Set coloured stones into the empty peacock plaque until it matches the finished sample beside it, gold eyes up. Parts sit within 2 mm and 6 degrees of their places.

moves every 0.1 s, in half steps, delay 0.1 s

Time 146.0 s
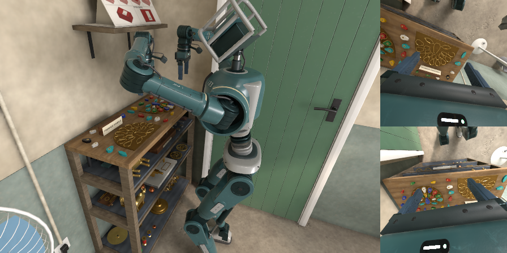C530 R494581530500600500478500402110e537540591 L454585480500600501478501402110e462548407

hold
L502504487
L507512468
L513524442
L518532418
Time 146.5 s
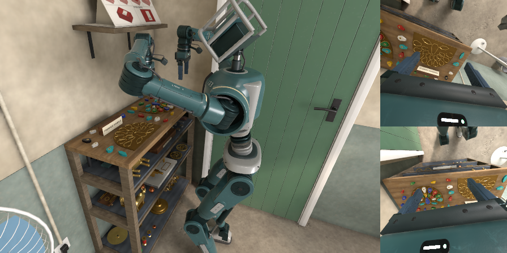C530 R494581530500600500479500402110e537540591 L455587475500600501478500402110e463549403

L522538402
L525544391
L526546386e545538389
L525546384e557540391
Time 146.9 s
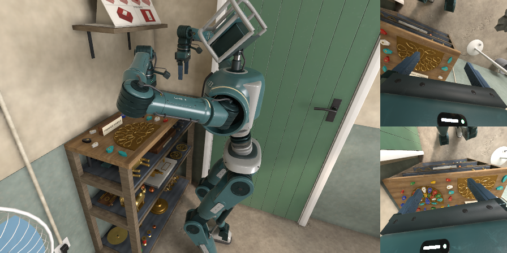C530 R494581530500600500478500402110e537540591 L460596453499600501478501402110e467556382

L525544384e569544396
L526544386e583546399
L526546386
L525546387
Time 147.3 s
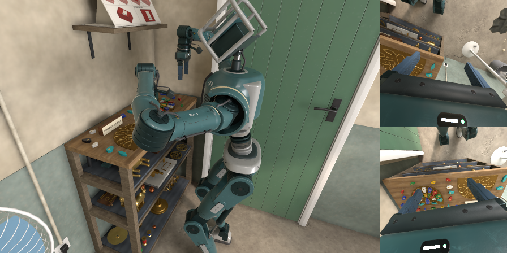C530 R494581530500600500478500402110e537540591 L466606427499600501478501402110e483566358

L525544387
L526544386
L526544386
L524546385
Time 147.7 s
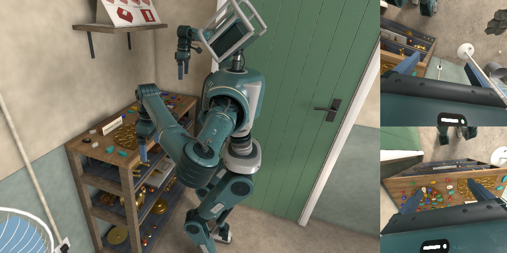C530 R494581530500600500478500402110e537540591 L471617402499600501478500402110e509578342

L523544392e620534488
L521538405e601530499
L514528425e574520504
L511520450
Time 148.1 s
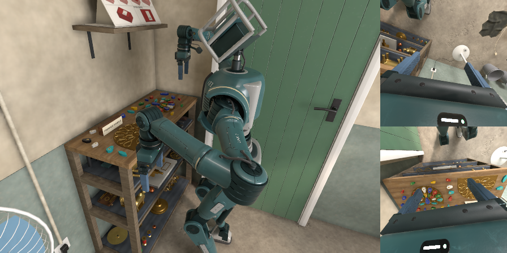C530 R494581530499600500479500402110e537540591 L476625379499600500478500402110e536586338

L506512471
hold
hold
hold
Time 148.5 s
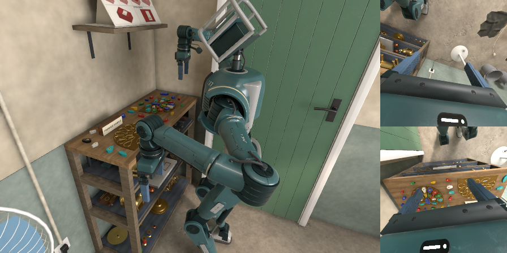C530 R494581530500600500478500402110e537540591 L477628374499600500478500402110e543587339

hold
R498510480494496490500
R496522456488494475500
R491534429482492460500
R492542406474488450500e404510454
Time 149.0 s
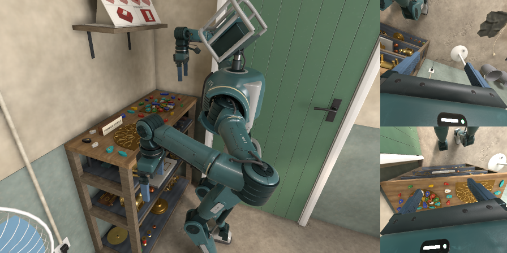C530 R494583526509600496481497402110e532539589 L477627374499600500478500402110e543587339

R497548386466488446500e395526445
R502546379464492445500e393544442
R504542375464494445500e396562440
R509538370462498446500e404578438
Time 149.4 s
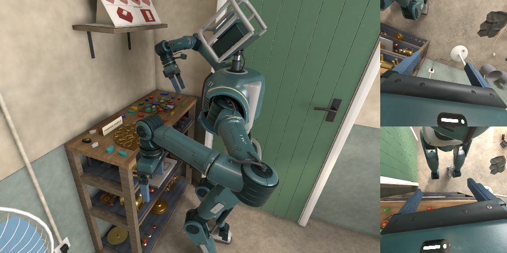C530 R493593502548584477485482403110e509545577 L477627374499600500478500402110e543587339

R511532371461502449500e418588438
R514526372460506451500e431594436
R515518366459510450500e443608438
R515510366459514450500e456616435
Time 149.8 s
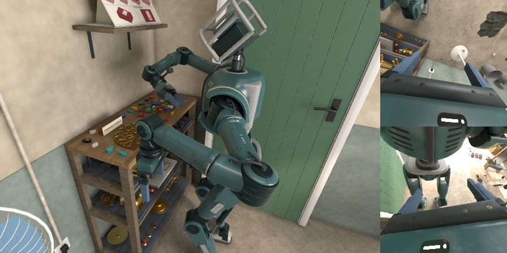C530 R495601473576549457473463411110e490564562 L477627374499600500478500402110e543587339

R511504367462520450500e471616434 Le498500501
R507498364462528450500e485622430
R496490364465536447500e500620436
R481484368469544446500
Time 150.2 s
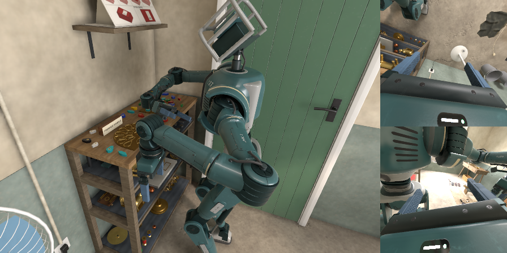C530 R498602443578502438445455430110e483590546 L477628374499600500478500402110e543587339

R462486381478554446500
R442488404489560449500
R426498439503560457500
R415506473516558463500
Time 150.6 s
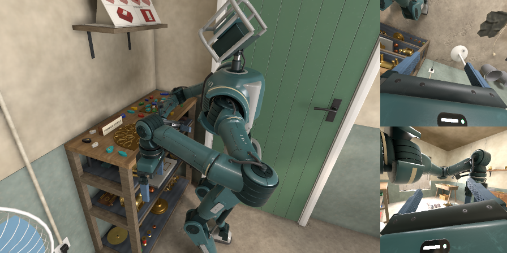C530 R490599417542464417410475465110e488615535 L477627374499600500478500402110e543587339

R407516510523554468500
R404520537530552471500
R405522559533550474500
R410522580536548475500
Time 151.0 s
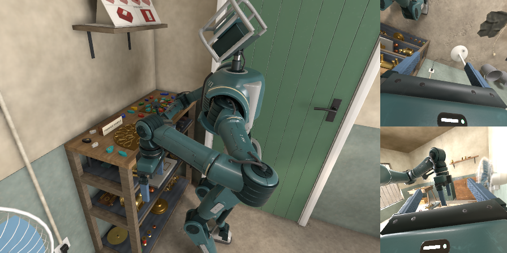C530 R470602417496474404400502504110e494622542 L477628374499600500478500402110e543587339

R415522597537548472500e506460579
R421522612537548467500e508450578
R434524621536548463500e510444577
R447526628534548459500e512440569
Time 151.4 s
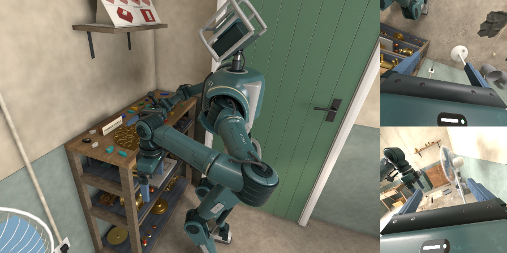C530 R454606435463501407408516537110e495613560 L477627374499600500478500402110e543587339

R465530631531550454500
R481536636529552446500
R502542628524554442500
R519546618522554439500
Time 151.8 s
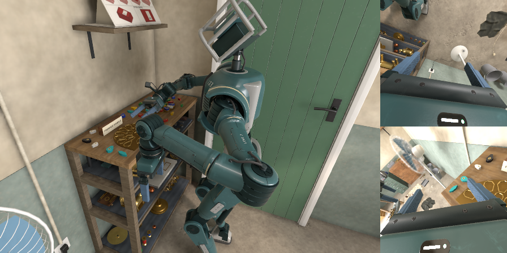C530 R443613467437544436443530576110e499600574 L477627374499600500478500402110e543587339

R537550608520552435500
R552552595519550433500
R568550578521548432500
R579544565523546431500
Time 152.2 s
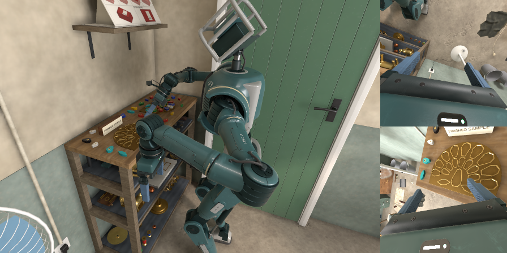C530 R451623491449580469493532594110e501593579 L477627374499600500478500402110e543587339

R579532549523538436500
R573522534521530444500
R556512521515522459500
R537506511512512472500
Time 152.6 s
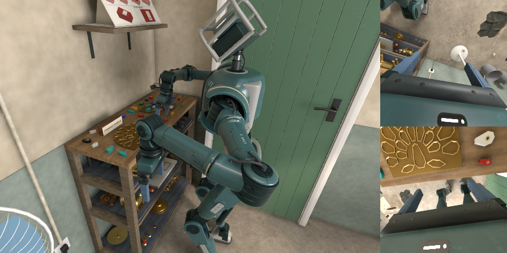C530 R468631503486599494532510594110e499590577 L477627374499600500478500402110e543587339

R518502503507506484500
R504500500
hold
hold
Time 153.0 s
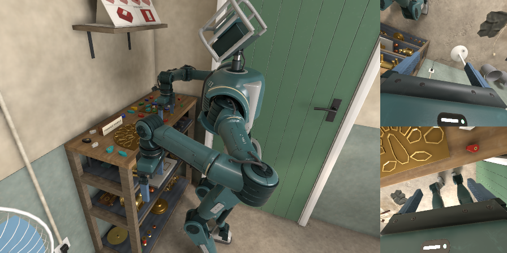C530 R473631505499600500538500592110e497589575 L477628374499600500478500402110e543587339

R499496498 L500496500
R499484498e501484502 L500482500e497482499
R500466500e501468502 L500466500e497466499
R500454500e501460502 L500456500e496462500
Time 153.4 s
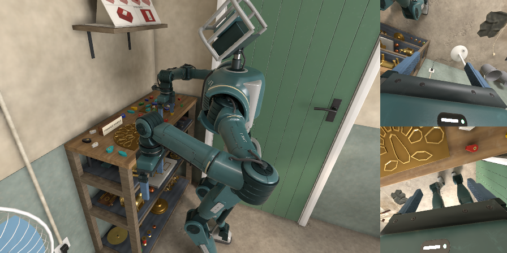C530 R473629505499600500538501592110e497588575 L477624374499600500478500402110e543586339

R500454500e500458500 L500454500e496460500
R500460500e501460502 L500460500e498458501
R500468500e501464502 L500466500e500460500
R500478500e503470501 L500476500e500466500
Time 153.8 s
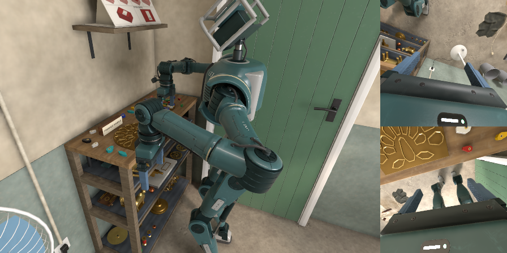C530 R473619505499600500538501592110e497579575 L477615374499600500478500402110e542577339

Le503482501
hold
hold
hold
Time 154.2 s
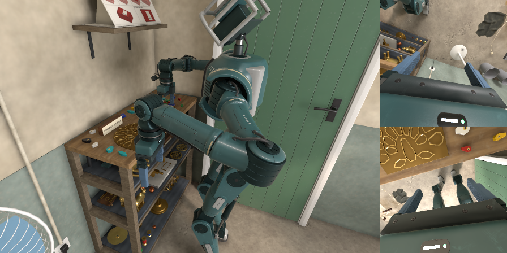C530 R473617505499600500538501592110e497575575 L477613374499600500478500402110e543572339

hold
B502499500
B509493501
R498500501 B520484502
L498500504499500498500 B528478503
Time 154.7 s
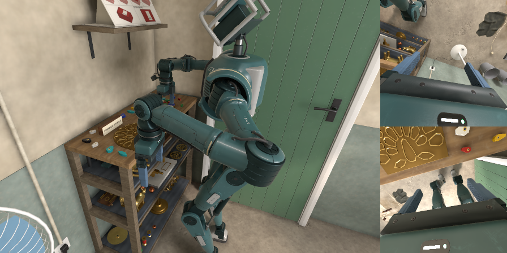C530 R472617506499600500538500592110e496575577 L477613375499600500478500402110e542572340

B530476503
B527479503
B518486502
L501500497 B507494501
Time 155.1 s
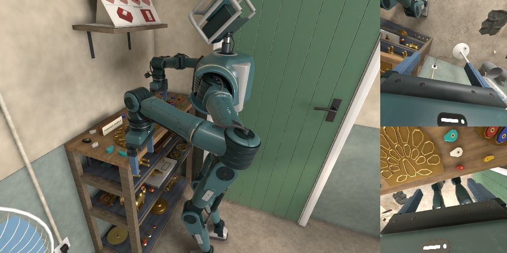C530 R461617518499600500537501593110e485575588 L467613387500600500479499402110e533572352

hold
hold
hold
hold
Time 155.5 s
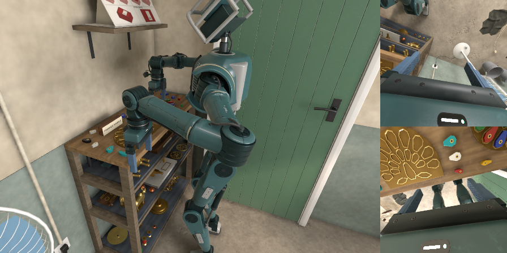C530 R460617519499600500537501593110e483575590 L466613388500600500479500402110e531572354

hold
hold
R503510505500516500460
R507522512500536500460
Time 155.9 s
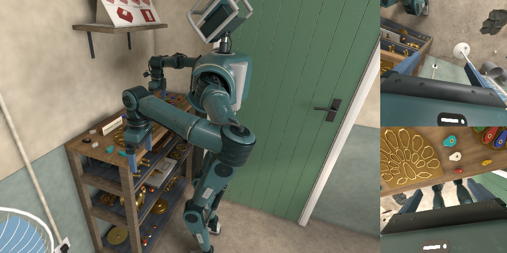C530 R460617519499600500537501593110e483575590 L466613388500600500479500402110e531572354

R511534519500558500460
R516542523500576500460
R518550527500588500460
R519556528500596500460
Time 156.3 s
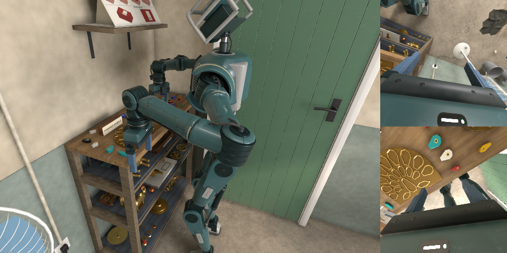C530 R462624523499600500572501569081e487579594 L466613388500600500479500402110e531572354

R520556530500596500460
R520556530500596500468
R518550527500588500500
R513540523500574500500
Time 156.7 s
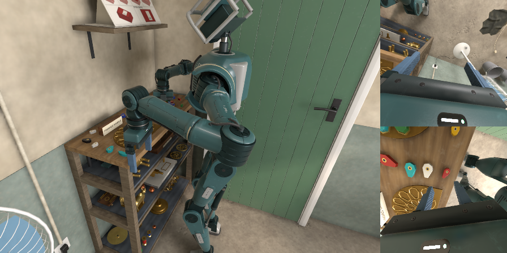C530 R466637530499600500600501503045e495587599 L466613388500600500479500402110e531572354

R510530517500556500500
R506522510500536500500
R503518505500518500500
R501516502
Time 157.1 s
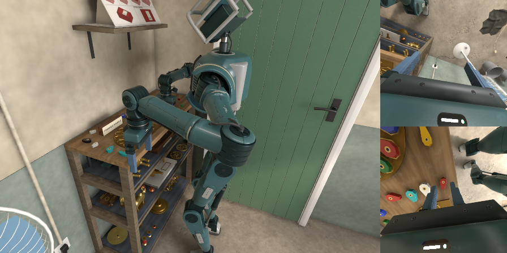C530 R469644534499600499592500460031e501592602 L466613388500600500479500402110e531572354

R500510500
hold
hold
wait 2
R500504500
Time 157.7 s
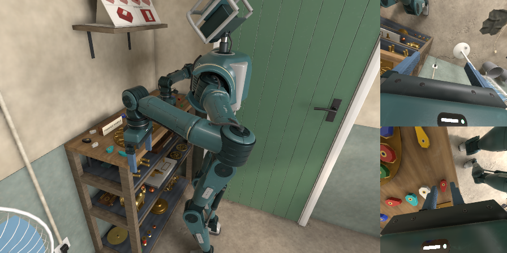C530 R469646534499600500591500458031e502593602 L466613388500600500479500402110e531572354

R500512500
R500518500e499500498
R500518500
R500514500
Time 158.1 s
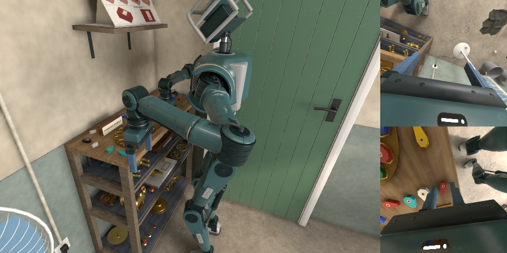C530 R469649534499600499591500458031e502593602 L466613388500600500479500402110e531572354

R500510500
hold
hold
R500500500500500500479
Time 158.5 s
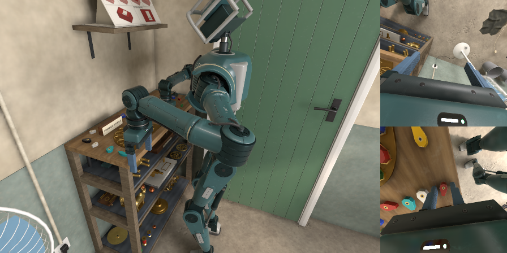C530 R469651534499600500591500458031e502594602 L466613388500600500479500402110e531572354

hold
hold
hold
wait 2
R500492500
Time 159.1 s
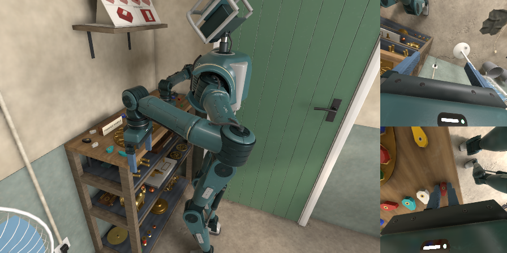C530 R469651534499600500591500458017e502594602 L466613388500600500479500402110e531572354

R500484500
R500476500
R496470498500498500500
R483464487500486500500
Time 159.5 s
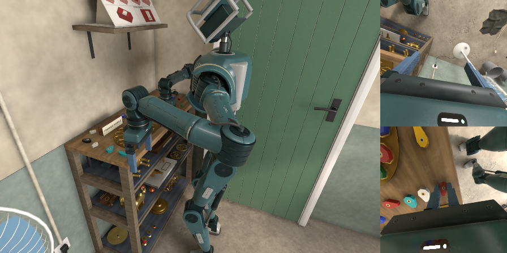C530 R469648534499600499591500458017e502593602 L466613388500600500479500402110e531572354

R465466472500472500500
R444474454500456500500
R426486439500440500500
R413496430500430500500
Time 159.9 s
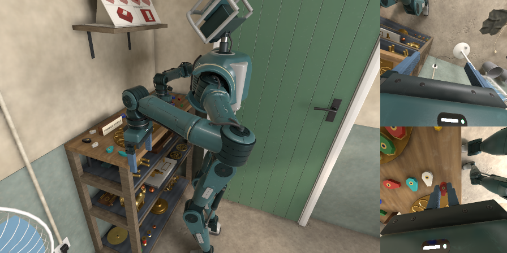C530 R463641529499600499596500473017e493590596 L466613388500600500479500402110e531572354

R409500426500426500500
R414504432499432503500
R428510442499442503500
R447520459499456503500
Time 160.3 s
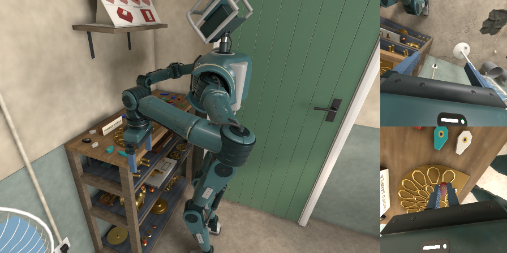C530 R442640512500600500595500531017e478587578 L466613388500600500479500402110e531572354

R464526474498472501500
R483528487500486500500
R495524496
hold
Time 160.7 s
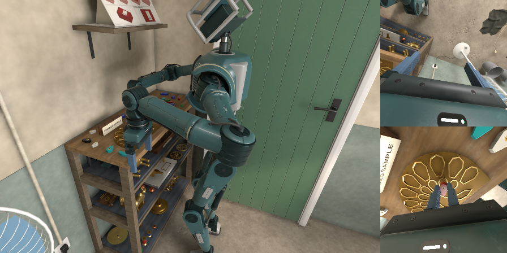C530 R434644506500600500585500552017e474588569 L466613388500600500479500402110e531572354

R501504502
hold
hold
hold
R499502503498500501500
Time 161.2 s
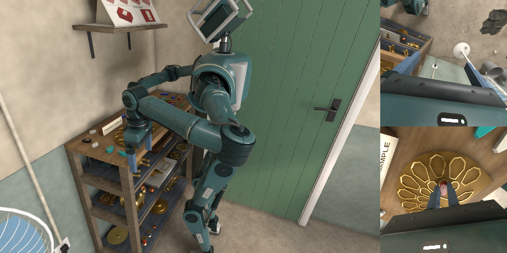C530 R434647505500600500585500552017e475589569 L466613388500600500479500402110e531572354

R498506504
R498506501
R500506500
R500506500
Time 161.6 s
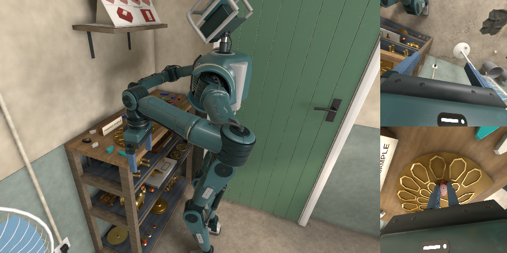C530 R433648506499600499585501552017e475589569 L466613388500600500479500402110e531572354

R500506500
R500506500
R500506500
hold
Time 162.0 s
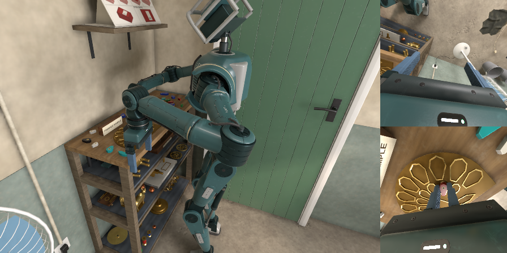C530 R433649506499600499585501552017e475590569 L466613388500600500479500402110e531572354

hold
R500502500500500500510
R500502500500500500504
hold
hold
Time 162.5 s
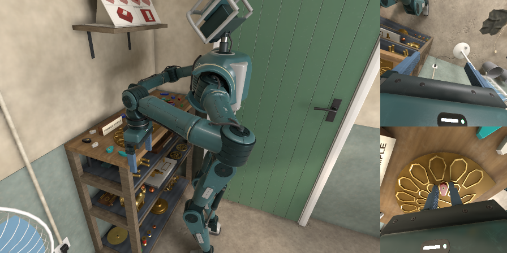C530 R433650506499600499585501553023e475590569 L466613388500600500479500402110e531572354

R500496500
R500488500
R500480500
R500474500
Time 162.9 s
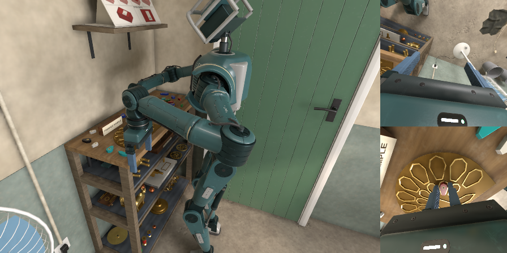C530 R433648506499600499585501553021e475590569 L466613388500600500479500402110e531572354

R499474510500500500520
R495478528e504482523
R491484553e511482540
R489490578500498500500
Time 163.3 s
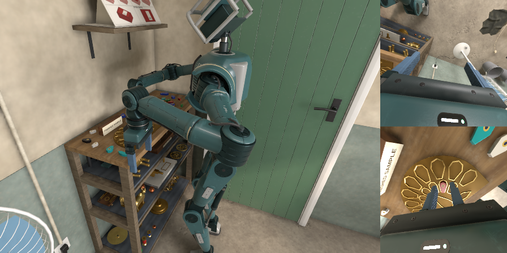C530 R433643509499600499585501553035e475587572 L466613388500600500479500402110e531572354

R488496595
R485498603500498500500
R485502603502496499500
R487504593
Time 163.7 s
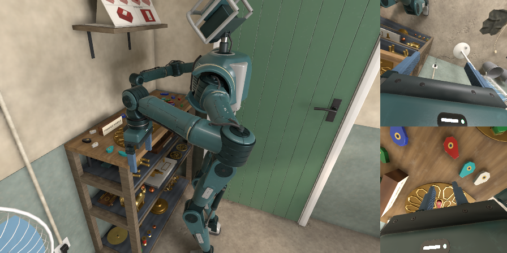C530 R431642526499600499585501553041e481585585 L466613388500600500479500402110e531572354

R487508574500498500500
R491512549
R495516528
R500518512
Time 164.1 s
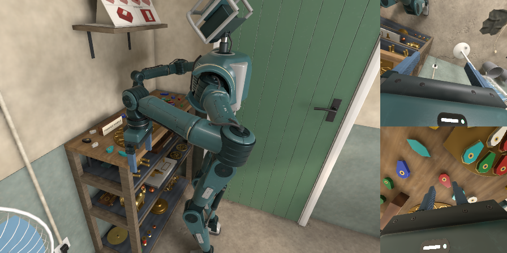C530 R428643545499600499583501555041e487584592 L466613388500600500479500402110e531572354

R499514503
hold
hold
R502500499
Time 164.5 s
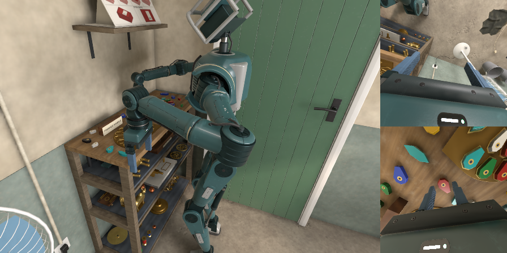C530 R427646547499600500583501555041e488585592 L466613388500600500479500402110e531572354

hold
R500504500
R499510498
R499514498
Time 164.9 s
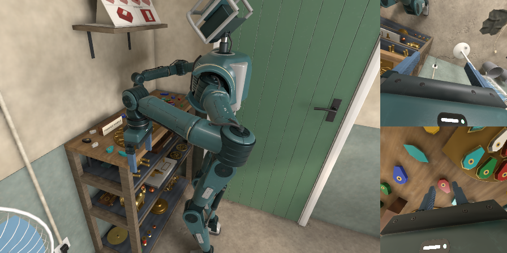C530 R427647547499600500583501555041e488585592 L466613388500600500479500402110e531572354

R500516500
R500516500
R500512500
R500508500
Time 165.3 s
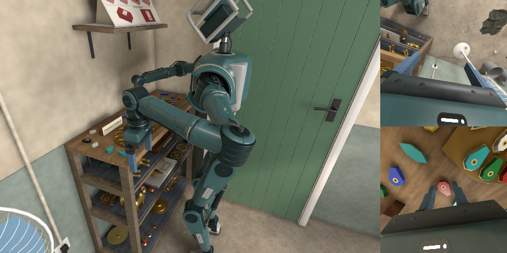C530 R427650546499600500583501555041e488587592 L466613388500600500479500402110e531572354

hold
hold
R500500500500500500479
hold
hold
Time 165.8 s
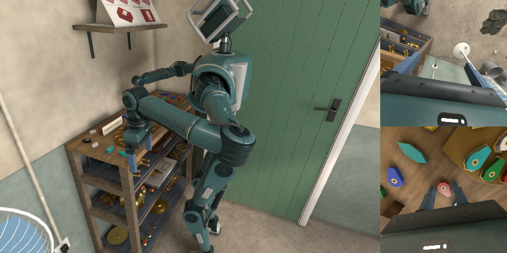C530 R427651546499600500583501555040e488587592 L466613388500600500479500402110e531572354

hold
hold
hold
hold
R500500500500500500490
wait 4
R500490500e496488500
R500482500
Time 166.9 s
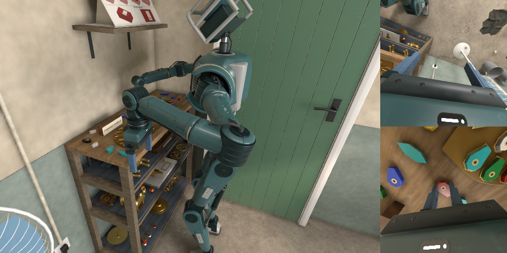C530 R427651546499600500583501555027e488587592 L466613388500600500479500402110e531572354

R500476500
R503472501500496500500
R509468504500484500500
R519468505500470500500
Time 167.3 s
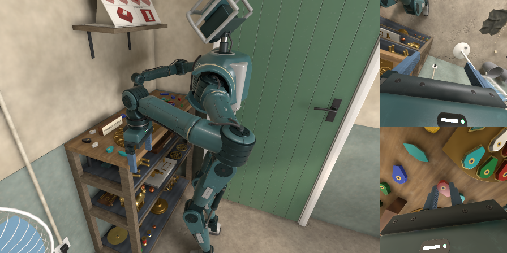C530 R428646547499600500583501556027e487584593 L466613388500600500479500402110e531572354

R534468506502450499500
R543466510501434497500
R546464512499428498500
R541464511499436498500
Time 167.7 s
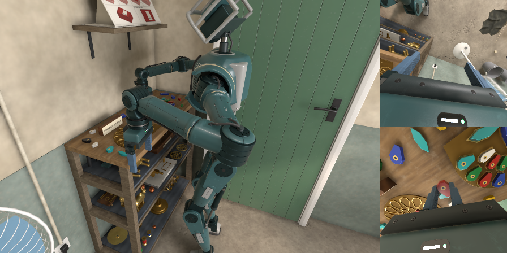C530 R434638548499600500557500582027e491581598 L466613388500600500479500402110e531572354

R532472507500450500500
R521482504500468500500
R510492501499484498500
hold
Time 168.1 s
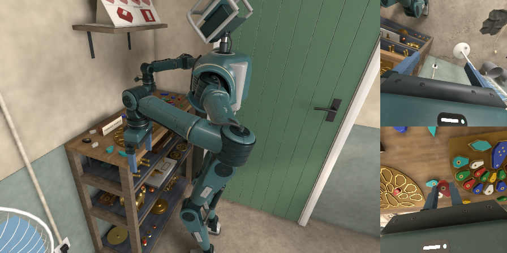C530 R441633550499600500524500597027e496578603 L466613388500600500479500402110e531572354

hold
hold
hold
B499505504
B497512512
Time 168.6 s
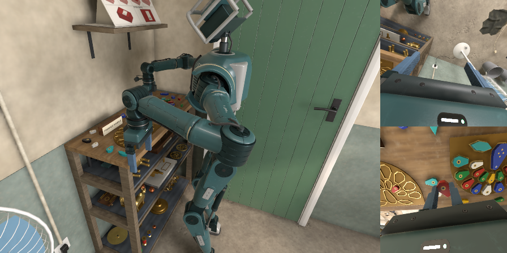C530 R442632550500600500520500598027e496578603 L466613388500600500479500402110e531572354

B494520520
B493526525
B492529528
B492529529
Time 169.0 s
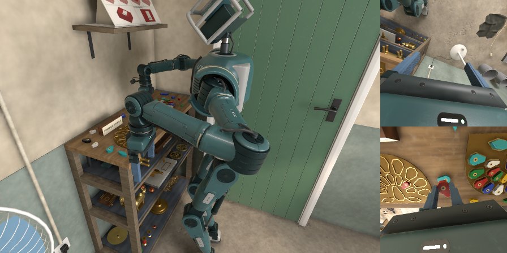C530 R439632536500600499515501599027e490578592 L472613376500600500485499401110e539572345

R500500500501500502500 B493527527
B494522522
R499500503 B496516516
B498507508
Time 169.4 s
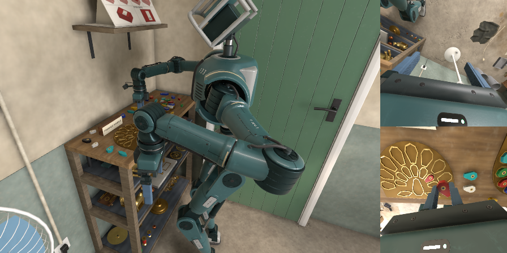C530 R436632514499600500506500600027e482578574 L482613358500600500493500400110e551572333

B503504506
B511509514
B521519526
B527526535
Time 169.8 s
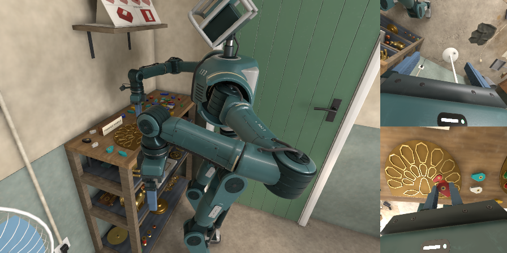C530 R433632509499600499503501600027e477577569 L484612353499600499496499400110e554572330

B528527537
B525525534
B519518525
B509509513
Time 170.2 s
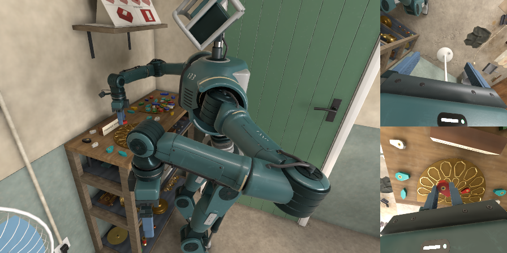C530 R416632484499600500492500600027e454578550 L483613335500600500507500400110e556572320

hold
hold
hold
hold
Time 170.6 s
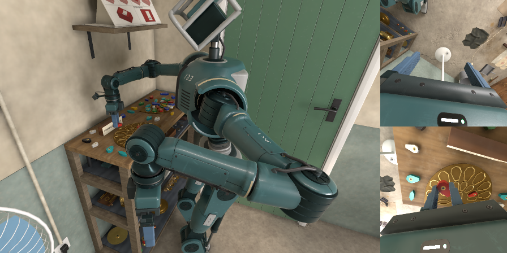C530 R413632479499600500490500600027e449577545 L484613332500600500509500400110e557572318

hold
hold
R500548500500502500500
R500592500
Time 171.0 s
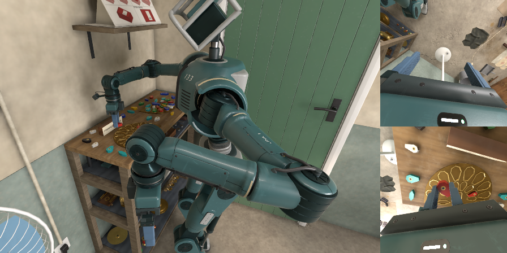C530 R413632479499600500490500600027e450578545 L484613332500600500509500400110e557572318

R500578500500502500500
R500538500
R502512499498500501500
hold
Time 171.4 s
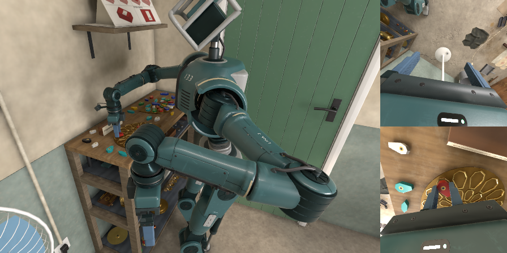C530 R413647479499600500492500600027e450584544 L484613332500600500509500400110e557572318

hold
hold
R498502501
R498504501
R500506500
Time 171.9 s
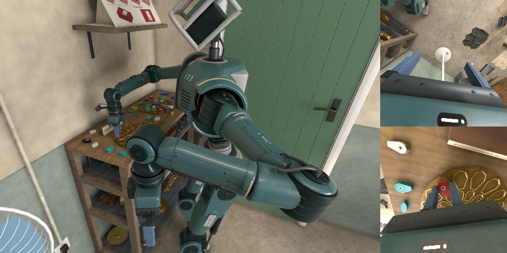C530 R413647479499600499491501600027e451584545 L484613332500600500509500400110e557572318

R500506500
R500506500
R500506500
R500506500
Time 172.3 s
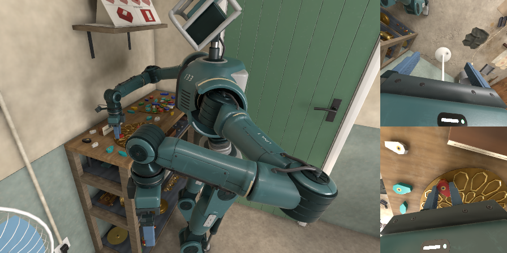C530 R413649479499600499491501600027e451585544 L484613332500600500509500400110e557572318

R500504500
R500502500
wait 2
R500502500500500500510
R500502500500500500504
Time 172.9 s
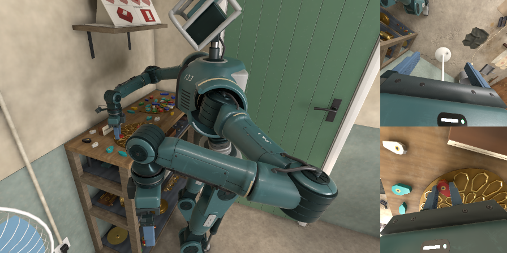C530 R413650479499600499491501600027e451585544 L484613332500600500509500400110e557572318

hold
hold
R500496500
R500488500
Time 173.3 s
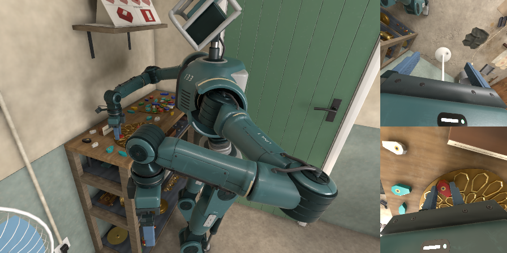C530 R413650479499600499491501600031e451585544 L484613332500600500509500400110e557572318

R500478500
R500472500
R504472511500510500500
R514476529500524500500
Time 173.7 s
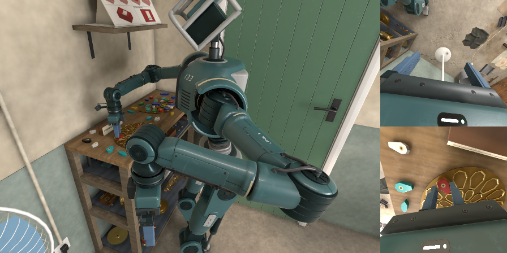C530 R413646479499600499491501600031e451584545 L484613332500600500509500400110e557572318

R527482556500544500500
R540486581500564500500
R547492598499576498500
R553494608499586498500e588474581
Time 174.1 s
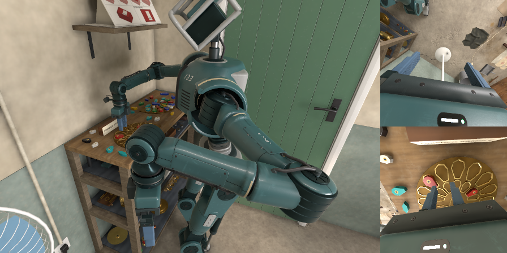C530 R419641491499600499524501597031e459581555 L484613332500600500509500400110e557572318

R556496613502592499500e597464576
R556496613502592499500e605466566
R557498615502592499500
R556498613500590500500
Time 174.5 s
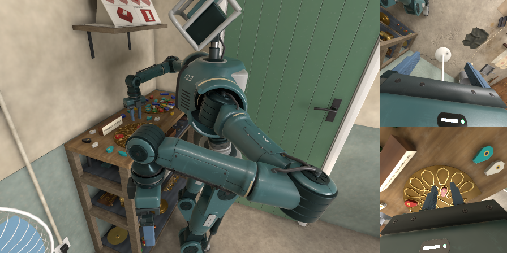C530 R431640516499600499580501560031e480575572 L484613332500600500509500400110e557572318

R555498616500592500500
R557500615499592498500
R556500613501592497500
R554500614502592499500
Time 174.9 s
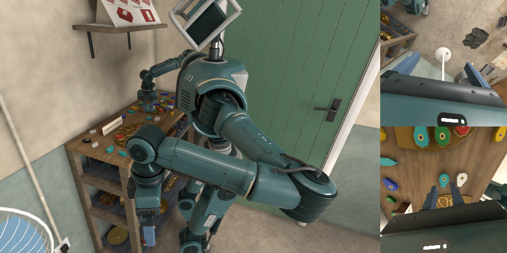C530 R442640538498600500600502502031e506565580 L484613332500600500509500400110e557572318

R554500614502590499500
R556500613500590500500e575470489
R556500613500590500500e566478487
R557502615502592499500e555482487
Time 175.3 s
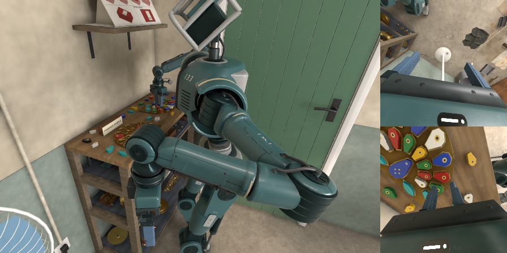C530 R456640567499600500571501430031e524556579 L484613332500600500509500400110e557572318

R557502615502592499500
R554502614500590500500
R556504613500590500500
R556504613502590499500
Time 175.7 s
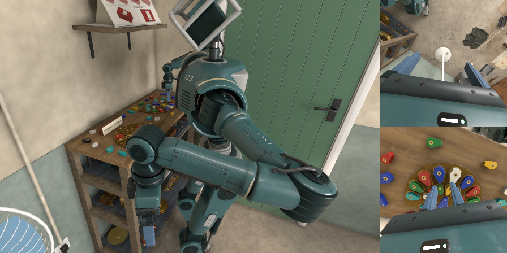C530 R468640593499600500508500400031e534553576 L484613332500600500509500400110e557572318

R553504608502586499500
R548506595502576499500e498516504
R536510574502560499500e491516505
R524516553500542500500
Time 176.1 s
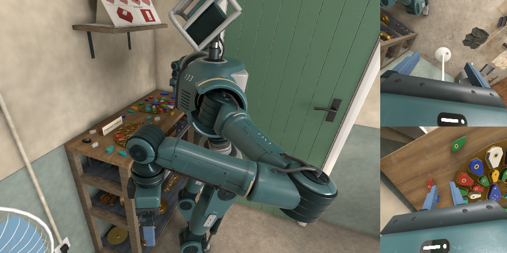C530 R480641617499600500445500416031e535554576 L484613332500600500509500400110e557572318

R515518530502524499500
R504518511
R501514502
hold
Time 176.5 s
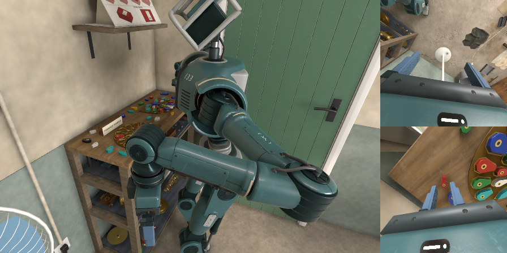C530 R484645624500600500429500430031e532556577 L484613332500600500509500400110e557572318

hold
hold
R498506501499502503500
R498514501499506503500
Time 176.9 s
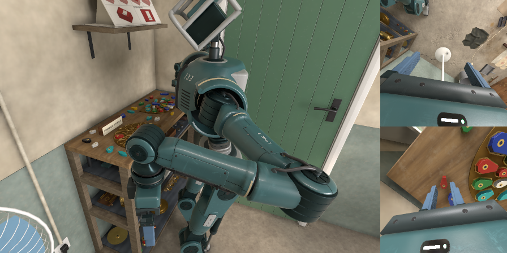C530 R483646624499600501429500430031e531556577 L484613332500600500509500400110e557572318

R497518499
R497518499
R500514500
R500510500
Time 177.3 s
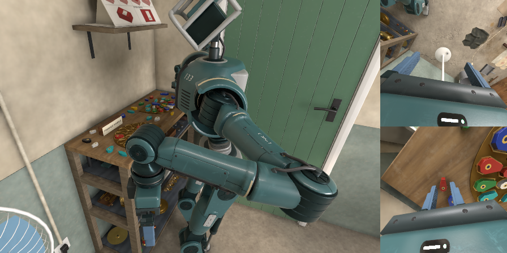C530 R483650624499600500427499431031e530557578 L484613332500600500509500400110e557572318

R500506500
hold
hold
R500500500500500500479
hold
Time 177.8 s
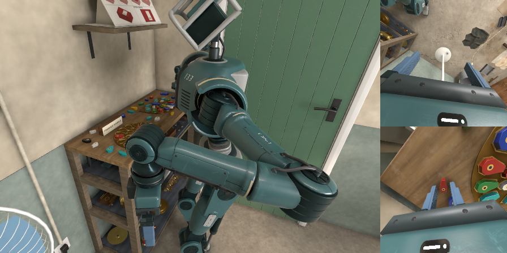C530 R483651624499600500427499431031e529558578 L484613332500600500509500400110e557572318

hold
hold
hold
hold
R500492500
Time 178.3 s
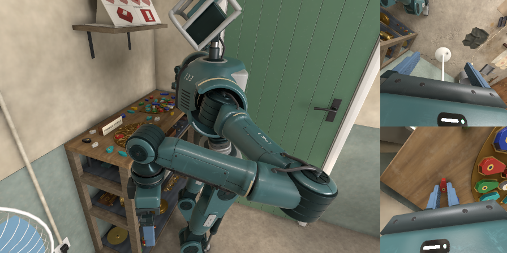C530 R483651624499600500427499431017e529558578 L484613332500600500509500400110e557572318

R500482500
R500476500
R501470497
R493468481500494500500
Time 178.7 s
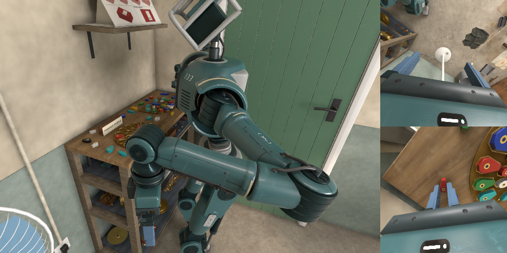C530 R483648624498600500427499431017e531557578 L484613332500600500509500400110e557572318

R483468459500486500500
R474476434500478500500
R463484413500472500500
R457490398498466501500
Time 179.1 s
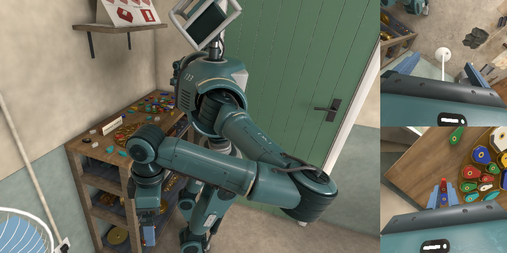C530 R481642618498600501433499426017e535552576 L484613332500600500509500400110e557572318

R453492391498464501500e505494497
R454494388500464500500e494500501
R451494387500464500500e482502506
R453496386497464499500e475510510
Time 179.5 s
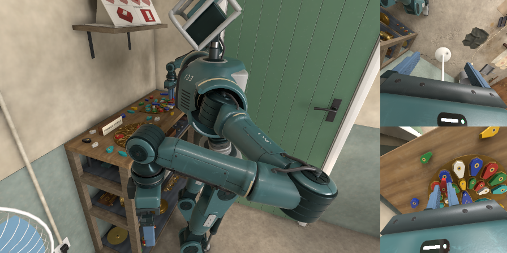C530 R470639592498600501457500410017e536550575 L484613332500600500509500400110e557572318

R455498390497464499500
R452500389500462500500
R454500388500464500500
R454500388500464500500
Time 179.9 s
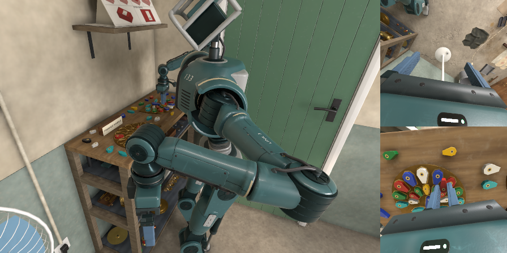C530 R461638570498600500480500402017e528553578 L484613332500600500509500400110e557572318

R453500391498464501500
R454500388498464501500
R454500388500464500500
R452502389500464500500
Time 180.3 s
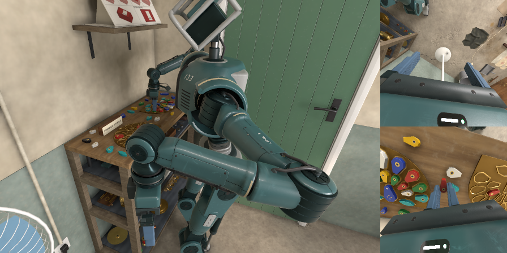C530 R449638541498600500512500401017e511562580 L484613332500600500509500400110e557572318

R452502389500464500500
R454504388500464500500e387552464
R455504390498464501500
R454506388498464501500
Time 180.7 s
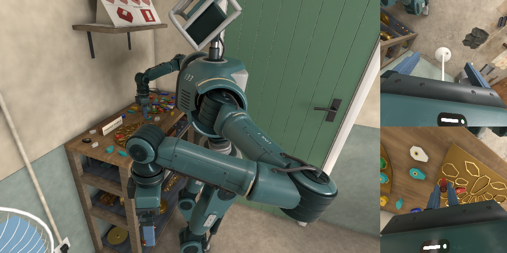C530 R439639516499600500539500408017e486574575 L484613332500600500509500400110e557572318

R454508388500464500500
R458510399500466500500
R465512416500472500500
R476518438498480501500e452512449
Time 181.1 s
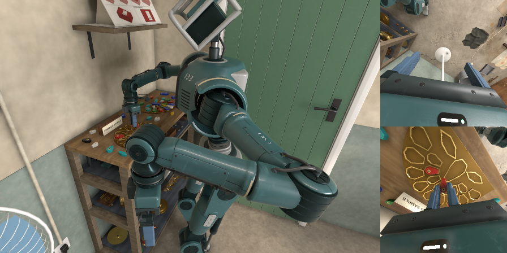C530 R429641492499600500563500422017e464584559 L484613332500600500509500400110e557572318

R483524459498486501500e471510466
R492524482
R499522494
R500514500
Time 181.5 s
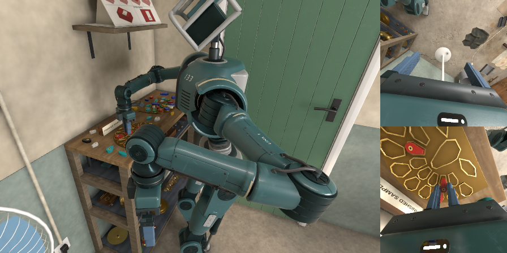C530 R425645482499600499571500430017e456587551 L484613332500600500509500400110e557572318

hold
hold
hold
R501500502
R499504503502500499500
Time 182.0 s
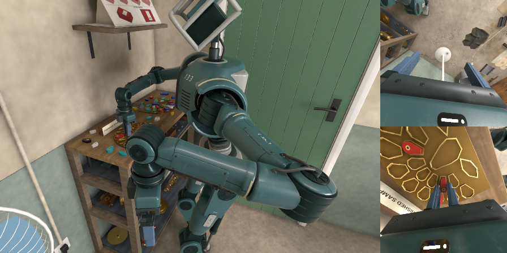C530 R425647482499600499571500430017e457587551 L484613332500600500509500400110e557572318

R498506501
R498506501
R500506500
R500508500
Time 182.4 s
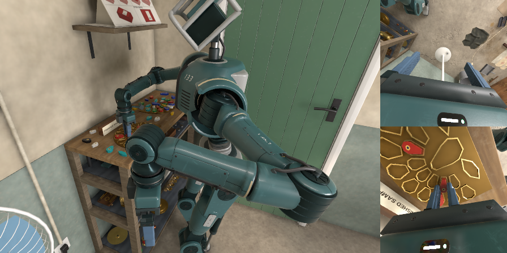C530 R425648483499600500571500430017e456588551 L484613332500600500509500400110e557572318

R500506500
R500504500
R500504500
hold
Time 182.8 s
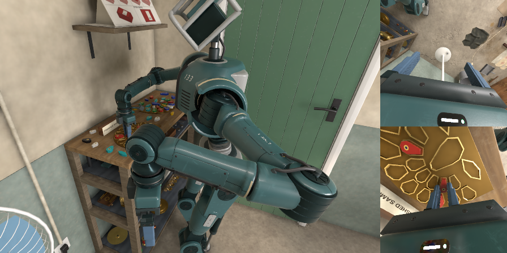C530 R425649482499600500571500430017e457588551 L484613332500600500509500400110e557572318

hold
R500502500500500500510
R500502500500500500504
hold
hold
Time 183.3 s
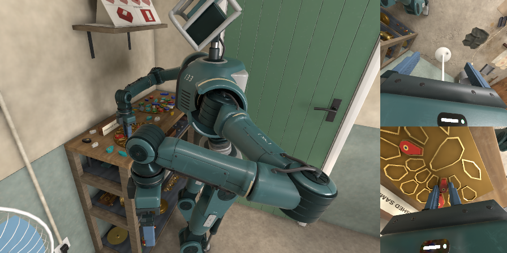C530 R425650482499600500571500430023e457589551 L484613332500600500509500400110e557572318

R500498500
R500492500
R500484500
R500476500
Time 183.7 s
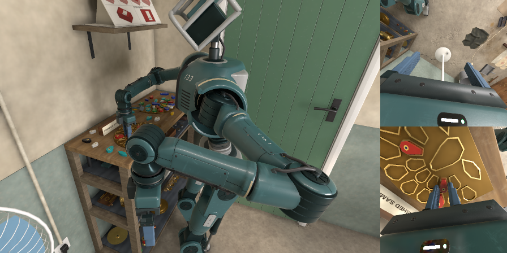C530 R425649483499600500571500430021e457588551 L484613332500600500509500400110e557572318

R496468500500502500526
R483452503501516502500
R465442507503534505500
R439452510506556506500
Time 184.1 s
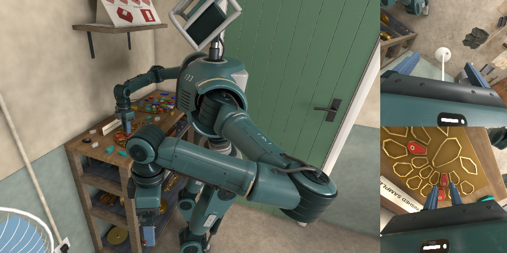C530 R423642483499600500567501426032e456586551 L484613332500600500509500400110e557572318

R419472512505574509500
R407486514505586513500e475490468
R401492516506592518500
R399500517503596521500
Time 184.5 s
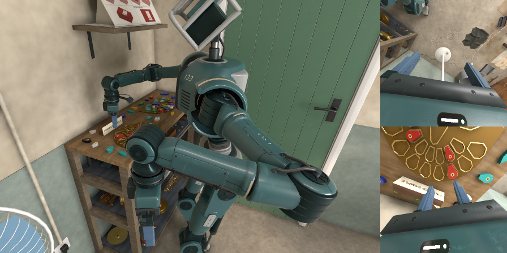C530 R407634485494600505520507402047e451583546 L484613332500600500509500400110e557572318

R401508516501594522500
R408514516499584522500
R420522514498572520500
R442540508497552515500e486512464
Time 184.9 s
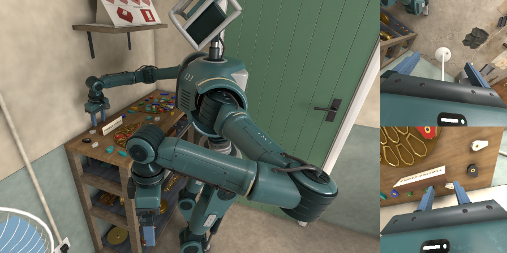C530 R387634488487598513458506409047e445584535 L484613332500600500509500400110e557572318

R464554505499532510500
R481544504500514507500
R495528503
R500512500500500500500
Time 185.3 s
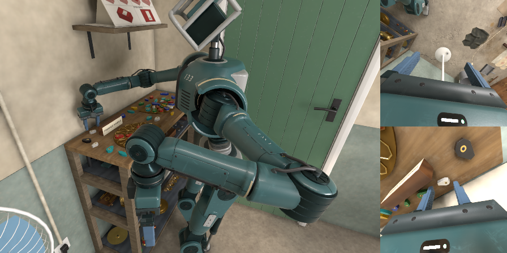C530 R376644490483597517429499430047e443587529 L484613332500600500509500400110e557572318

hold
hold
hold
R500504500501500502500
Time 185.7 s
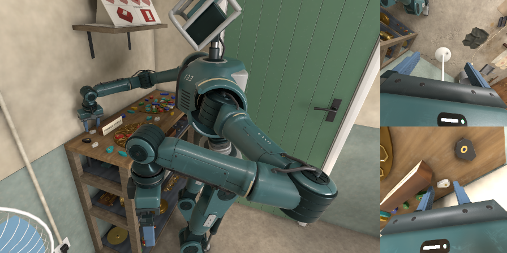C530 R376646490483597517429499430047e444588529 L484613332500600500509500400110e557572318

R498510501
R498516504501498502500
R498518504
R498514504
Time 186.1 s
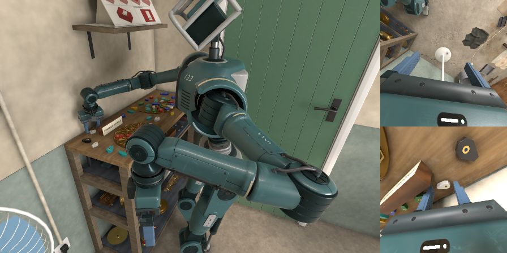C530 R375648491481597517429499429047e444589529 L484613332500600500509500400110e557572318

R498508501
hold
hold
R500500500500500500479
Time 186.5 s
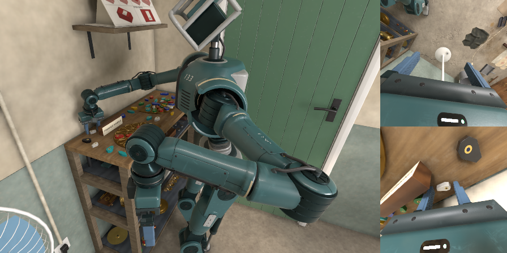C530 R375650491481597517429499429047e444590528 L484613332500600500509500400110e557572318

hold
hold
hold
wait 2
R500490500500500500490
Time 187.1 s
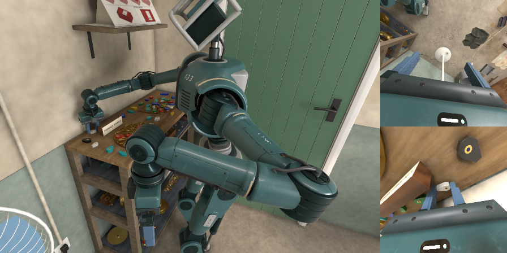C530 R375650491481597517429499429033e444590528 L484613332500600500509500400110e557572318

R500480500
R498472501
R502464499
R520444495500498500500
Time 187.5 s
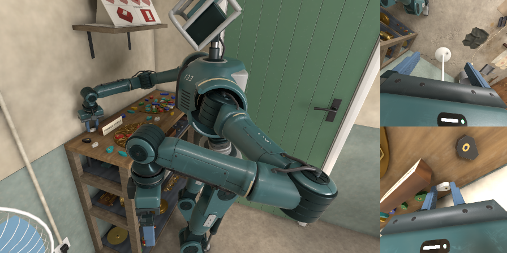C530 R375646491481597517429499429033e444588529 L484613332500600500509500400110e557572318

R542428489500496500500
R567440484500492500500e512478541
R589464479499490498500e519488545
R604482477499488498500e524502542
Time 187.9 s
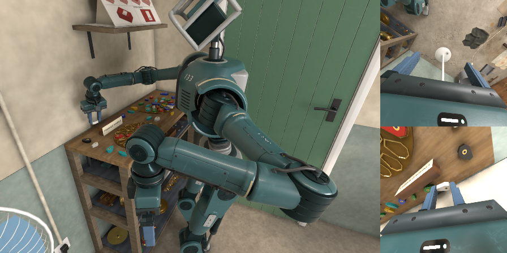C530 R384633489480597516432498427033e445584536 L484613332500600500509500400110e557572318

R614492474501488497500e523508535
R616502473501488497500e519512526
R614510474502488499500e516512521
R606520476500488500500
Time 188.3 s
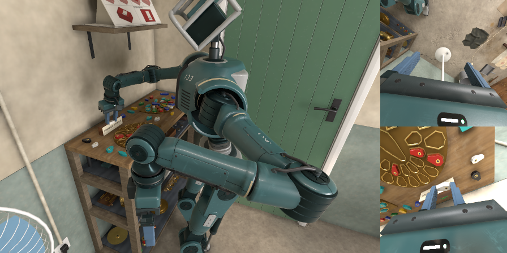C530 R408630483479597514439499421033e450585544 L484613332500600500509500400110e557572318

R591530478499490498500
R567550484499492498500
R542566489
R520556495499498498500
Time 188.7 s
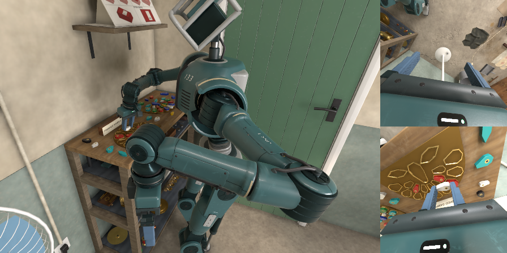C530 R428637479478597513446499416033e453590546 L484613332500600500509500400110e557572318

R505536497
R500518500
hold
R500500500
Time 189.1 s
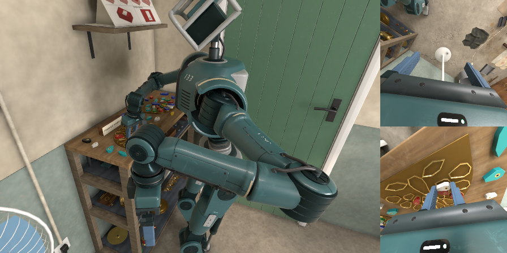C530 R430646478478597512446499416033e455594545 L484613332500600500509500400110e557572318

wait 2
R500502500503500501500
R501504502
R500506500
R502506499
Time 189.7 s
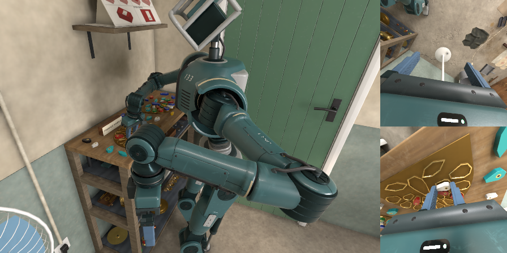C530 R430647478478597513446499416033e455595545 L484613332500600500509500400110e557572318

R502506499
R500506500
R498506501
R500506500
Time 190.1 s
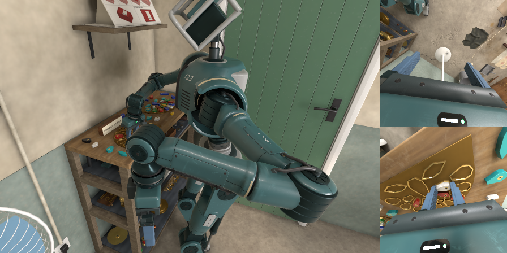C530 R430648478478597513446499416033e455595545 L484613332500600500509500400110e557572318

hold
hold
R500502500500500500510
R500502500500500500504
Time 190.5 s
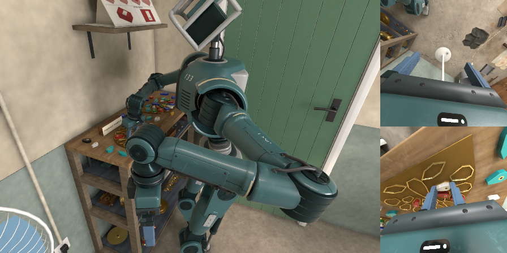C530 R430649478478597513446499416033e455595545 L484613332500600500509500400110e557572318

hold
hold
R500496500
R500488500
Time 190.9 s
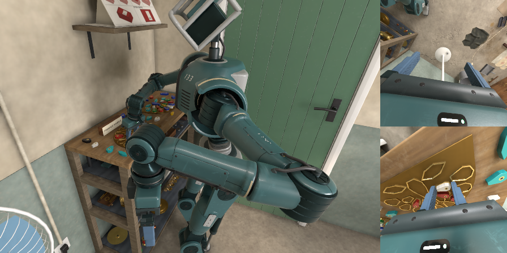C530 R430649478478597513446499416037e455596545 L484613332500600500509500400110e557572318

R500480500
R500476500
R490464506499498498520
R475446517498496497500e496464516
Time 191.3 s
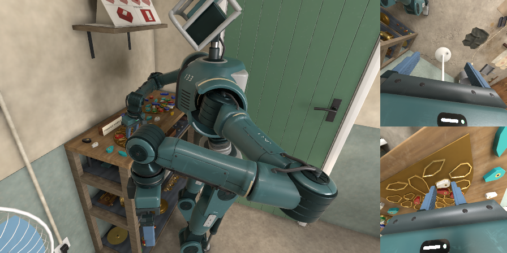C530 R430646478478597513446499416037e455594545 L484613332500600500509500400110e557572318

R453446531498496492500
R430462547496494489500
R415480556493492488500
R407490563493490488500
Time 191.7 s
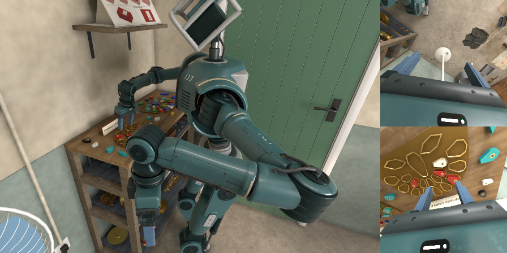C530 R420635485482598510450500414057e455587550 L484613332500600500509500400110e557572318

R402496566493490488500
R403504565493490488500
R406512561493490488500
R418520554494492490500
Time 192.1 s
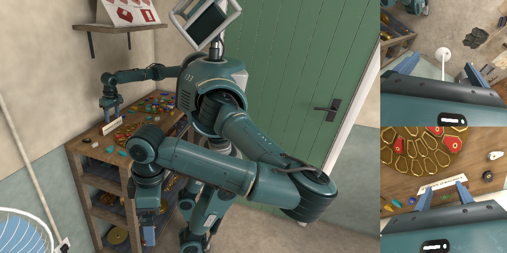C530 R402634497491599504455500411057e455584551 L484613332500600500509500400110e557572318

R436532541496494493500
R456548528497496495500e481508472
R475552517e488510479
R490536506
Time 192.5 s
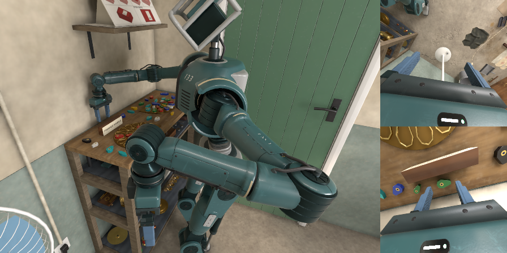C530 R384641509499600499460499408057e451584545 L484613332500600500509500400110e557572318

R500518500
R502506499
R500502500
hold
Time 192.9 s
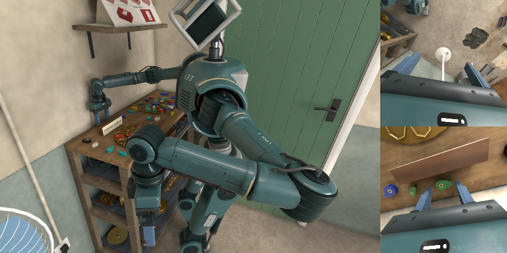C530 R383646510499600499460499408057e451586544 L484613332500600500509500400110e557572318

hold
R500504500500498500500
R500512500
R500518500
R500518500502500499500
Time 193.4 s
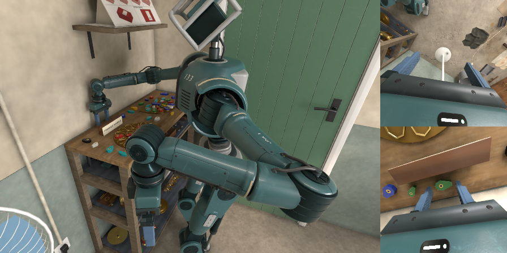C530 R383647510499600499461499408057e451586544 L484613332500600500509500400110e557572318

R500514500
R500510500
hold
hold
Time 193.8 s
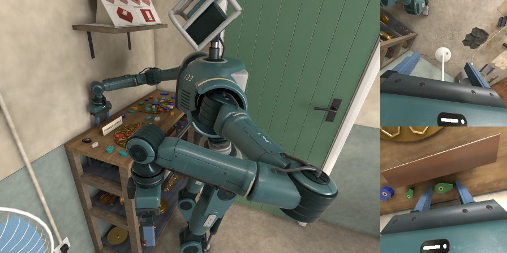C530 R383650510499600500461500408057e451588543 L484613332500600500509500400110e557572318

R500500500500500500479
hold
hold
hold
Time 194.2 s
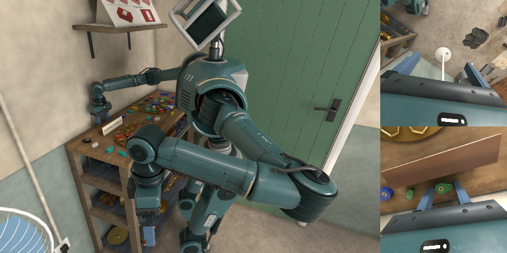C530 R383651510499600500461500408044e451588543 L484613332500600500509500400110e557572318

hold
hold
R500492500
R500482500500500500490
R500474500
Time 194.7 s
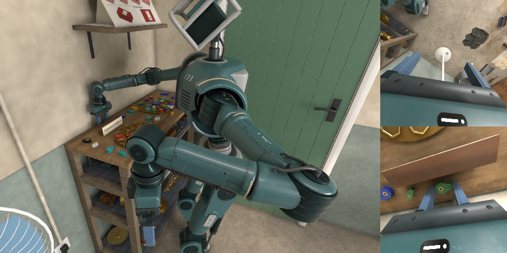C530 R383649510499600500461500408043e451588543 L484613332500600500509500400110e557572318

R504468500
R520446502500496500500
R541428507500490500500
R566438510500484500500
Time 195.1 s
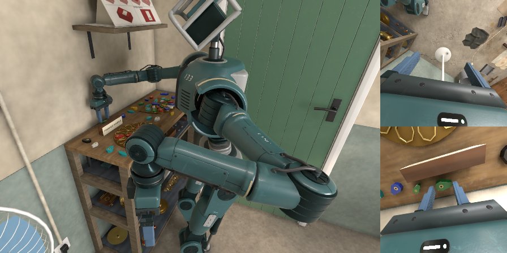C530 R386639510499600500463499407042e452585546 L484613332500600500509500400110e557572318

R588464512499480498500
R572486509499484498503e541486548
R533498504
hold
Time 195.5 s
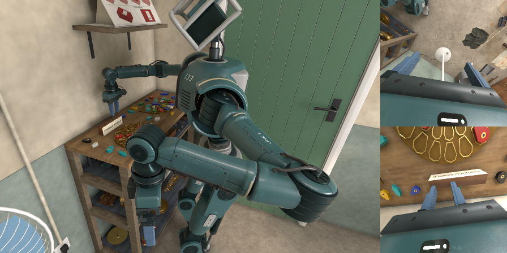C530 R401632513498600500475499403036e461581558 L484613332500600500509500400110e557572318

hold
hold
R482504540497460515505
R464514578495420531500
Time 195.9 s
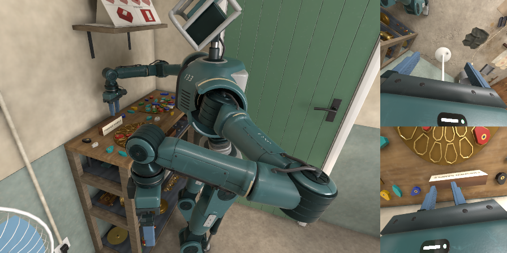C530 R400632513497600499479499402040e461580558 L484613332500600500509500400110e557572318

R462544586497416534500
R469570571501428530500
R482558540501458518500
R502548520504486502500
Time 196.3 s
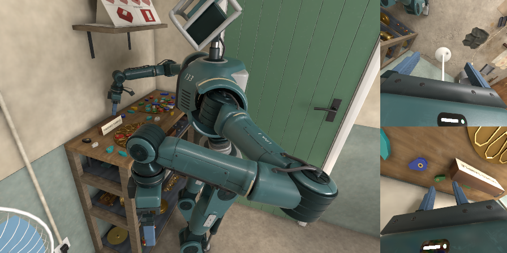C530 R392640529476596490535499406041e472581567 L484613332500600500509500400110e557572318

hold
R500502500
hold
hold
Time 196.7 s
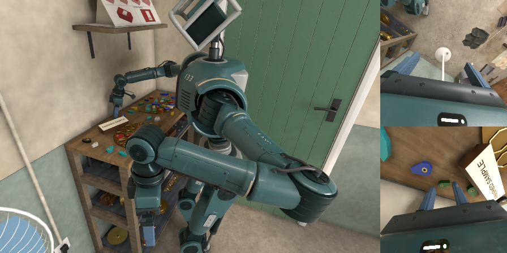C530 R393645531476597490538500407041e473582567 L484613332500600500509500400110e557572318

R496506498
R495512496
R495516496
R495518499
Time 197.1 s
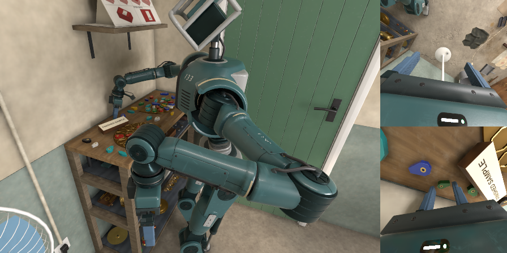C530 R392647530476597490538500407041e473583567 L484613332500600500509500400110e557572318

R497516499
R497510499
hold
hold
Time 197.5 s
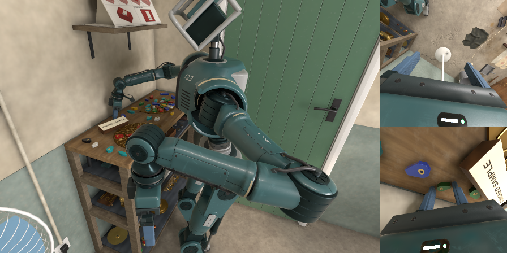C530 R391650530476597490538500407041e472584566 L484613332500600500509500400110e557572318

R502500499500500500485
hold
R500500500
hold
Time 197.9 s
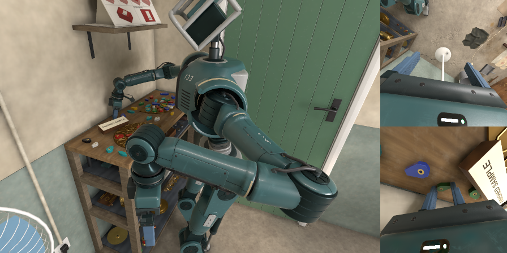C530 R391650530476597490538500407033e472584566 L484613332500600500509500400110e557572318

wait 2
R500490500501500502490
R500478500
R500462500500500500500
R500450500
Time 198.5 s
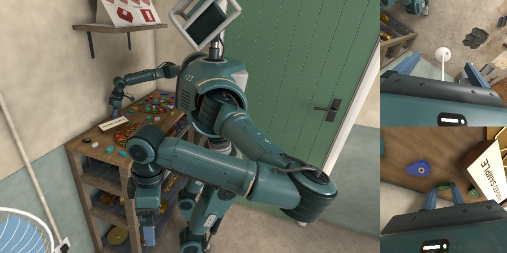C530 R391648530475596491537501407033e472583566 L484613332500600500509500400110e557572318

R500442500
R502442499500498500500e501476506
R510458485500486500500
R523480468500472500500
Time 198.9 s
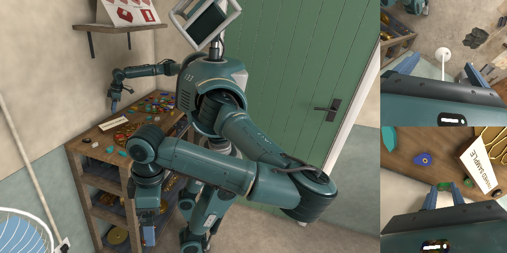C530 R391635530475596490538501408033e473579567 L484613332500600500509500400110e557572318

R538490450500456500500
R552494433499440498500
R561496421500430500500
R565498416500426500500
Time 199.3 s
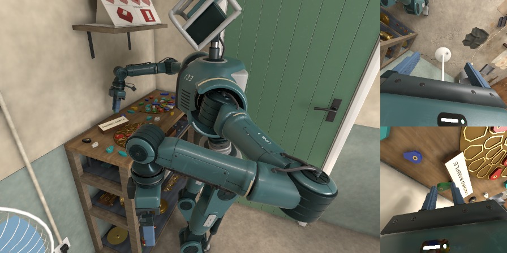C530 R399632519480597483566501425033e474578568 L484613332500600500509500400110e557572318

R567502415501424497500
R565508416501424497500
R560516424500430500500e480510486
R552524438500442500500e479510484
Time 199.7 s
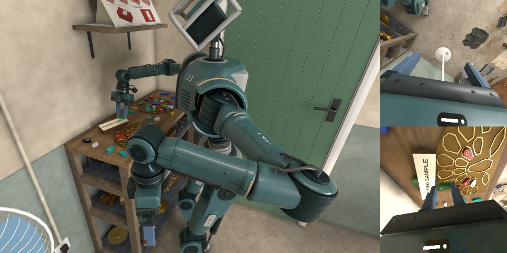C530 R414633500492597476597501474033e472580566 L484613332500600500509500400110e557572318

R539544455500458500500e484518484
R524558470499472498500
R511552487
R501534497500498500500
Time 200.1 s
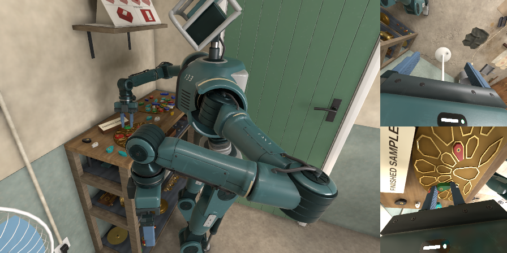C530 R423642489501597475600501508033e468584563 L484613332500600500509500400110e557572318

R500516500
hold
hold
hold
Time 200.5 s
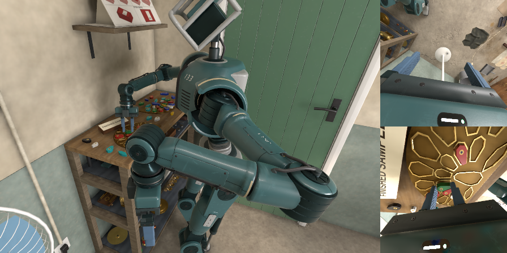C530 R423647489501597475600501509033e468586562 L484613332500600500509500400110e557572318

hold
R500502500
R501504502498500501500
R501506502
R500506500
R499506498
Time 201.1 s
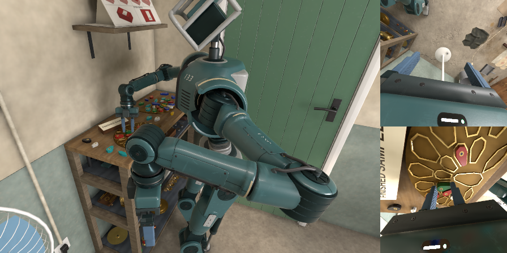C530 R423647489501597474600502509033e469586563 L484613332500600500509500400110e557572318

R500506500
R500506500
hold
R500502500
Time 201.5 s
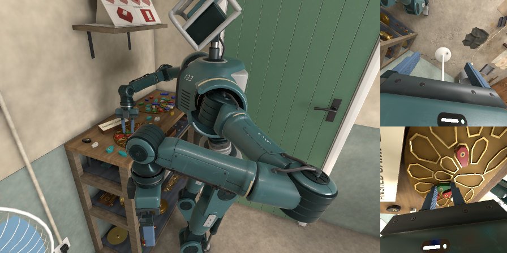C530 R423649489501597475600502509033e468587562 L484613332500600500509500400110e557572318

hold
hold
R500502500500500500510
R500502500500500500504
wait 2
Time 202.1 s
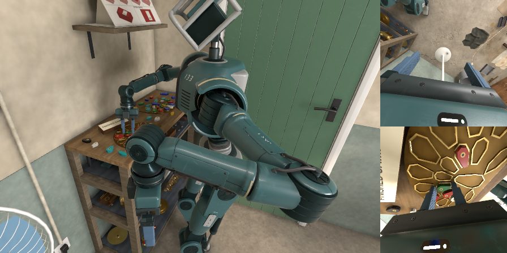C530 R423649489501597475600501509037e468587562 L484613332500600500509500400110e557572318

R500494500
R500488500
R500482500
R500476500
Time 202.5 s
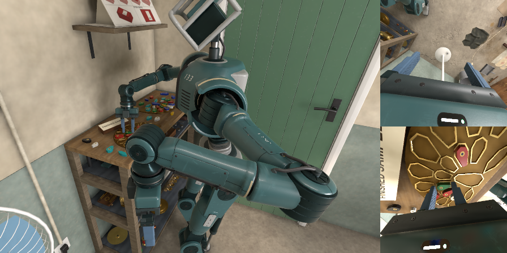C530 R423647489501597474600502509037e468586563 L484613332500600500509500400110e557572318

R505472509501496502510
R518472524502488503500
R536478546502478503500
R553486569503468505500
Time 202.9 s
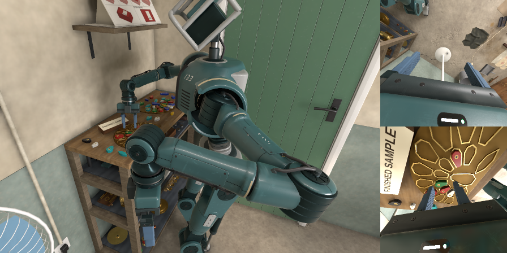C530 R426641493501597476599503516047e471584565 L484613332500600500509500400110e557572318

R565492585504460507500
R572494593507454508500
R574496596507452508500
R574500596508454507500
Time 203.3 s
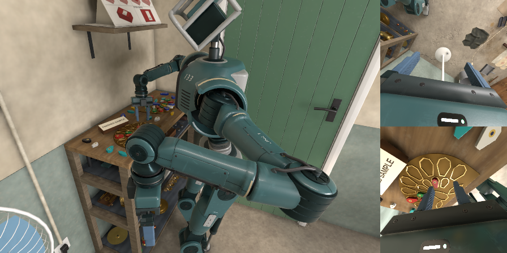C530 R441640512502598480588508546047e488575576 L484613332500600500509500400110e557572318

R576500599508454507500
R576500599510452506500
R576502599511452507500e603438494
R576504599513452506500
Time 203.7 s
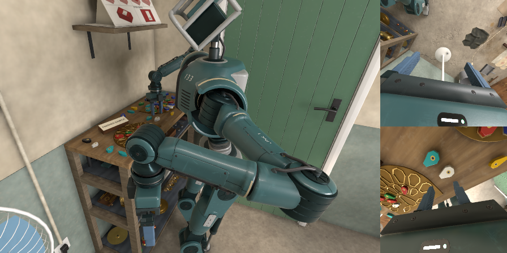C530 R457640534502599489566507575047e512560580 L484613332500600500509500400110e557572318

R570506594513456506500
R562508584512460505500
R549512569509468504500
R533518546505478501500
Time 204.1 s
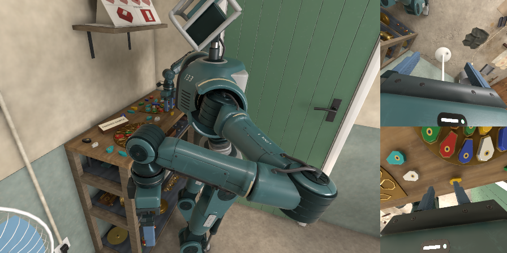C530 R471641552499600497542503591047e531547576 L484613332500600500509500400110e557572318

R519520526504488500500
R506520510
R499514503
R499506498500500500500
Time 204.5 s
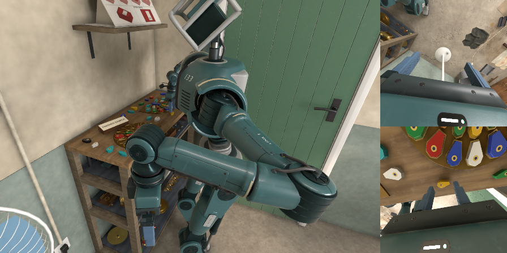C530 R476646559499600500532500595047e534544574 L484613332500600500509500400110e557572318

hold
hold
hold
R500506500
R500512500
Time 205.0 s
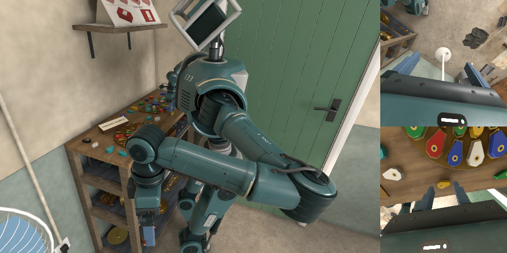C530 R476646559499600500532500595047e533544574 L484613332500600500509500400110e557572318

R500516500
R500518500
R500516500
R501510502
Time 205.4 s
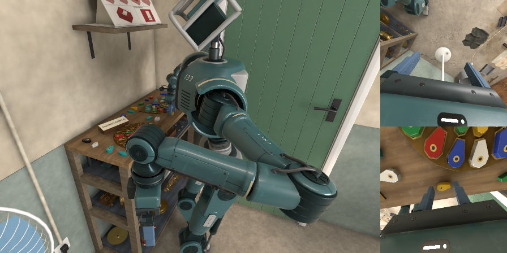C530 R476650559499600500532500595047e531546575 L484613332500600500509500400110e557572318

R500504500
Re505508501
hold
R500500500499498498479
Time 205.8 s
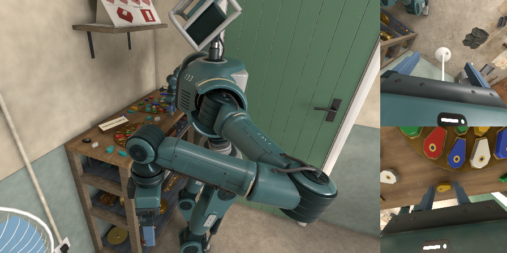C530 R476651559499600500532500595047e531547576 L484613332500600500509500400110e557572318

hold
R498500501500500500500
hold
R500500500
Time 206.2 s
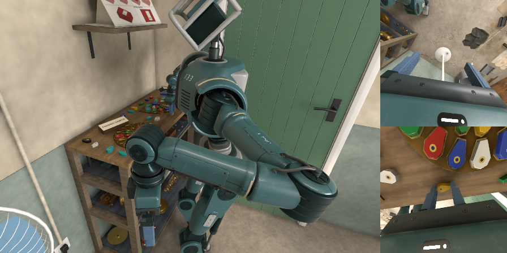C530 R476651559499600500531500595033e531547576 L484613332500600500509500400110e557572318

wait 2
R500492500500500500490
R500484500
R502476499
R499470498500502500500
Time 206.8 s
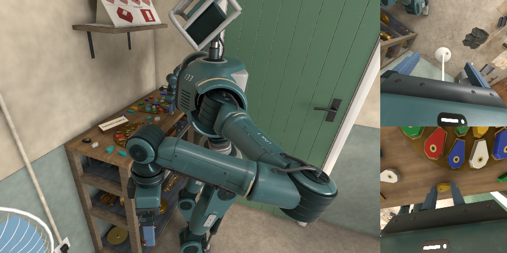C530 R476650559499600500531500595033e532546575 L484613332500600500509500400110e557572318

R488464486500512500500
R472464468500524500500
R456472447500538500500
R442482432500550500500
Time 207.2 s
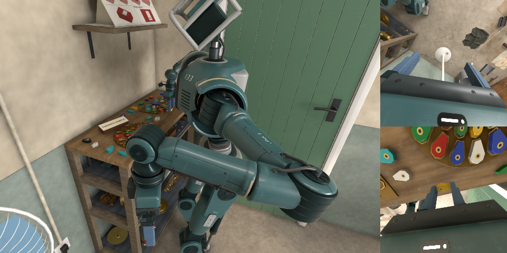C530 R473642555499600500540500591033e533545575 L484613332500600500509500400110e557572318

R434490421500560500500
R429494412500566500500
R426496411500566500500
R426498411498566501500
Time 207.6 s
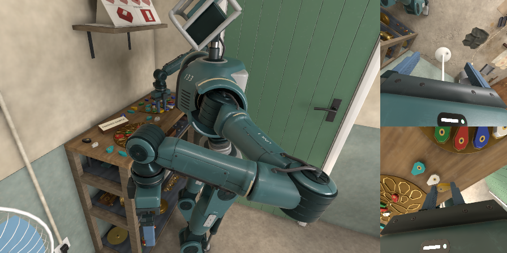C530 R461639541499600500571500570033e516557580 L484613332500600500509500400110e557572318

R426500411498568501500
R426502411500566500500
R426504411500566500500e385560456
R429508412500566500500e393550446
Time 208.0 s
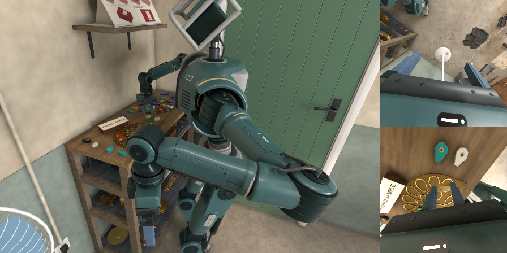C530 R442638518500600499598500521033e490574576 L484613332500600500509500400110e557572318

R435510420501560502500e407542443
R444514431499550503500
R458522448498538501500
R475528468500524500500
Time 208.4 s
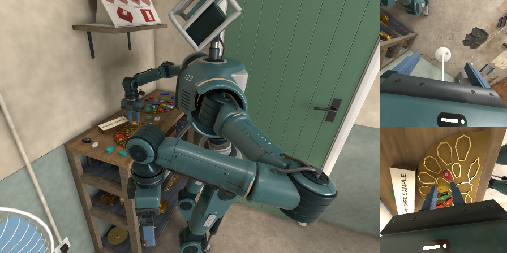C530 R428641500499600499597501476033e469584564 L484613332500600500509500400110e557572318

R489530485500512500500
R498524497
R500512500
hold
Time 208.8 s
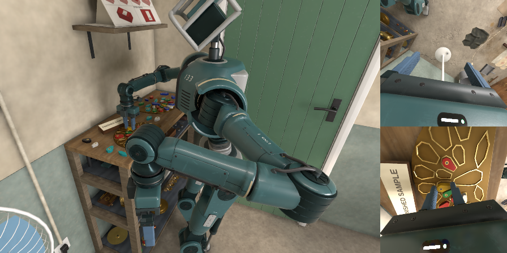C530 R424646496500600499594500465033e465588560 L484613332500600500509500400110e557572318

R500500500
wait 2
R500502500
R500506500
R502506499
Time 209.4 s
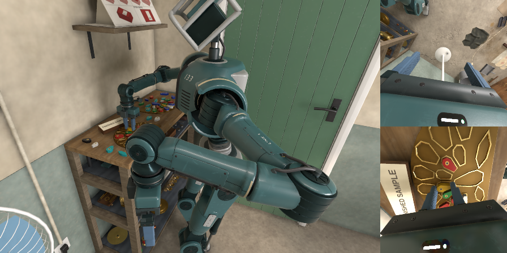C530 R424647496500600499594500465033e465588560 L484613332500600500509500400110e557572318

R500506500
R499506498499500503500
R499508498
R500506500500500500500
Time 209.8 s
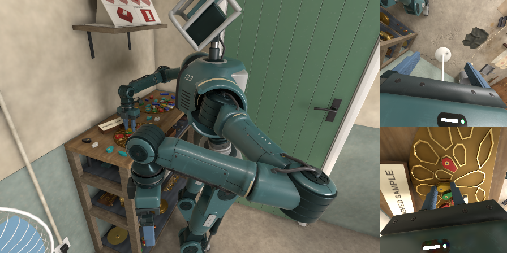C530 R424649496498600499594501465033e465588559 L484613332500600500509500400110e557572318

R500504500
hold
hold
R501502502500500500510
R501502502500500500504
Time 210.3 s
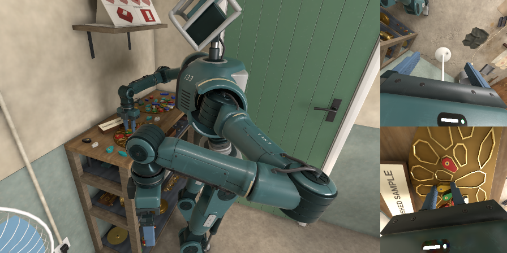C530 R424649496499600499594501465033e465589559 L484613332500600500509500400110e557572318

R500502500
hold
R500496500
R500488500
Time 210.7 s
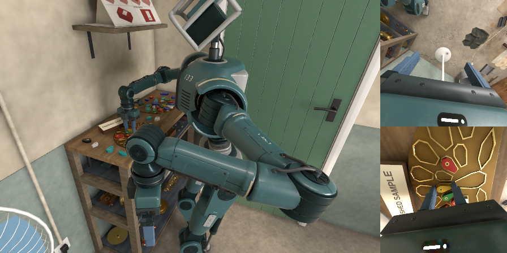C530 R424650496499600499594501465037e466589559 L484613332500600500509500400110e557572318

R500480500
R500474500
R505472509500504500510
R518474527500510500500
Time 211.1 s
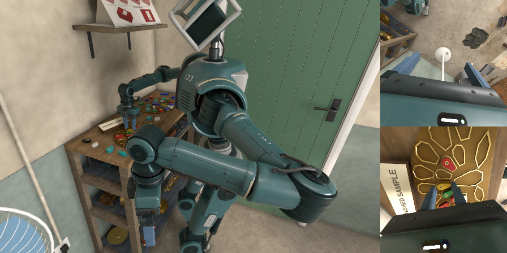C530 R424646496499600499594501465037e465587560 L484613332500600500509500400110e557572318

R533480550500520500500
R551486572500528500500
R561492590500534500500
R567494600500538500500
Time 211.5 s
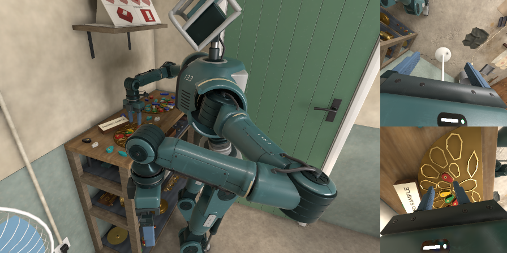C530 R431641506498600499588501452047e476582568 L484613332500600500509500400110e557572318

R572496604499540498500
R571496602499540498500
R570498605502540499500
R572500604502540499500
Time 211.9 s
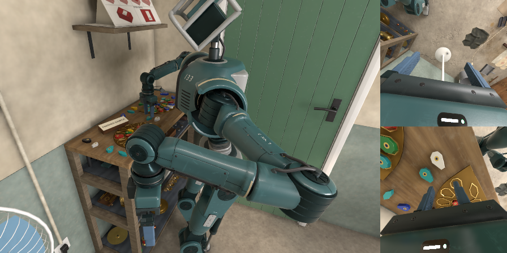C530 R447640529498600499569500428047e501567579 L484613332500600500509500400110e557572318

R571500602499540498500e605428490
R570498605500540500500
R571500607502540499500
R572502604502540499500
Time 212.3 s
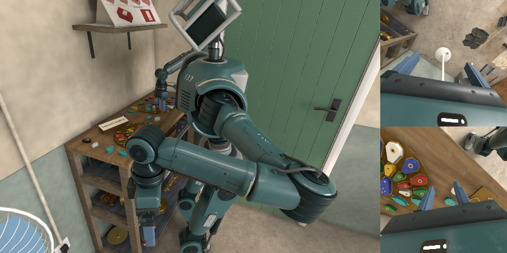C530 R462640553498600499544500410047e525550578 L484613332500600500509500400110e557572318

R570502605500540500500e565466472
R571504607500540500500
R567506600502538499500
R560508588501534497500
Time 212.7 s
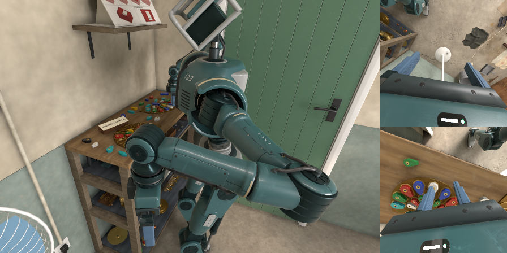C530 R476641573498600500518500402047e540541572 L484613332500600500509500400110e557572318

R546512568499528498500
R531516547502518499500
R519518528502510499500
R506518510
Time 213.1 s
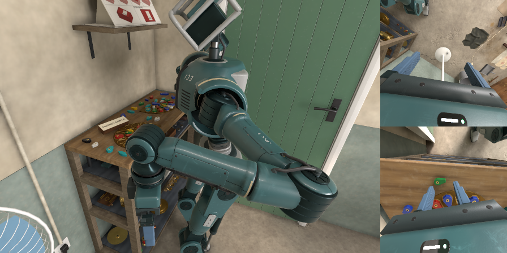C530 R489643592499600500493500400047e543541570 L484613332500600500509500400110e557572318

R500514500
hold
hold
R500500500
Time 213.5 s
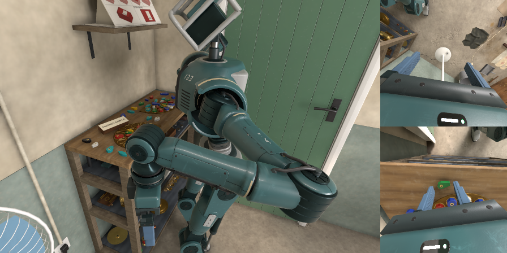C530 R490646593499600500491500400047e542542571 L484613332500600500509500400110e557572318

hold
R498504501
R498508501501500502500
R498514501
R497518499
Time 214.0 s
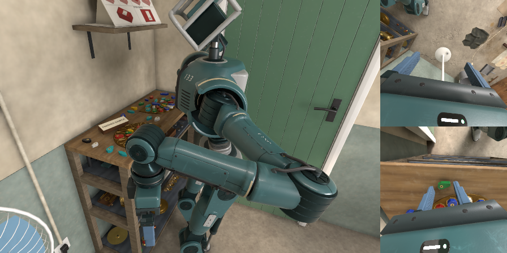C530 R490648594499600501491501400047e542542571 L484613332500600500509500400110e557572318

R498516501
R500512500
R500506500
R500502500
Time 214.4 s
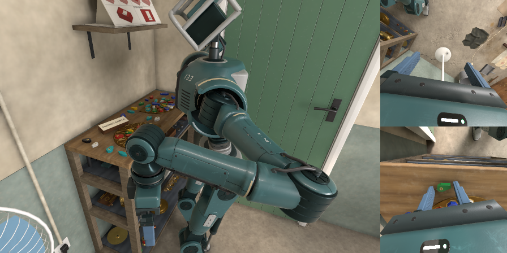C530 R489651594498600501491501400047e540544572 L484613332500600500509500400110e557572318

hold
R500500500500500500479
hold
hold
hold
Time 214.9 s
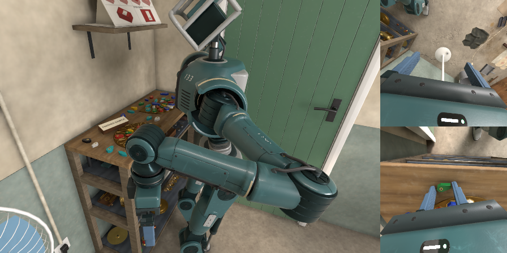C530 R489651594498600501491501400035e540544572 L484613332500600500509500400110e557572318

hold
hold
hold
R500500500500500500490
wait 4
R500492500
R500484500
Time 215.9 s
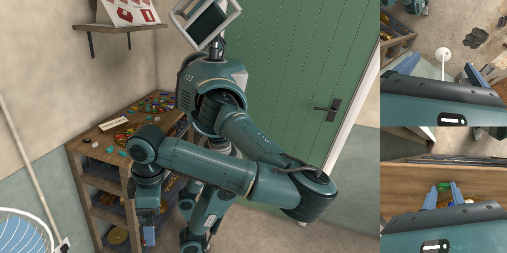C530 R489651594498600501491501400033e540544572 L484613332500600500509500400110e557572318

R500476500e518498492
R498470497e517494490
R488466484500496500500
R477466465500490500500
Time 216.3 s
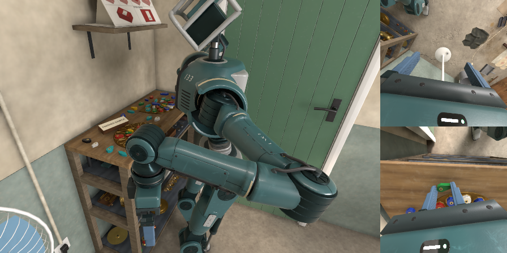C530 R489646593498600501491501400033e543542570 L484613332500600500509500400110e557572318

R460472442500484500500
R447482424500480500500
R439490410499476498500
R434494402497474499500
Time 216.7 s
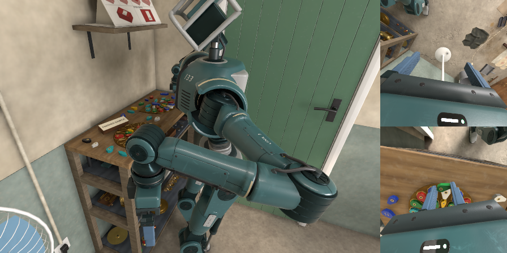C530 R479639579498600501505501400033e541540570 L484613332500600500509500400110e557572318

R434496402498474501500e455532526
R434496402500474500500
R432498403500474500500
R431500401498474501500
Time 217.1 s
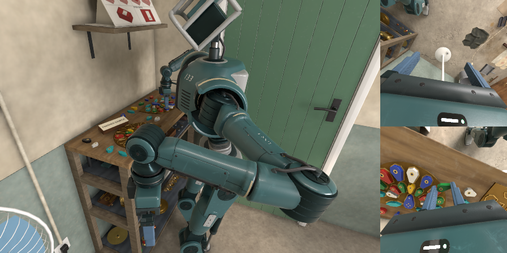C530 R464638557499600500525501403033e530546576 L484613332500600500509500400110e557572318

R431500401498474501500
R434502402500474500500
R433502400500474500500
R431504401498474501500
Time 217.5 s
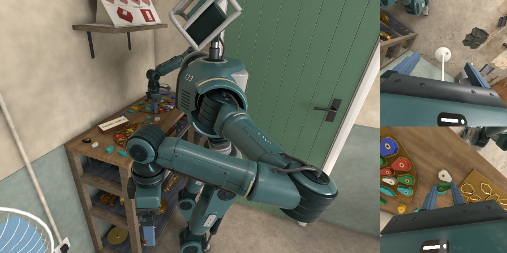C530 R450638534499600500544500410033e509561580 L484613332500600500509500400110e557572318

R431506401498474501500
R435506403501474502500e390568457
R442510411501476502500
R449514423500480500500
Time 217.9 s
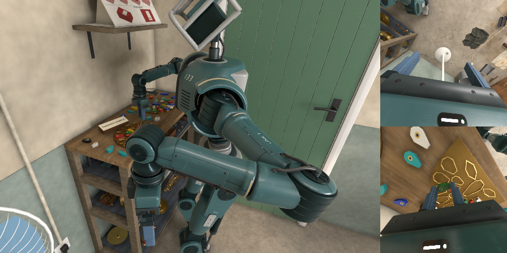C530 R435639513498600500561501421033e484578574 L484613332500600500509500400110e557572318

R463522443498486501500
R476526463498490501500
R490526483
R497524495
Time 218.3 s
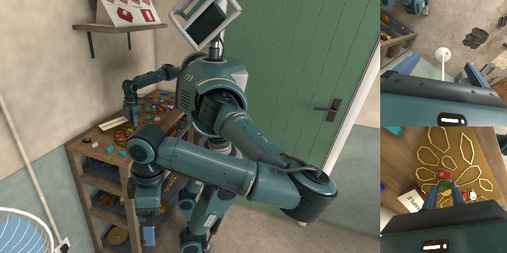C530 R428644502499600499569500427033e471586564 L484613332500600500509500400110e557572318

hold
R501504502
hold
hold
hold
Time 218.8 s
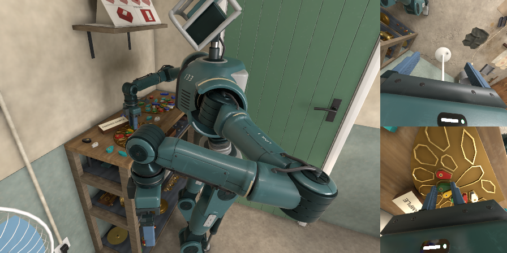C530 R428647501499600499569500427033e471588564 L484613332500600500509500400110e557572318

R500502500500498500500
R500504500
R500506500
R500508500502500499500
R500508500
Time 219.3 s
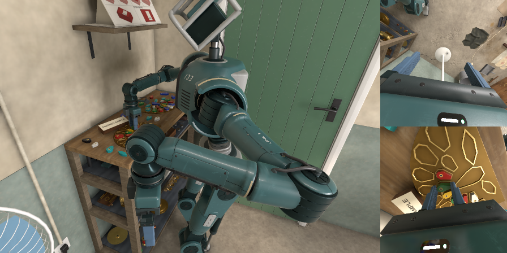C530 R428648501499600499569500428033e471588564 L484613332500600500509500400110e557572318

R500506500
R500506500
R500506500
hold
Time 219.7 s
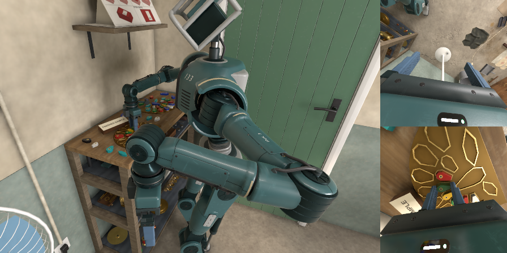C530 R428649501499600500569501428033e471589563 L484613332500600500509500400110e557572318

R500500500
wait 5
R500500500500500500510
R500500500500500500504
hold
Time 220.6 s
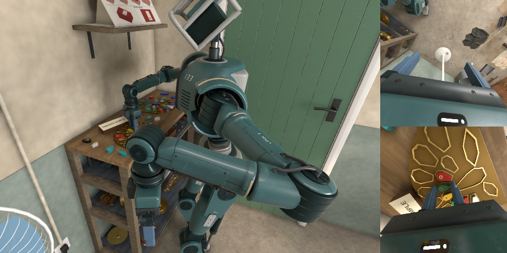C530 R428649501499600500569501428035e471589563 L484613332500600500509500400110e557572318

hold
hold
R500494500
R500486500
R500476500
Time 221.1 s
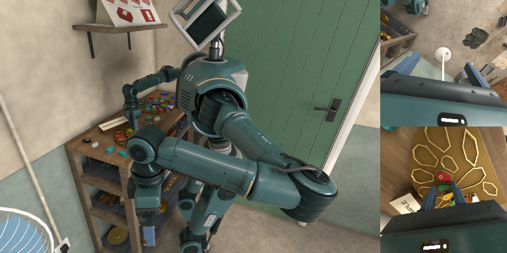C530 R428648501499600500569501428037e471588563 L484613332500600500509500400110e557572318

R499472498500502500510
R488474486500512500500
R472476472500524500500
R454484453500540500500
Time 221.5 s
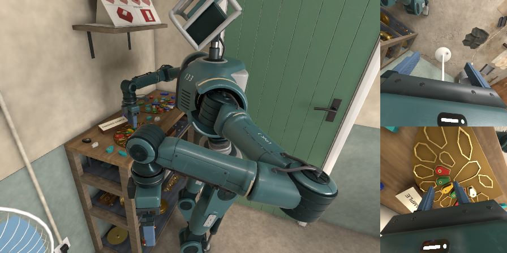C530 R427643500499600500566501425047e469587563 L484613332500600500509500400110e557572318

R440490435500554500500
R431494424500562500500
R423496418498570501500
R422500416499572503500
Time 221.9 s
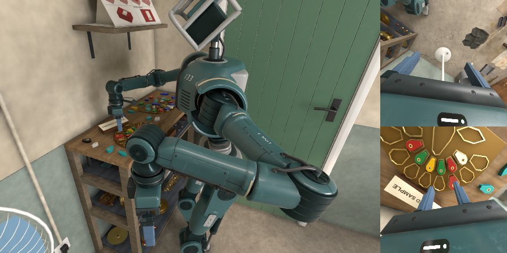C530 R412640484499600500526500404047e457592549 L484613332500600500509500400110e557572318

R423502418501570502500
R429504425500564500500
R439508434498556501500e468494417
R453512451499542503500
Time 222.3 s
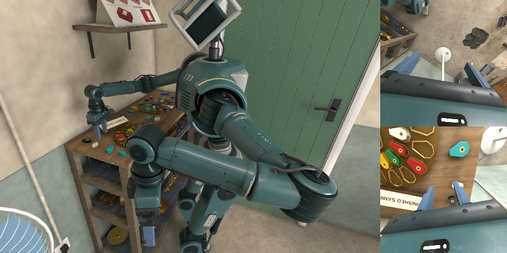C530 R396641467500600500475500403047e445594527 L484613332500600500509500400110e557572318

R469516470499528503500
R485520486499514503500
R495520496
R498512501
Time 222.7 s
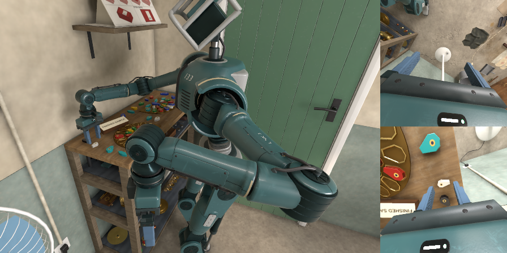C530 R390645461499600499458499409047e442594516 L484613332500600500509500400110e557572318

hold
hold
R500506500
R500512500499500498500
R500518500
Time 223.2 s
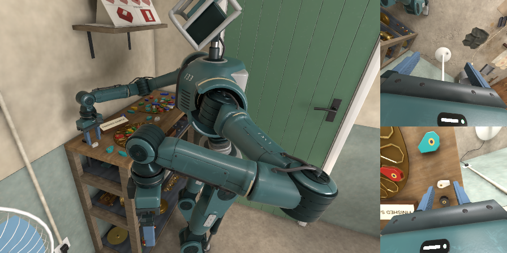C530 R390646461499600499458499409047e442594516 L484613332500600500509500400110e557572318

R500520500
R501516502
R500510500
R500506500
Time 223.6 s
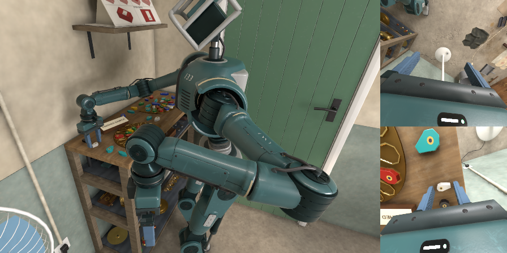C530 R390650461500600499458499409047e443596515 L484613332500600500509500400110e557572318

hold
hold
R500498500500500500479
hold
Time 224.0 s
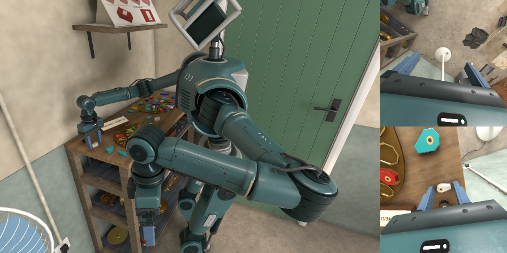C530 R390651461499600499458499409047e443596515 L484613332500600500509500400110e557572318

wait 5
R500500500500500500490
hold
hold
hold
hold
R500492500
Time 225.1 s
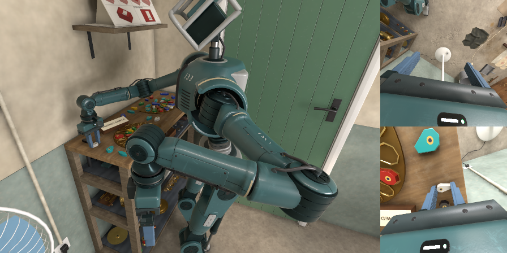C530 R390651461500600499458499409033e443596515 L484613332500600500509500400110e557572318

R500484500
R500476500
R504470502
R514464513500498500500
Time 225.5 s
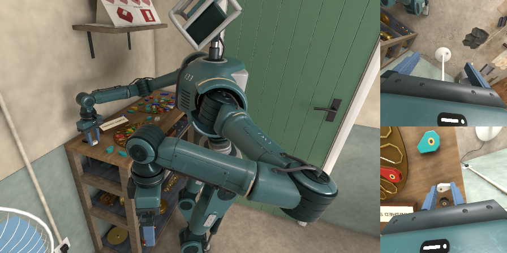C530 R390646461499600499458499409033e443595516 L484613332500600500509500400110e557572318

R529462527500496500500
R549472545502492499500
R569482560502488499500e529502583
R578490568499488498500e539502593
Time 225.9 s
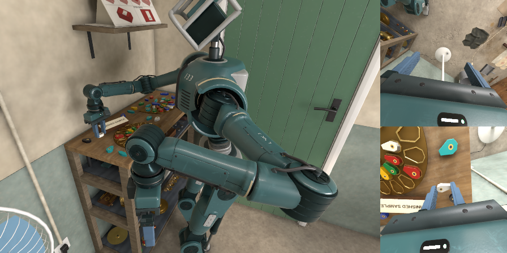C530 R399639468499600499463499407033e445594525 L484613332500600500509500400110e557572318

R583494572499488498500e549500594
R586500573501486497500
R588502576501486497500
R585504576499486498500
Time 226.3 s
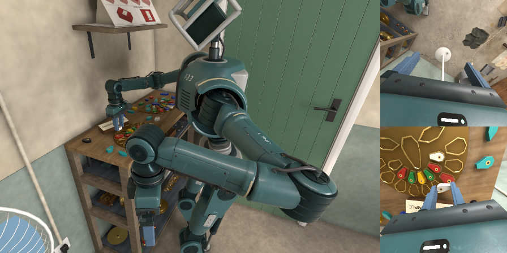C530 R417638485499600499472499404033e455594546 L484613332500600500509500400110e557572318

R584506574500486500500
R577510566502488499500
R565514557501490497500
R547522542501492497500
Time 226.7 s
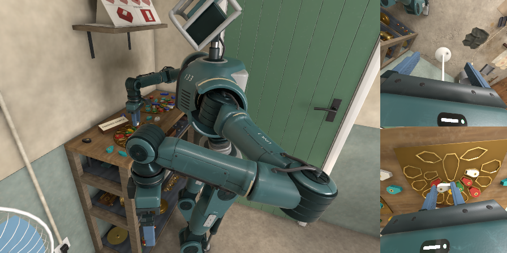C530 R435640500499600499482499402033e472590564 L484613332500600500509500400110e557572318

R532530528500494500500
R514530513
R504524502
R500512500
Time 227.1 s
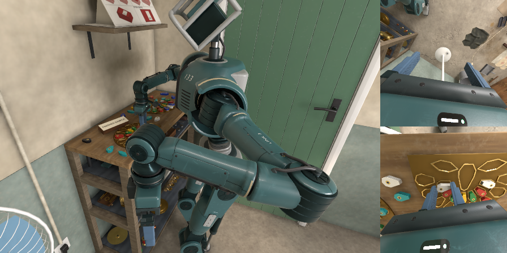C530 R441646505499600499485499401033e480587570 L484613332500600500509500400110e557572318

hold
hold
hold
R498504501
R497506502
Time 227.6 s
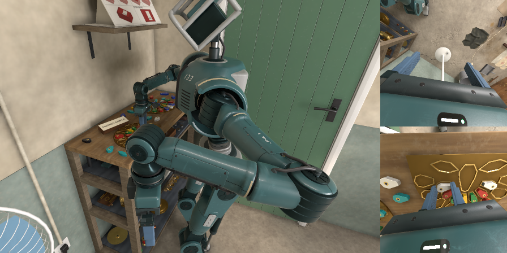C530 R440647505499600499485499401033e481588569 L484613332500600500509500400110e557572318

R498506501
R500506500
R502508499
R500508500
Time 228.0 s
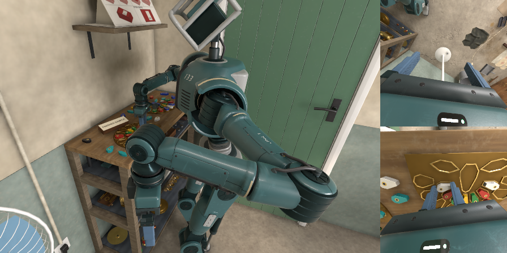C530 R440648506499600499485499401033e481588569 L484613332500600500509500400110e557572318

R500506500
R500504500
hold
hold
R500502500499500498510
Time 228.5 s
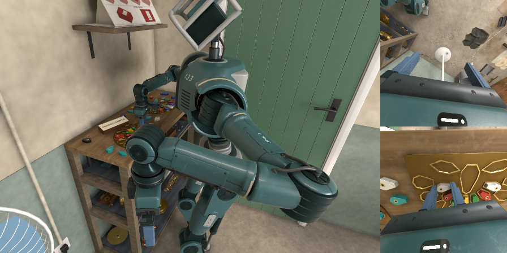C530 R440650506499600499485499401033e481589569 L484613332500600500509500400110e557572318

R500502500499500498504
R499502498500500500500
hold
R500494500
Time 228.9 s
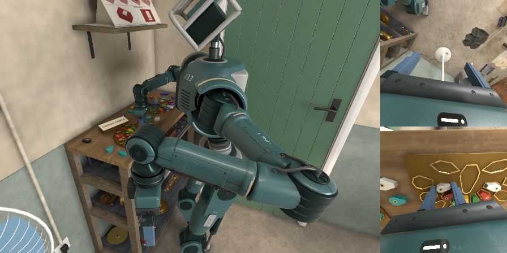C530 R440650505500600499485499401037e481589569 L484613332500600500509500400110e557572318

R500488500
R500480500
R500474500
R495472491500494500505
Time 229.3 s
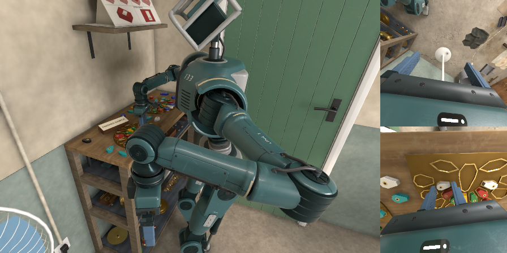C530 R440647505500600499485499401037e480588569 L484613332500600500509500400110e557572318

R484474472500482500500
R469480446500466500500e443518461
R455486422500450500500
R448492405500438500500
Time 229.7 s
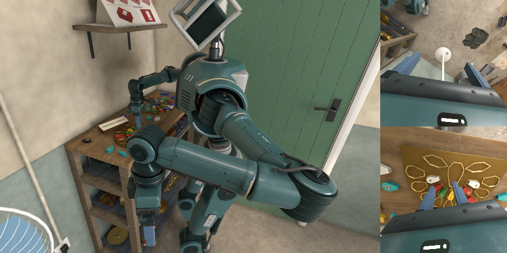C530 R435641497500600499505499400042e474590565 L484613332500600500509500400110e557572318

R442496395500432500500
R438498388500428500500
R440502387498426501500
R445504396498432501500
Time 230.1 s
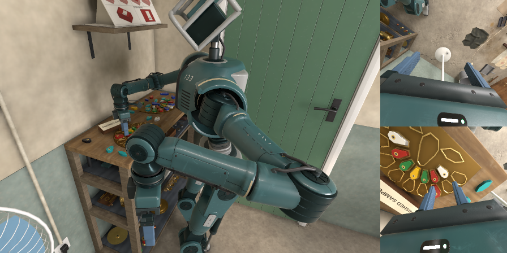C530 R422640473501600499555499417042e455595544 L484613332500600500509500400110e557572318

R449506407499440503500
R458512427499452503500
R471518450498466501500
R484520472498482501500
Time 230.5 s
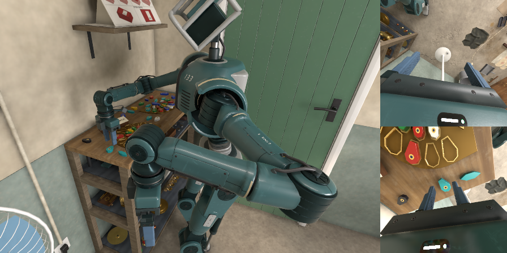C530 R412643454500600500585500447042e444594524 L484613332500600500509500400110e557572318

R494520490
R499516498
R501506502500500500500
hold
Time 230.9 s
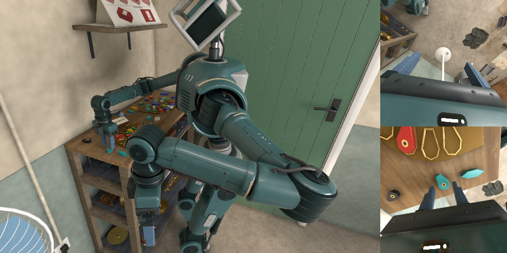C530 R411646452500600499587500451042e444595520 L484613332500600500509500400110e557572318

hold
R500506500
R500512500499500503500
R502518499
R501518502500500500500
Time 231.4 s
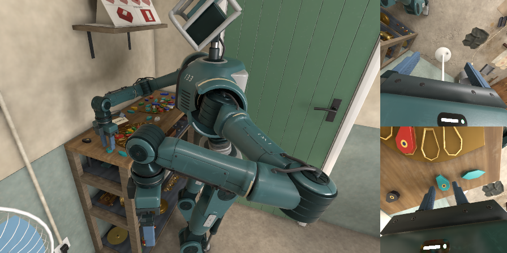C530 R411647452499600499587500451042e444596520 L484613332500600500509500400110e557572318

R500514500e500498500
R500510500
hold
hold
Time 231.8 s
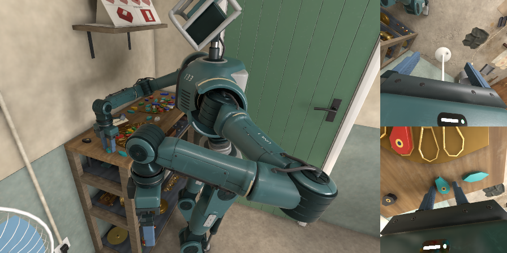C530 R411651452499600499587500451042e444596520 L484613332500600500509500400110e557572318

R500500500500500500479
hold
hold
hold
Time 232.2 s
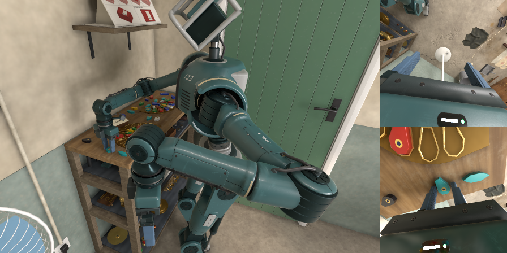C530 R411651452499600499587500451036e444597520 L484613332500600500509500400110e557572318

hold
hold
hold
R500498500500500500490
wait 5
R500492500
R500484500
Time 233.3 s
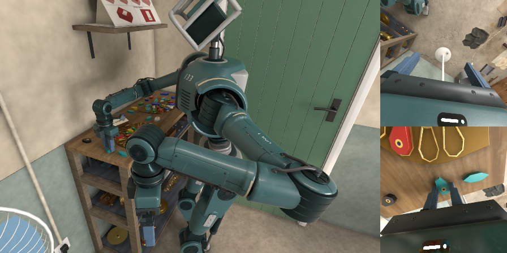C530 R411650452499600499587500451027e444597520 L484613332500600500509500400110e557572318

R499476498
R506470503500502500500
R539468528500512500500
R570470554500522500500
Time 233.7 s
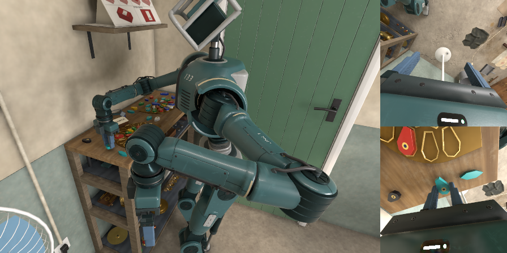C530 R413645453499600499586500450028e444595521 L484613332500600500509500400110e557572318

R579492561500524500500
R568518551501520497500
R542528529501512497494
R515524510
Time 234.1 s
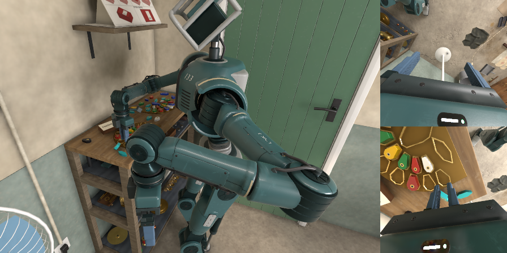C530 R428645464499600499577500437017e450597535 L484613332500600500509500400110e557572318

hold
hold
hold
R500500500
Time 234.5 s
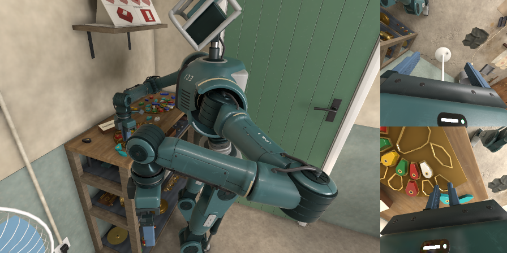C530 R429647465499600499577500436020e452598537 L484613332500600500509500400110e557572318

R500496500
R500486500
R486482483505484497520
R453488446517448486500
R444496435521438484500
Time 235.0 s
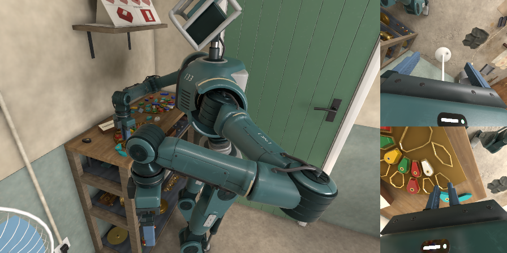C530 R428645465499600500578500437020e450597534 L484613332500600500509500400110e557572318

R469506462511464491500
R493512492
hold
hold
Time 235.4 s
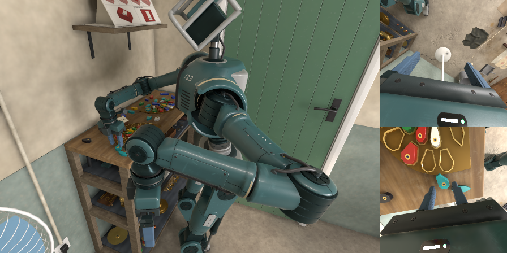C530 R420645455506599511594498466040e443594519 L484613332500600500509500400110e557572318

hold
hold
R501506502499498498500
R501512502500494496500
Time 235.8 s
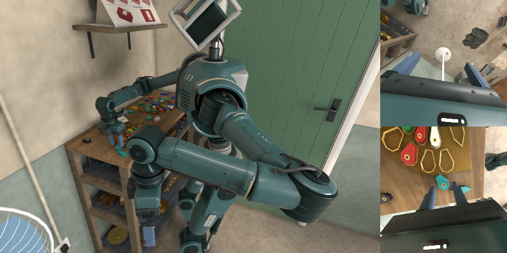C530 R420645455506599511594498465040e443594519 L484613332500600500509500400110e557572318

R501518502500496496500
R501520502
R501516502
R501510502
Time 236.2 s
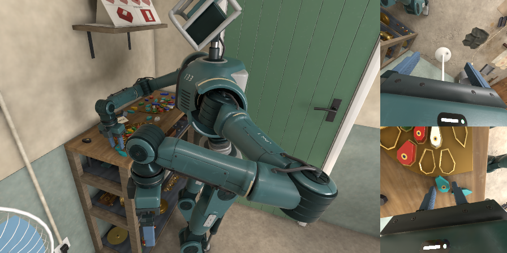C530 R420649455508599511595496468040e444596519 L484613332500600500509500400110e557572318

hold
hold
R500500500498500501480
hold
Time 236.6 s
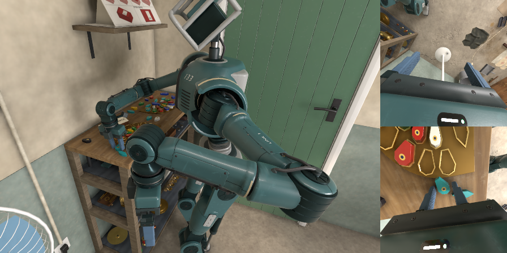C530 R420650455508599511595496468040e444596519 L484613332500600500509500400110e557572318

R500500500500500500500
hold
hold
hold
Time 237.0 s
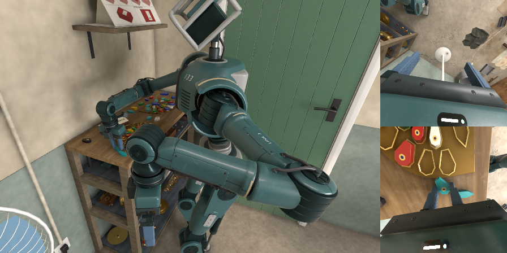C530 R420650455508599510595496468028e444596520 L484613332500600500509500400110e557572318

R500492500500500500490
R500484500
R500476500
R506474506498506501500
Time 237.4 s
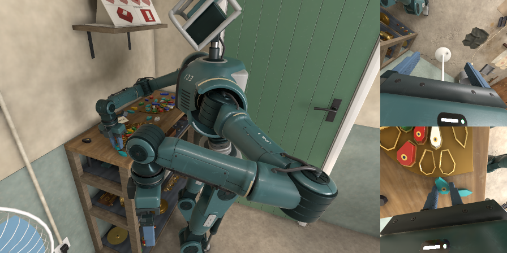C530 R421648455508599510595496468027e444596520 L484613332500600500509500400110e557572318

R532482535488540511500
R554492561480570521500
R542506549484552516500
R516516516
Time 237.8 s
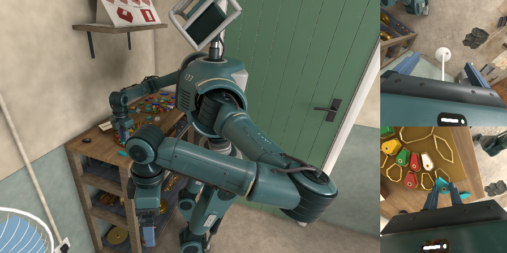C530 R428645464499600499579500439027e450597533 L484613332500600500509500400110e557572318

R501514497
hold
hold
hold
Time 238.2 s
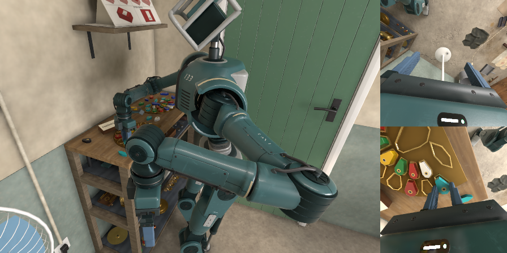C530 R429647464499600498577500437027e452599537 L484613332500600500509500400110e557572318

hold
R498502501
R498504501499502498500
R501506502
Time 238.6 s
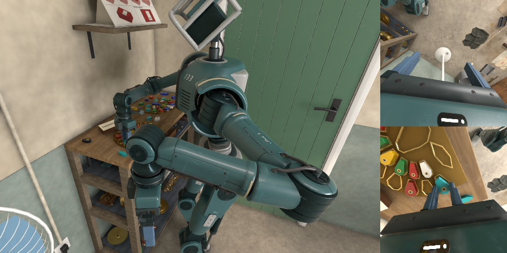C530 R429647465499600498577500437027e452599537 L484613332500600500509500400110e557572318

R500506500
R500508500
R500508500
R500506500
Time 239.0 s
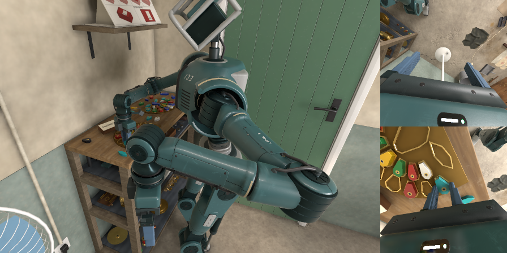C530 R429649465499600498577499436027e453600537 L484613332500600500509500400110e557572318

R500504500
R500506500
R500508500
R500500500
hold
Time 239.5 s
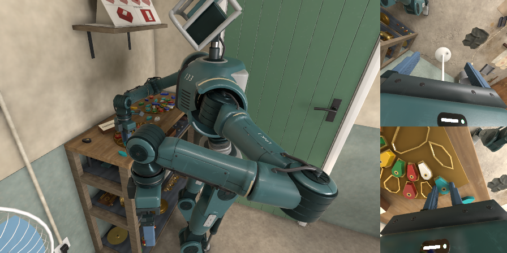C530 R429650465499600498577499436027e453600537 L484613332500600500509500400110e557572318

hold
hold
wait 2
R500500500500500500510
R500500500500500500504
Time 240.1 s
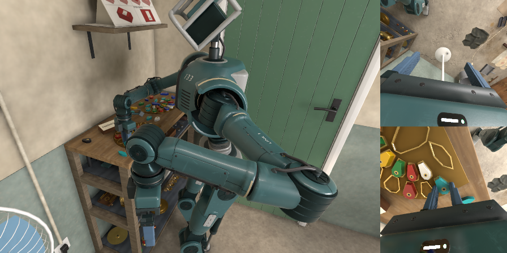C530 R429650465499600498577499436027e453600537 L484613332500600500509500400110e557572318

hold
hold
hold
R500492500
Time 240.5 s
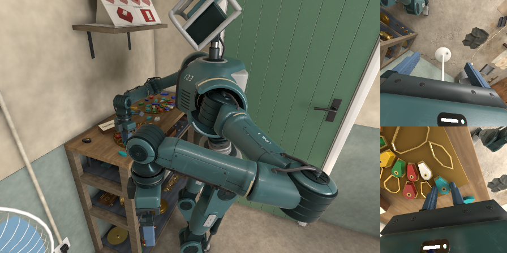C530 R429650465499600498577499436031e453600537 L484613332500600500509500400110e557572318

R500484500
R500478500
R499472503500500500510
R494458517500496500500
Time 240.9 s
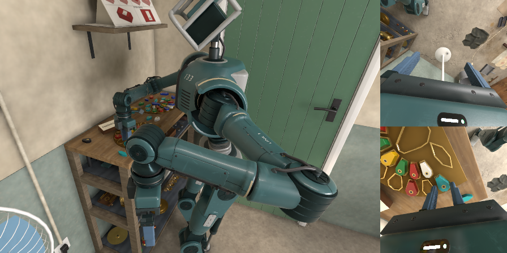C530 R429646465499600498577499436031e452599537 L484613332500600500509500400110e557572318

R487446538500492500500
R478454561500486500500
R470470584501482502500
R466484598501480502500
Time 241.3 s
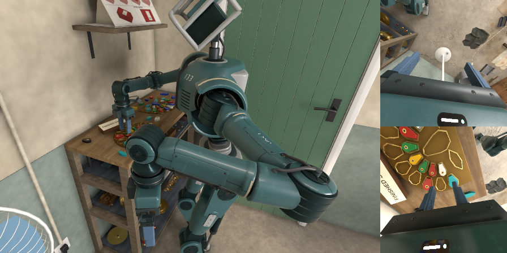C530 R425636475499600498582500443041e453593543 L484613332500600500509500400110e557572318

R462488607502478499500
R460492611502478499500
R461496608500478500500
R462500610501476502500
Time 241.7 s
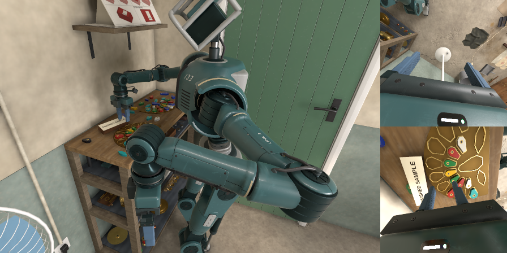C530 R416633499499600498590500457041e462587557 L484613332500600500509500400110e557572318

R461504608501476502500
R460508611502476499500
R462510607502478499500
R465516599503480501500e514488513
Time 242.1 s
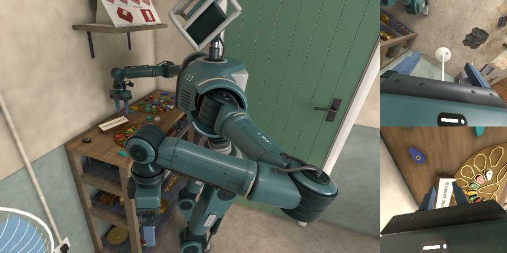C530 R407634524499600499596500474041e470583565 L484613332500600500509500400110e557572318

R469522587501482502500e509490508
R477536564501486502500
R486548540501490502500
R492542518
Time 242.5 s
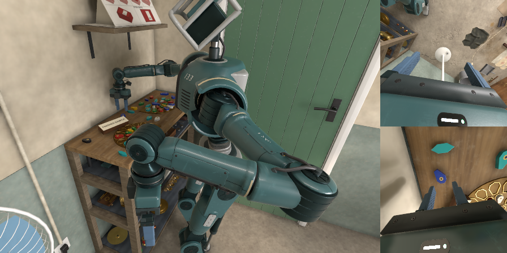C530 R401641541499600499599501485041e473581567 L484613332500600500509500400110e557572318

R499526505
hold
R499502498
R499500498
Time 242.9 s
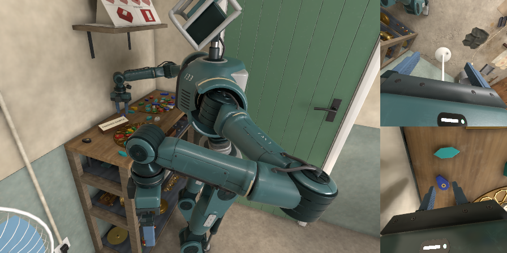C530 R401646542498600499599502487041e473583566 L484613332500600500509500400110e557572318

hold
hold
R500506500502500499500
R500512500
R500516500
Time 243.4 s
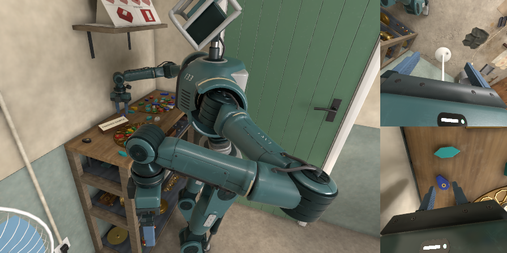C530 R401646542498600500599502487041e473583566 L484613332500600500509500400110e557572318

R500518500499500498500
R500516500
R499512498
R500506500
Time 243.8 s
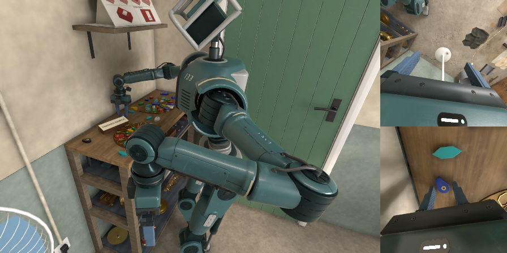C530 R401650542500600500599500487041e472585565 L484613332500600500509500400110e557572318

hold
R500500500500500500479
R500500500
hold
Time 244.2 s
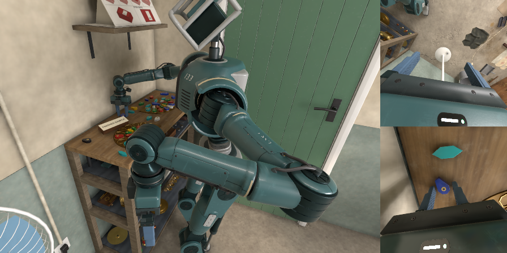C530 R401651542499600500599501487040e472585565 L484613332500600500509500400110e557572318

hold
hold
hold
R500492500
R500482500500500500490
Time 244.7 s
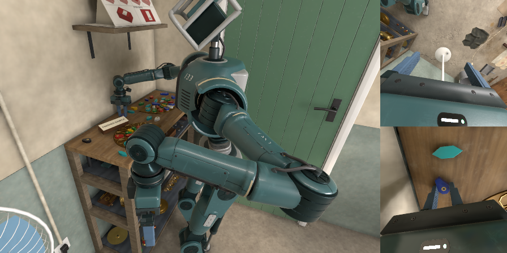C530 R401650542500600500599500487027e472585565 L484613332500600500509500400110e557572318

R500474500
R501466497500502500500
R502448483500514500500
R506432466500530500500
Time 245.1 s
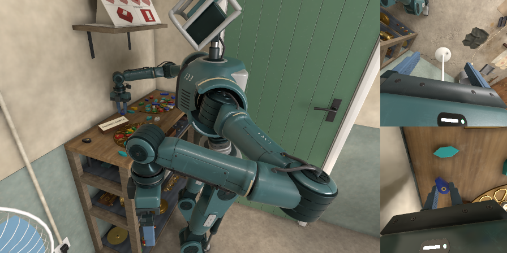C530 R401644542499600500599501484027e472583566 L484613332500600500509500400110e557572318

R511444447500550500500
R513464430500566500500
R513480419500576500500e478500485
R515488413499582498500e475506480
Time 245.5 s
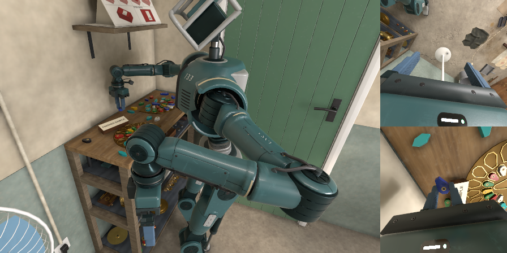C530 R403633531499600500588501452027e471582565 L484613332500600500509500400110e557572318

R516496412499586498500
R515502413500586500500
R515508413498586501500
R516512412498586501500
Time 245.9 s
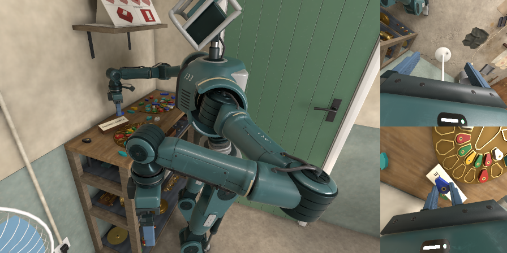C530 R407632509499600500534500406027e464585560 L484613332500600500509500400110e557572318

R515518422500576500500
R512528433500566500500
R509546451498548501500e488526475
R505560469498532501500e497524483
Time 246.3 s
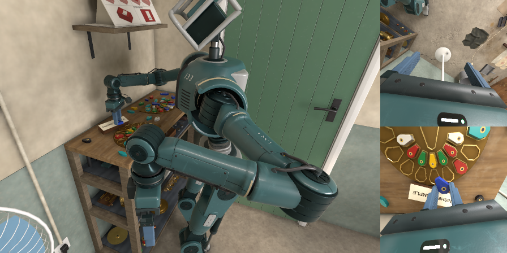C530 R410638492499600499481499402027e459591551 L484613332500600500509500400110e557572318

R504550486499516498500
R500530496
R500514500
hold
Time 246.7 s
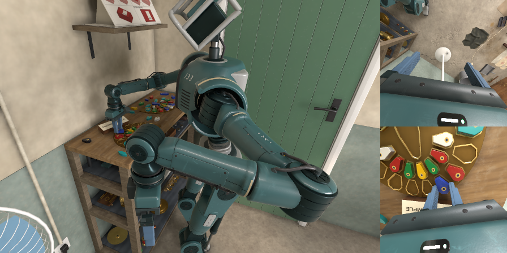C530 R410647490499600499471499404027e458595548 L484613332500600500509500400110e557572318

hold
hold
R498500501501500502500
R498502501
R498504501
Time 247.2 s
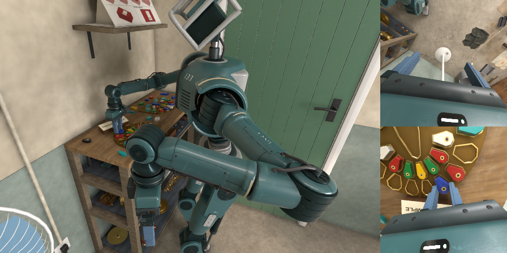C530 R410647490499600499471499404027e458595549 L484613332500600500509500400110e557572318

R498506501
R500506500
R502506499
R500506500
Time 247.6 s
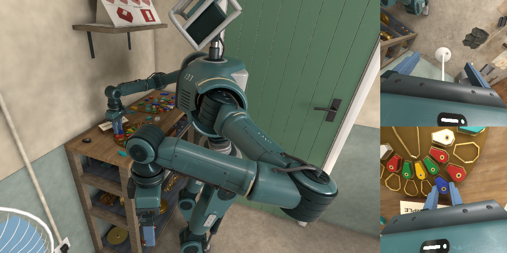C530 R410648490499600499471499404027e459596548 L484613332500600500509500400110e557572318

R500506500
R500504500498502501500
hold
R498502501500500500500
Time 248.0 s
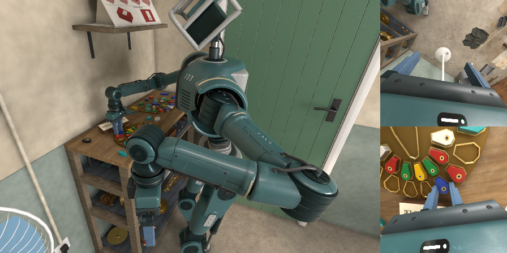C530 R410649490498600499470498405027e459596549 L484613332500600500509500400110e557572318

hold
hold
R500502500500500500510
R500502500500500500504
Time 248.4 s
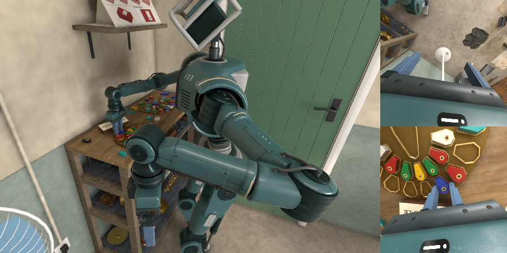C530 R410649490499600499470498405027e459596548 L484613332500600500509500400110e557572318

hold
hold
R500494500
R500488500
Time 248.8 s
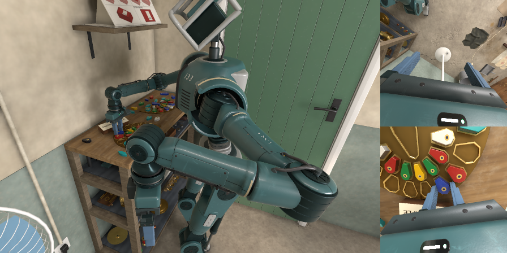C530 R410650490499600499470499405031e459596548 L484613332500600500509500400110e557572318

R500480500
R500474500
R507472508500496500508
R519472521500486500500
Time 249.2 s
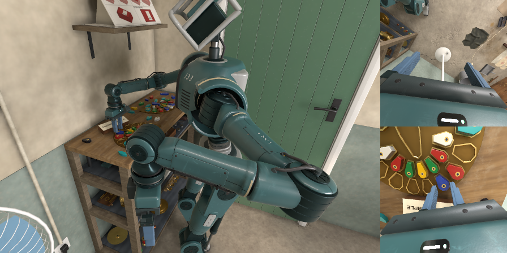C530 R410645490499600499471498404033e458595549 L484613332500600500509500400110e557572318

R536478539500474500500
R553486555500462500500
R564492567500452500500
R572496576502448499500
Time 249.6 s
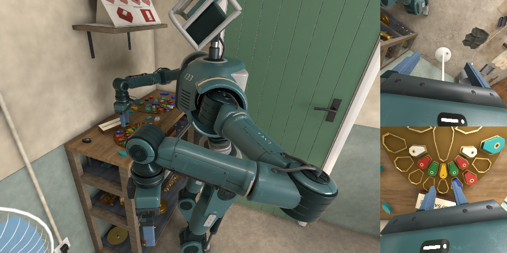C530 R420641500498600499494499400039e465591558 L484613332500600500509500400110e557572318

R576498581502446499500
R576498581500444500500
R575500579500444500500
R575504582502444499500
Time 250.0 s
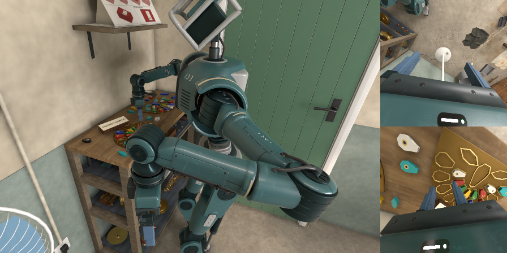C530 R436640518498600499535500406039e484581573 L484613332500600500509500400110e557572318

R572506576502448499500
R564506567502454499500
R549510553501464497500
R534516538501474497500
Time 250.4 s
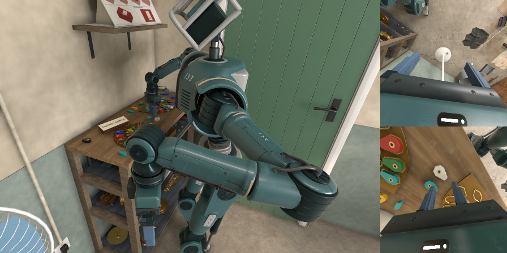C530 R451642534498600500567501426039e504564580 L484613332500600500509500400110e557572318

R519520521500484500500
R507520508
R501516502
hold
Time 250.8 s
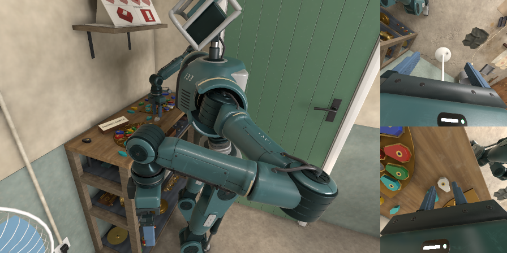C530 R455645538498600500574501433039e509559580 L484613332500600500509500400110e557572318

hold
hold
R500504500
R500512500502502499500
R500518500
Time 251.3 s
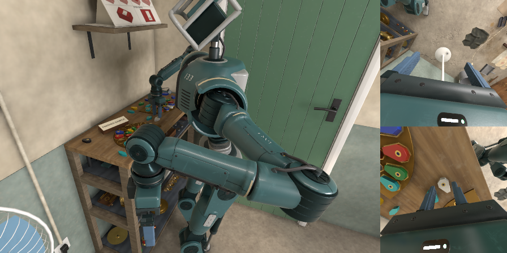C530 R455647538498600500574501433039e509559580 L484613332500600500509500400110e557572318

R500518500
R500514500
R500510500
hold
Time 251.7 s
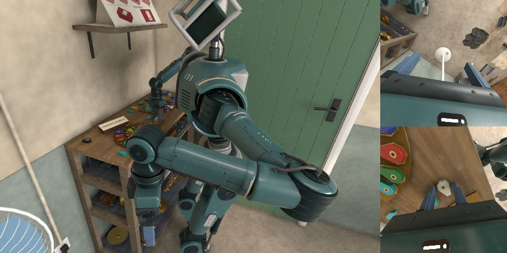C530 R455650538499600500573501432039e507561580 L484613332500600500509500400110e557572318

hold
R500500500500500500481
hold
hold
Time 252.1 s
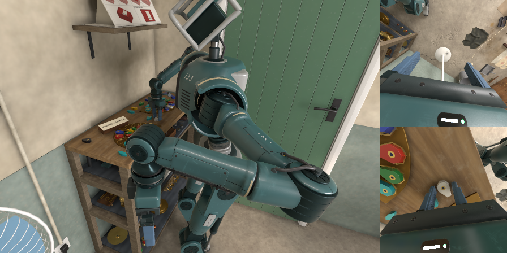C530 R455651538499600500573501432034e507561580 L484613332500600500509500400110e557572318

hold
hold
hold
R500492500500500500490
R500482500
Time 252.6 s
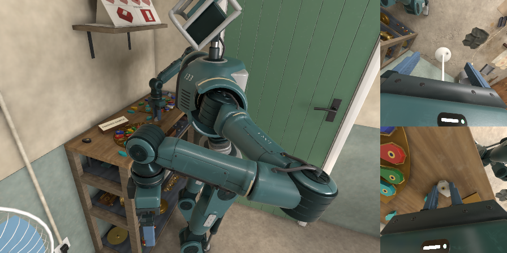C530 R455651538499600500573501432027e507561580 L484613332500600500509500400110e557572318

R500474500
R497470499500496500500
R484466488500482500500
R468464472500466500500
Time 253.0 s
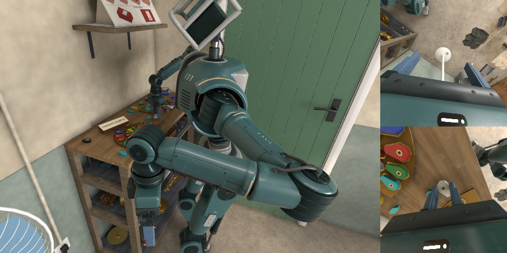C530 R454645537499600501576501435027e508559580 L484613332500600500509500400110e557572318

R448474454500444500500
R431484440500424500500
R418492430500412500500e404582474
R412496424500406500500e394574460
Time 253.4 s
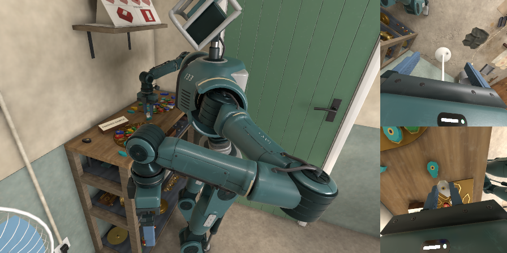C530 R441639526499600500597501477027e498570579 L484613332500600500509500400110e557572318

R410500425501404502500
R412504424499402503500
R421508430498412501500
R434510441501426502500
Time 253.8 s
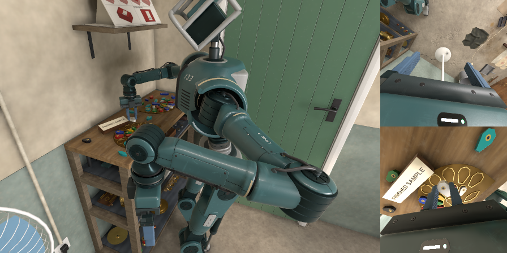C530 R422639509499600499588501548027e475585567 L484613332500600500509500400110e557572318

R452520456501444502500
R468528472498464501500
R483528487498482501500
R496524498
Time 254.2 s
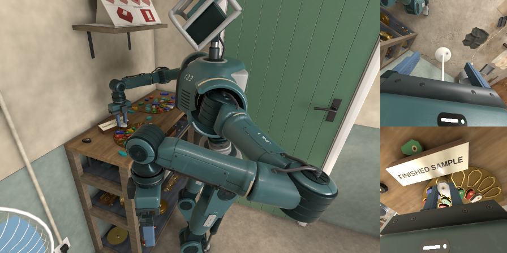C530 R412644500499600499564502577027e464590557 L484613332500600500509500400110e557572318

R502512499
hold
R500500500
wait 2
R501502502
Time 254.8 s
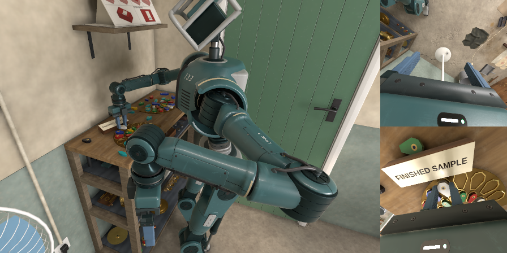C530 R412647500498600499563502577027e463591557 L484613332500600500509500400110e557572318

R501506502
R501508502
R500508500
R500508500
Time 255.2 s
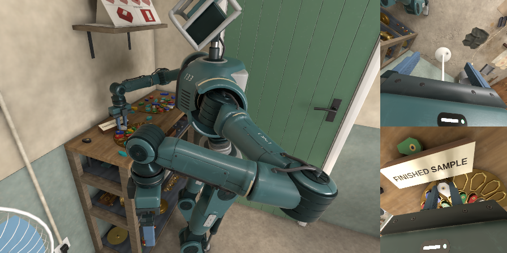C530 R412648501498600499564502577027e464591557 L484613332500600500509500400110e557572318

R500508500
R500506500
R500506500
hold
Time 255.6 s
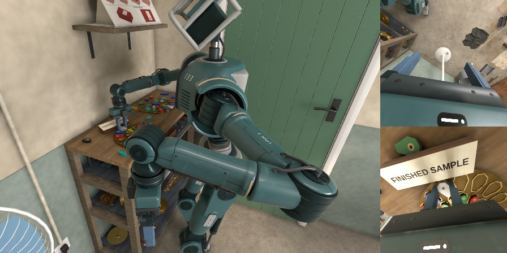C530 R412649501498600499564502577027e464592556 L484613332500600500509500400110e557572318

hold
R500502500500500500510
R500502500500500500504
hold
hold
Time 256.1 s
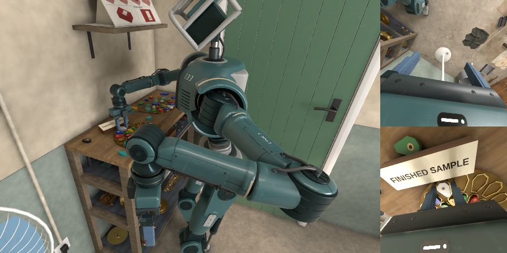C530 R412650501498600499564502577037e464592556 L484613332500600500509500400110e557572318

hold
hold
R500496500
R500488500
R500480500
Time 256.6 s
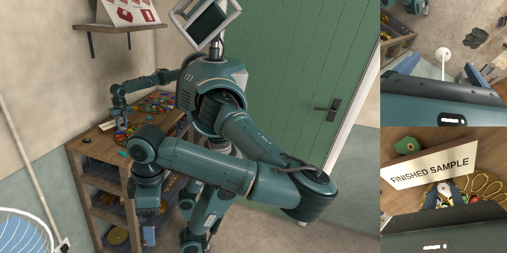C530 R412649501498600499563502577031e464592556 L484613332500600500509500400110e557572318

R500474500
R504472511502502499510
R514476529502504499500
R525480552500510500500
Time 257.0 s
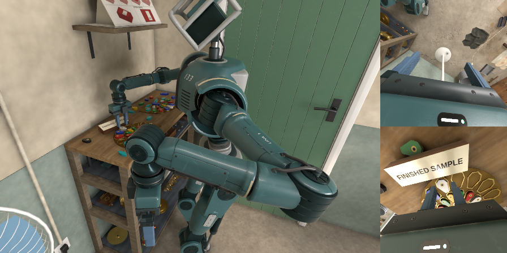C530 R413643502498600500564501577040e464590557 L484613332500600500509500400110e557572318

R536486579500514500500
R544492597500516500500
R549494606499516498500
R550496612499518498500
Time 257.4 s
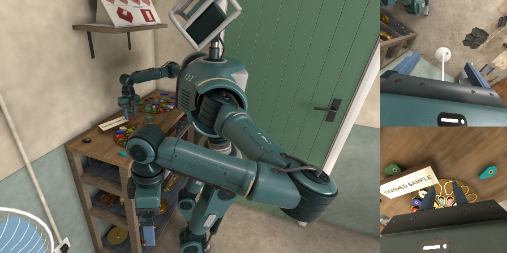C530 R421641521498600500572501569041e476584568 L484613332500600500509500400110e557572318

R552498611500520500500
R553496612500520500500
R551496613500518500500
R550498612500518500500
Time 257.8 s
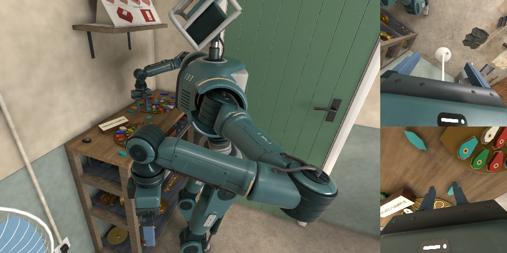C530 R433640546498600500582502558041e497570578 L484613332500600500509500400110e557572318

R551500613502518499500
R553500612502518499500e562452499
R553500612500520500500e555462496
R549500610500520500500
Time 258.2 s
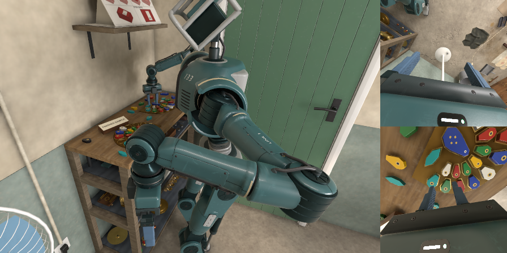C530 R444640571498600500589502546041e513557580 L484613332500600500509500400110e557572318

R551500613499520498500
R551502613499518498500
R550502612502518499500
R552502611502518499500
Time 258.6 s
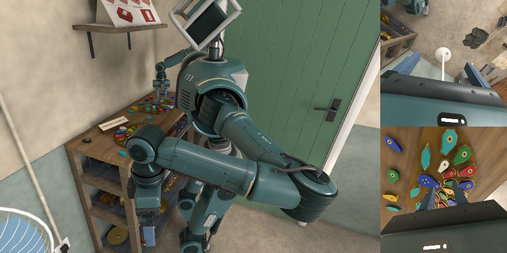C530 R456640597499600500595501532041e520551578 L484613332500600500509500400110e557572318

R553504612502520499500
R549506606500518500500
R542508593500514500500
R533510573502512499500
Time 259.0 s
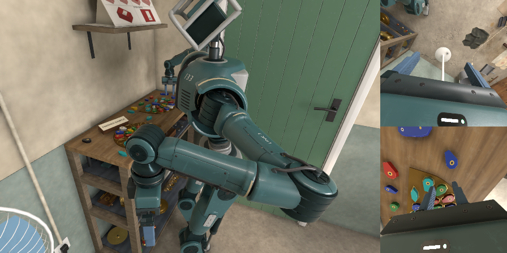C530 R467641621499600500598501518041e521552579 L484613332500600500509500400110e557572318

R523514552502510499500
R513518530
R507520512
R501514502
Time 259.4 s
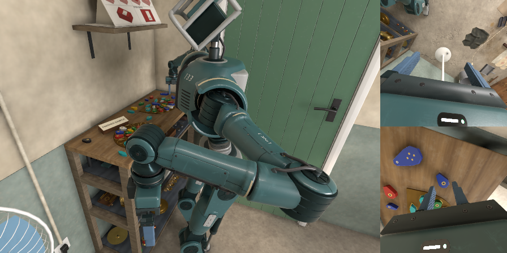C530 R472644631499600500599501513041e517556580 L484613332500600500509500400110e557572318

R500506500
hold
hold
R498506501
R498512501
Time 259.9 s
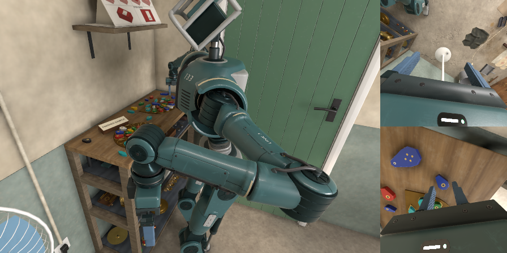C530 R472646631499600500599501513041e516557580 L484613332500600500509500400110e557572318

R498518501
R500520500501500502500
R499516498
R499510498500500500500
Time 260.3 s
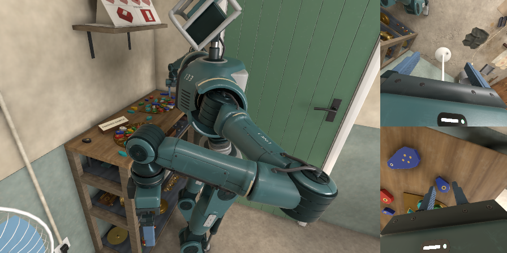C530 R471650631499600501599501513041e515558580 L484613332500600500509500400110e557572318

hold
hold
R501500502500500500479
hold
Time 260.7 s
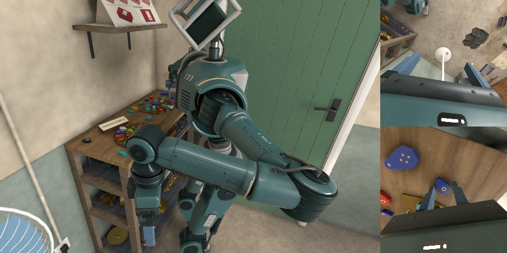C530 R471651631499600501599501513041e514559580 L484613332500600500509500400110e557572318

hold
hold
hold
hold
R500492500
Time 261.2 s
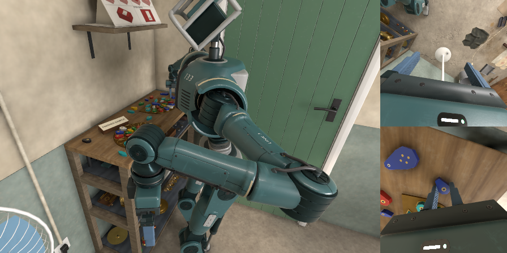C530 R471651631499600501599501513027e514559580 L484613332500600500509500400110e557572318

R500482500500500500490
R500474500
R498470497500502500500
R491466480500514500500
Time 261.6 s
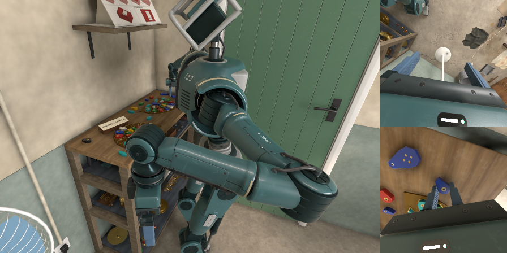C530 R471647631499600501599501513027e515558580 L484613332500600500509500400110e557572318

R482466457500528500500
R469474430500544500500
R460482410498560501500
R454490395498570501500
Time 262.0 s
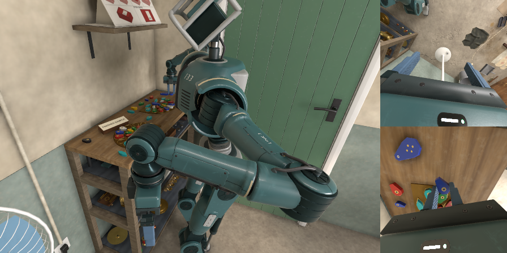C530 R467641622499600501600501492027e520552579 L484613332500600500509500400110e557572318

R449492387499576498500
R448494385499578498500e491498501
R448496382498580501500
R449498384498578501500
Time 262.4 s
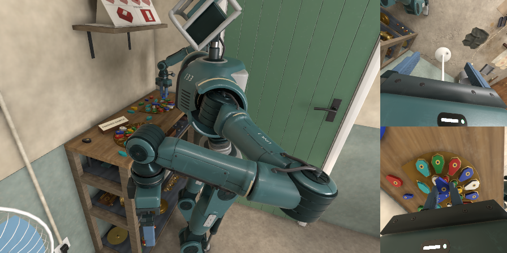C530 R456638597499600501580501440027e520548578 L484613332500600500509500400110e557572318

R448500385498578501500
R447500383498580501500
R447500383499580498500
R449500387499580498500
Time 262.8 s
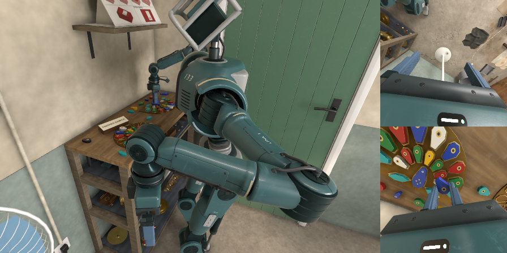C530 R445638571499600500533501406027e514553579 L484613332500600500509500400110e557572318

R449502384500580500500
R448504385500580500500
R448504385498580501500
R447504383498578501500e412578468
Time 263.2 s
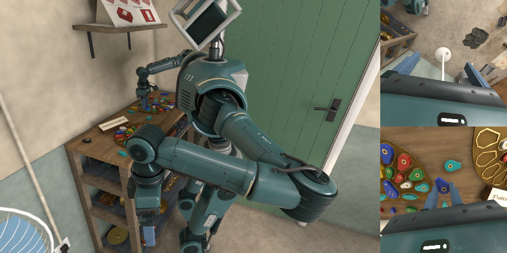C530 R433638545500600500474500404027e499569579 L484613332500600500509500400110e557572318

R449506387500576500500
R455510397500570500500
R461514409500562500500
R472520435501546502500
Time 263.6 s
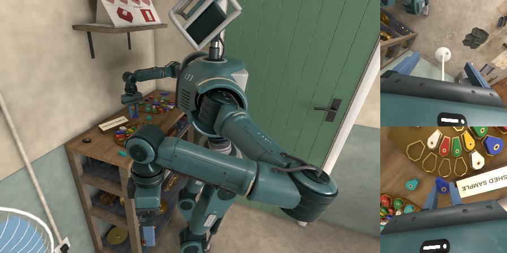C530 R422640520500600499426499433027e479586569 L484613332500600500509500400110e557572318

R482526460499528503500
R491528480498514501500
R499524494
R500514500
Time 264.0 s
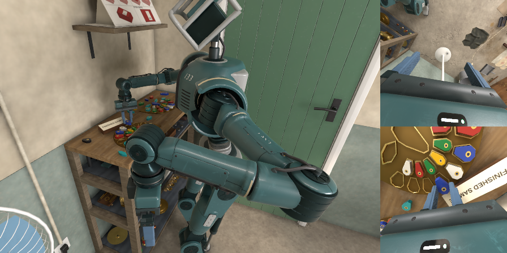C530 R417645510499600499412499453027e472593562 L484613332500600500509500400110e557572318

hold
hold
hold
R501502502
R503504501
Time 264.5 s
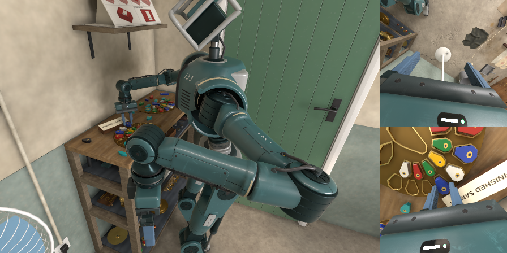C530 R417647510499600499412499453027e472593562 L484613332500600500509500400110e557572318

R502506499
R500506500
R500508500
R500508500
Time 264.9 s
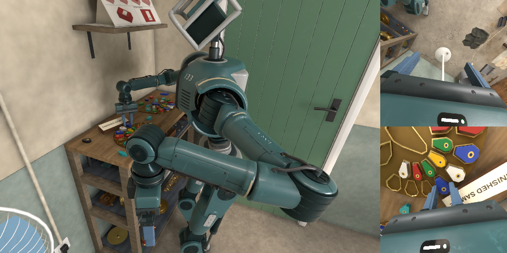C530 R418648510499600499412499453027e473594562 L484613332500600500509500400110e557572318

R500506500
R500504500
R500504500
hold
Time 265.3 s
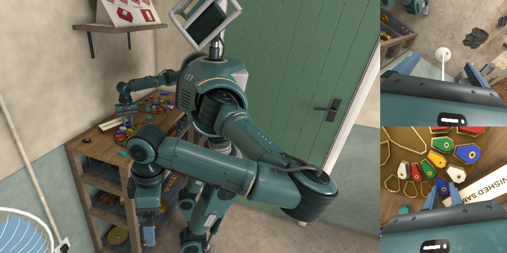C530 R418649510499600499412499453027e473594562 L484613332500600500509500400110e557572318

hold
R500500500500500500510
R500500500500500500504
hold
hold
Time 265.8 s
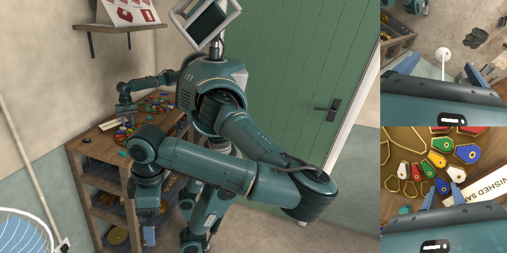C530 R418649510499600499412499453031e473594562 L484613332500600500509500400110e557572318

R500496500
R500490500
R500480500
R500474500
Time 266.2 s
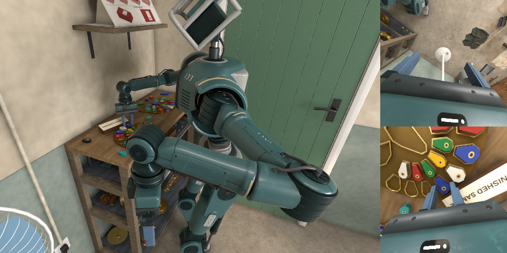C530 R418648510499600499412499453031e473594562 L484613332500600500509500400110e557572318

R499474510500496500500
R494476526500488500500
R491482549500478500500
R488488571500466500500
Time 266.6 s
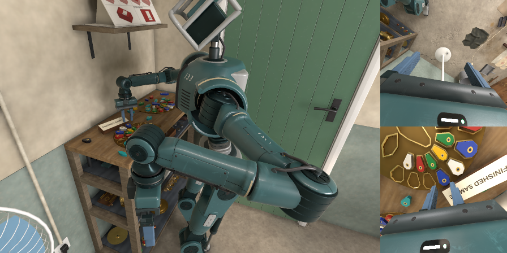C530 R417642514499600499415499447031e473591564 L484613332500600500509500400110e557572318

R485494587500458500500
R481498596500454500500
R482500601502452499500
R482500601502450499500
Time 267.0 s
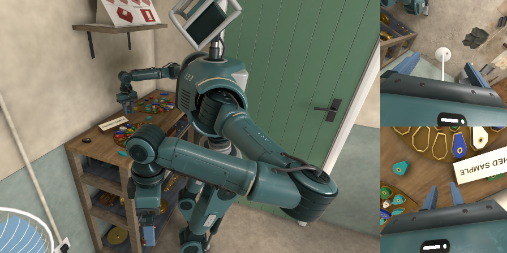C530 R413641534499600499436499423031e479586569 L484613332500600500509500400110e557572318

R483502595500454500500
R484504588501458502500
R488510567501466502500
R491514544500476500500
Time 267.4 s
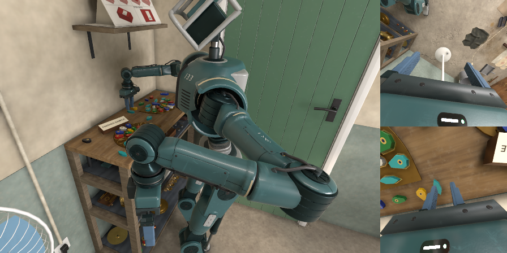C530 R410642554499600499465499406031e483582572 L484613332500600500509500400110e557572318

R494516526502486499500
R499518510
R501514502
hold
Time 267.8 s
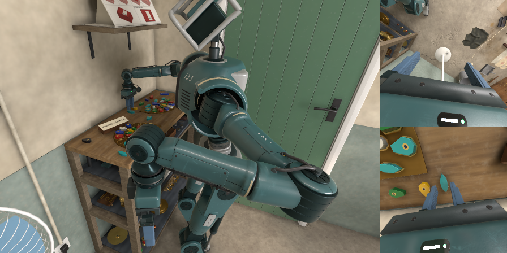C530 R409645559500600500473500404031e483583572 L484613332500600500509500400110e557572318

R499502498
hold
hold
R499506498498500501500
R499512498e501494502
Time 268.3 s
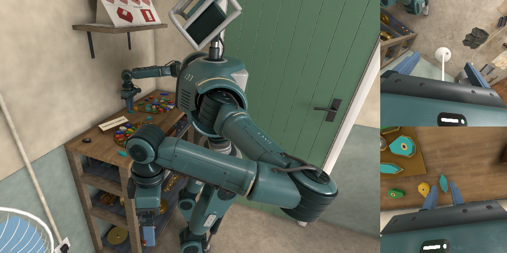C530 R409646559499600500473500404031e483583572 L484613332500600500509500400110e557572318

R500516500
R500518500501500502500
R500516500
R500510500
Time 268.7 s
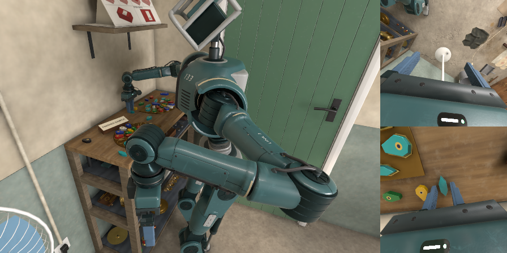C530 R409650558498600500473499404031e483583572 L484613332500600500509500400110e557572318

hold
R500502500
R500500500500500500479
R500500500
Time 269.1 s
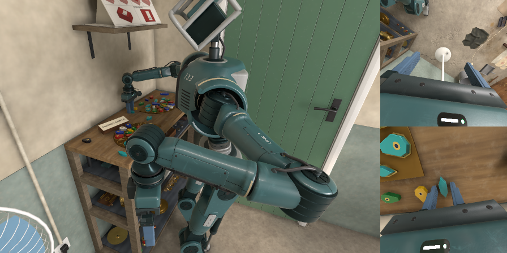C530 R409651558498600500473499404031e483583572 L484613332500600500509500400110e557572318

hold
hold
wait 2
R500492500
R500482500
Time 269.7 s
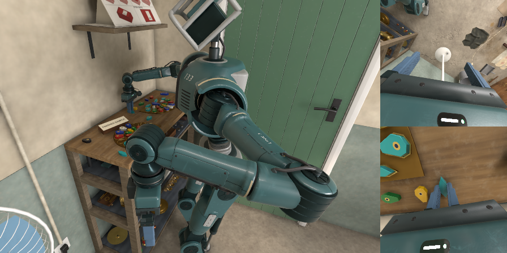C530 R409651558498600500473499404017e483583572 L484613332500600500509500400110e557572318

R500474500
R501470497500498500500
R506464483500490500500
R513464462500480500500
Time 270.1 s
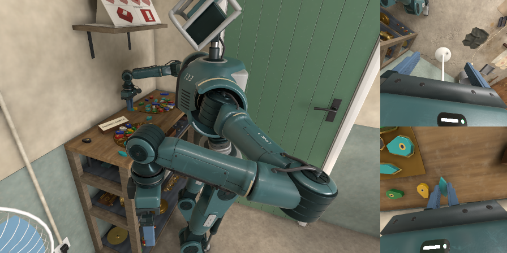C530 R409645558498600500474499403017e483582572 L484613332500600500509500400110e557572318

R520470435500468500500
R526480416500458500500
R532490403499452498500
R534494395499448498500
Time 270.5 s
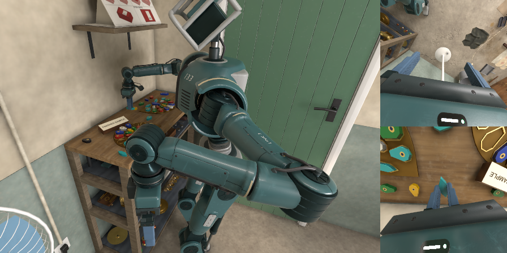C530 R413639545498600500497500400017e484580573 L484613332500600500509500400110e557572318

R535498392499446498500
R533498393500446500500
R535498392500444500500
R535494392499446498500
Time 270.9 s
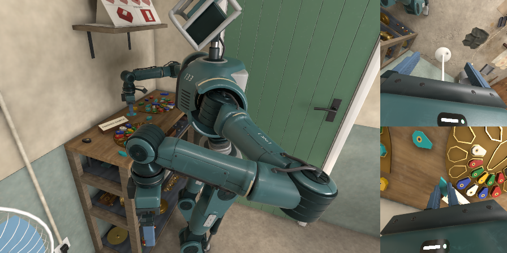C530 R421638521498600500538500407017e479584570 L484613332500600500509500400110e557572318

R533490393499446498500e451522463
R533486393500446500500e445518456
R535484392500446500500
R532484396500448500500
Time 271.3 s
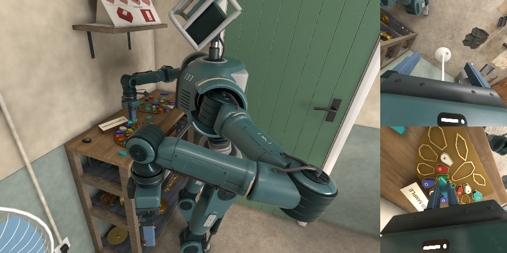C530 R428636497499600499573501431017e468590561 L484613332500600500509500400110e557572318

R530486404500452500500
R527488418499458498500e451502443
R520490442499470498500e462484462
R511494463500482500500e476490475
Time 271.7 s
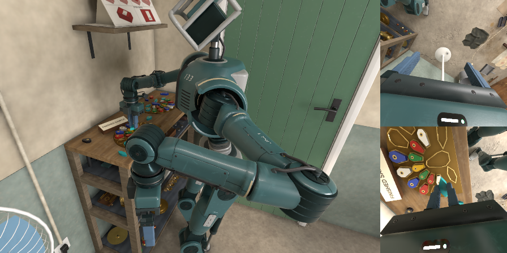C530 R435633476499600499593501463017e456593547 L484613332500600500509500400110e557572318

R506498483500490500500e489498485
R501500495
hold
hold
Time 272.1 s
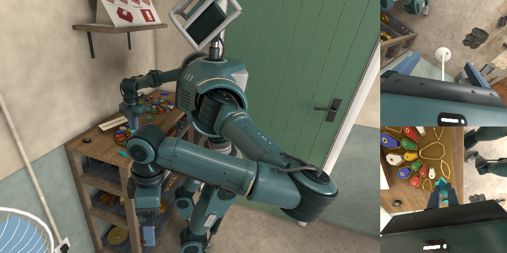C530 R437632471499600500596501471017e452591543 L484613332500600500509500400110e557572318

hold
B497495506
B493487516
B489479526
B486474531
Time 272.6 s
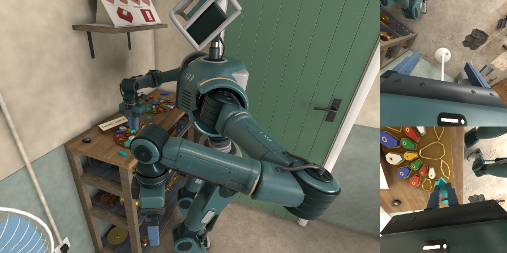C530 R437632471499600500596500473017e451591544 L487613333500600500512500401110e561572322

B485472534
B486474532
B489479525
B493487516
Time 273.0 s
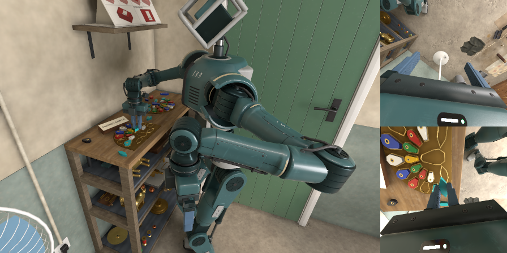C530 R441632474499600499599501483017e447591548 L504613342500600499521500402110e578572338

hold
hold
hold
hold
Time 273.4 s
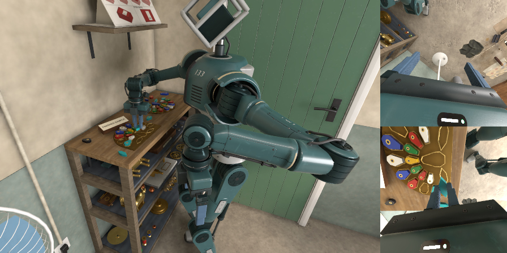C530 R441632475499600499599501486017e446591549 L508613345500600500524500403110e582572342

hold
hold
hold
R500548500
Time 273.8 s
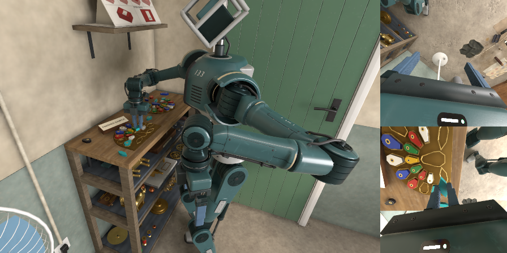C530 R441632475499600499599501486017e446591549 L508613345500600500524500403110e582572342

R500590500
R501576502
R500538500498500501500
R500512500
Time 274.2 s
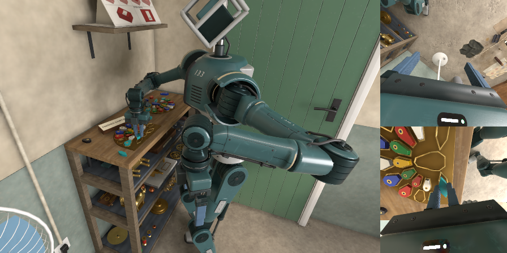C530 R441645475500600500599500486017e449597550 L508613345500600500524500403110e582572342

hold
hold
R500500500
R500502500
R500506500499502498500
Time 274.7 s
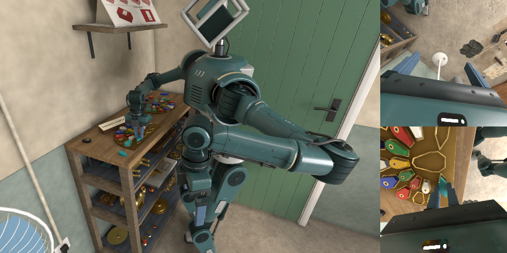C530 R441647475499600499599501486017e449597550 L508613345500600500524500403110e582572342

R500506500
R500506500
R500506500
R500506500
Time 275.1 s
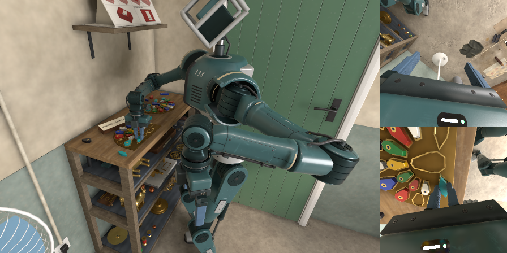C530 R441648475500600498599500485017e449598551 L508613345500600500524500403110e582572342

R500506500
R500506500
hold
hold
R500502500500500500510
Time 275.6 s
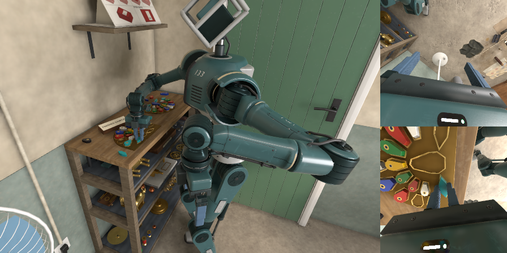C530 R441650475500600499599500485017e450598551 L508613345500600500524500403110e582572342

R500502500500500500504
R500496500
R500488500
R500480500
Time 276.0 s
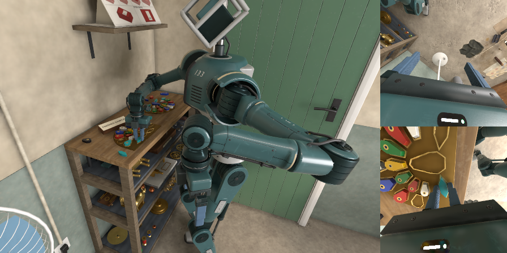C530 R441650475500600499599500485021e450598551 L508613345500600500524500403110e582572342

R500474500
R498472513500500500520
R494474534
R488478560
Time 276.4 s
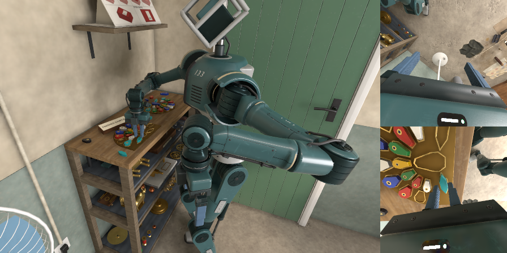C530 R441644476500600498599500485026e449596552 L508613345500600500524500403110e582572342

R484484588
R481492608
R478494621
R476496627
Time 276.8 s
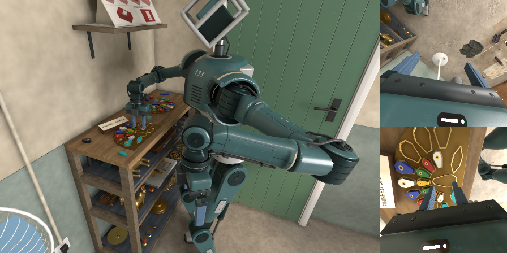C530 R438641494500600498599500485041e457589568 L508613345500600500524500403110e582572342

R476498627503500501500
R476498627
R478498626
R476498627500502500500
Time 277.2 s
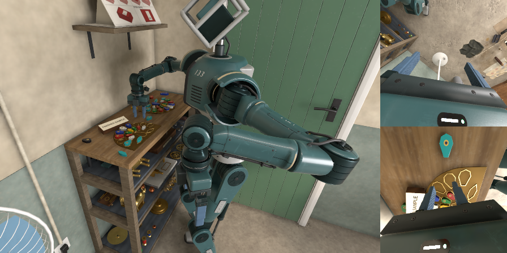C530 R432640523499600499599501485041e475577585 L508613345500600500524500403110e582572342

R475500625
R476502627
R476502627
R476502627
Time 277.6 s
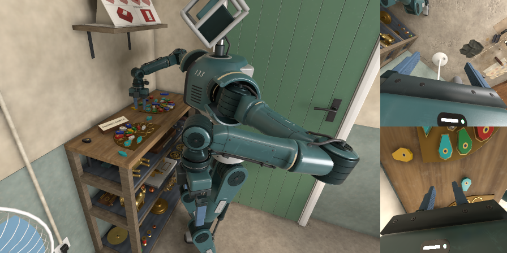C530 R427640551499600499599501484041e488567592 L508613345500600500524500403110e582572342

R477504629
R479506620
R480508606
R483512583
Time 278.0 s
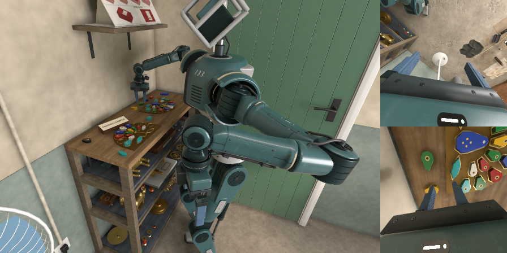C530 R422640576499600499599501484041e492563593 L508613345500600500524500403110e582572342

R489518557503500501500
R493520532
R498518513
R498514501
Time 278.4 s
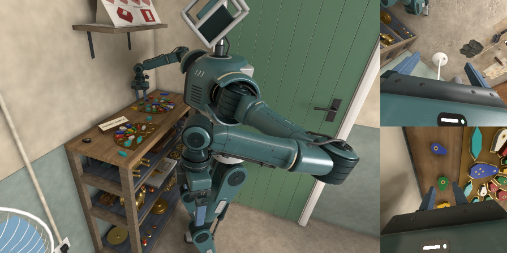C530 R419644593499600500599501484041e491565593 L508613345500600500524500403110e582572342

R499506498
hold
hold
R502506499
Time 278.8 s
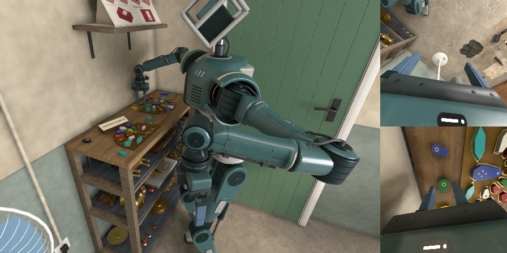C530 R419646593499600500599501484041e490565592 L508613345500600500524500403110e582572342

R502512499498502501500
R502518499
R500518500500500500500
R500516500
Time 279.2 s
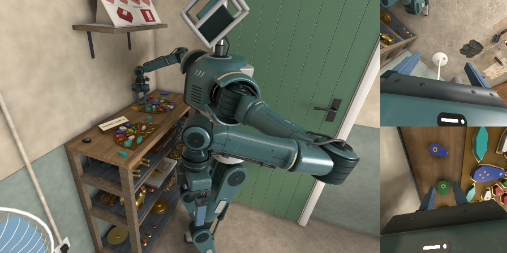C530 R419649593498600500599502483041e490566592 L508613345500600500524500403110e582572342

R500510500
R500504500
hold
R500500500500500500479
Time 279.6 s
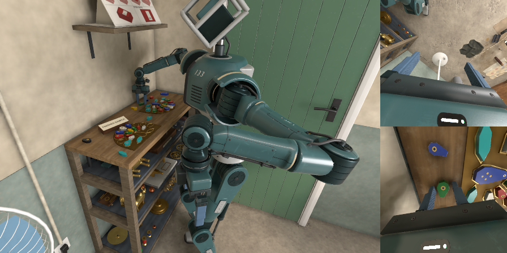C530 R419651593498600500599501483041e489567592 L508613345500600500524500403110e582572342

hold
hold
hold
hold
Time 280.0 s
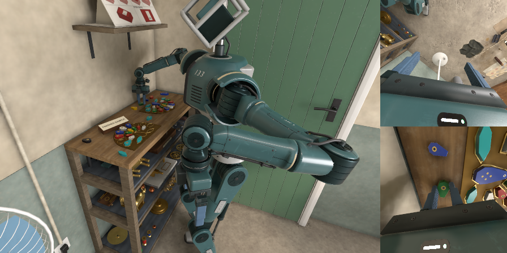C530 R419651593498600500599502483027e489567592 L508613345500600500524500403110e582572342

hold
R500492500
R500482500500500500490
R498474501
R501470497
R505466481500496500500
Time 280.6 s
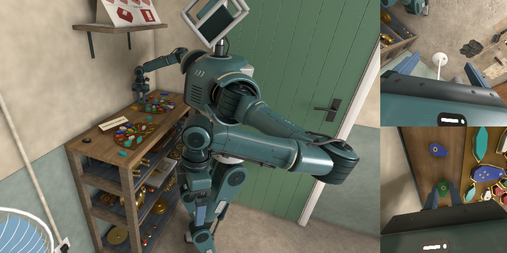C530 R419648593498600500599502483027e490566592 L508613345500600500524500403110e582572342

R509464463500492500500
R515470438499486498500
R520482415499482498500
R522488402500480500500
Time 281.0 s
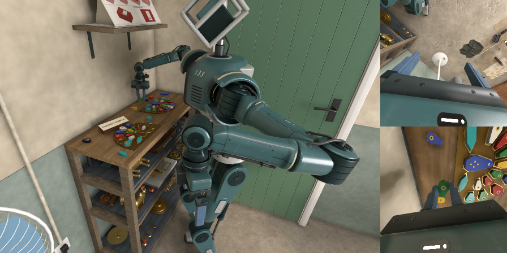C530 R421640585499600500599501489027e493562593 L508613345500600500524500403110e582572342

R524494398500478500500
R527496394499478498500
R526498393497478499500
R524500394498478501500
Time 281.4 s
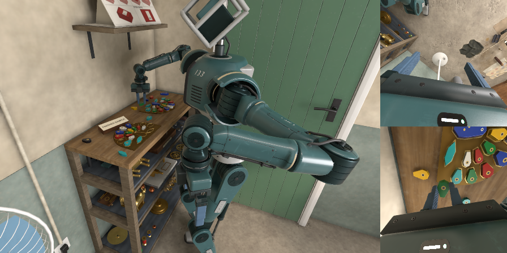C530 R427638562499600500600501506027e493563593 L508613345500600500524500403110e582572342

R525504391500476500500
R526504393500478500500
R526506397499478498500e450536481
R522510406499480498500
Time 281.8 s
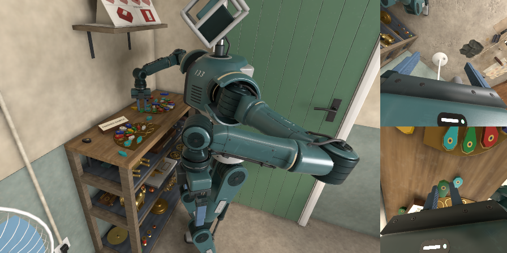C530 R432639538498600500597502523027e485570591 L508613345500600500524500403110e582572342

R518512418500484500500
R516524440500488500500
R509530463498492501500
R504528484497496499500
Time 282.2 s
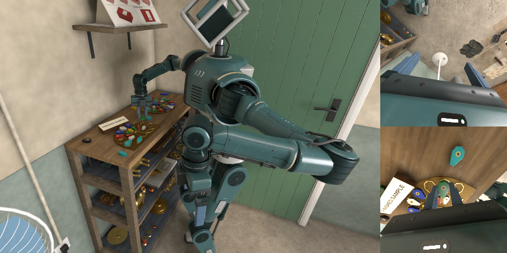C530 R436641522499600500594501535027e475577585 L508613345500600500524500403110e582572342

R501522495
R500514500
hold
hold
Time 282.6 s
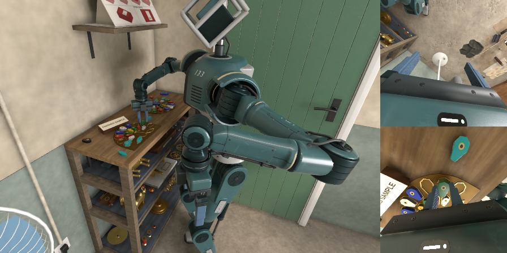C530 R437647518499600499593501537027e474580584 L508613345500600500524500403110e582572342

hold
R500500500
R500502500501500502500
R500506500
R500506500
R500506500
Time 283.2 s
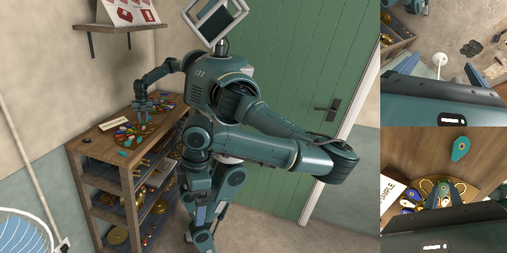C530 R437648518499600499593502537027e474580584 L508613345500600500524500403110e582572342

R500506500
R500506500
R500506500
R500504500
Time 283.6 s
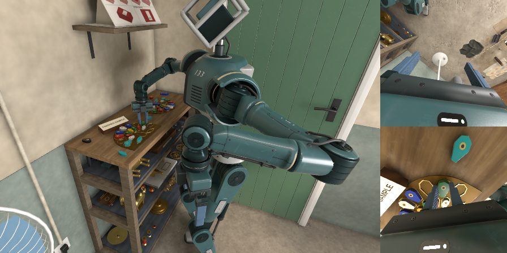C530 R437649518499600499593502537027e473581584 L508613345500600500524500403110e582572342

hold
hold
R500500500500500500510
R500500500500500500504
hold
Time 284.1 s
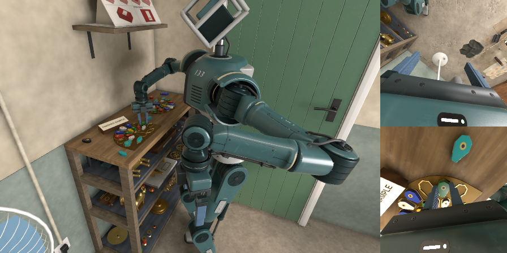C530 R437649518499600499593502537028e473581584 L508613345500600500524500403110e582572342

hold
R500496500
R500490500
R500482500
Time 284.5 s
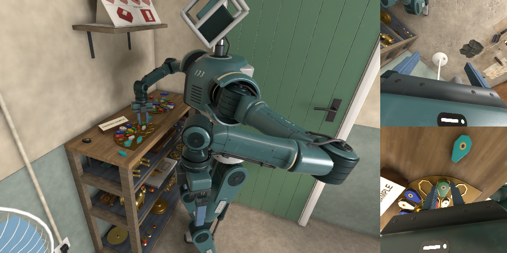C530 R437649518499600499593502537031e473581584 L508613345500600500524500403110e582572342

R500474500
R499472510500502500510
R498474529502504499500
R497480555500510500500
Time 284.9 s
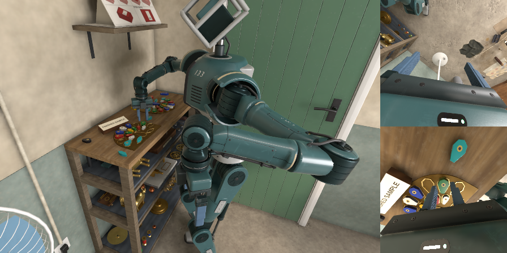C530 R437643520499600499593502536036e474579585 L508613345500600500524500403110e582572342

R496486581500516500500
R494492598500520500500
R494494610500522500500
R493494612500522500500
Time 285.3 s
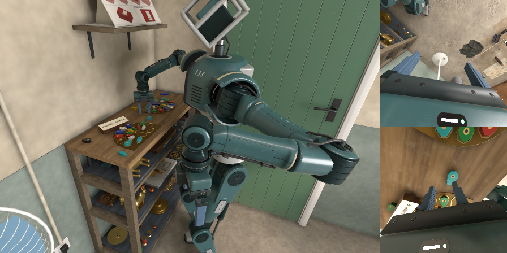C530 R436641539498600499597502524041e486569591 L508613345500600500524500403110e582572342

R492496615500522500500
R492498615500522500500
R493500617502522499500
R492500615502522499500
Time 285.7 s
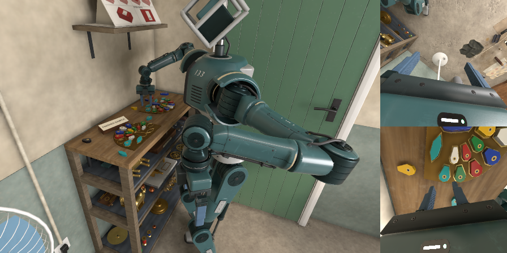C530 R434640564499600499600502507041e498559594 L508613345500600500524500403110e582572342

R492500615500522500500e520494502
R493500617500522500500
R493502612500522500500
R493504612503522501500
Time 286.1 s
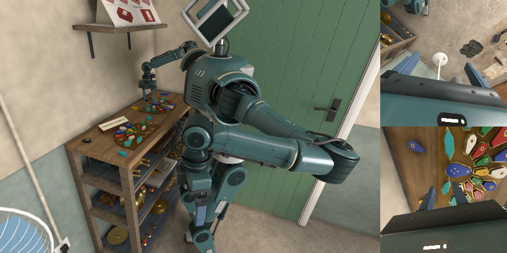C530 R433640590499600499599501490041e502556594 L508613345500600500524500403110e582571342

R491504613503522501500
R493504608502522499500
R495506595500520500500
R496512574500514500500
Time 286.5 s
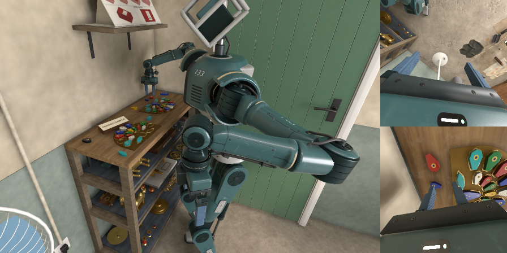C530 R431641615499600500596501473041e499558594 L508613345500600500524500403110e582571342

R498516552502510499500
R497520532503506501500
R498520513
R501514502
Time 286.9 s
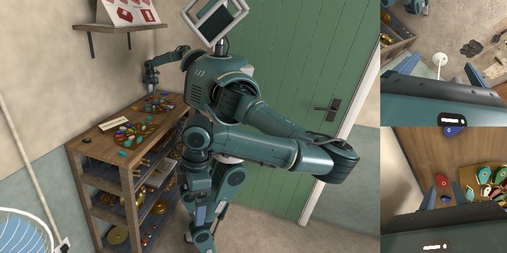C530 R430644625499600500594501467041e494563593 L508613345500600500524500403110e582571342

hold
hold
hold
R498506501
R498512501
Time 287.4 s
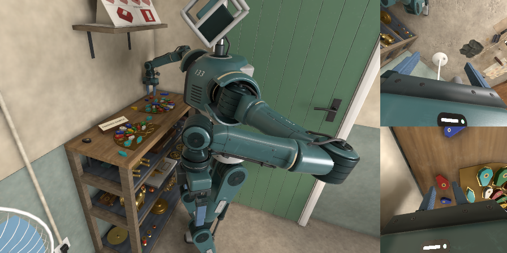C530 R431646625499600501594502467041e494563593 L508613345500600500524500403110e582571342

R500518500
R502518499
R502516499
R500512500
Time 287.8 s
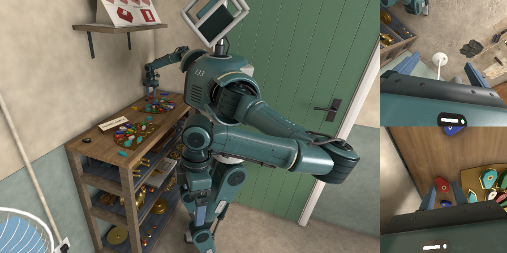C530 R431649625499600501594502467041e493564593 L508613345500600500524500403110e582571342

hold
hold
R500500500499500498479
hold
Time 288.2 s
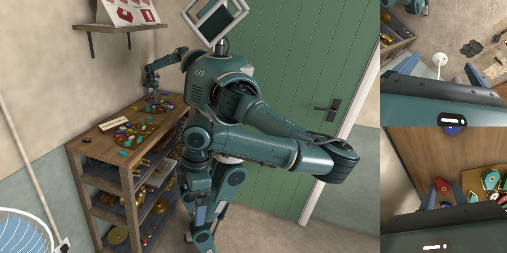C530 R431651625499600500594501467041e492565593 L508613345500600500524500403110e582571342

hold
hold
hold
hold
R500490500501500502490
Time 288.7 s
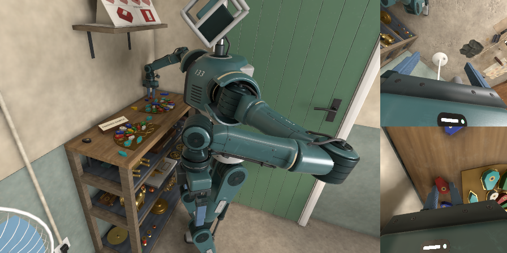C530 R430651625499600500594501467027e491565593 L508613345500600500524500403110e582571342

R500482500
R500474500
R500472496497502499500
R500466479499514498500
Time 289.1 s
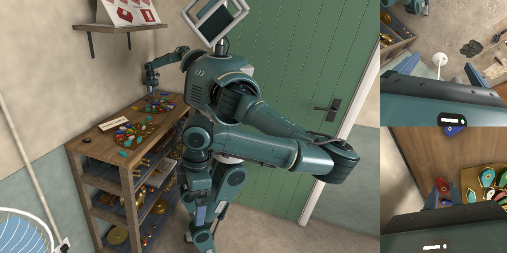C530 R430646625499600500594501467027e493564593 L508613345500600500524500403110e582571342

R498464457500530500500
R497472430500550500500
R496482410500566500500
R495490395498576501500
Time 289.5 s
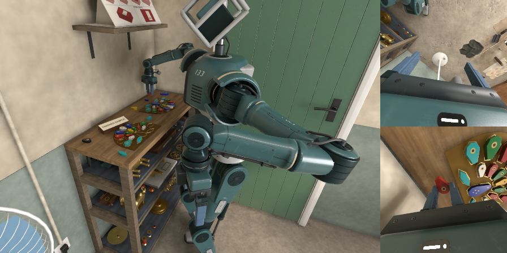C530 R430640613499600500581501441027e498559594 L508613345500600500524500403110e582571342

R496492385497582499500
R497494382497584499500
R497498382497588499500
R495498383498588501500
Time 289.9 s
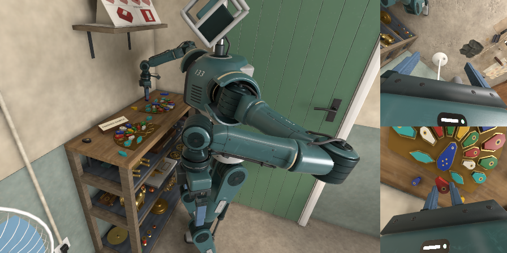C530 R429638588498600500531500405027e500556594 L508613345500600500524500403110e582571342

R494498381500586500500
R495500383499586498500
R495502383497586499500
R495504383498586501500
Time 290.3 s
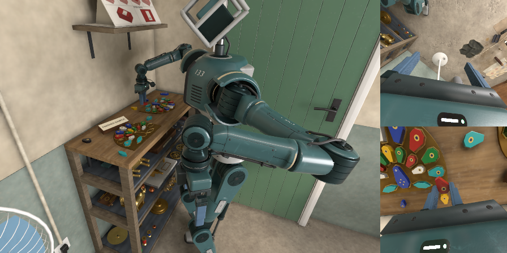C530 R428638561499600500467499406027e495561593 L508613345500600500524500403110e582571342

R495504383498586501500
R495506383498586501500
R494506386500584500500e430554466
R496508396499576498500
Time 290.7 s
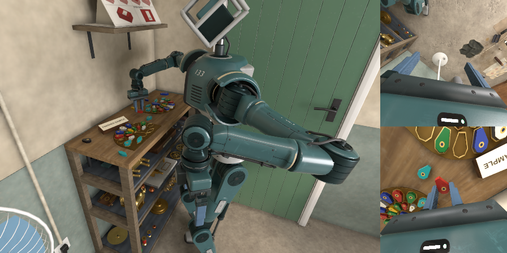C530 R427639535498600499416498445027e483572589 L508613345500600500524500403110e582571342

R495512411498566501500
R498522437498550501500
R499528459498532501500
R501528481500516500500
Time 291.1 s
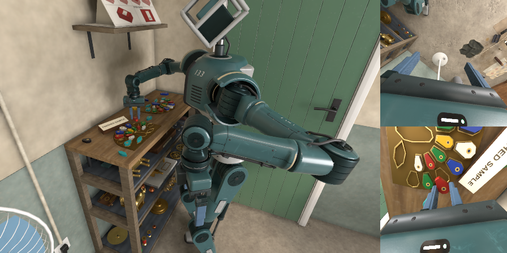C530 R426643518498600499401498486027e470582581 L508613345500600500524500403110e582572342

R500522496
R500512500
R500504500
hold
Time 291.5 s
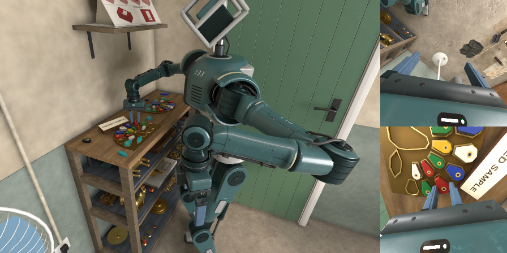C530 R426647516498600499400498490027e468584579 L508613345500600500524500403110e582572342

hold
R500500500
R500504500499500498500
R500506500
R500508500
R501508502
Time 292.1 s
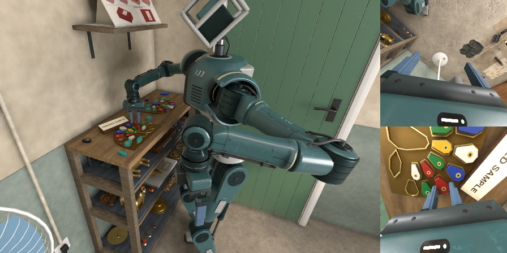C530 R426648516499600499400498490027e468585579 L508613345500600500524500403110e582572342

R501506502
R498506501
R500506500
R500504500
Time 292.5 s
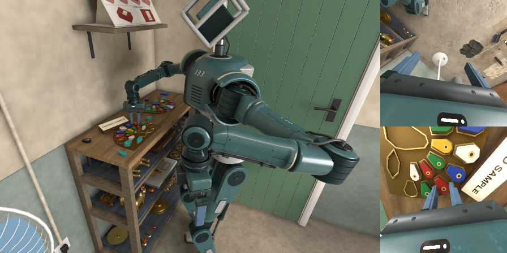C530 R426649516499600499400498490027e468585579 L508613345500600500524500403110e582572342

R500502500
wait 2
R500502500500500500510
R500502500500500500504
hold
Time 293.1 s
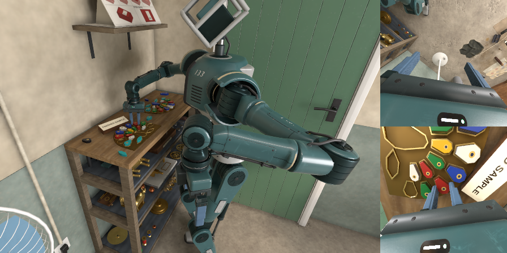C530 R426649516499600499400499490029e468585579 L508613345500600500524500403110e582572342

hold
R500496500
R500488500
R500480500
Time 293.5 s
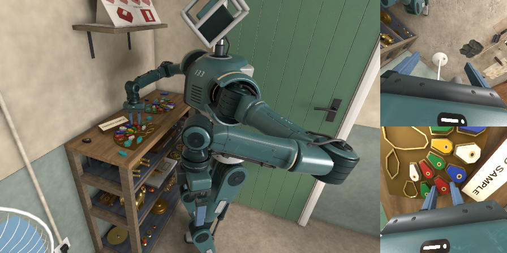C530 R426649516499600499400499490031e468585579 L508613345500600500524500403110e582572342

R500474500
R505474509500502500510
R516480523500504500500
R529486543500508500500
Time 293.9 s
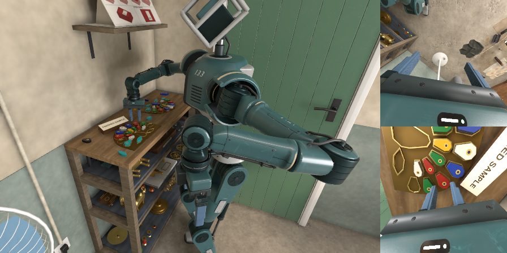C530 R427644517499600499400498491033e469583580 L508613345500600500524500403110e582572342

R542494561500510500500
R550498571500512500500
R550500571500512500500
R541504559501510497500
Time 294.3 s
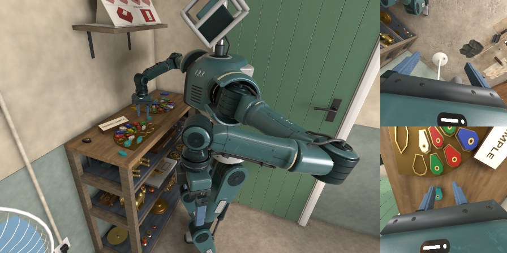C530 R437643531498600499400498500041e481574589 L508613345500600500524500403110e582572342

R527510540501506497500
R516514523500504500500
R506516510
R501514502
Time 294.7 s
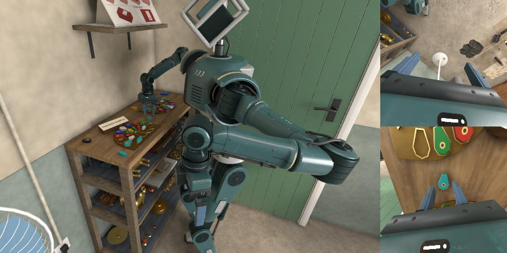C530 R442645539498600499400498504041e490565592 L508613345500600500524500403110e582572342

hold
hold
hold
R500506500
R498512501501500497500
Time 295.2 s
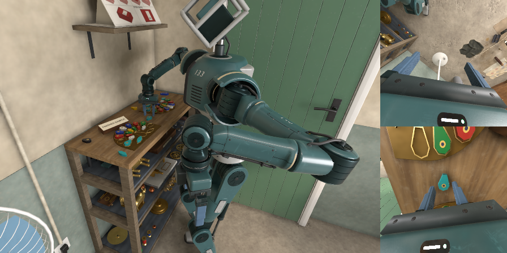C530 R442646539498600499400499504041e490566592 L508613345500600500524500403110e582572342

R498516501
R500516500
R500514500
R500510500
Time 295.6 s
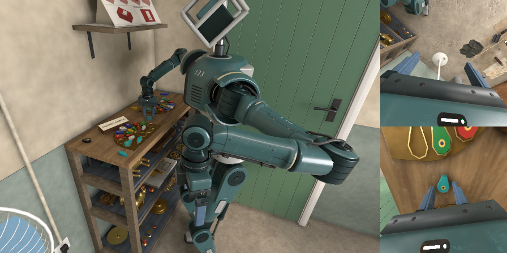C530 R442649539500600500400500504041e489567592 L508613345500600500524500403110e582572342

hold
hold
R500500500500500500479
hold
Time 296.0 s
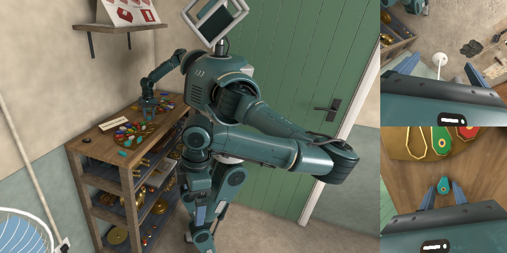C530 R442651539500600500400500504041e488568592 L508613345500600500524500403110e582572342

hold
hold
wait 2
R500492500500500500490
R500482500
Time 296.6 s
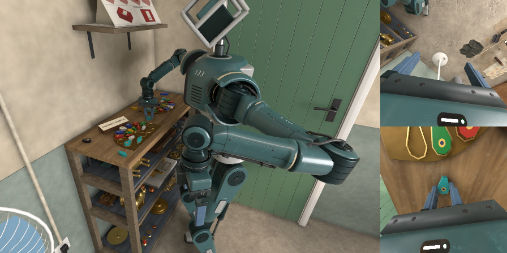C530 R442651539500600500400500504027e488568592 L508613345500600500524500403110e582572342

R500474500
R502470492
R512468449500498500500
R523470408
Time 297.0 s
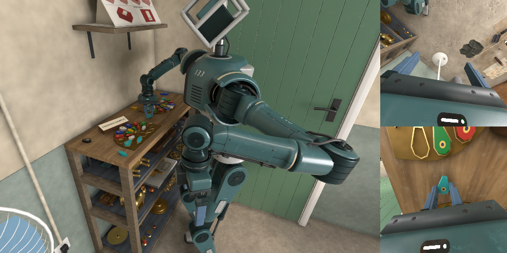C530 R442647539500600500400500504027e490566592 L508613345500600500524500403110e582572342

R524492398500498500500
R520518415
R513526451e464536477
R504524484
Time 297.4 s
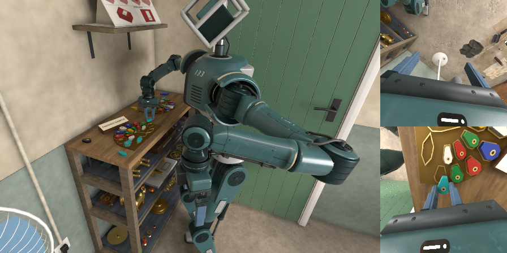C530 R447644519500600500400500503027e478578587 L508613345500600500524500403110e582572342

hold
R501504502
hold
hold
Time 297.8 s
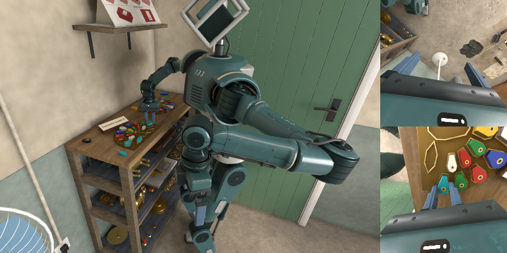C530 R448647517500600499400500503027e477580586 L508613345500600500524500403110e582572342

R500500500
R500502500
R499506498
R499506498
R500506500
R500506500
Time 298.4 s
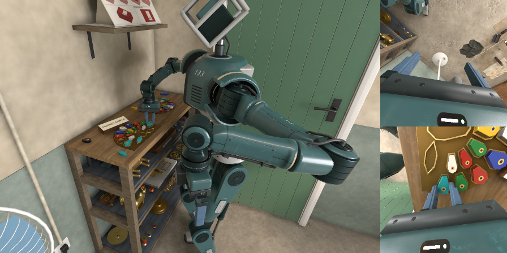C530 R448648517500600499400500503027e476580585 L508613345500600500524500403110e582572342

R500508500
R500506500
R500504500
hold
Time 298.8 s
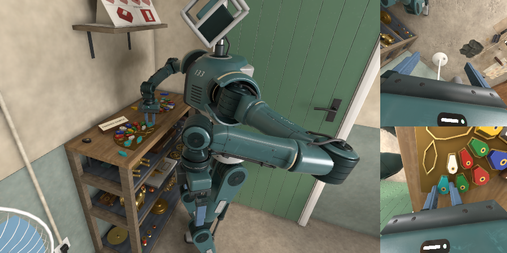C530 R448649517500600499400500503027e476581585 L508613345500600500524500403110e582572342

R500502500
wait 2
R500502500500498500510
R500502500500498500504
hold
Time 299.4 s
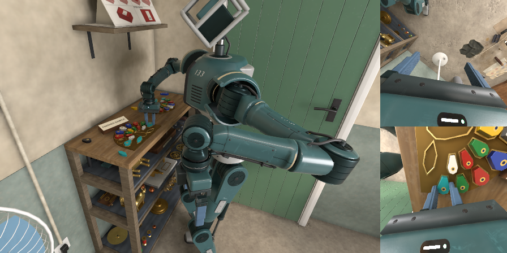C530 R448650517500600499400500502032e476581585 L508613345500600500524500403110e582572342

hold
R500496500
R500488500
R500480500
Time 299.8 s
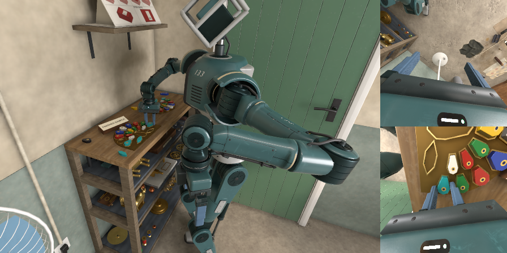C530 R448649517500600499400500502031e476581585 L508613345500600500524500403110e582572342

R500474500
R500472512500496500518
R501474534501488502500
R504480560500478500500
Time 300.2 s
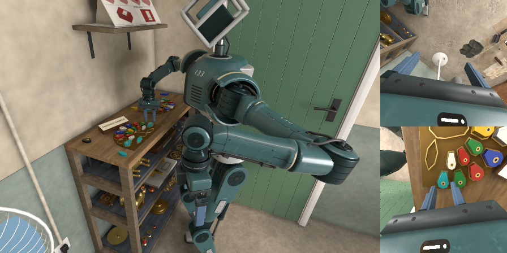C530 R448644519500600499400500499039e478578586 L508613345500600500524500403110e582572342

R506488587500466500500
R506492607500456500500
R509494620500452500500
R508494627502450499500e586424508
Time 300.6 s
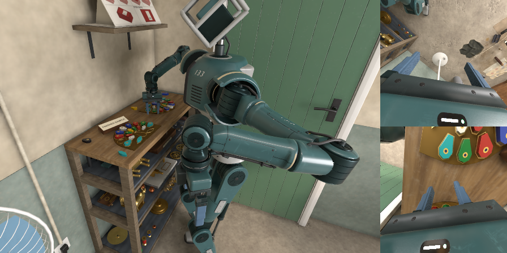C530 R449641539499600500404499472049e492563593 L508613345500600500524500403110e582572342

R507496628502448499500
R507498625500448500500
R508498627500448500500
R507498625500448500500
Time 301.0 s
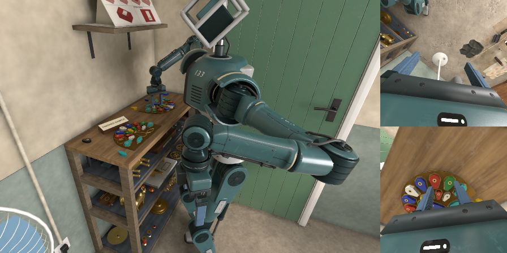C530 R451640567499600500422499438049e509548593 L508613345500600500524500403110e582572342

R507498628502448499500
R507500625502448499500e521502500
R507500625500448500500
R507502625500448500500
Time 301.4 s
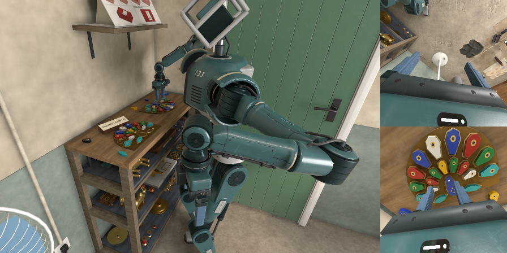C530 R452640596499600500451500413049e516544592 L508613345500600500524500403110e582572342

R507502625502448499500
R508504622502448499500
R507504625500448500500
R507506621500452500500
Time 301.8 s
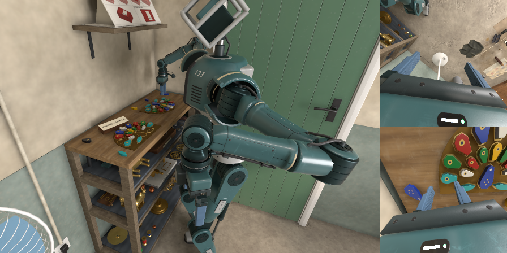C530 R454640624499600500488500401049e514549594 L508613345500600500524500403110e582572342

R505508605503456501500
R504510583503464501500
R503516558502476499500
R501520534502486499500
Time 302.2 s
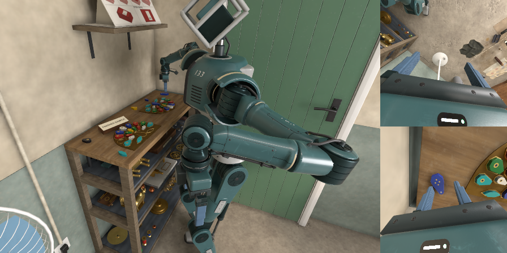C530 R455642644498600500515500401049e506558595 L508613345500600500524500403110e582572342

R499520514
R499514503
hold
hold
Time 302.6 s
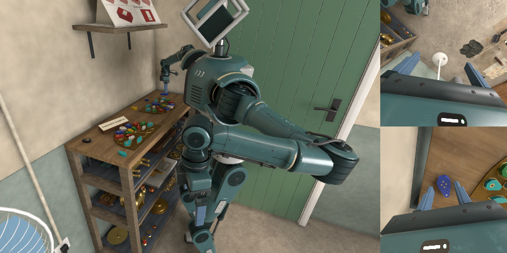C530 R455646648499600501521501402049e500562595 L508613345500600500524500403110e582572342

hold
R502506499
R504512500
R503518501
R501520502
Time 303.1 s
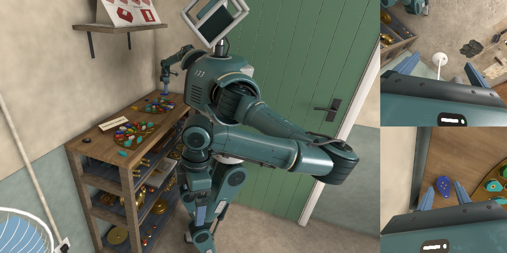C530 R456647648499600501521501402049e500562595 L508613345500600500524500403110e582572342

R499516498
R499510498
R500504500
hold
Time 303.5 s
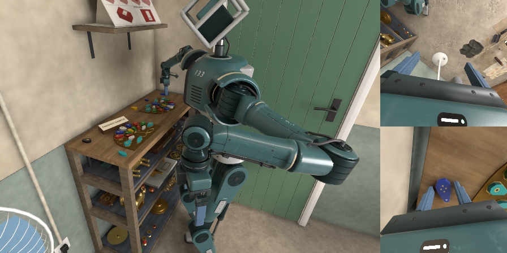C530 R456651648499600501521501402049e499563594 L508613345500600500524500403110e582572342

hold
R500500500500500500479
hold
hold
hold
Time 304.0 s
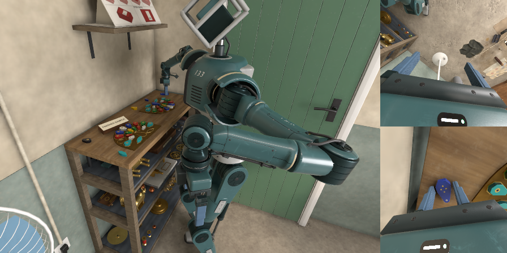C530 R456651648499600501521501402040e499563594 L508613345500600500524500403110e582572342

hold
hold
hold
R500500500500500500490
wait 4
R500492500
R500484500
R500474500
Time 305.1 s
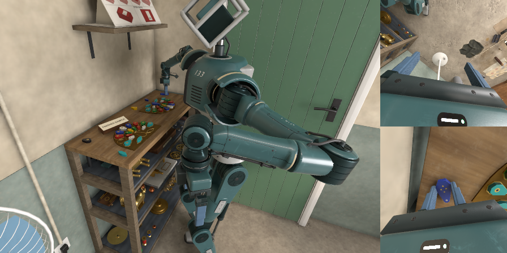C530 R456650648499600501521501402035e499563594 L508613345500600500524500403110e582572342

R500470496
R499468478498502501500
R497468455500504500500
R492474426500508500500
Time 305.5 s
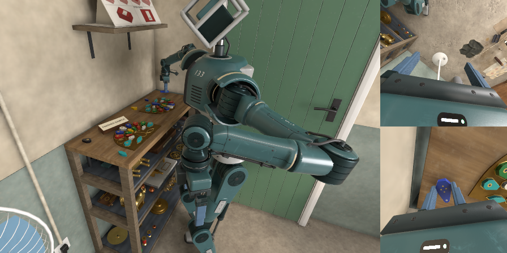C530 R456644646498600500521501402035e503560595 L508613345500600500524500403110e582572342

R490482402500510500500
R490488386500512500500
R489492377497512499500e535472493
R489494373497512499500
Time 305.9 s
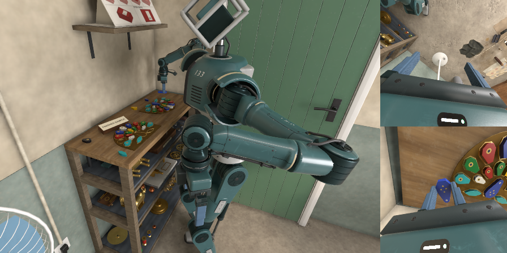C530 R454639626498600502513502401035e514550594 L508613345500600499524500403110e582572342

R488496371498514501500
R489498373498514501500
R489498373497514499500
R488498375497512499500
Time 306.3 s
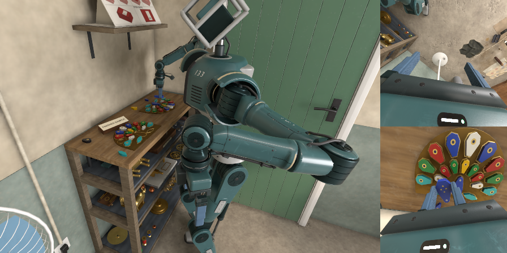C530 R452638601498600501505501400035e517545593 L508613345500600499524500403110e582572342

R488500375497512499500
R490500374499514498500
R487500374500514500500e454538508
R488500375498514501500e446550506
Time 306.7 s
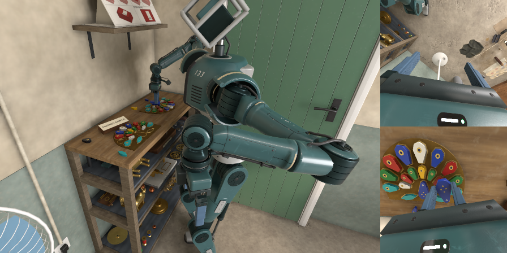C530 R449638569499600500494500400035e511547593 L508613345500600499524500403110e582572342

R488500375498514501500
R490502374500514500500
R488504375500514500500
R488504375497514499500
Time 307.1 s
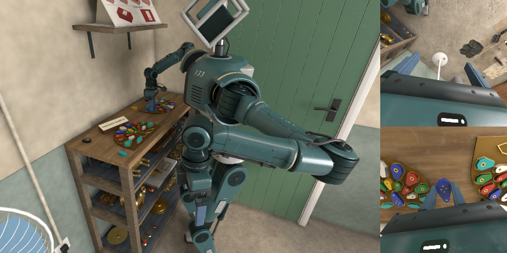C530 R446638541499600500484500401035e496561594 L508613345500600500524500403110e582572342

R488504375497514499500
R488506375500512500500e392588433
R488506375500512500500e395576417
R491508388498512501500
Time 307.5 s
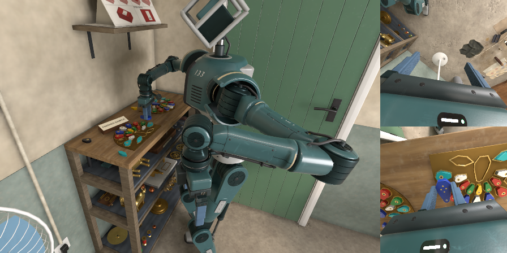C530 R444639513499600500474500403035e473580583 L508613345500600499524500403110e582572342

R492512403498510501500
R494520430500508500500
R496526454
R499526478498502501500
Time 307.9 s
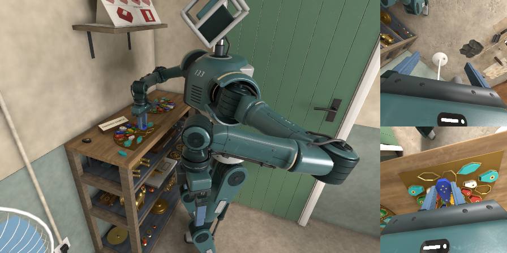C530 R442642492499600500466500406035e457592566 L508613345500600500524500403110e582572342

R500520496
R501512502
hold
hold
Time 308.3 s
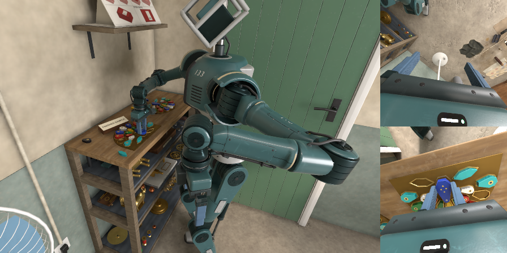C530 R442647489499600499465499406035e457595564 L508613345500600500524500403110e582572342

hold
R500500500502500499500
R498504501
R497506499
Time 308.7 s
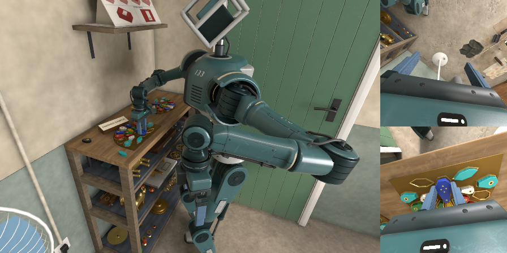C530 R442647489499600500465500406035e457595563 L508613345500600500524500403110e582572342

R500508500
R502508499
R500506500
R500506500
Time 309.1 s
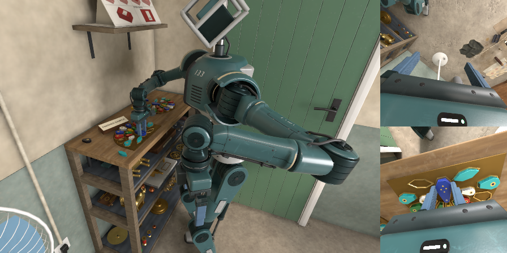C530 R442649489499600500466500406035e457596563 L508613345500600500524500403110e582572342

R500506500
R500504500
hold
hold
R500502500500500500510
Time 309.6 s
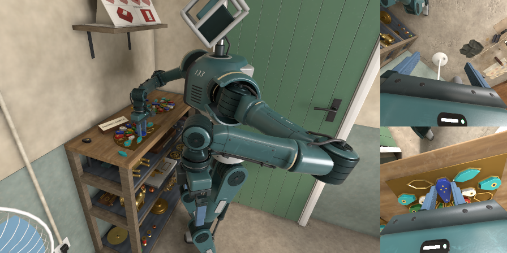C530 R442649489499600500466500406035e457596563 L508613345500600500524500403110e582572342

R500502500500500500504
hold
hold
R500496500
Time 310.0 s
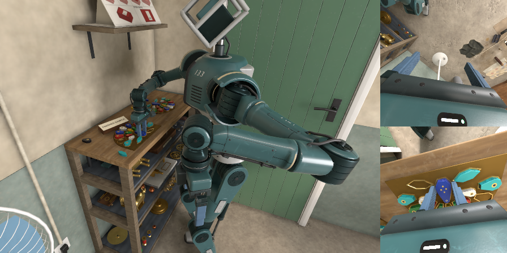C530 R442650489499600500466500406039e457596563 L508613345500600500524500403110e582572342

R500488500
R500480500
R500476500
R496474489500502500492
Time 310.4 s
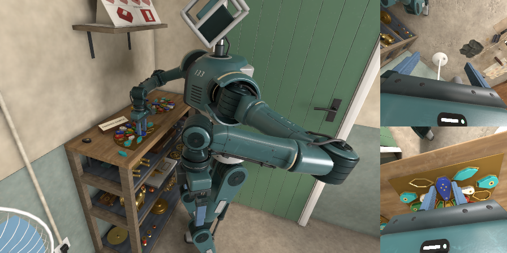C530 R442647489499600500466500406039e457596563 L508613345500600500524500403110e582572342

R489476469
R483482443499504498500
R475490417500508500500
R469496398500510500500e453512398
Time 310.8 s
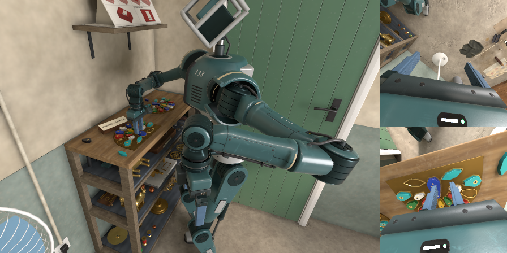C530 R439642480500600499463499407031e452596556 L508613345500600499524500403110e582572342

R464500385500510500500e457506386
R464502389500510500500
R469504402498508501500
R476508419498506501500
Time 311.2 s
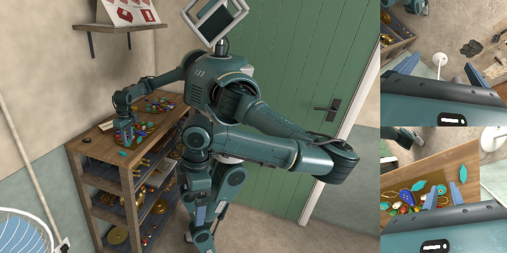C530 R432642459501600500457500410031e443598532 L508613345500600499524500403110e582572342

R482514445499504503500
R489518469499504503500
R496518489
R499514498
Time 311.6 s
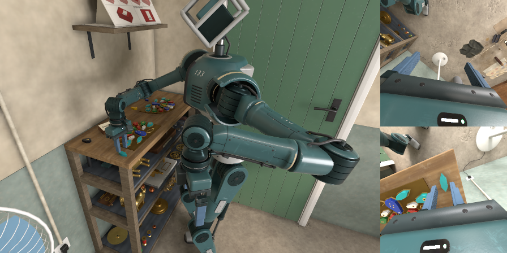C530 R428645445500600500453500412031e442599519 L508613345500600500524500403110e582572342

hold
hold
hold
R501506502
R501512502499498498500
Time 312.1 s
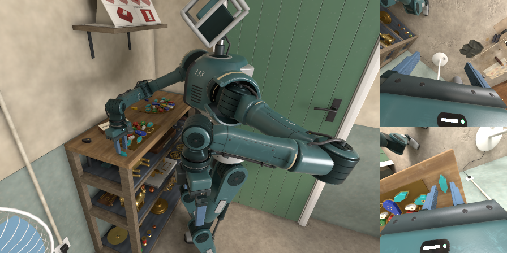C530 R428646445499600500453499412031e442600519 L508613345500600500524500403110e582572342

R500518500
R500518500
R500514500
R500510500
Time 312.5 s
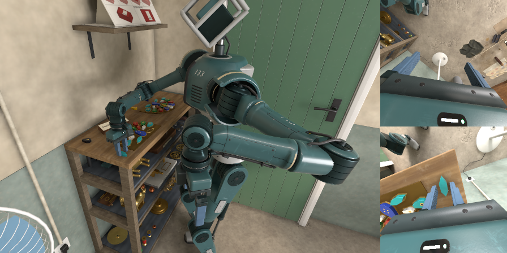C530 R428650445500600499454499411031e443601519 L508613345500600500524500403110e582572342

hold
hold
R500500500500500500479
hold
hold
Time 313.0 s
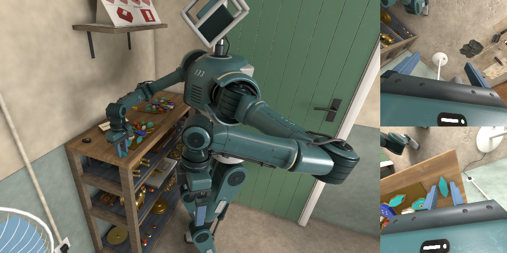C530 R428651445500600499454499411031e443602519 L508613345500600500524500403110e582572342

hold
hold
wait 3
R500492500
R500482500
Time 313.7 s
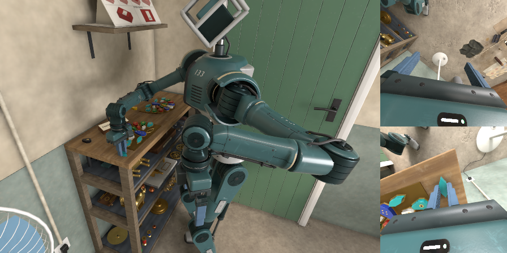C530 R428651445500600499454499411017e443602519 L508613345500600500524500403110e582572342

R500474500
R500470504500498500500
R507464519500486500500
R517464541500468500500e492478542
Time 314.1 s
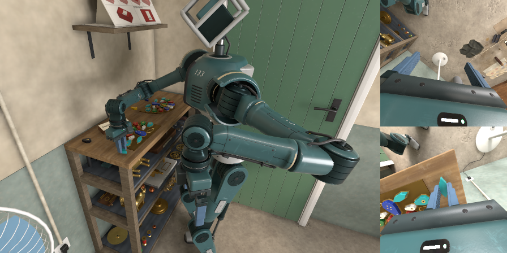C530 R428646446500600499454499411017e442600520 L508613345500600500524500403110e582572342

R528472569500448500500e497478571
R538484589500432500500e508482590
R544492604502420499500
R546496612502412499500
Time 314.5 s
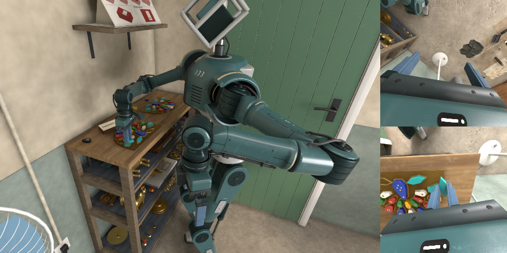C530 R434639460499600499490499400017e442596535 L508613345500600500524500403110e582572342

R548502615502410499500
R547506614502412499500
R544508604502420499500
R538514589502430499500
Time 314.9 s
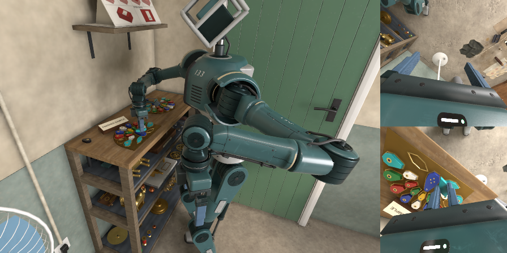C530 R444639485499600499554500416017e451590560 L508613345500600500524500403110e582572342

R528522565502448499500
R517528541502468499500
R507528519500484500500
R503524505
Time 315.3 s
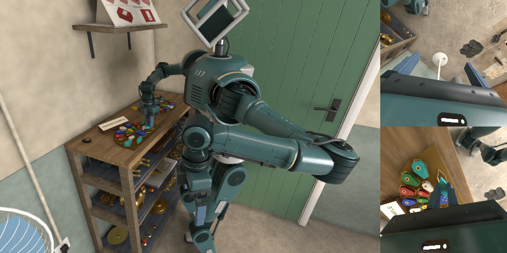C530 R450644500499600500583501444017e462586574 L508613345500600500524500403110e582572342

R500514500
hold
hold
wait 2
R500502500
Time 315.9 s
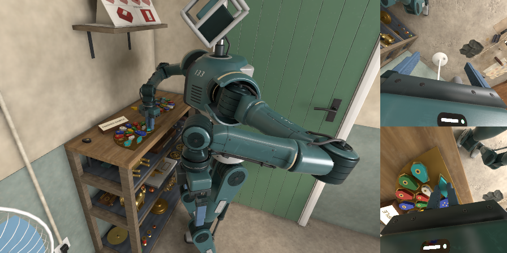C530 R451647500499600500584501446017e463586575 L508613345500600500524500403110e582572342

R498504501497498502500
R498506501495498503500
R500508500
R500508500
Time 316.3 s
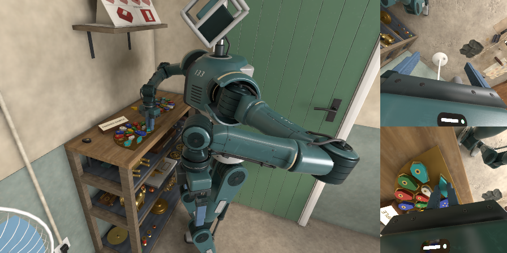C530 R451648501498600497585501447017e464586576 L508613345500600500524500403110e582572342

R500508500
R500506500
R500506500
R500506500
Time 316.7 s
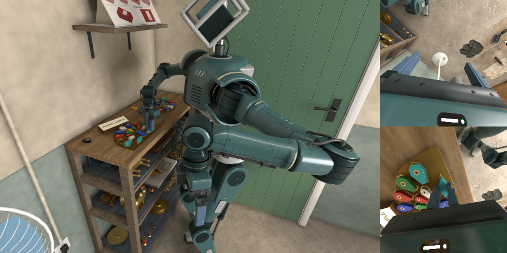C530 R451650500498600497585501447017e465587576 L508613345500600500524500403110e582572342

R500500500
hold
hold
hold
hold
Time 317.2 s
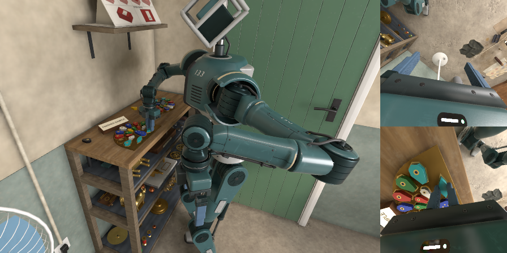C530 R451650500498600497585501447017e465587576 L508613345500600500524500403110e582572342

hold
R500500500500500500510
R500500500500500500504
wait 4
R500498500
R498486501
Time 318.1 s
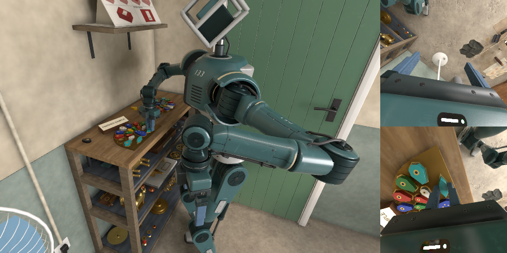C530 R451650500498600497585501447021e465587576 L508613345500600500524500403110e582572342

R496472500499500503500
R491454501
R483438498497500506540
R461428500494500513540
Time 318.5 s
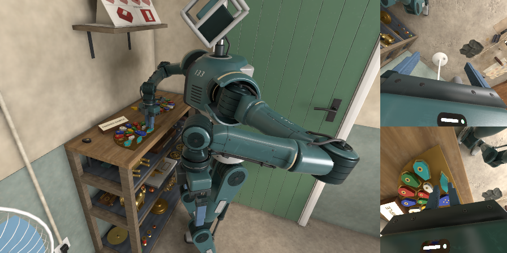C530 R450643501496600497585501447021e464584576 L508613345500600500524500403110e582572342

R437428502490502519540
R413446502487502526500
R399470501483500531500
R393488502482500533500
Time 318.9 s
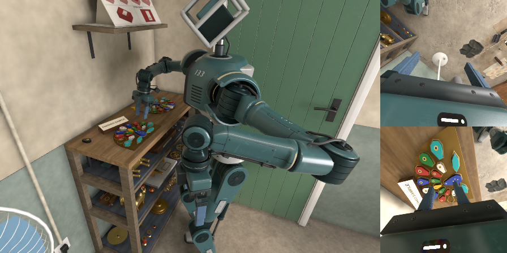C530 R436629501482598490583510445050e466579579 L508613345500600500524500403110e582572342

R391498503483502535500
R393508502483502535500
R399516501484500532500
R418526501485500527500
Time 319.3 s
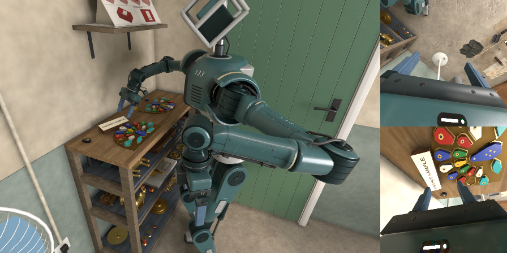C530 R413627501458588478579523443062e468579581 L508613345500600500524500403110e582572342

R441532502490500519500e498508497
R463530500494500513500e498506497
R483520498
R495512499
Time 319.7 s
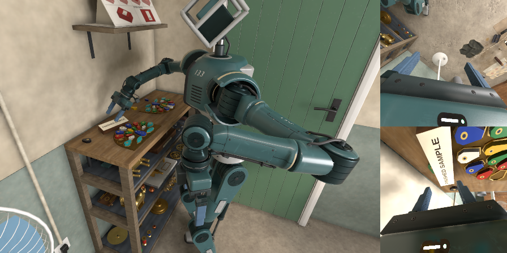C530 R398633501445579471575530441062e468581580 L508613345500600500524500403110e582572342

hold
hold
R501504502498500501500
R503520501
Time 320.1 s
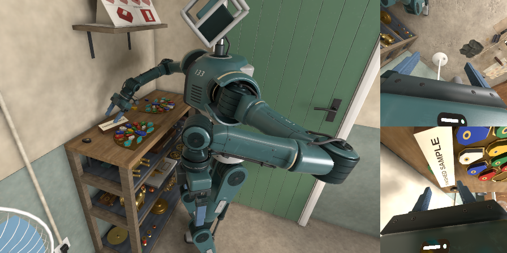C530 R398635501445578471574530441062e468582580 L508613345500600500524500403110e582571342

R502534499
R495540496
R487538494
R486528492
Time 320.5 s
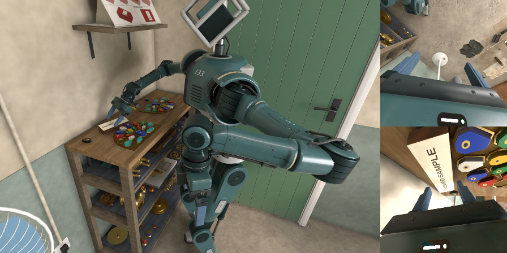C530 R398640501445578470574530440062e468584579 L508613345500600500524500403110e582571342

R487520494
R491512496
R496506498
R499502498
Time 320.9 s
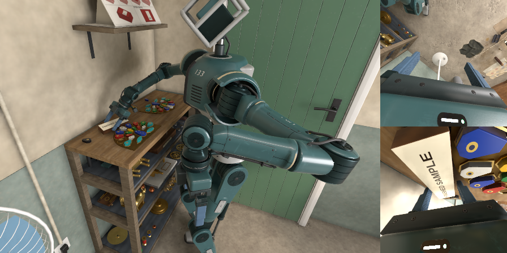C530 R395646500445578470574530440062e466587577 L508613345500600500524500403110e582571342

hold
R498500501500500500480
hold
hold
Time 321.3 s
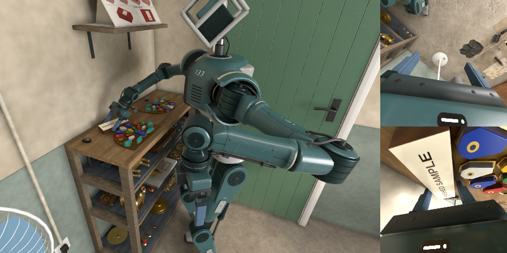C530 R394646499445578470574530440061e466587577 L508613345500600500524500403110e582571342

hold
hold
hold
hold
R500498500500500500490
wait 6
R500488500
R500474500501498502500
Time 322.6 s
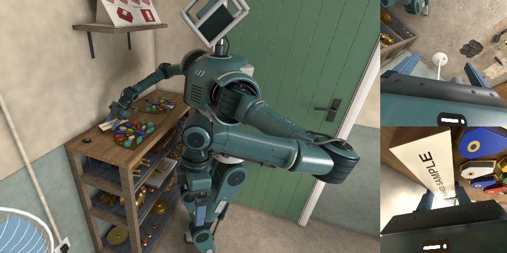C530 R394646500445578470574530440049e466587577 L508613345500600500524500403110e582571342

R502458503505494504500
R504448511510490506500
R507448524521478513500
R510454533530466520500
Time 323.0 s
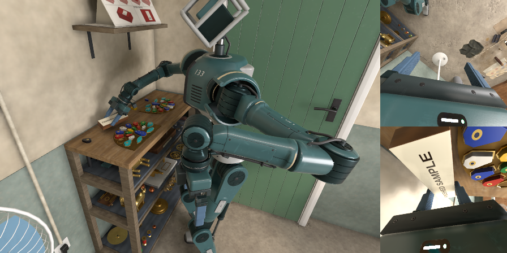C530 R395638501444577471576535445049e467584578 L508613345500600500524500403110e582571342

R511468540536462523500
R512482541539460524500
R511490542541460523500
R509494543541460523500
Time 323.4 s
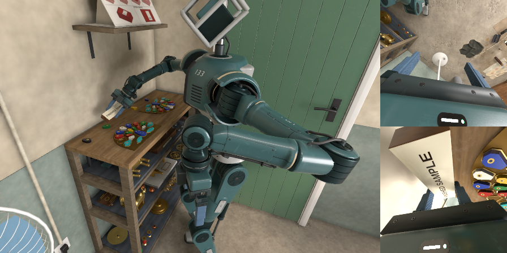C530 R397631508439575474579555474049e473577584 L508613345500600500524500403110e582571342

R511496542542460522500
R513496543542462522500
R513496543544462521500
R511498542546462520500
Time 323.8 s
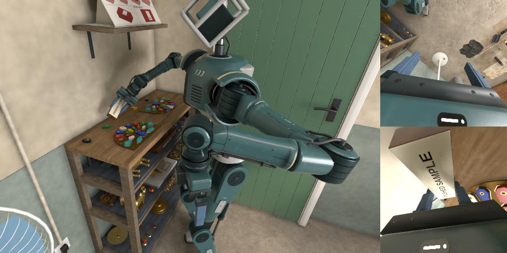C530 R399629519432571479567571524049e480572588 L508613345500600500524500403110e582571342

R512498544547462521500
R512500544546464520500
R512500541548464519500
R511502542549464518500
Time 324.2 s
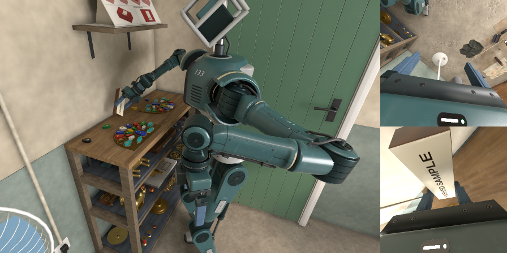C530 R402629528427566484543563564049e488568592 L508613345500600500524500403110e582571342

R511506542548466516500
R512510544548468516500
R512514544548468516500
R512518541548468516500
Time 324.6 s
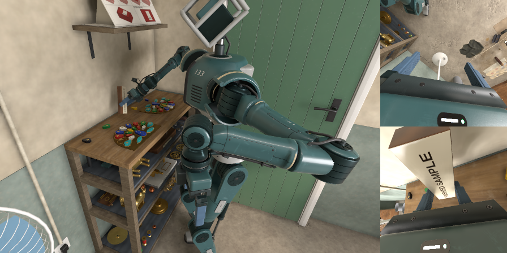C530 R404631538422562488515537592049e494563593 L508613345500600500524500403110e582571342

R510520533540476514500
R506520527531482510500
R506518518522488506500
R503512510514492504500
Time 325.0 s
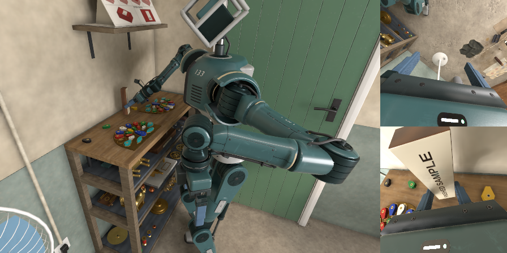C530 R407635546418557491494507600049e496561594 L508613345500600500524500403110e582571342

R502506503
hold
hold
R500498500500500500500
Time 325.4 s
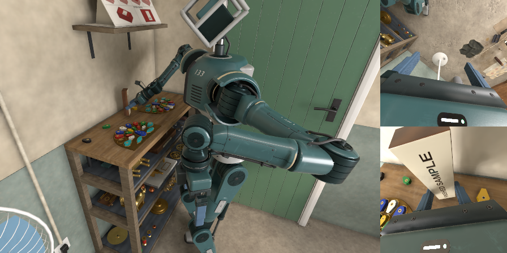C530 R407637547418556491490500599049e496562594 L508613345500600500524500403110e582571342

hold
R500500500
R500504500
R500508500
R500510500
R500510500
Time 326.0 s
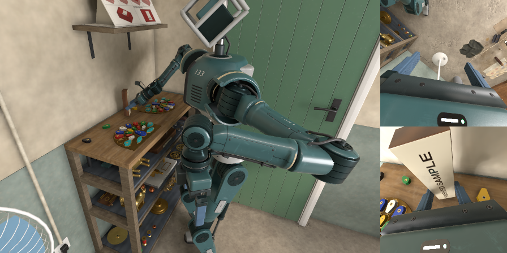C530 R407638547418556491490500599049e496562594 L508613345500600500524500403110e582571342

R500506500
R500504500
hold
R500502500
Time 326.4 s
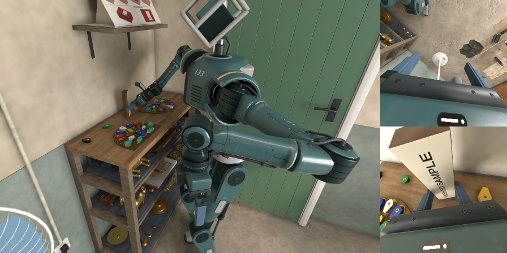C530 R407640547418556491490500599049e495563594 L508613345500600500524500403110e582571342

R500502500
R500502500
hold
R500502500
R500500500
hold
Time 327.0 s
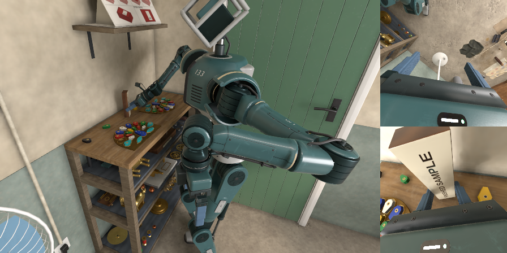C530 R407640547418556491490500599049e494563594 L508613345500600500524500403110e582571342

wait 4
R500500500500500500527
hold
hold
hold
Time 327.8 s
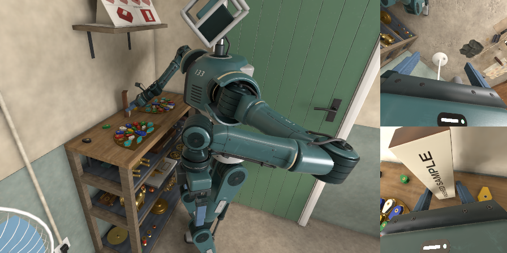C530 R407640547418556491490500599064e495563594 L508613345500600500524500403110e582571342

hold
hold
R503500501
R512496500
R525492499498502497500
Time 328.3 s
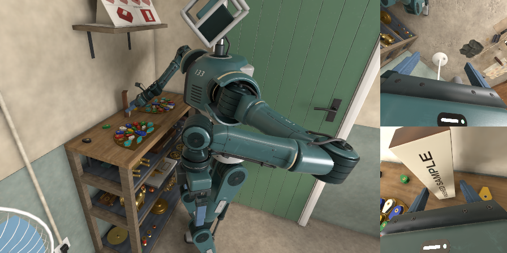C530 R407640547418556491490500599076e495563594 L508613345500600500524500403110e582571342

R539486500493506492500
R548480495485512486500
R546476487473524474500
R537476476461536465500
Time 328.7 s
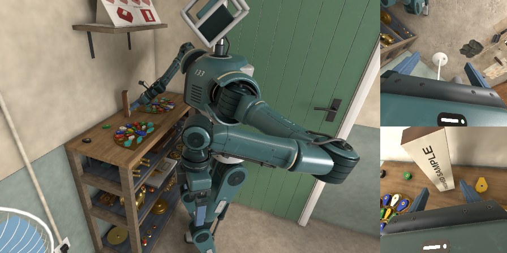C530 R415637547421561492495507600076e500558594 L508613345500600500524500403110e582571342

R523480468456546460500
R509486467457552462500
R500492463458558464500
R494496462460560467500
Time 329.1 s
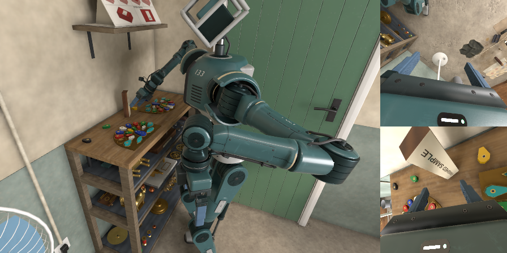C530 R420632541438578494533533588076e500556594 L508613345500600500524500403110e582571342

R490498459464562470500
R489500460468564472500
R484500461471566473500
R482502460473566474500
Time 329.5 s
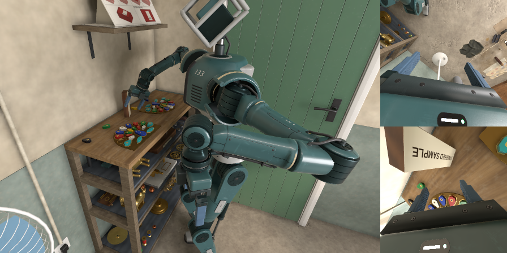C530 R419631533453588495572541556076e489566592 L508613345500600500524500403110e582571342

R481504458477568476500
R477504460481568479500e438542464
R474504462484568479500e437532458
R469504462485570478465e439534454
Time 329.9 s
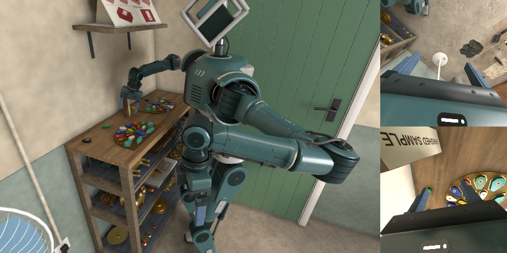C530 R414632523471596497596529497076e475577585 L508613345500600500524500403110e582571342

R463506464488568479500
R458510464490566483500
R453510467493566483500
R448514470495564484500
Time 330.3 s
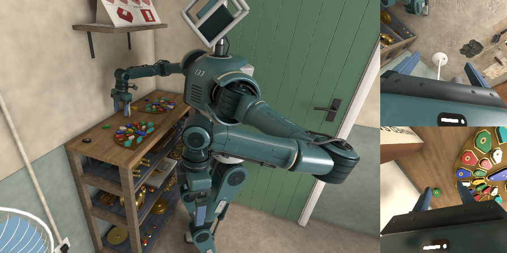C530 R407633516484599498587513452061e461584574 L508613345500600500524500403110e582571342

R445522472497560488500
R446532478498556489500
R455538487499542491500
R465540495500528496500
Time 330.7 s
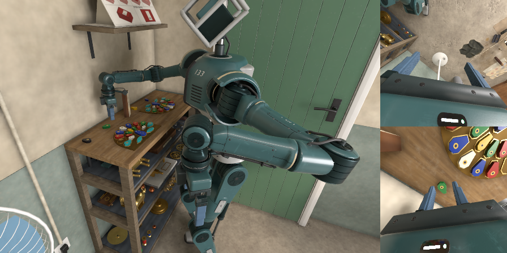C530 R394638508497600499551501414041e451590560 L508613345500600500524500403110e582571342

R477532500502516499500
R489522502
R497510502
R498504501
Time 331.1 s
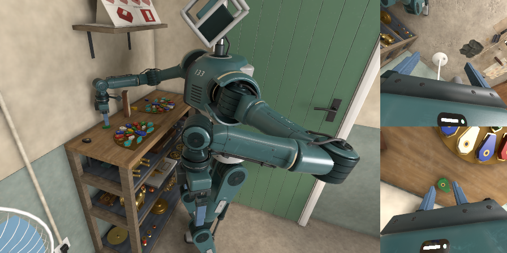C530 R389645508500600500538500408041e449592554 L508613345500600500524500403110e582571342

hold
R500500500
R500500500
R500506500498500501500
R499512498
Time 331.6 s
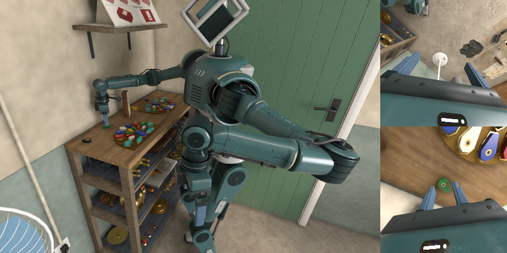C530 R389646508500600500539500408041e449592554 L508613345500600500524500403110e582571342

R499516498
R500518500
R500514500
R500508500
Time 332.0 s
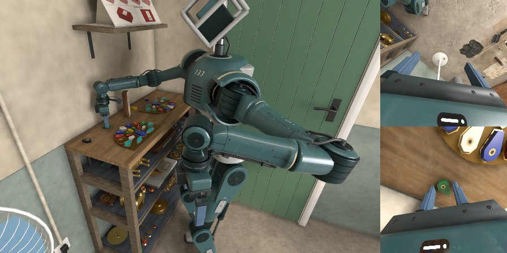C530 R389649508499600499539499408041e449594553 L508613345500600500524500403110e582571342

R500504500
hold
R500500500500502500479
hold
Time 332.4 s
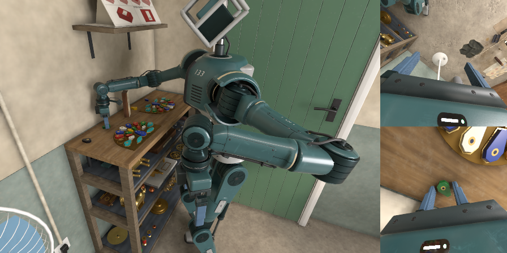C530 R388650508499600499539499408041e449594553 L508613345500600500524500403110e582571342

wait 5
R500500500500500500490
hold
hold
hold
hold
R500488500500498500500
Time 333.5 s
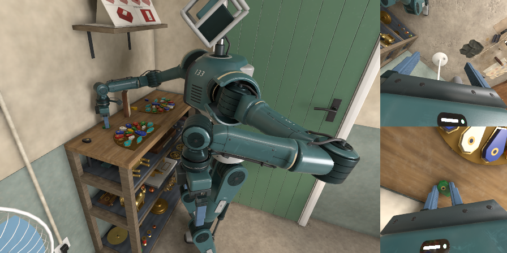C530 R388650508499600499538499407027e449594553 L508613345500600500524500403110e582571342

R502476499500494500500
R505464493500484500500
R511458487500470500500e495478507
R518464478500446500500
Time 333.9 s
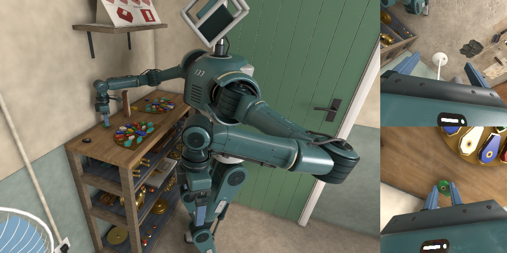C530 R389646507499600499543499410027e449593554 L508613345500600500524500403110e582571342

R523476473500428500500
R526486469500420500500
R528492468500418500500
R527496466500418500500
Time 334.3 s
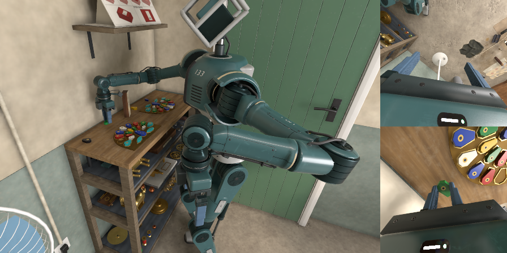C530 R394640501499600499582500442027e448590555 L508613345500600500524500403110e582571342

R527496466500418500500
R529498467500418500500
R528498468500418500500e494492494
R525498467500418500500e491488492
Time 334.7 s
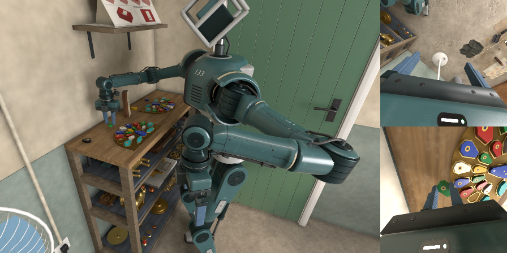C530 R400639494499600499600501502027e447589553 L508613345500600500524500403110e582571342

R527498466500418500500
R528500465500418500500
R528500468500418500500
R526502469500418500500
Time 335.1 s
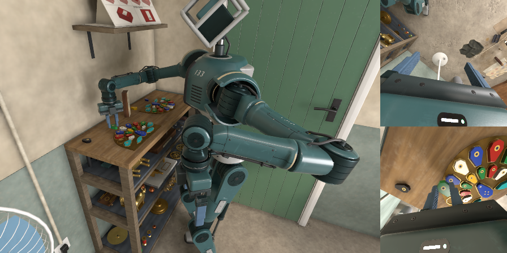C530 R406639486499600499579501561027e446588551 L508613345500600500524500403110e582572342

R526504469500418500500
R528506468500418500500
R527510466500418500500
R527514466500418500500
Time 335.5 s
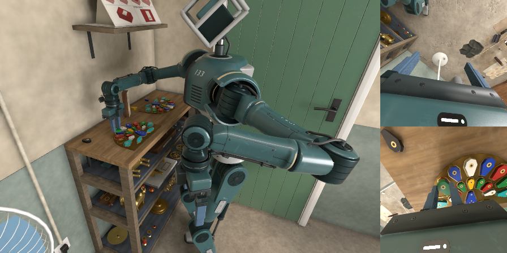C530 R412640479499600499528501596027e444588548 L508613345500600500524500403110e582572342

R524518470500422500500
R522522474500434500500
R518522478500448500500
R511520487500466500500
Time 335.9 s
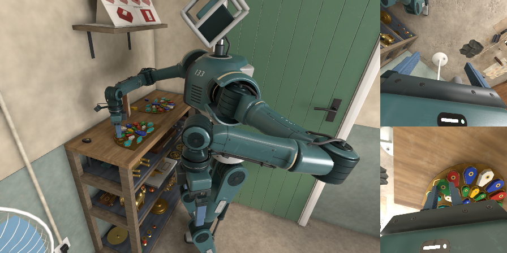C530 R418644472499600499471500596027e443589544 L508613345500600500524500403110e582572342

R507514492500480500500
R503508498500490500500
hold
hold
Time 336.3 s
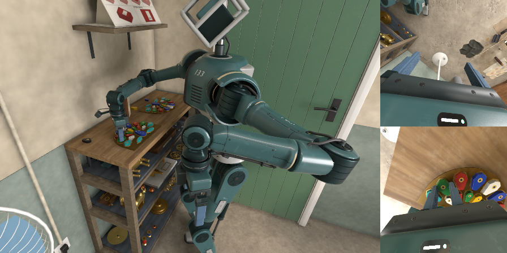C530 R420647470499600499453500588027e443590542 L508613345500600500524500403110e582572342

hold
R500498500
hold
R500498500499502503500
R500498500499504503500
R500500500499504503500
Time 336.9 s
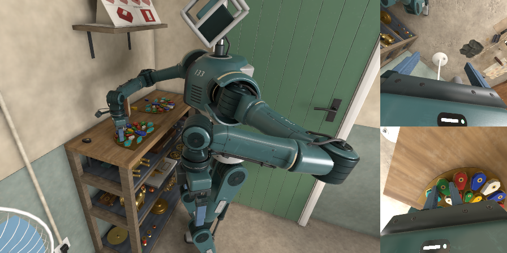C530 R419647470498600499454500589027e443590543 L508613345500600500524500403110e582572342

R500504500
R500506500
R500508500
R500508500
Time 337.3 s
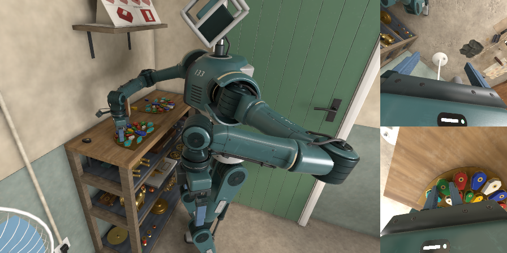C530 R420647470497600499455500589027e443590543 L508613345500600500524500403110e582572342

hold
R500504500
R500508500
hold
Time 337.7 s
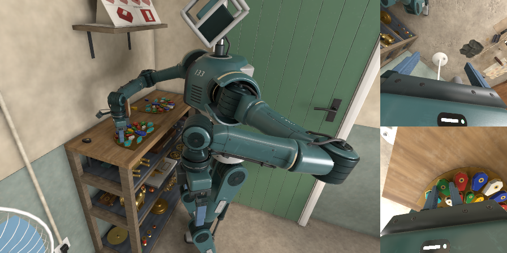C530 R420648470497600499455500589027e443591543 L508613345500600500524500403110e582572342

R500500500
hold
hold
hold
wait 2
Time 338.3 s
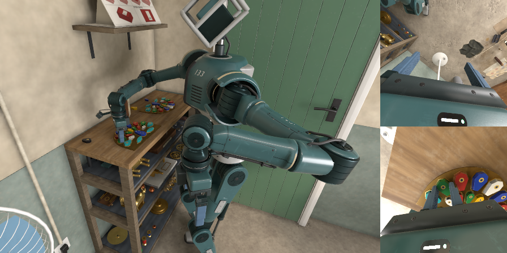C530 R420649471497600499455500589027e443591543 L508613345500600500524500403110e582572342

R497500499
R497502499506496494500
R498504501509496492500
R500504500507498496500
R500506500
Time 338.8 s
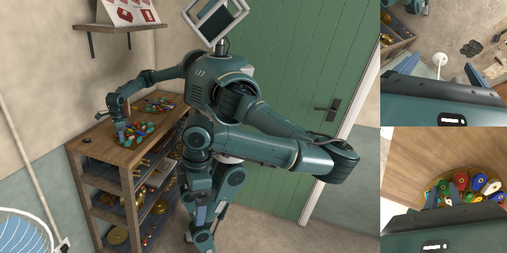C530 R420648471501600503453498588027e442591541 L508613345500600500524500403110e582572342

hold
hold
R497504499500500500510
R497504499500500500504
hold
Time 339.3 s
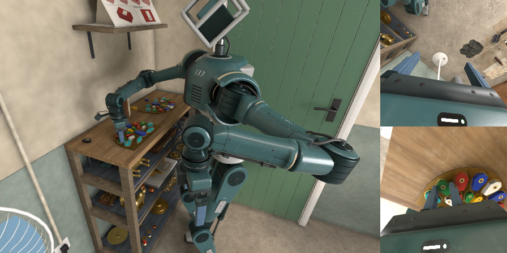C530 R420649471501600504453497588028e442591540 L508613345500600500524500403110e582572342

hold
R503496501
R501486502
R499472503500502500500
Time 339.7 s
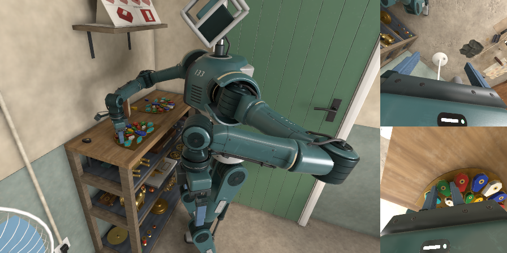C530 R420649470501600504453497588031e442591540 L508613345500600500524500403110e582572342

R498454508503508501500
R497442518505516501523
R492442539511532503500
R489448557517548506500
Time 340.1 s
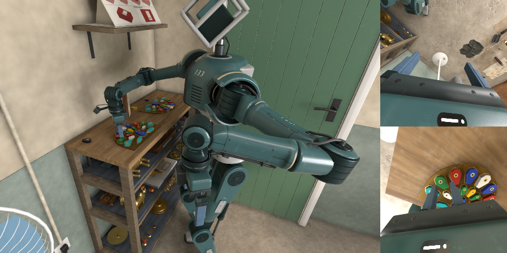C530 R419640473501600506459495591031e441587542 L508613345500600500524500403110e582572342

R486464568519558510500e502472524
R484480572521562513500e503464529
R485488573521562516500e503456529
R485490573522562518500e505458529
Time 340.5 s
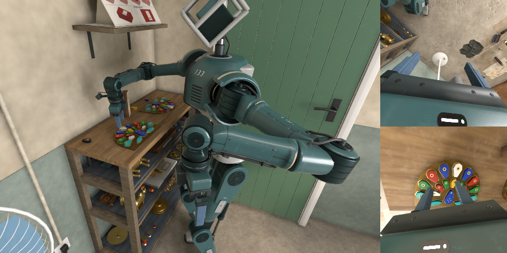C530 R416631487499598519500481598054e442580547 L508613345500600500524500403110e582571342

R483492574521562520500e507458528
R484494576520562523500e509466527
R485494573519560526500e511472526
R485494573520558527500e510478522 Le503494501
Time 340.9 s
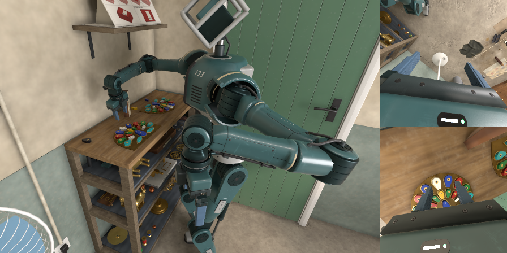C530 R413630504497594535549471582054e443572554 L508613345500600500524500403110e582572342

R485494573520558530500e509474520
R486498572519556533500e512482521 Le503496501
R487498574518554536500e514496524
R488500571517552534500 Le503496501
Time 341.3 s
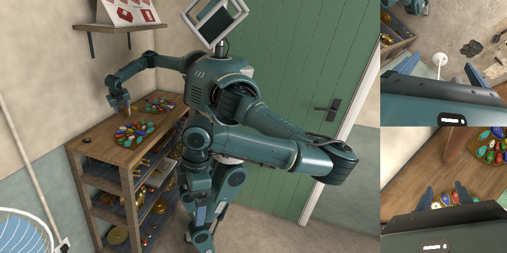C530 R409629520495587550585477547054e446567558 L508613345500600500524500403110e582572342

R491502561515544530500
R495502547511532526500
R498504533508520518500
R498502520506512510500
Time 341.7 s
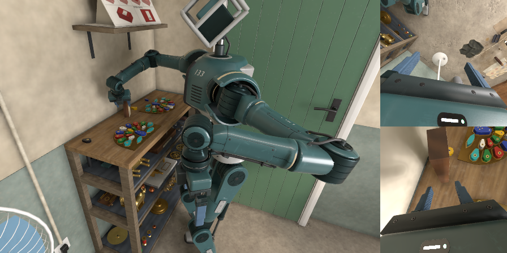C530 R407629534495579560599496514054e449567563 L508613345500600500524500403110e582571342

hold
hold
R501500502500500500500
R501502509
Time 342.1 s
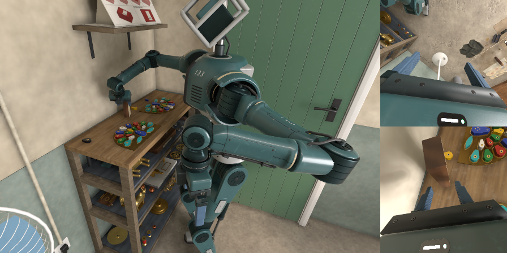C530 R407629537494578563600500508054e449567563 L508613345500600500524500403110e582571342

R498506517
R500508523
R500508528
R499506526
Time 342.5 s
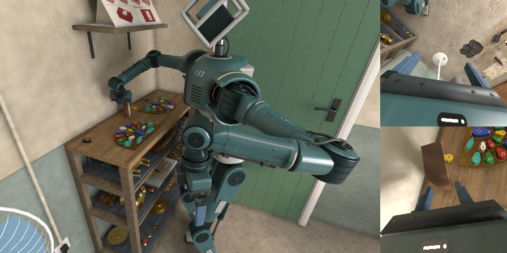C530 R407631541494578563600500508054e451567565 L508613345500600500524500403110e582571342

R499504519498498501500
R500504512
R501502506
R499500503
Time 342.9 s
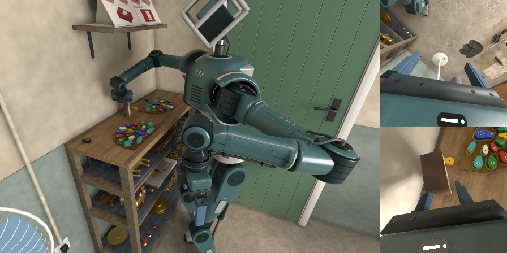C530 R407632545493578562600501509054e453568568 L508613345500600500524500403110e582571342

hold
R500500500500500500468
hold
R500500500
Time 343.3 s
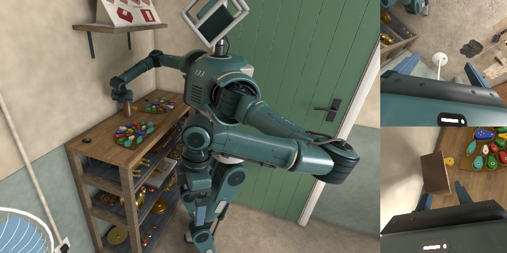C530 R407632545493578562600501509048e453568569 L508613345500600500524500403110e582571342

hold
hold
hold
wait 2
R500488500500500500490
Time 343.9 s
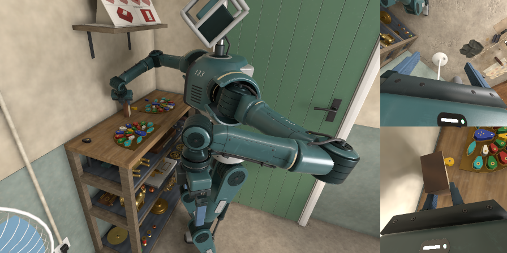C530 R407632545494578562600501509030e453568569 L508613345500600500524500403110e582571342

R499474498
R499456494494502501500
R496446486484502505500
R492458470467506510500
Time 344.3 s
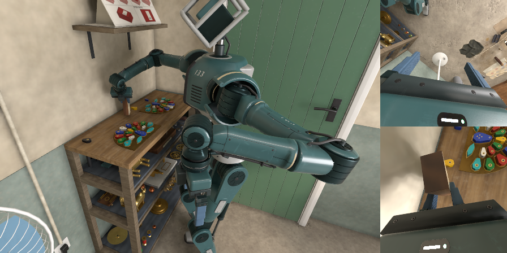C530 R407628545494578562600501509030e454566570 L508613345500600500524500403110e582572342

R488480456451508515500
R484500449443510517500
R484510444439512514500
R484514444438512513500
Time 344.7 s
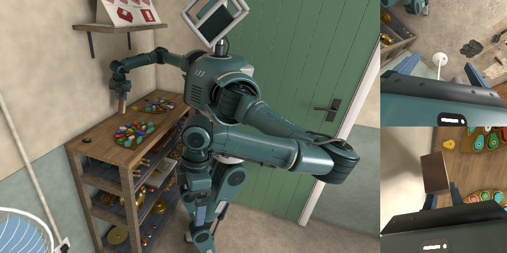C530 R404621536487594531599513501030e460565576 L508613345500600500524500403110e582571342

R483516443438512513500
R486520443439512510500
R486522443437512506500
R484524444437510506500
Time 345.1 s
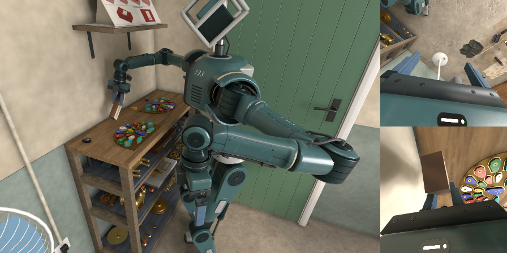C530 R401624523480597486597518484030e467568581 L508613345500600500524500403110e582571342

R486526448438510505500
R487534450439510503500
R487542454445508501500
R489546465457506502500e493526492
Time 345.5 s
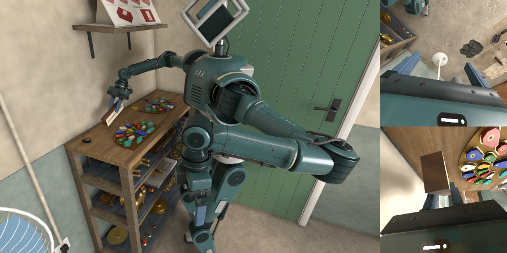C530 R398629513475583450595511471030e472572584 L508613345500600500524500403110e582571342

R493544476468504500500e493522492
R496534486479504500500
R499524491489502502500
R500512496496500500500
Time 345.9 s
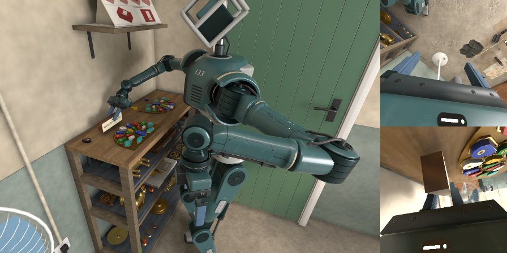C530 R395639506471563428593502464030e470577582 L508613345500600500524500403110e582571342

hold
hold
hold
R501502502
R501506502502500499500
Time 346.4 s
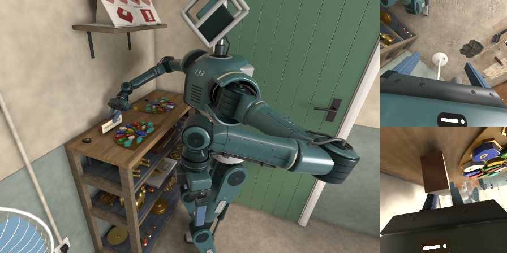C530 R395641505471562427593501464030e470578582 L508613345500600500524500403110e582571342

R501510502
R500510500
R500508500
R500504500
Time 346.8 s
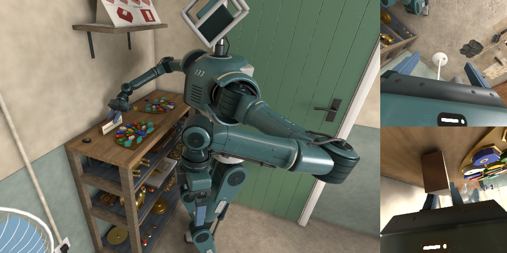C530 R395643505472562427593501464030e470579582 L508613345500600500524500403110e582571342

R500502500
R500502500
hold
R503504501
hold
R500500500
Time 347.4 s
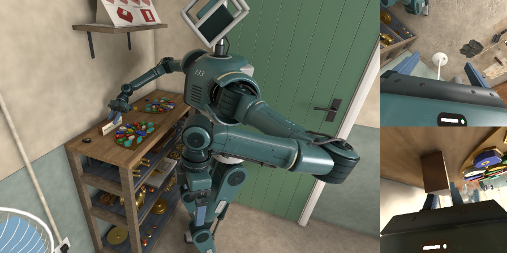C530 R395644505471563427593501464030e470579581 L508613345500600500524500403110e582571342

hold
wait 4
R500500500500500500530
hold
R502500499
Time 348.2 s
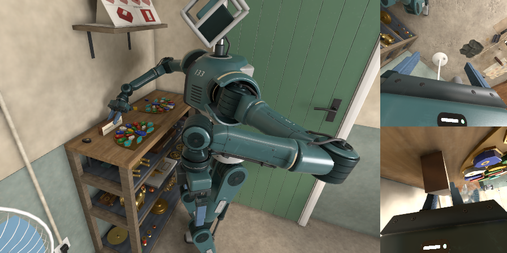C530 R395644505472563427593501464034e470579581 L508613345500600500524500403110e582571342

hold
hold
hold
R501498502
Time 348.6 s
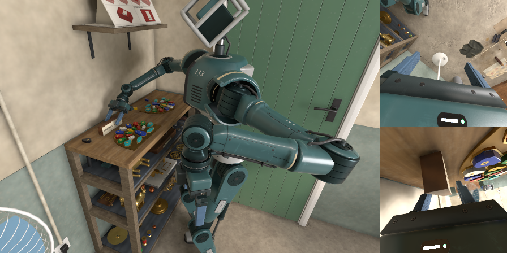C530 R395644505472563427593501464060e470579581 L508613345500600500524500403110e582571342

R502488503
R503476505502500499500
R508458509504500500500
R513444511508500498540
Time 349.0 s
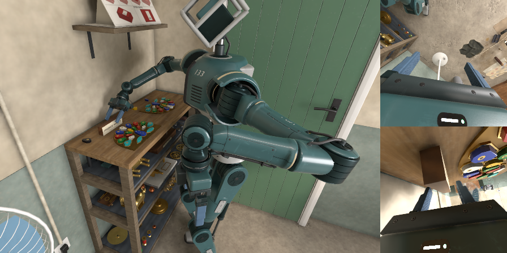C530 R396641506472563428593501464060e471578582 L508613345500600500524500403110e582571342

R526434508518500492500
R539434503530500487500
R556450498539500484500
R569468495545500481500
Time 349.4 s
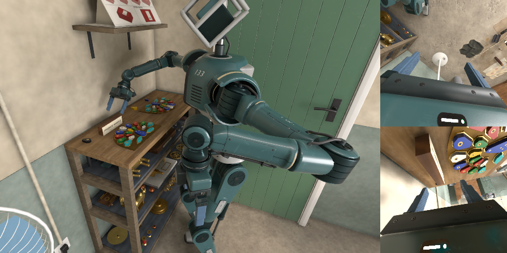C530 R403626507476576440594501465083e474571586 L508613345500600500524500403110e582571342

R572478493546500483500
R577482490546500483500
R580486491545500481500
R578486492543500482500e454484471
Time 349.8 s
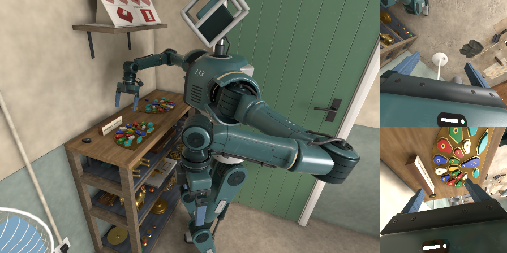C530 R420621506487595470593501464100e472568584 L508613345500600500524500403110e582571342

R567490492537500484500
R554492494530500487500
R539494496520500491500
R524496498512498493500
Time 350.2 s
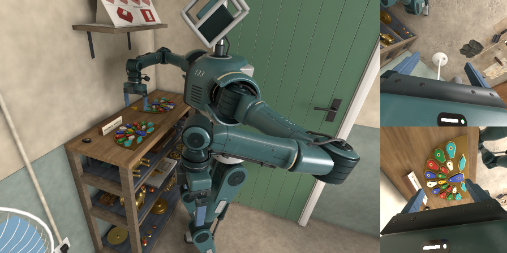C530 R434619505497600495593502464100e463565578 L508613345500600500524500403110e582571342

R511500498
R503500498502500499500
R502500499
hold
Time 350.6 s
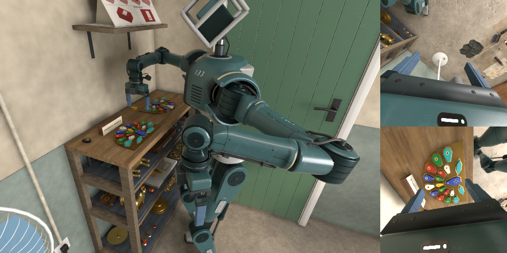C530 R436618504499600500593501464100e460565576 L508613345500600500524500403110e582571342

hold
hold
hold
hold
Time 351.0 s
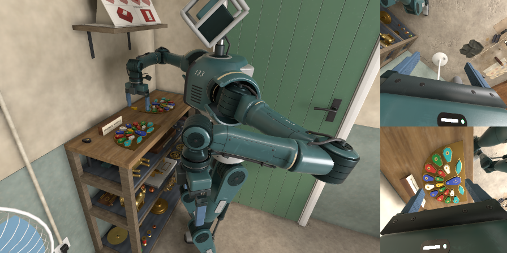C530 R436618504499600500593501464100e460565576 L508613345500600500524500403110e582571342

hold
hold
hold
hold
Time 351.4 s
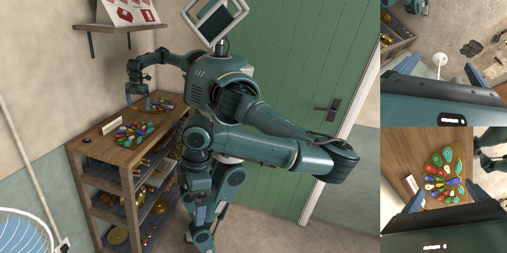C530 R436618504499600500593501464100e460565576 L508613345500600500524500403110e582571342

done
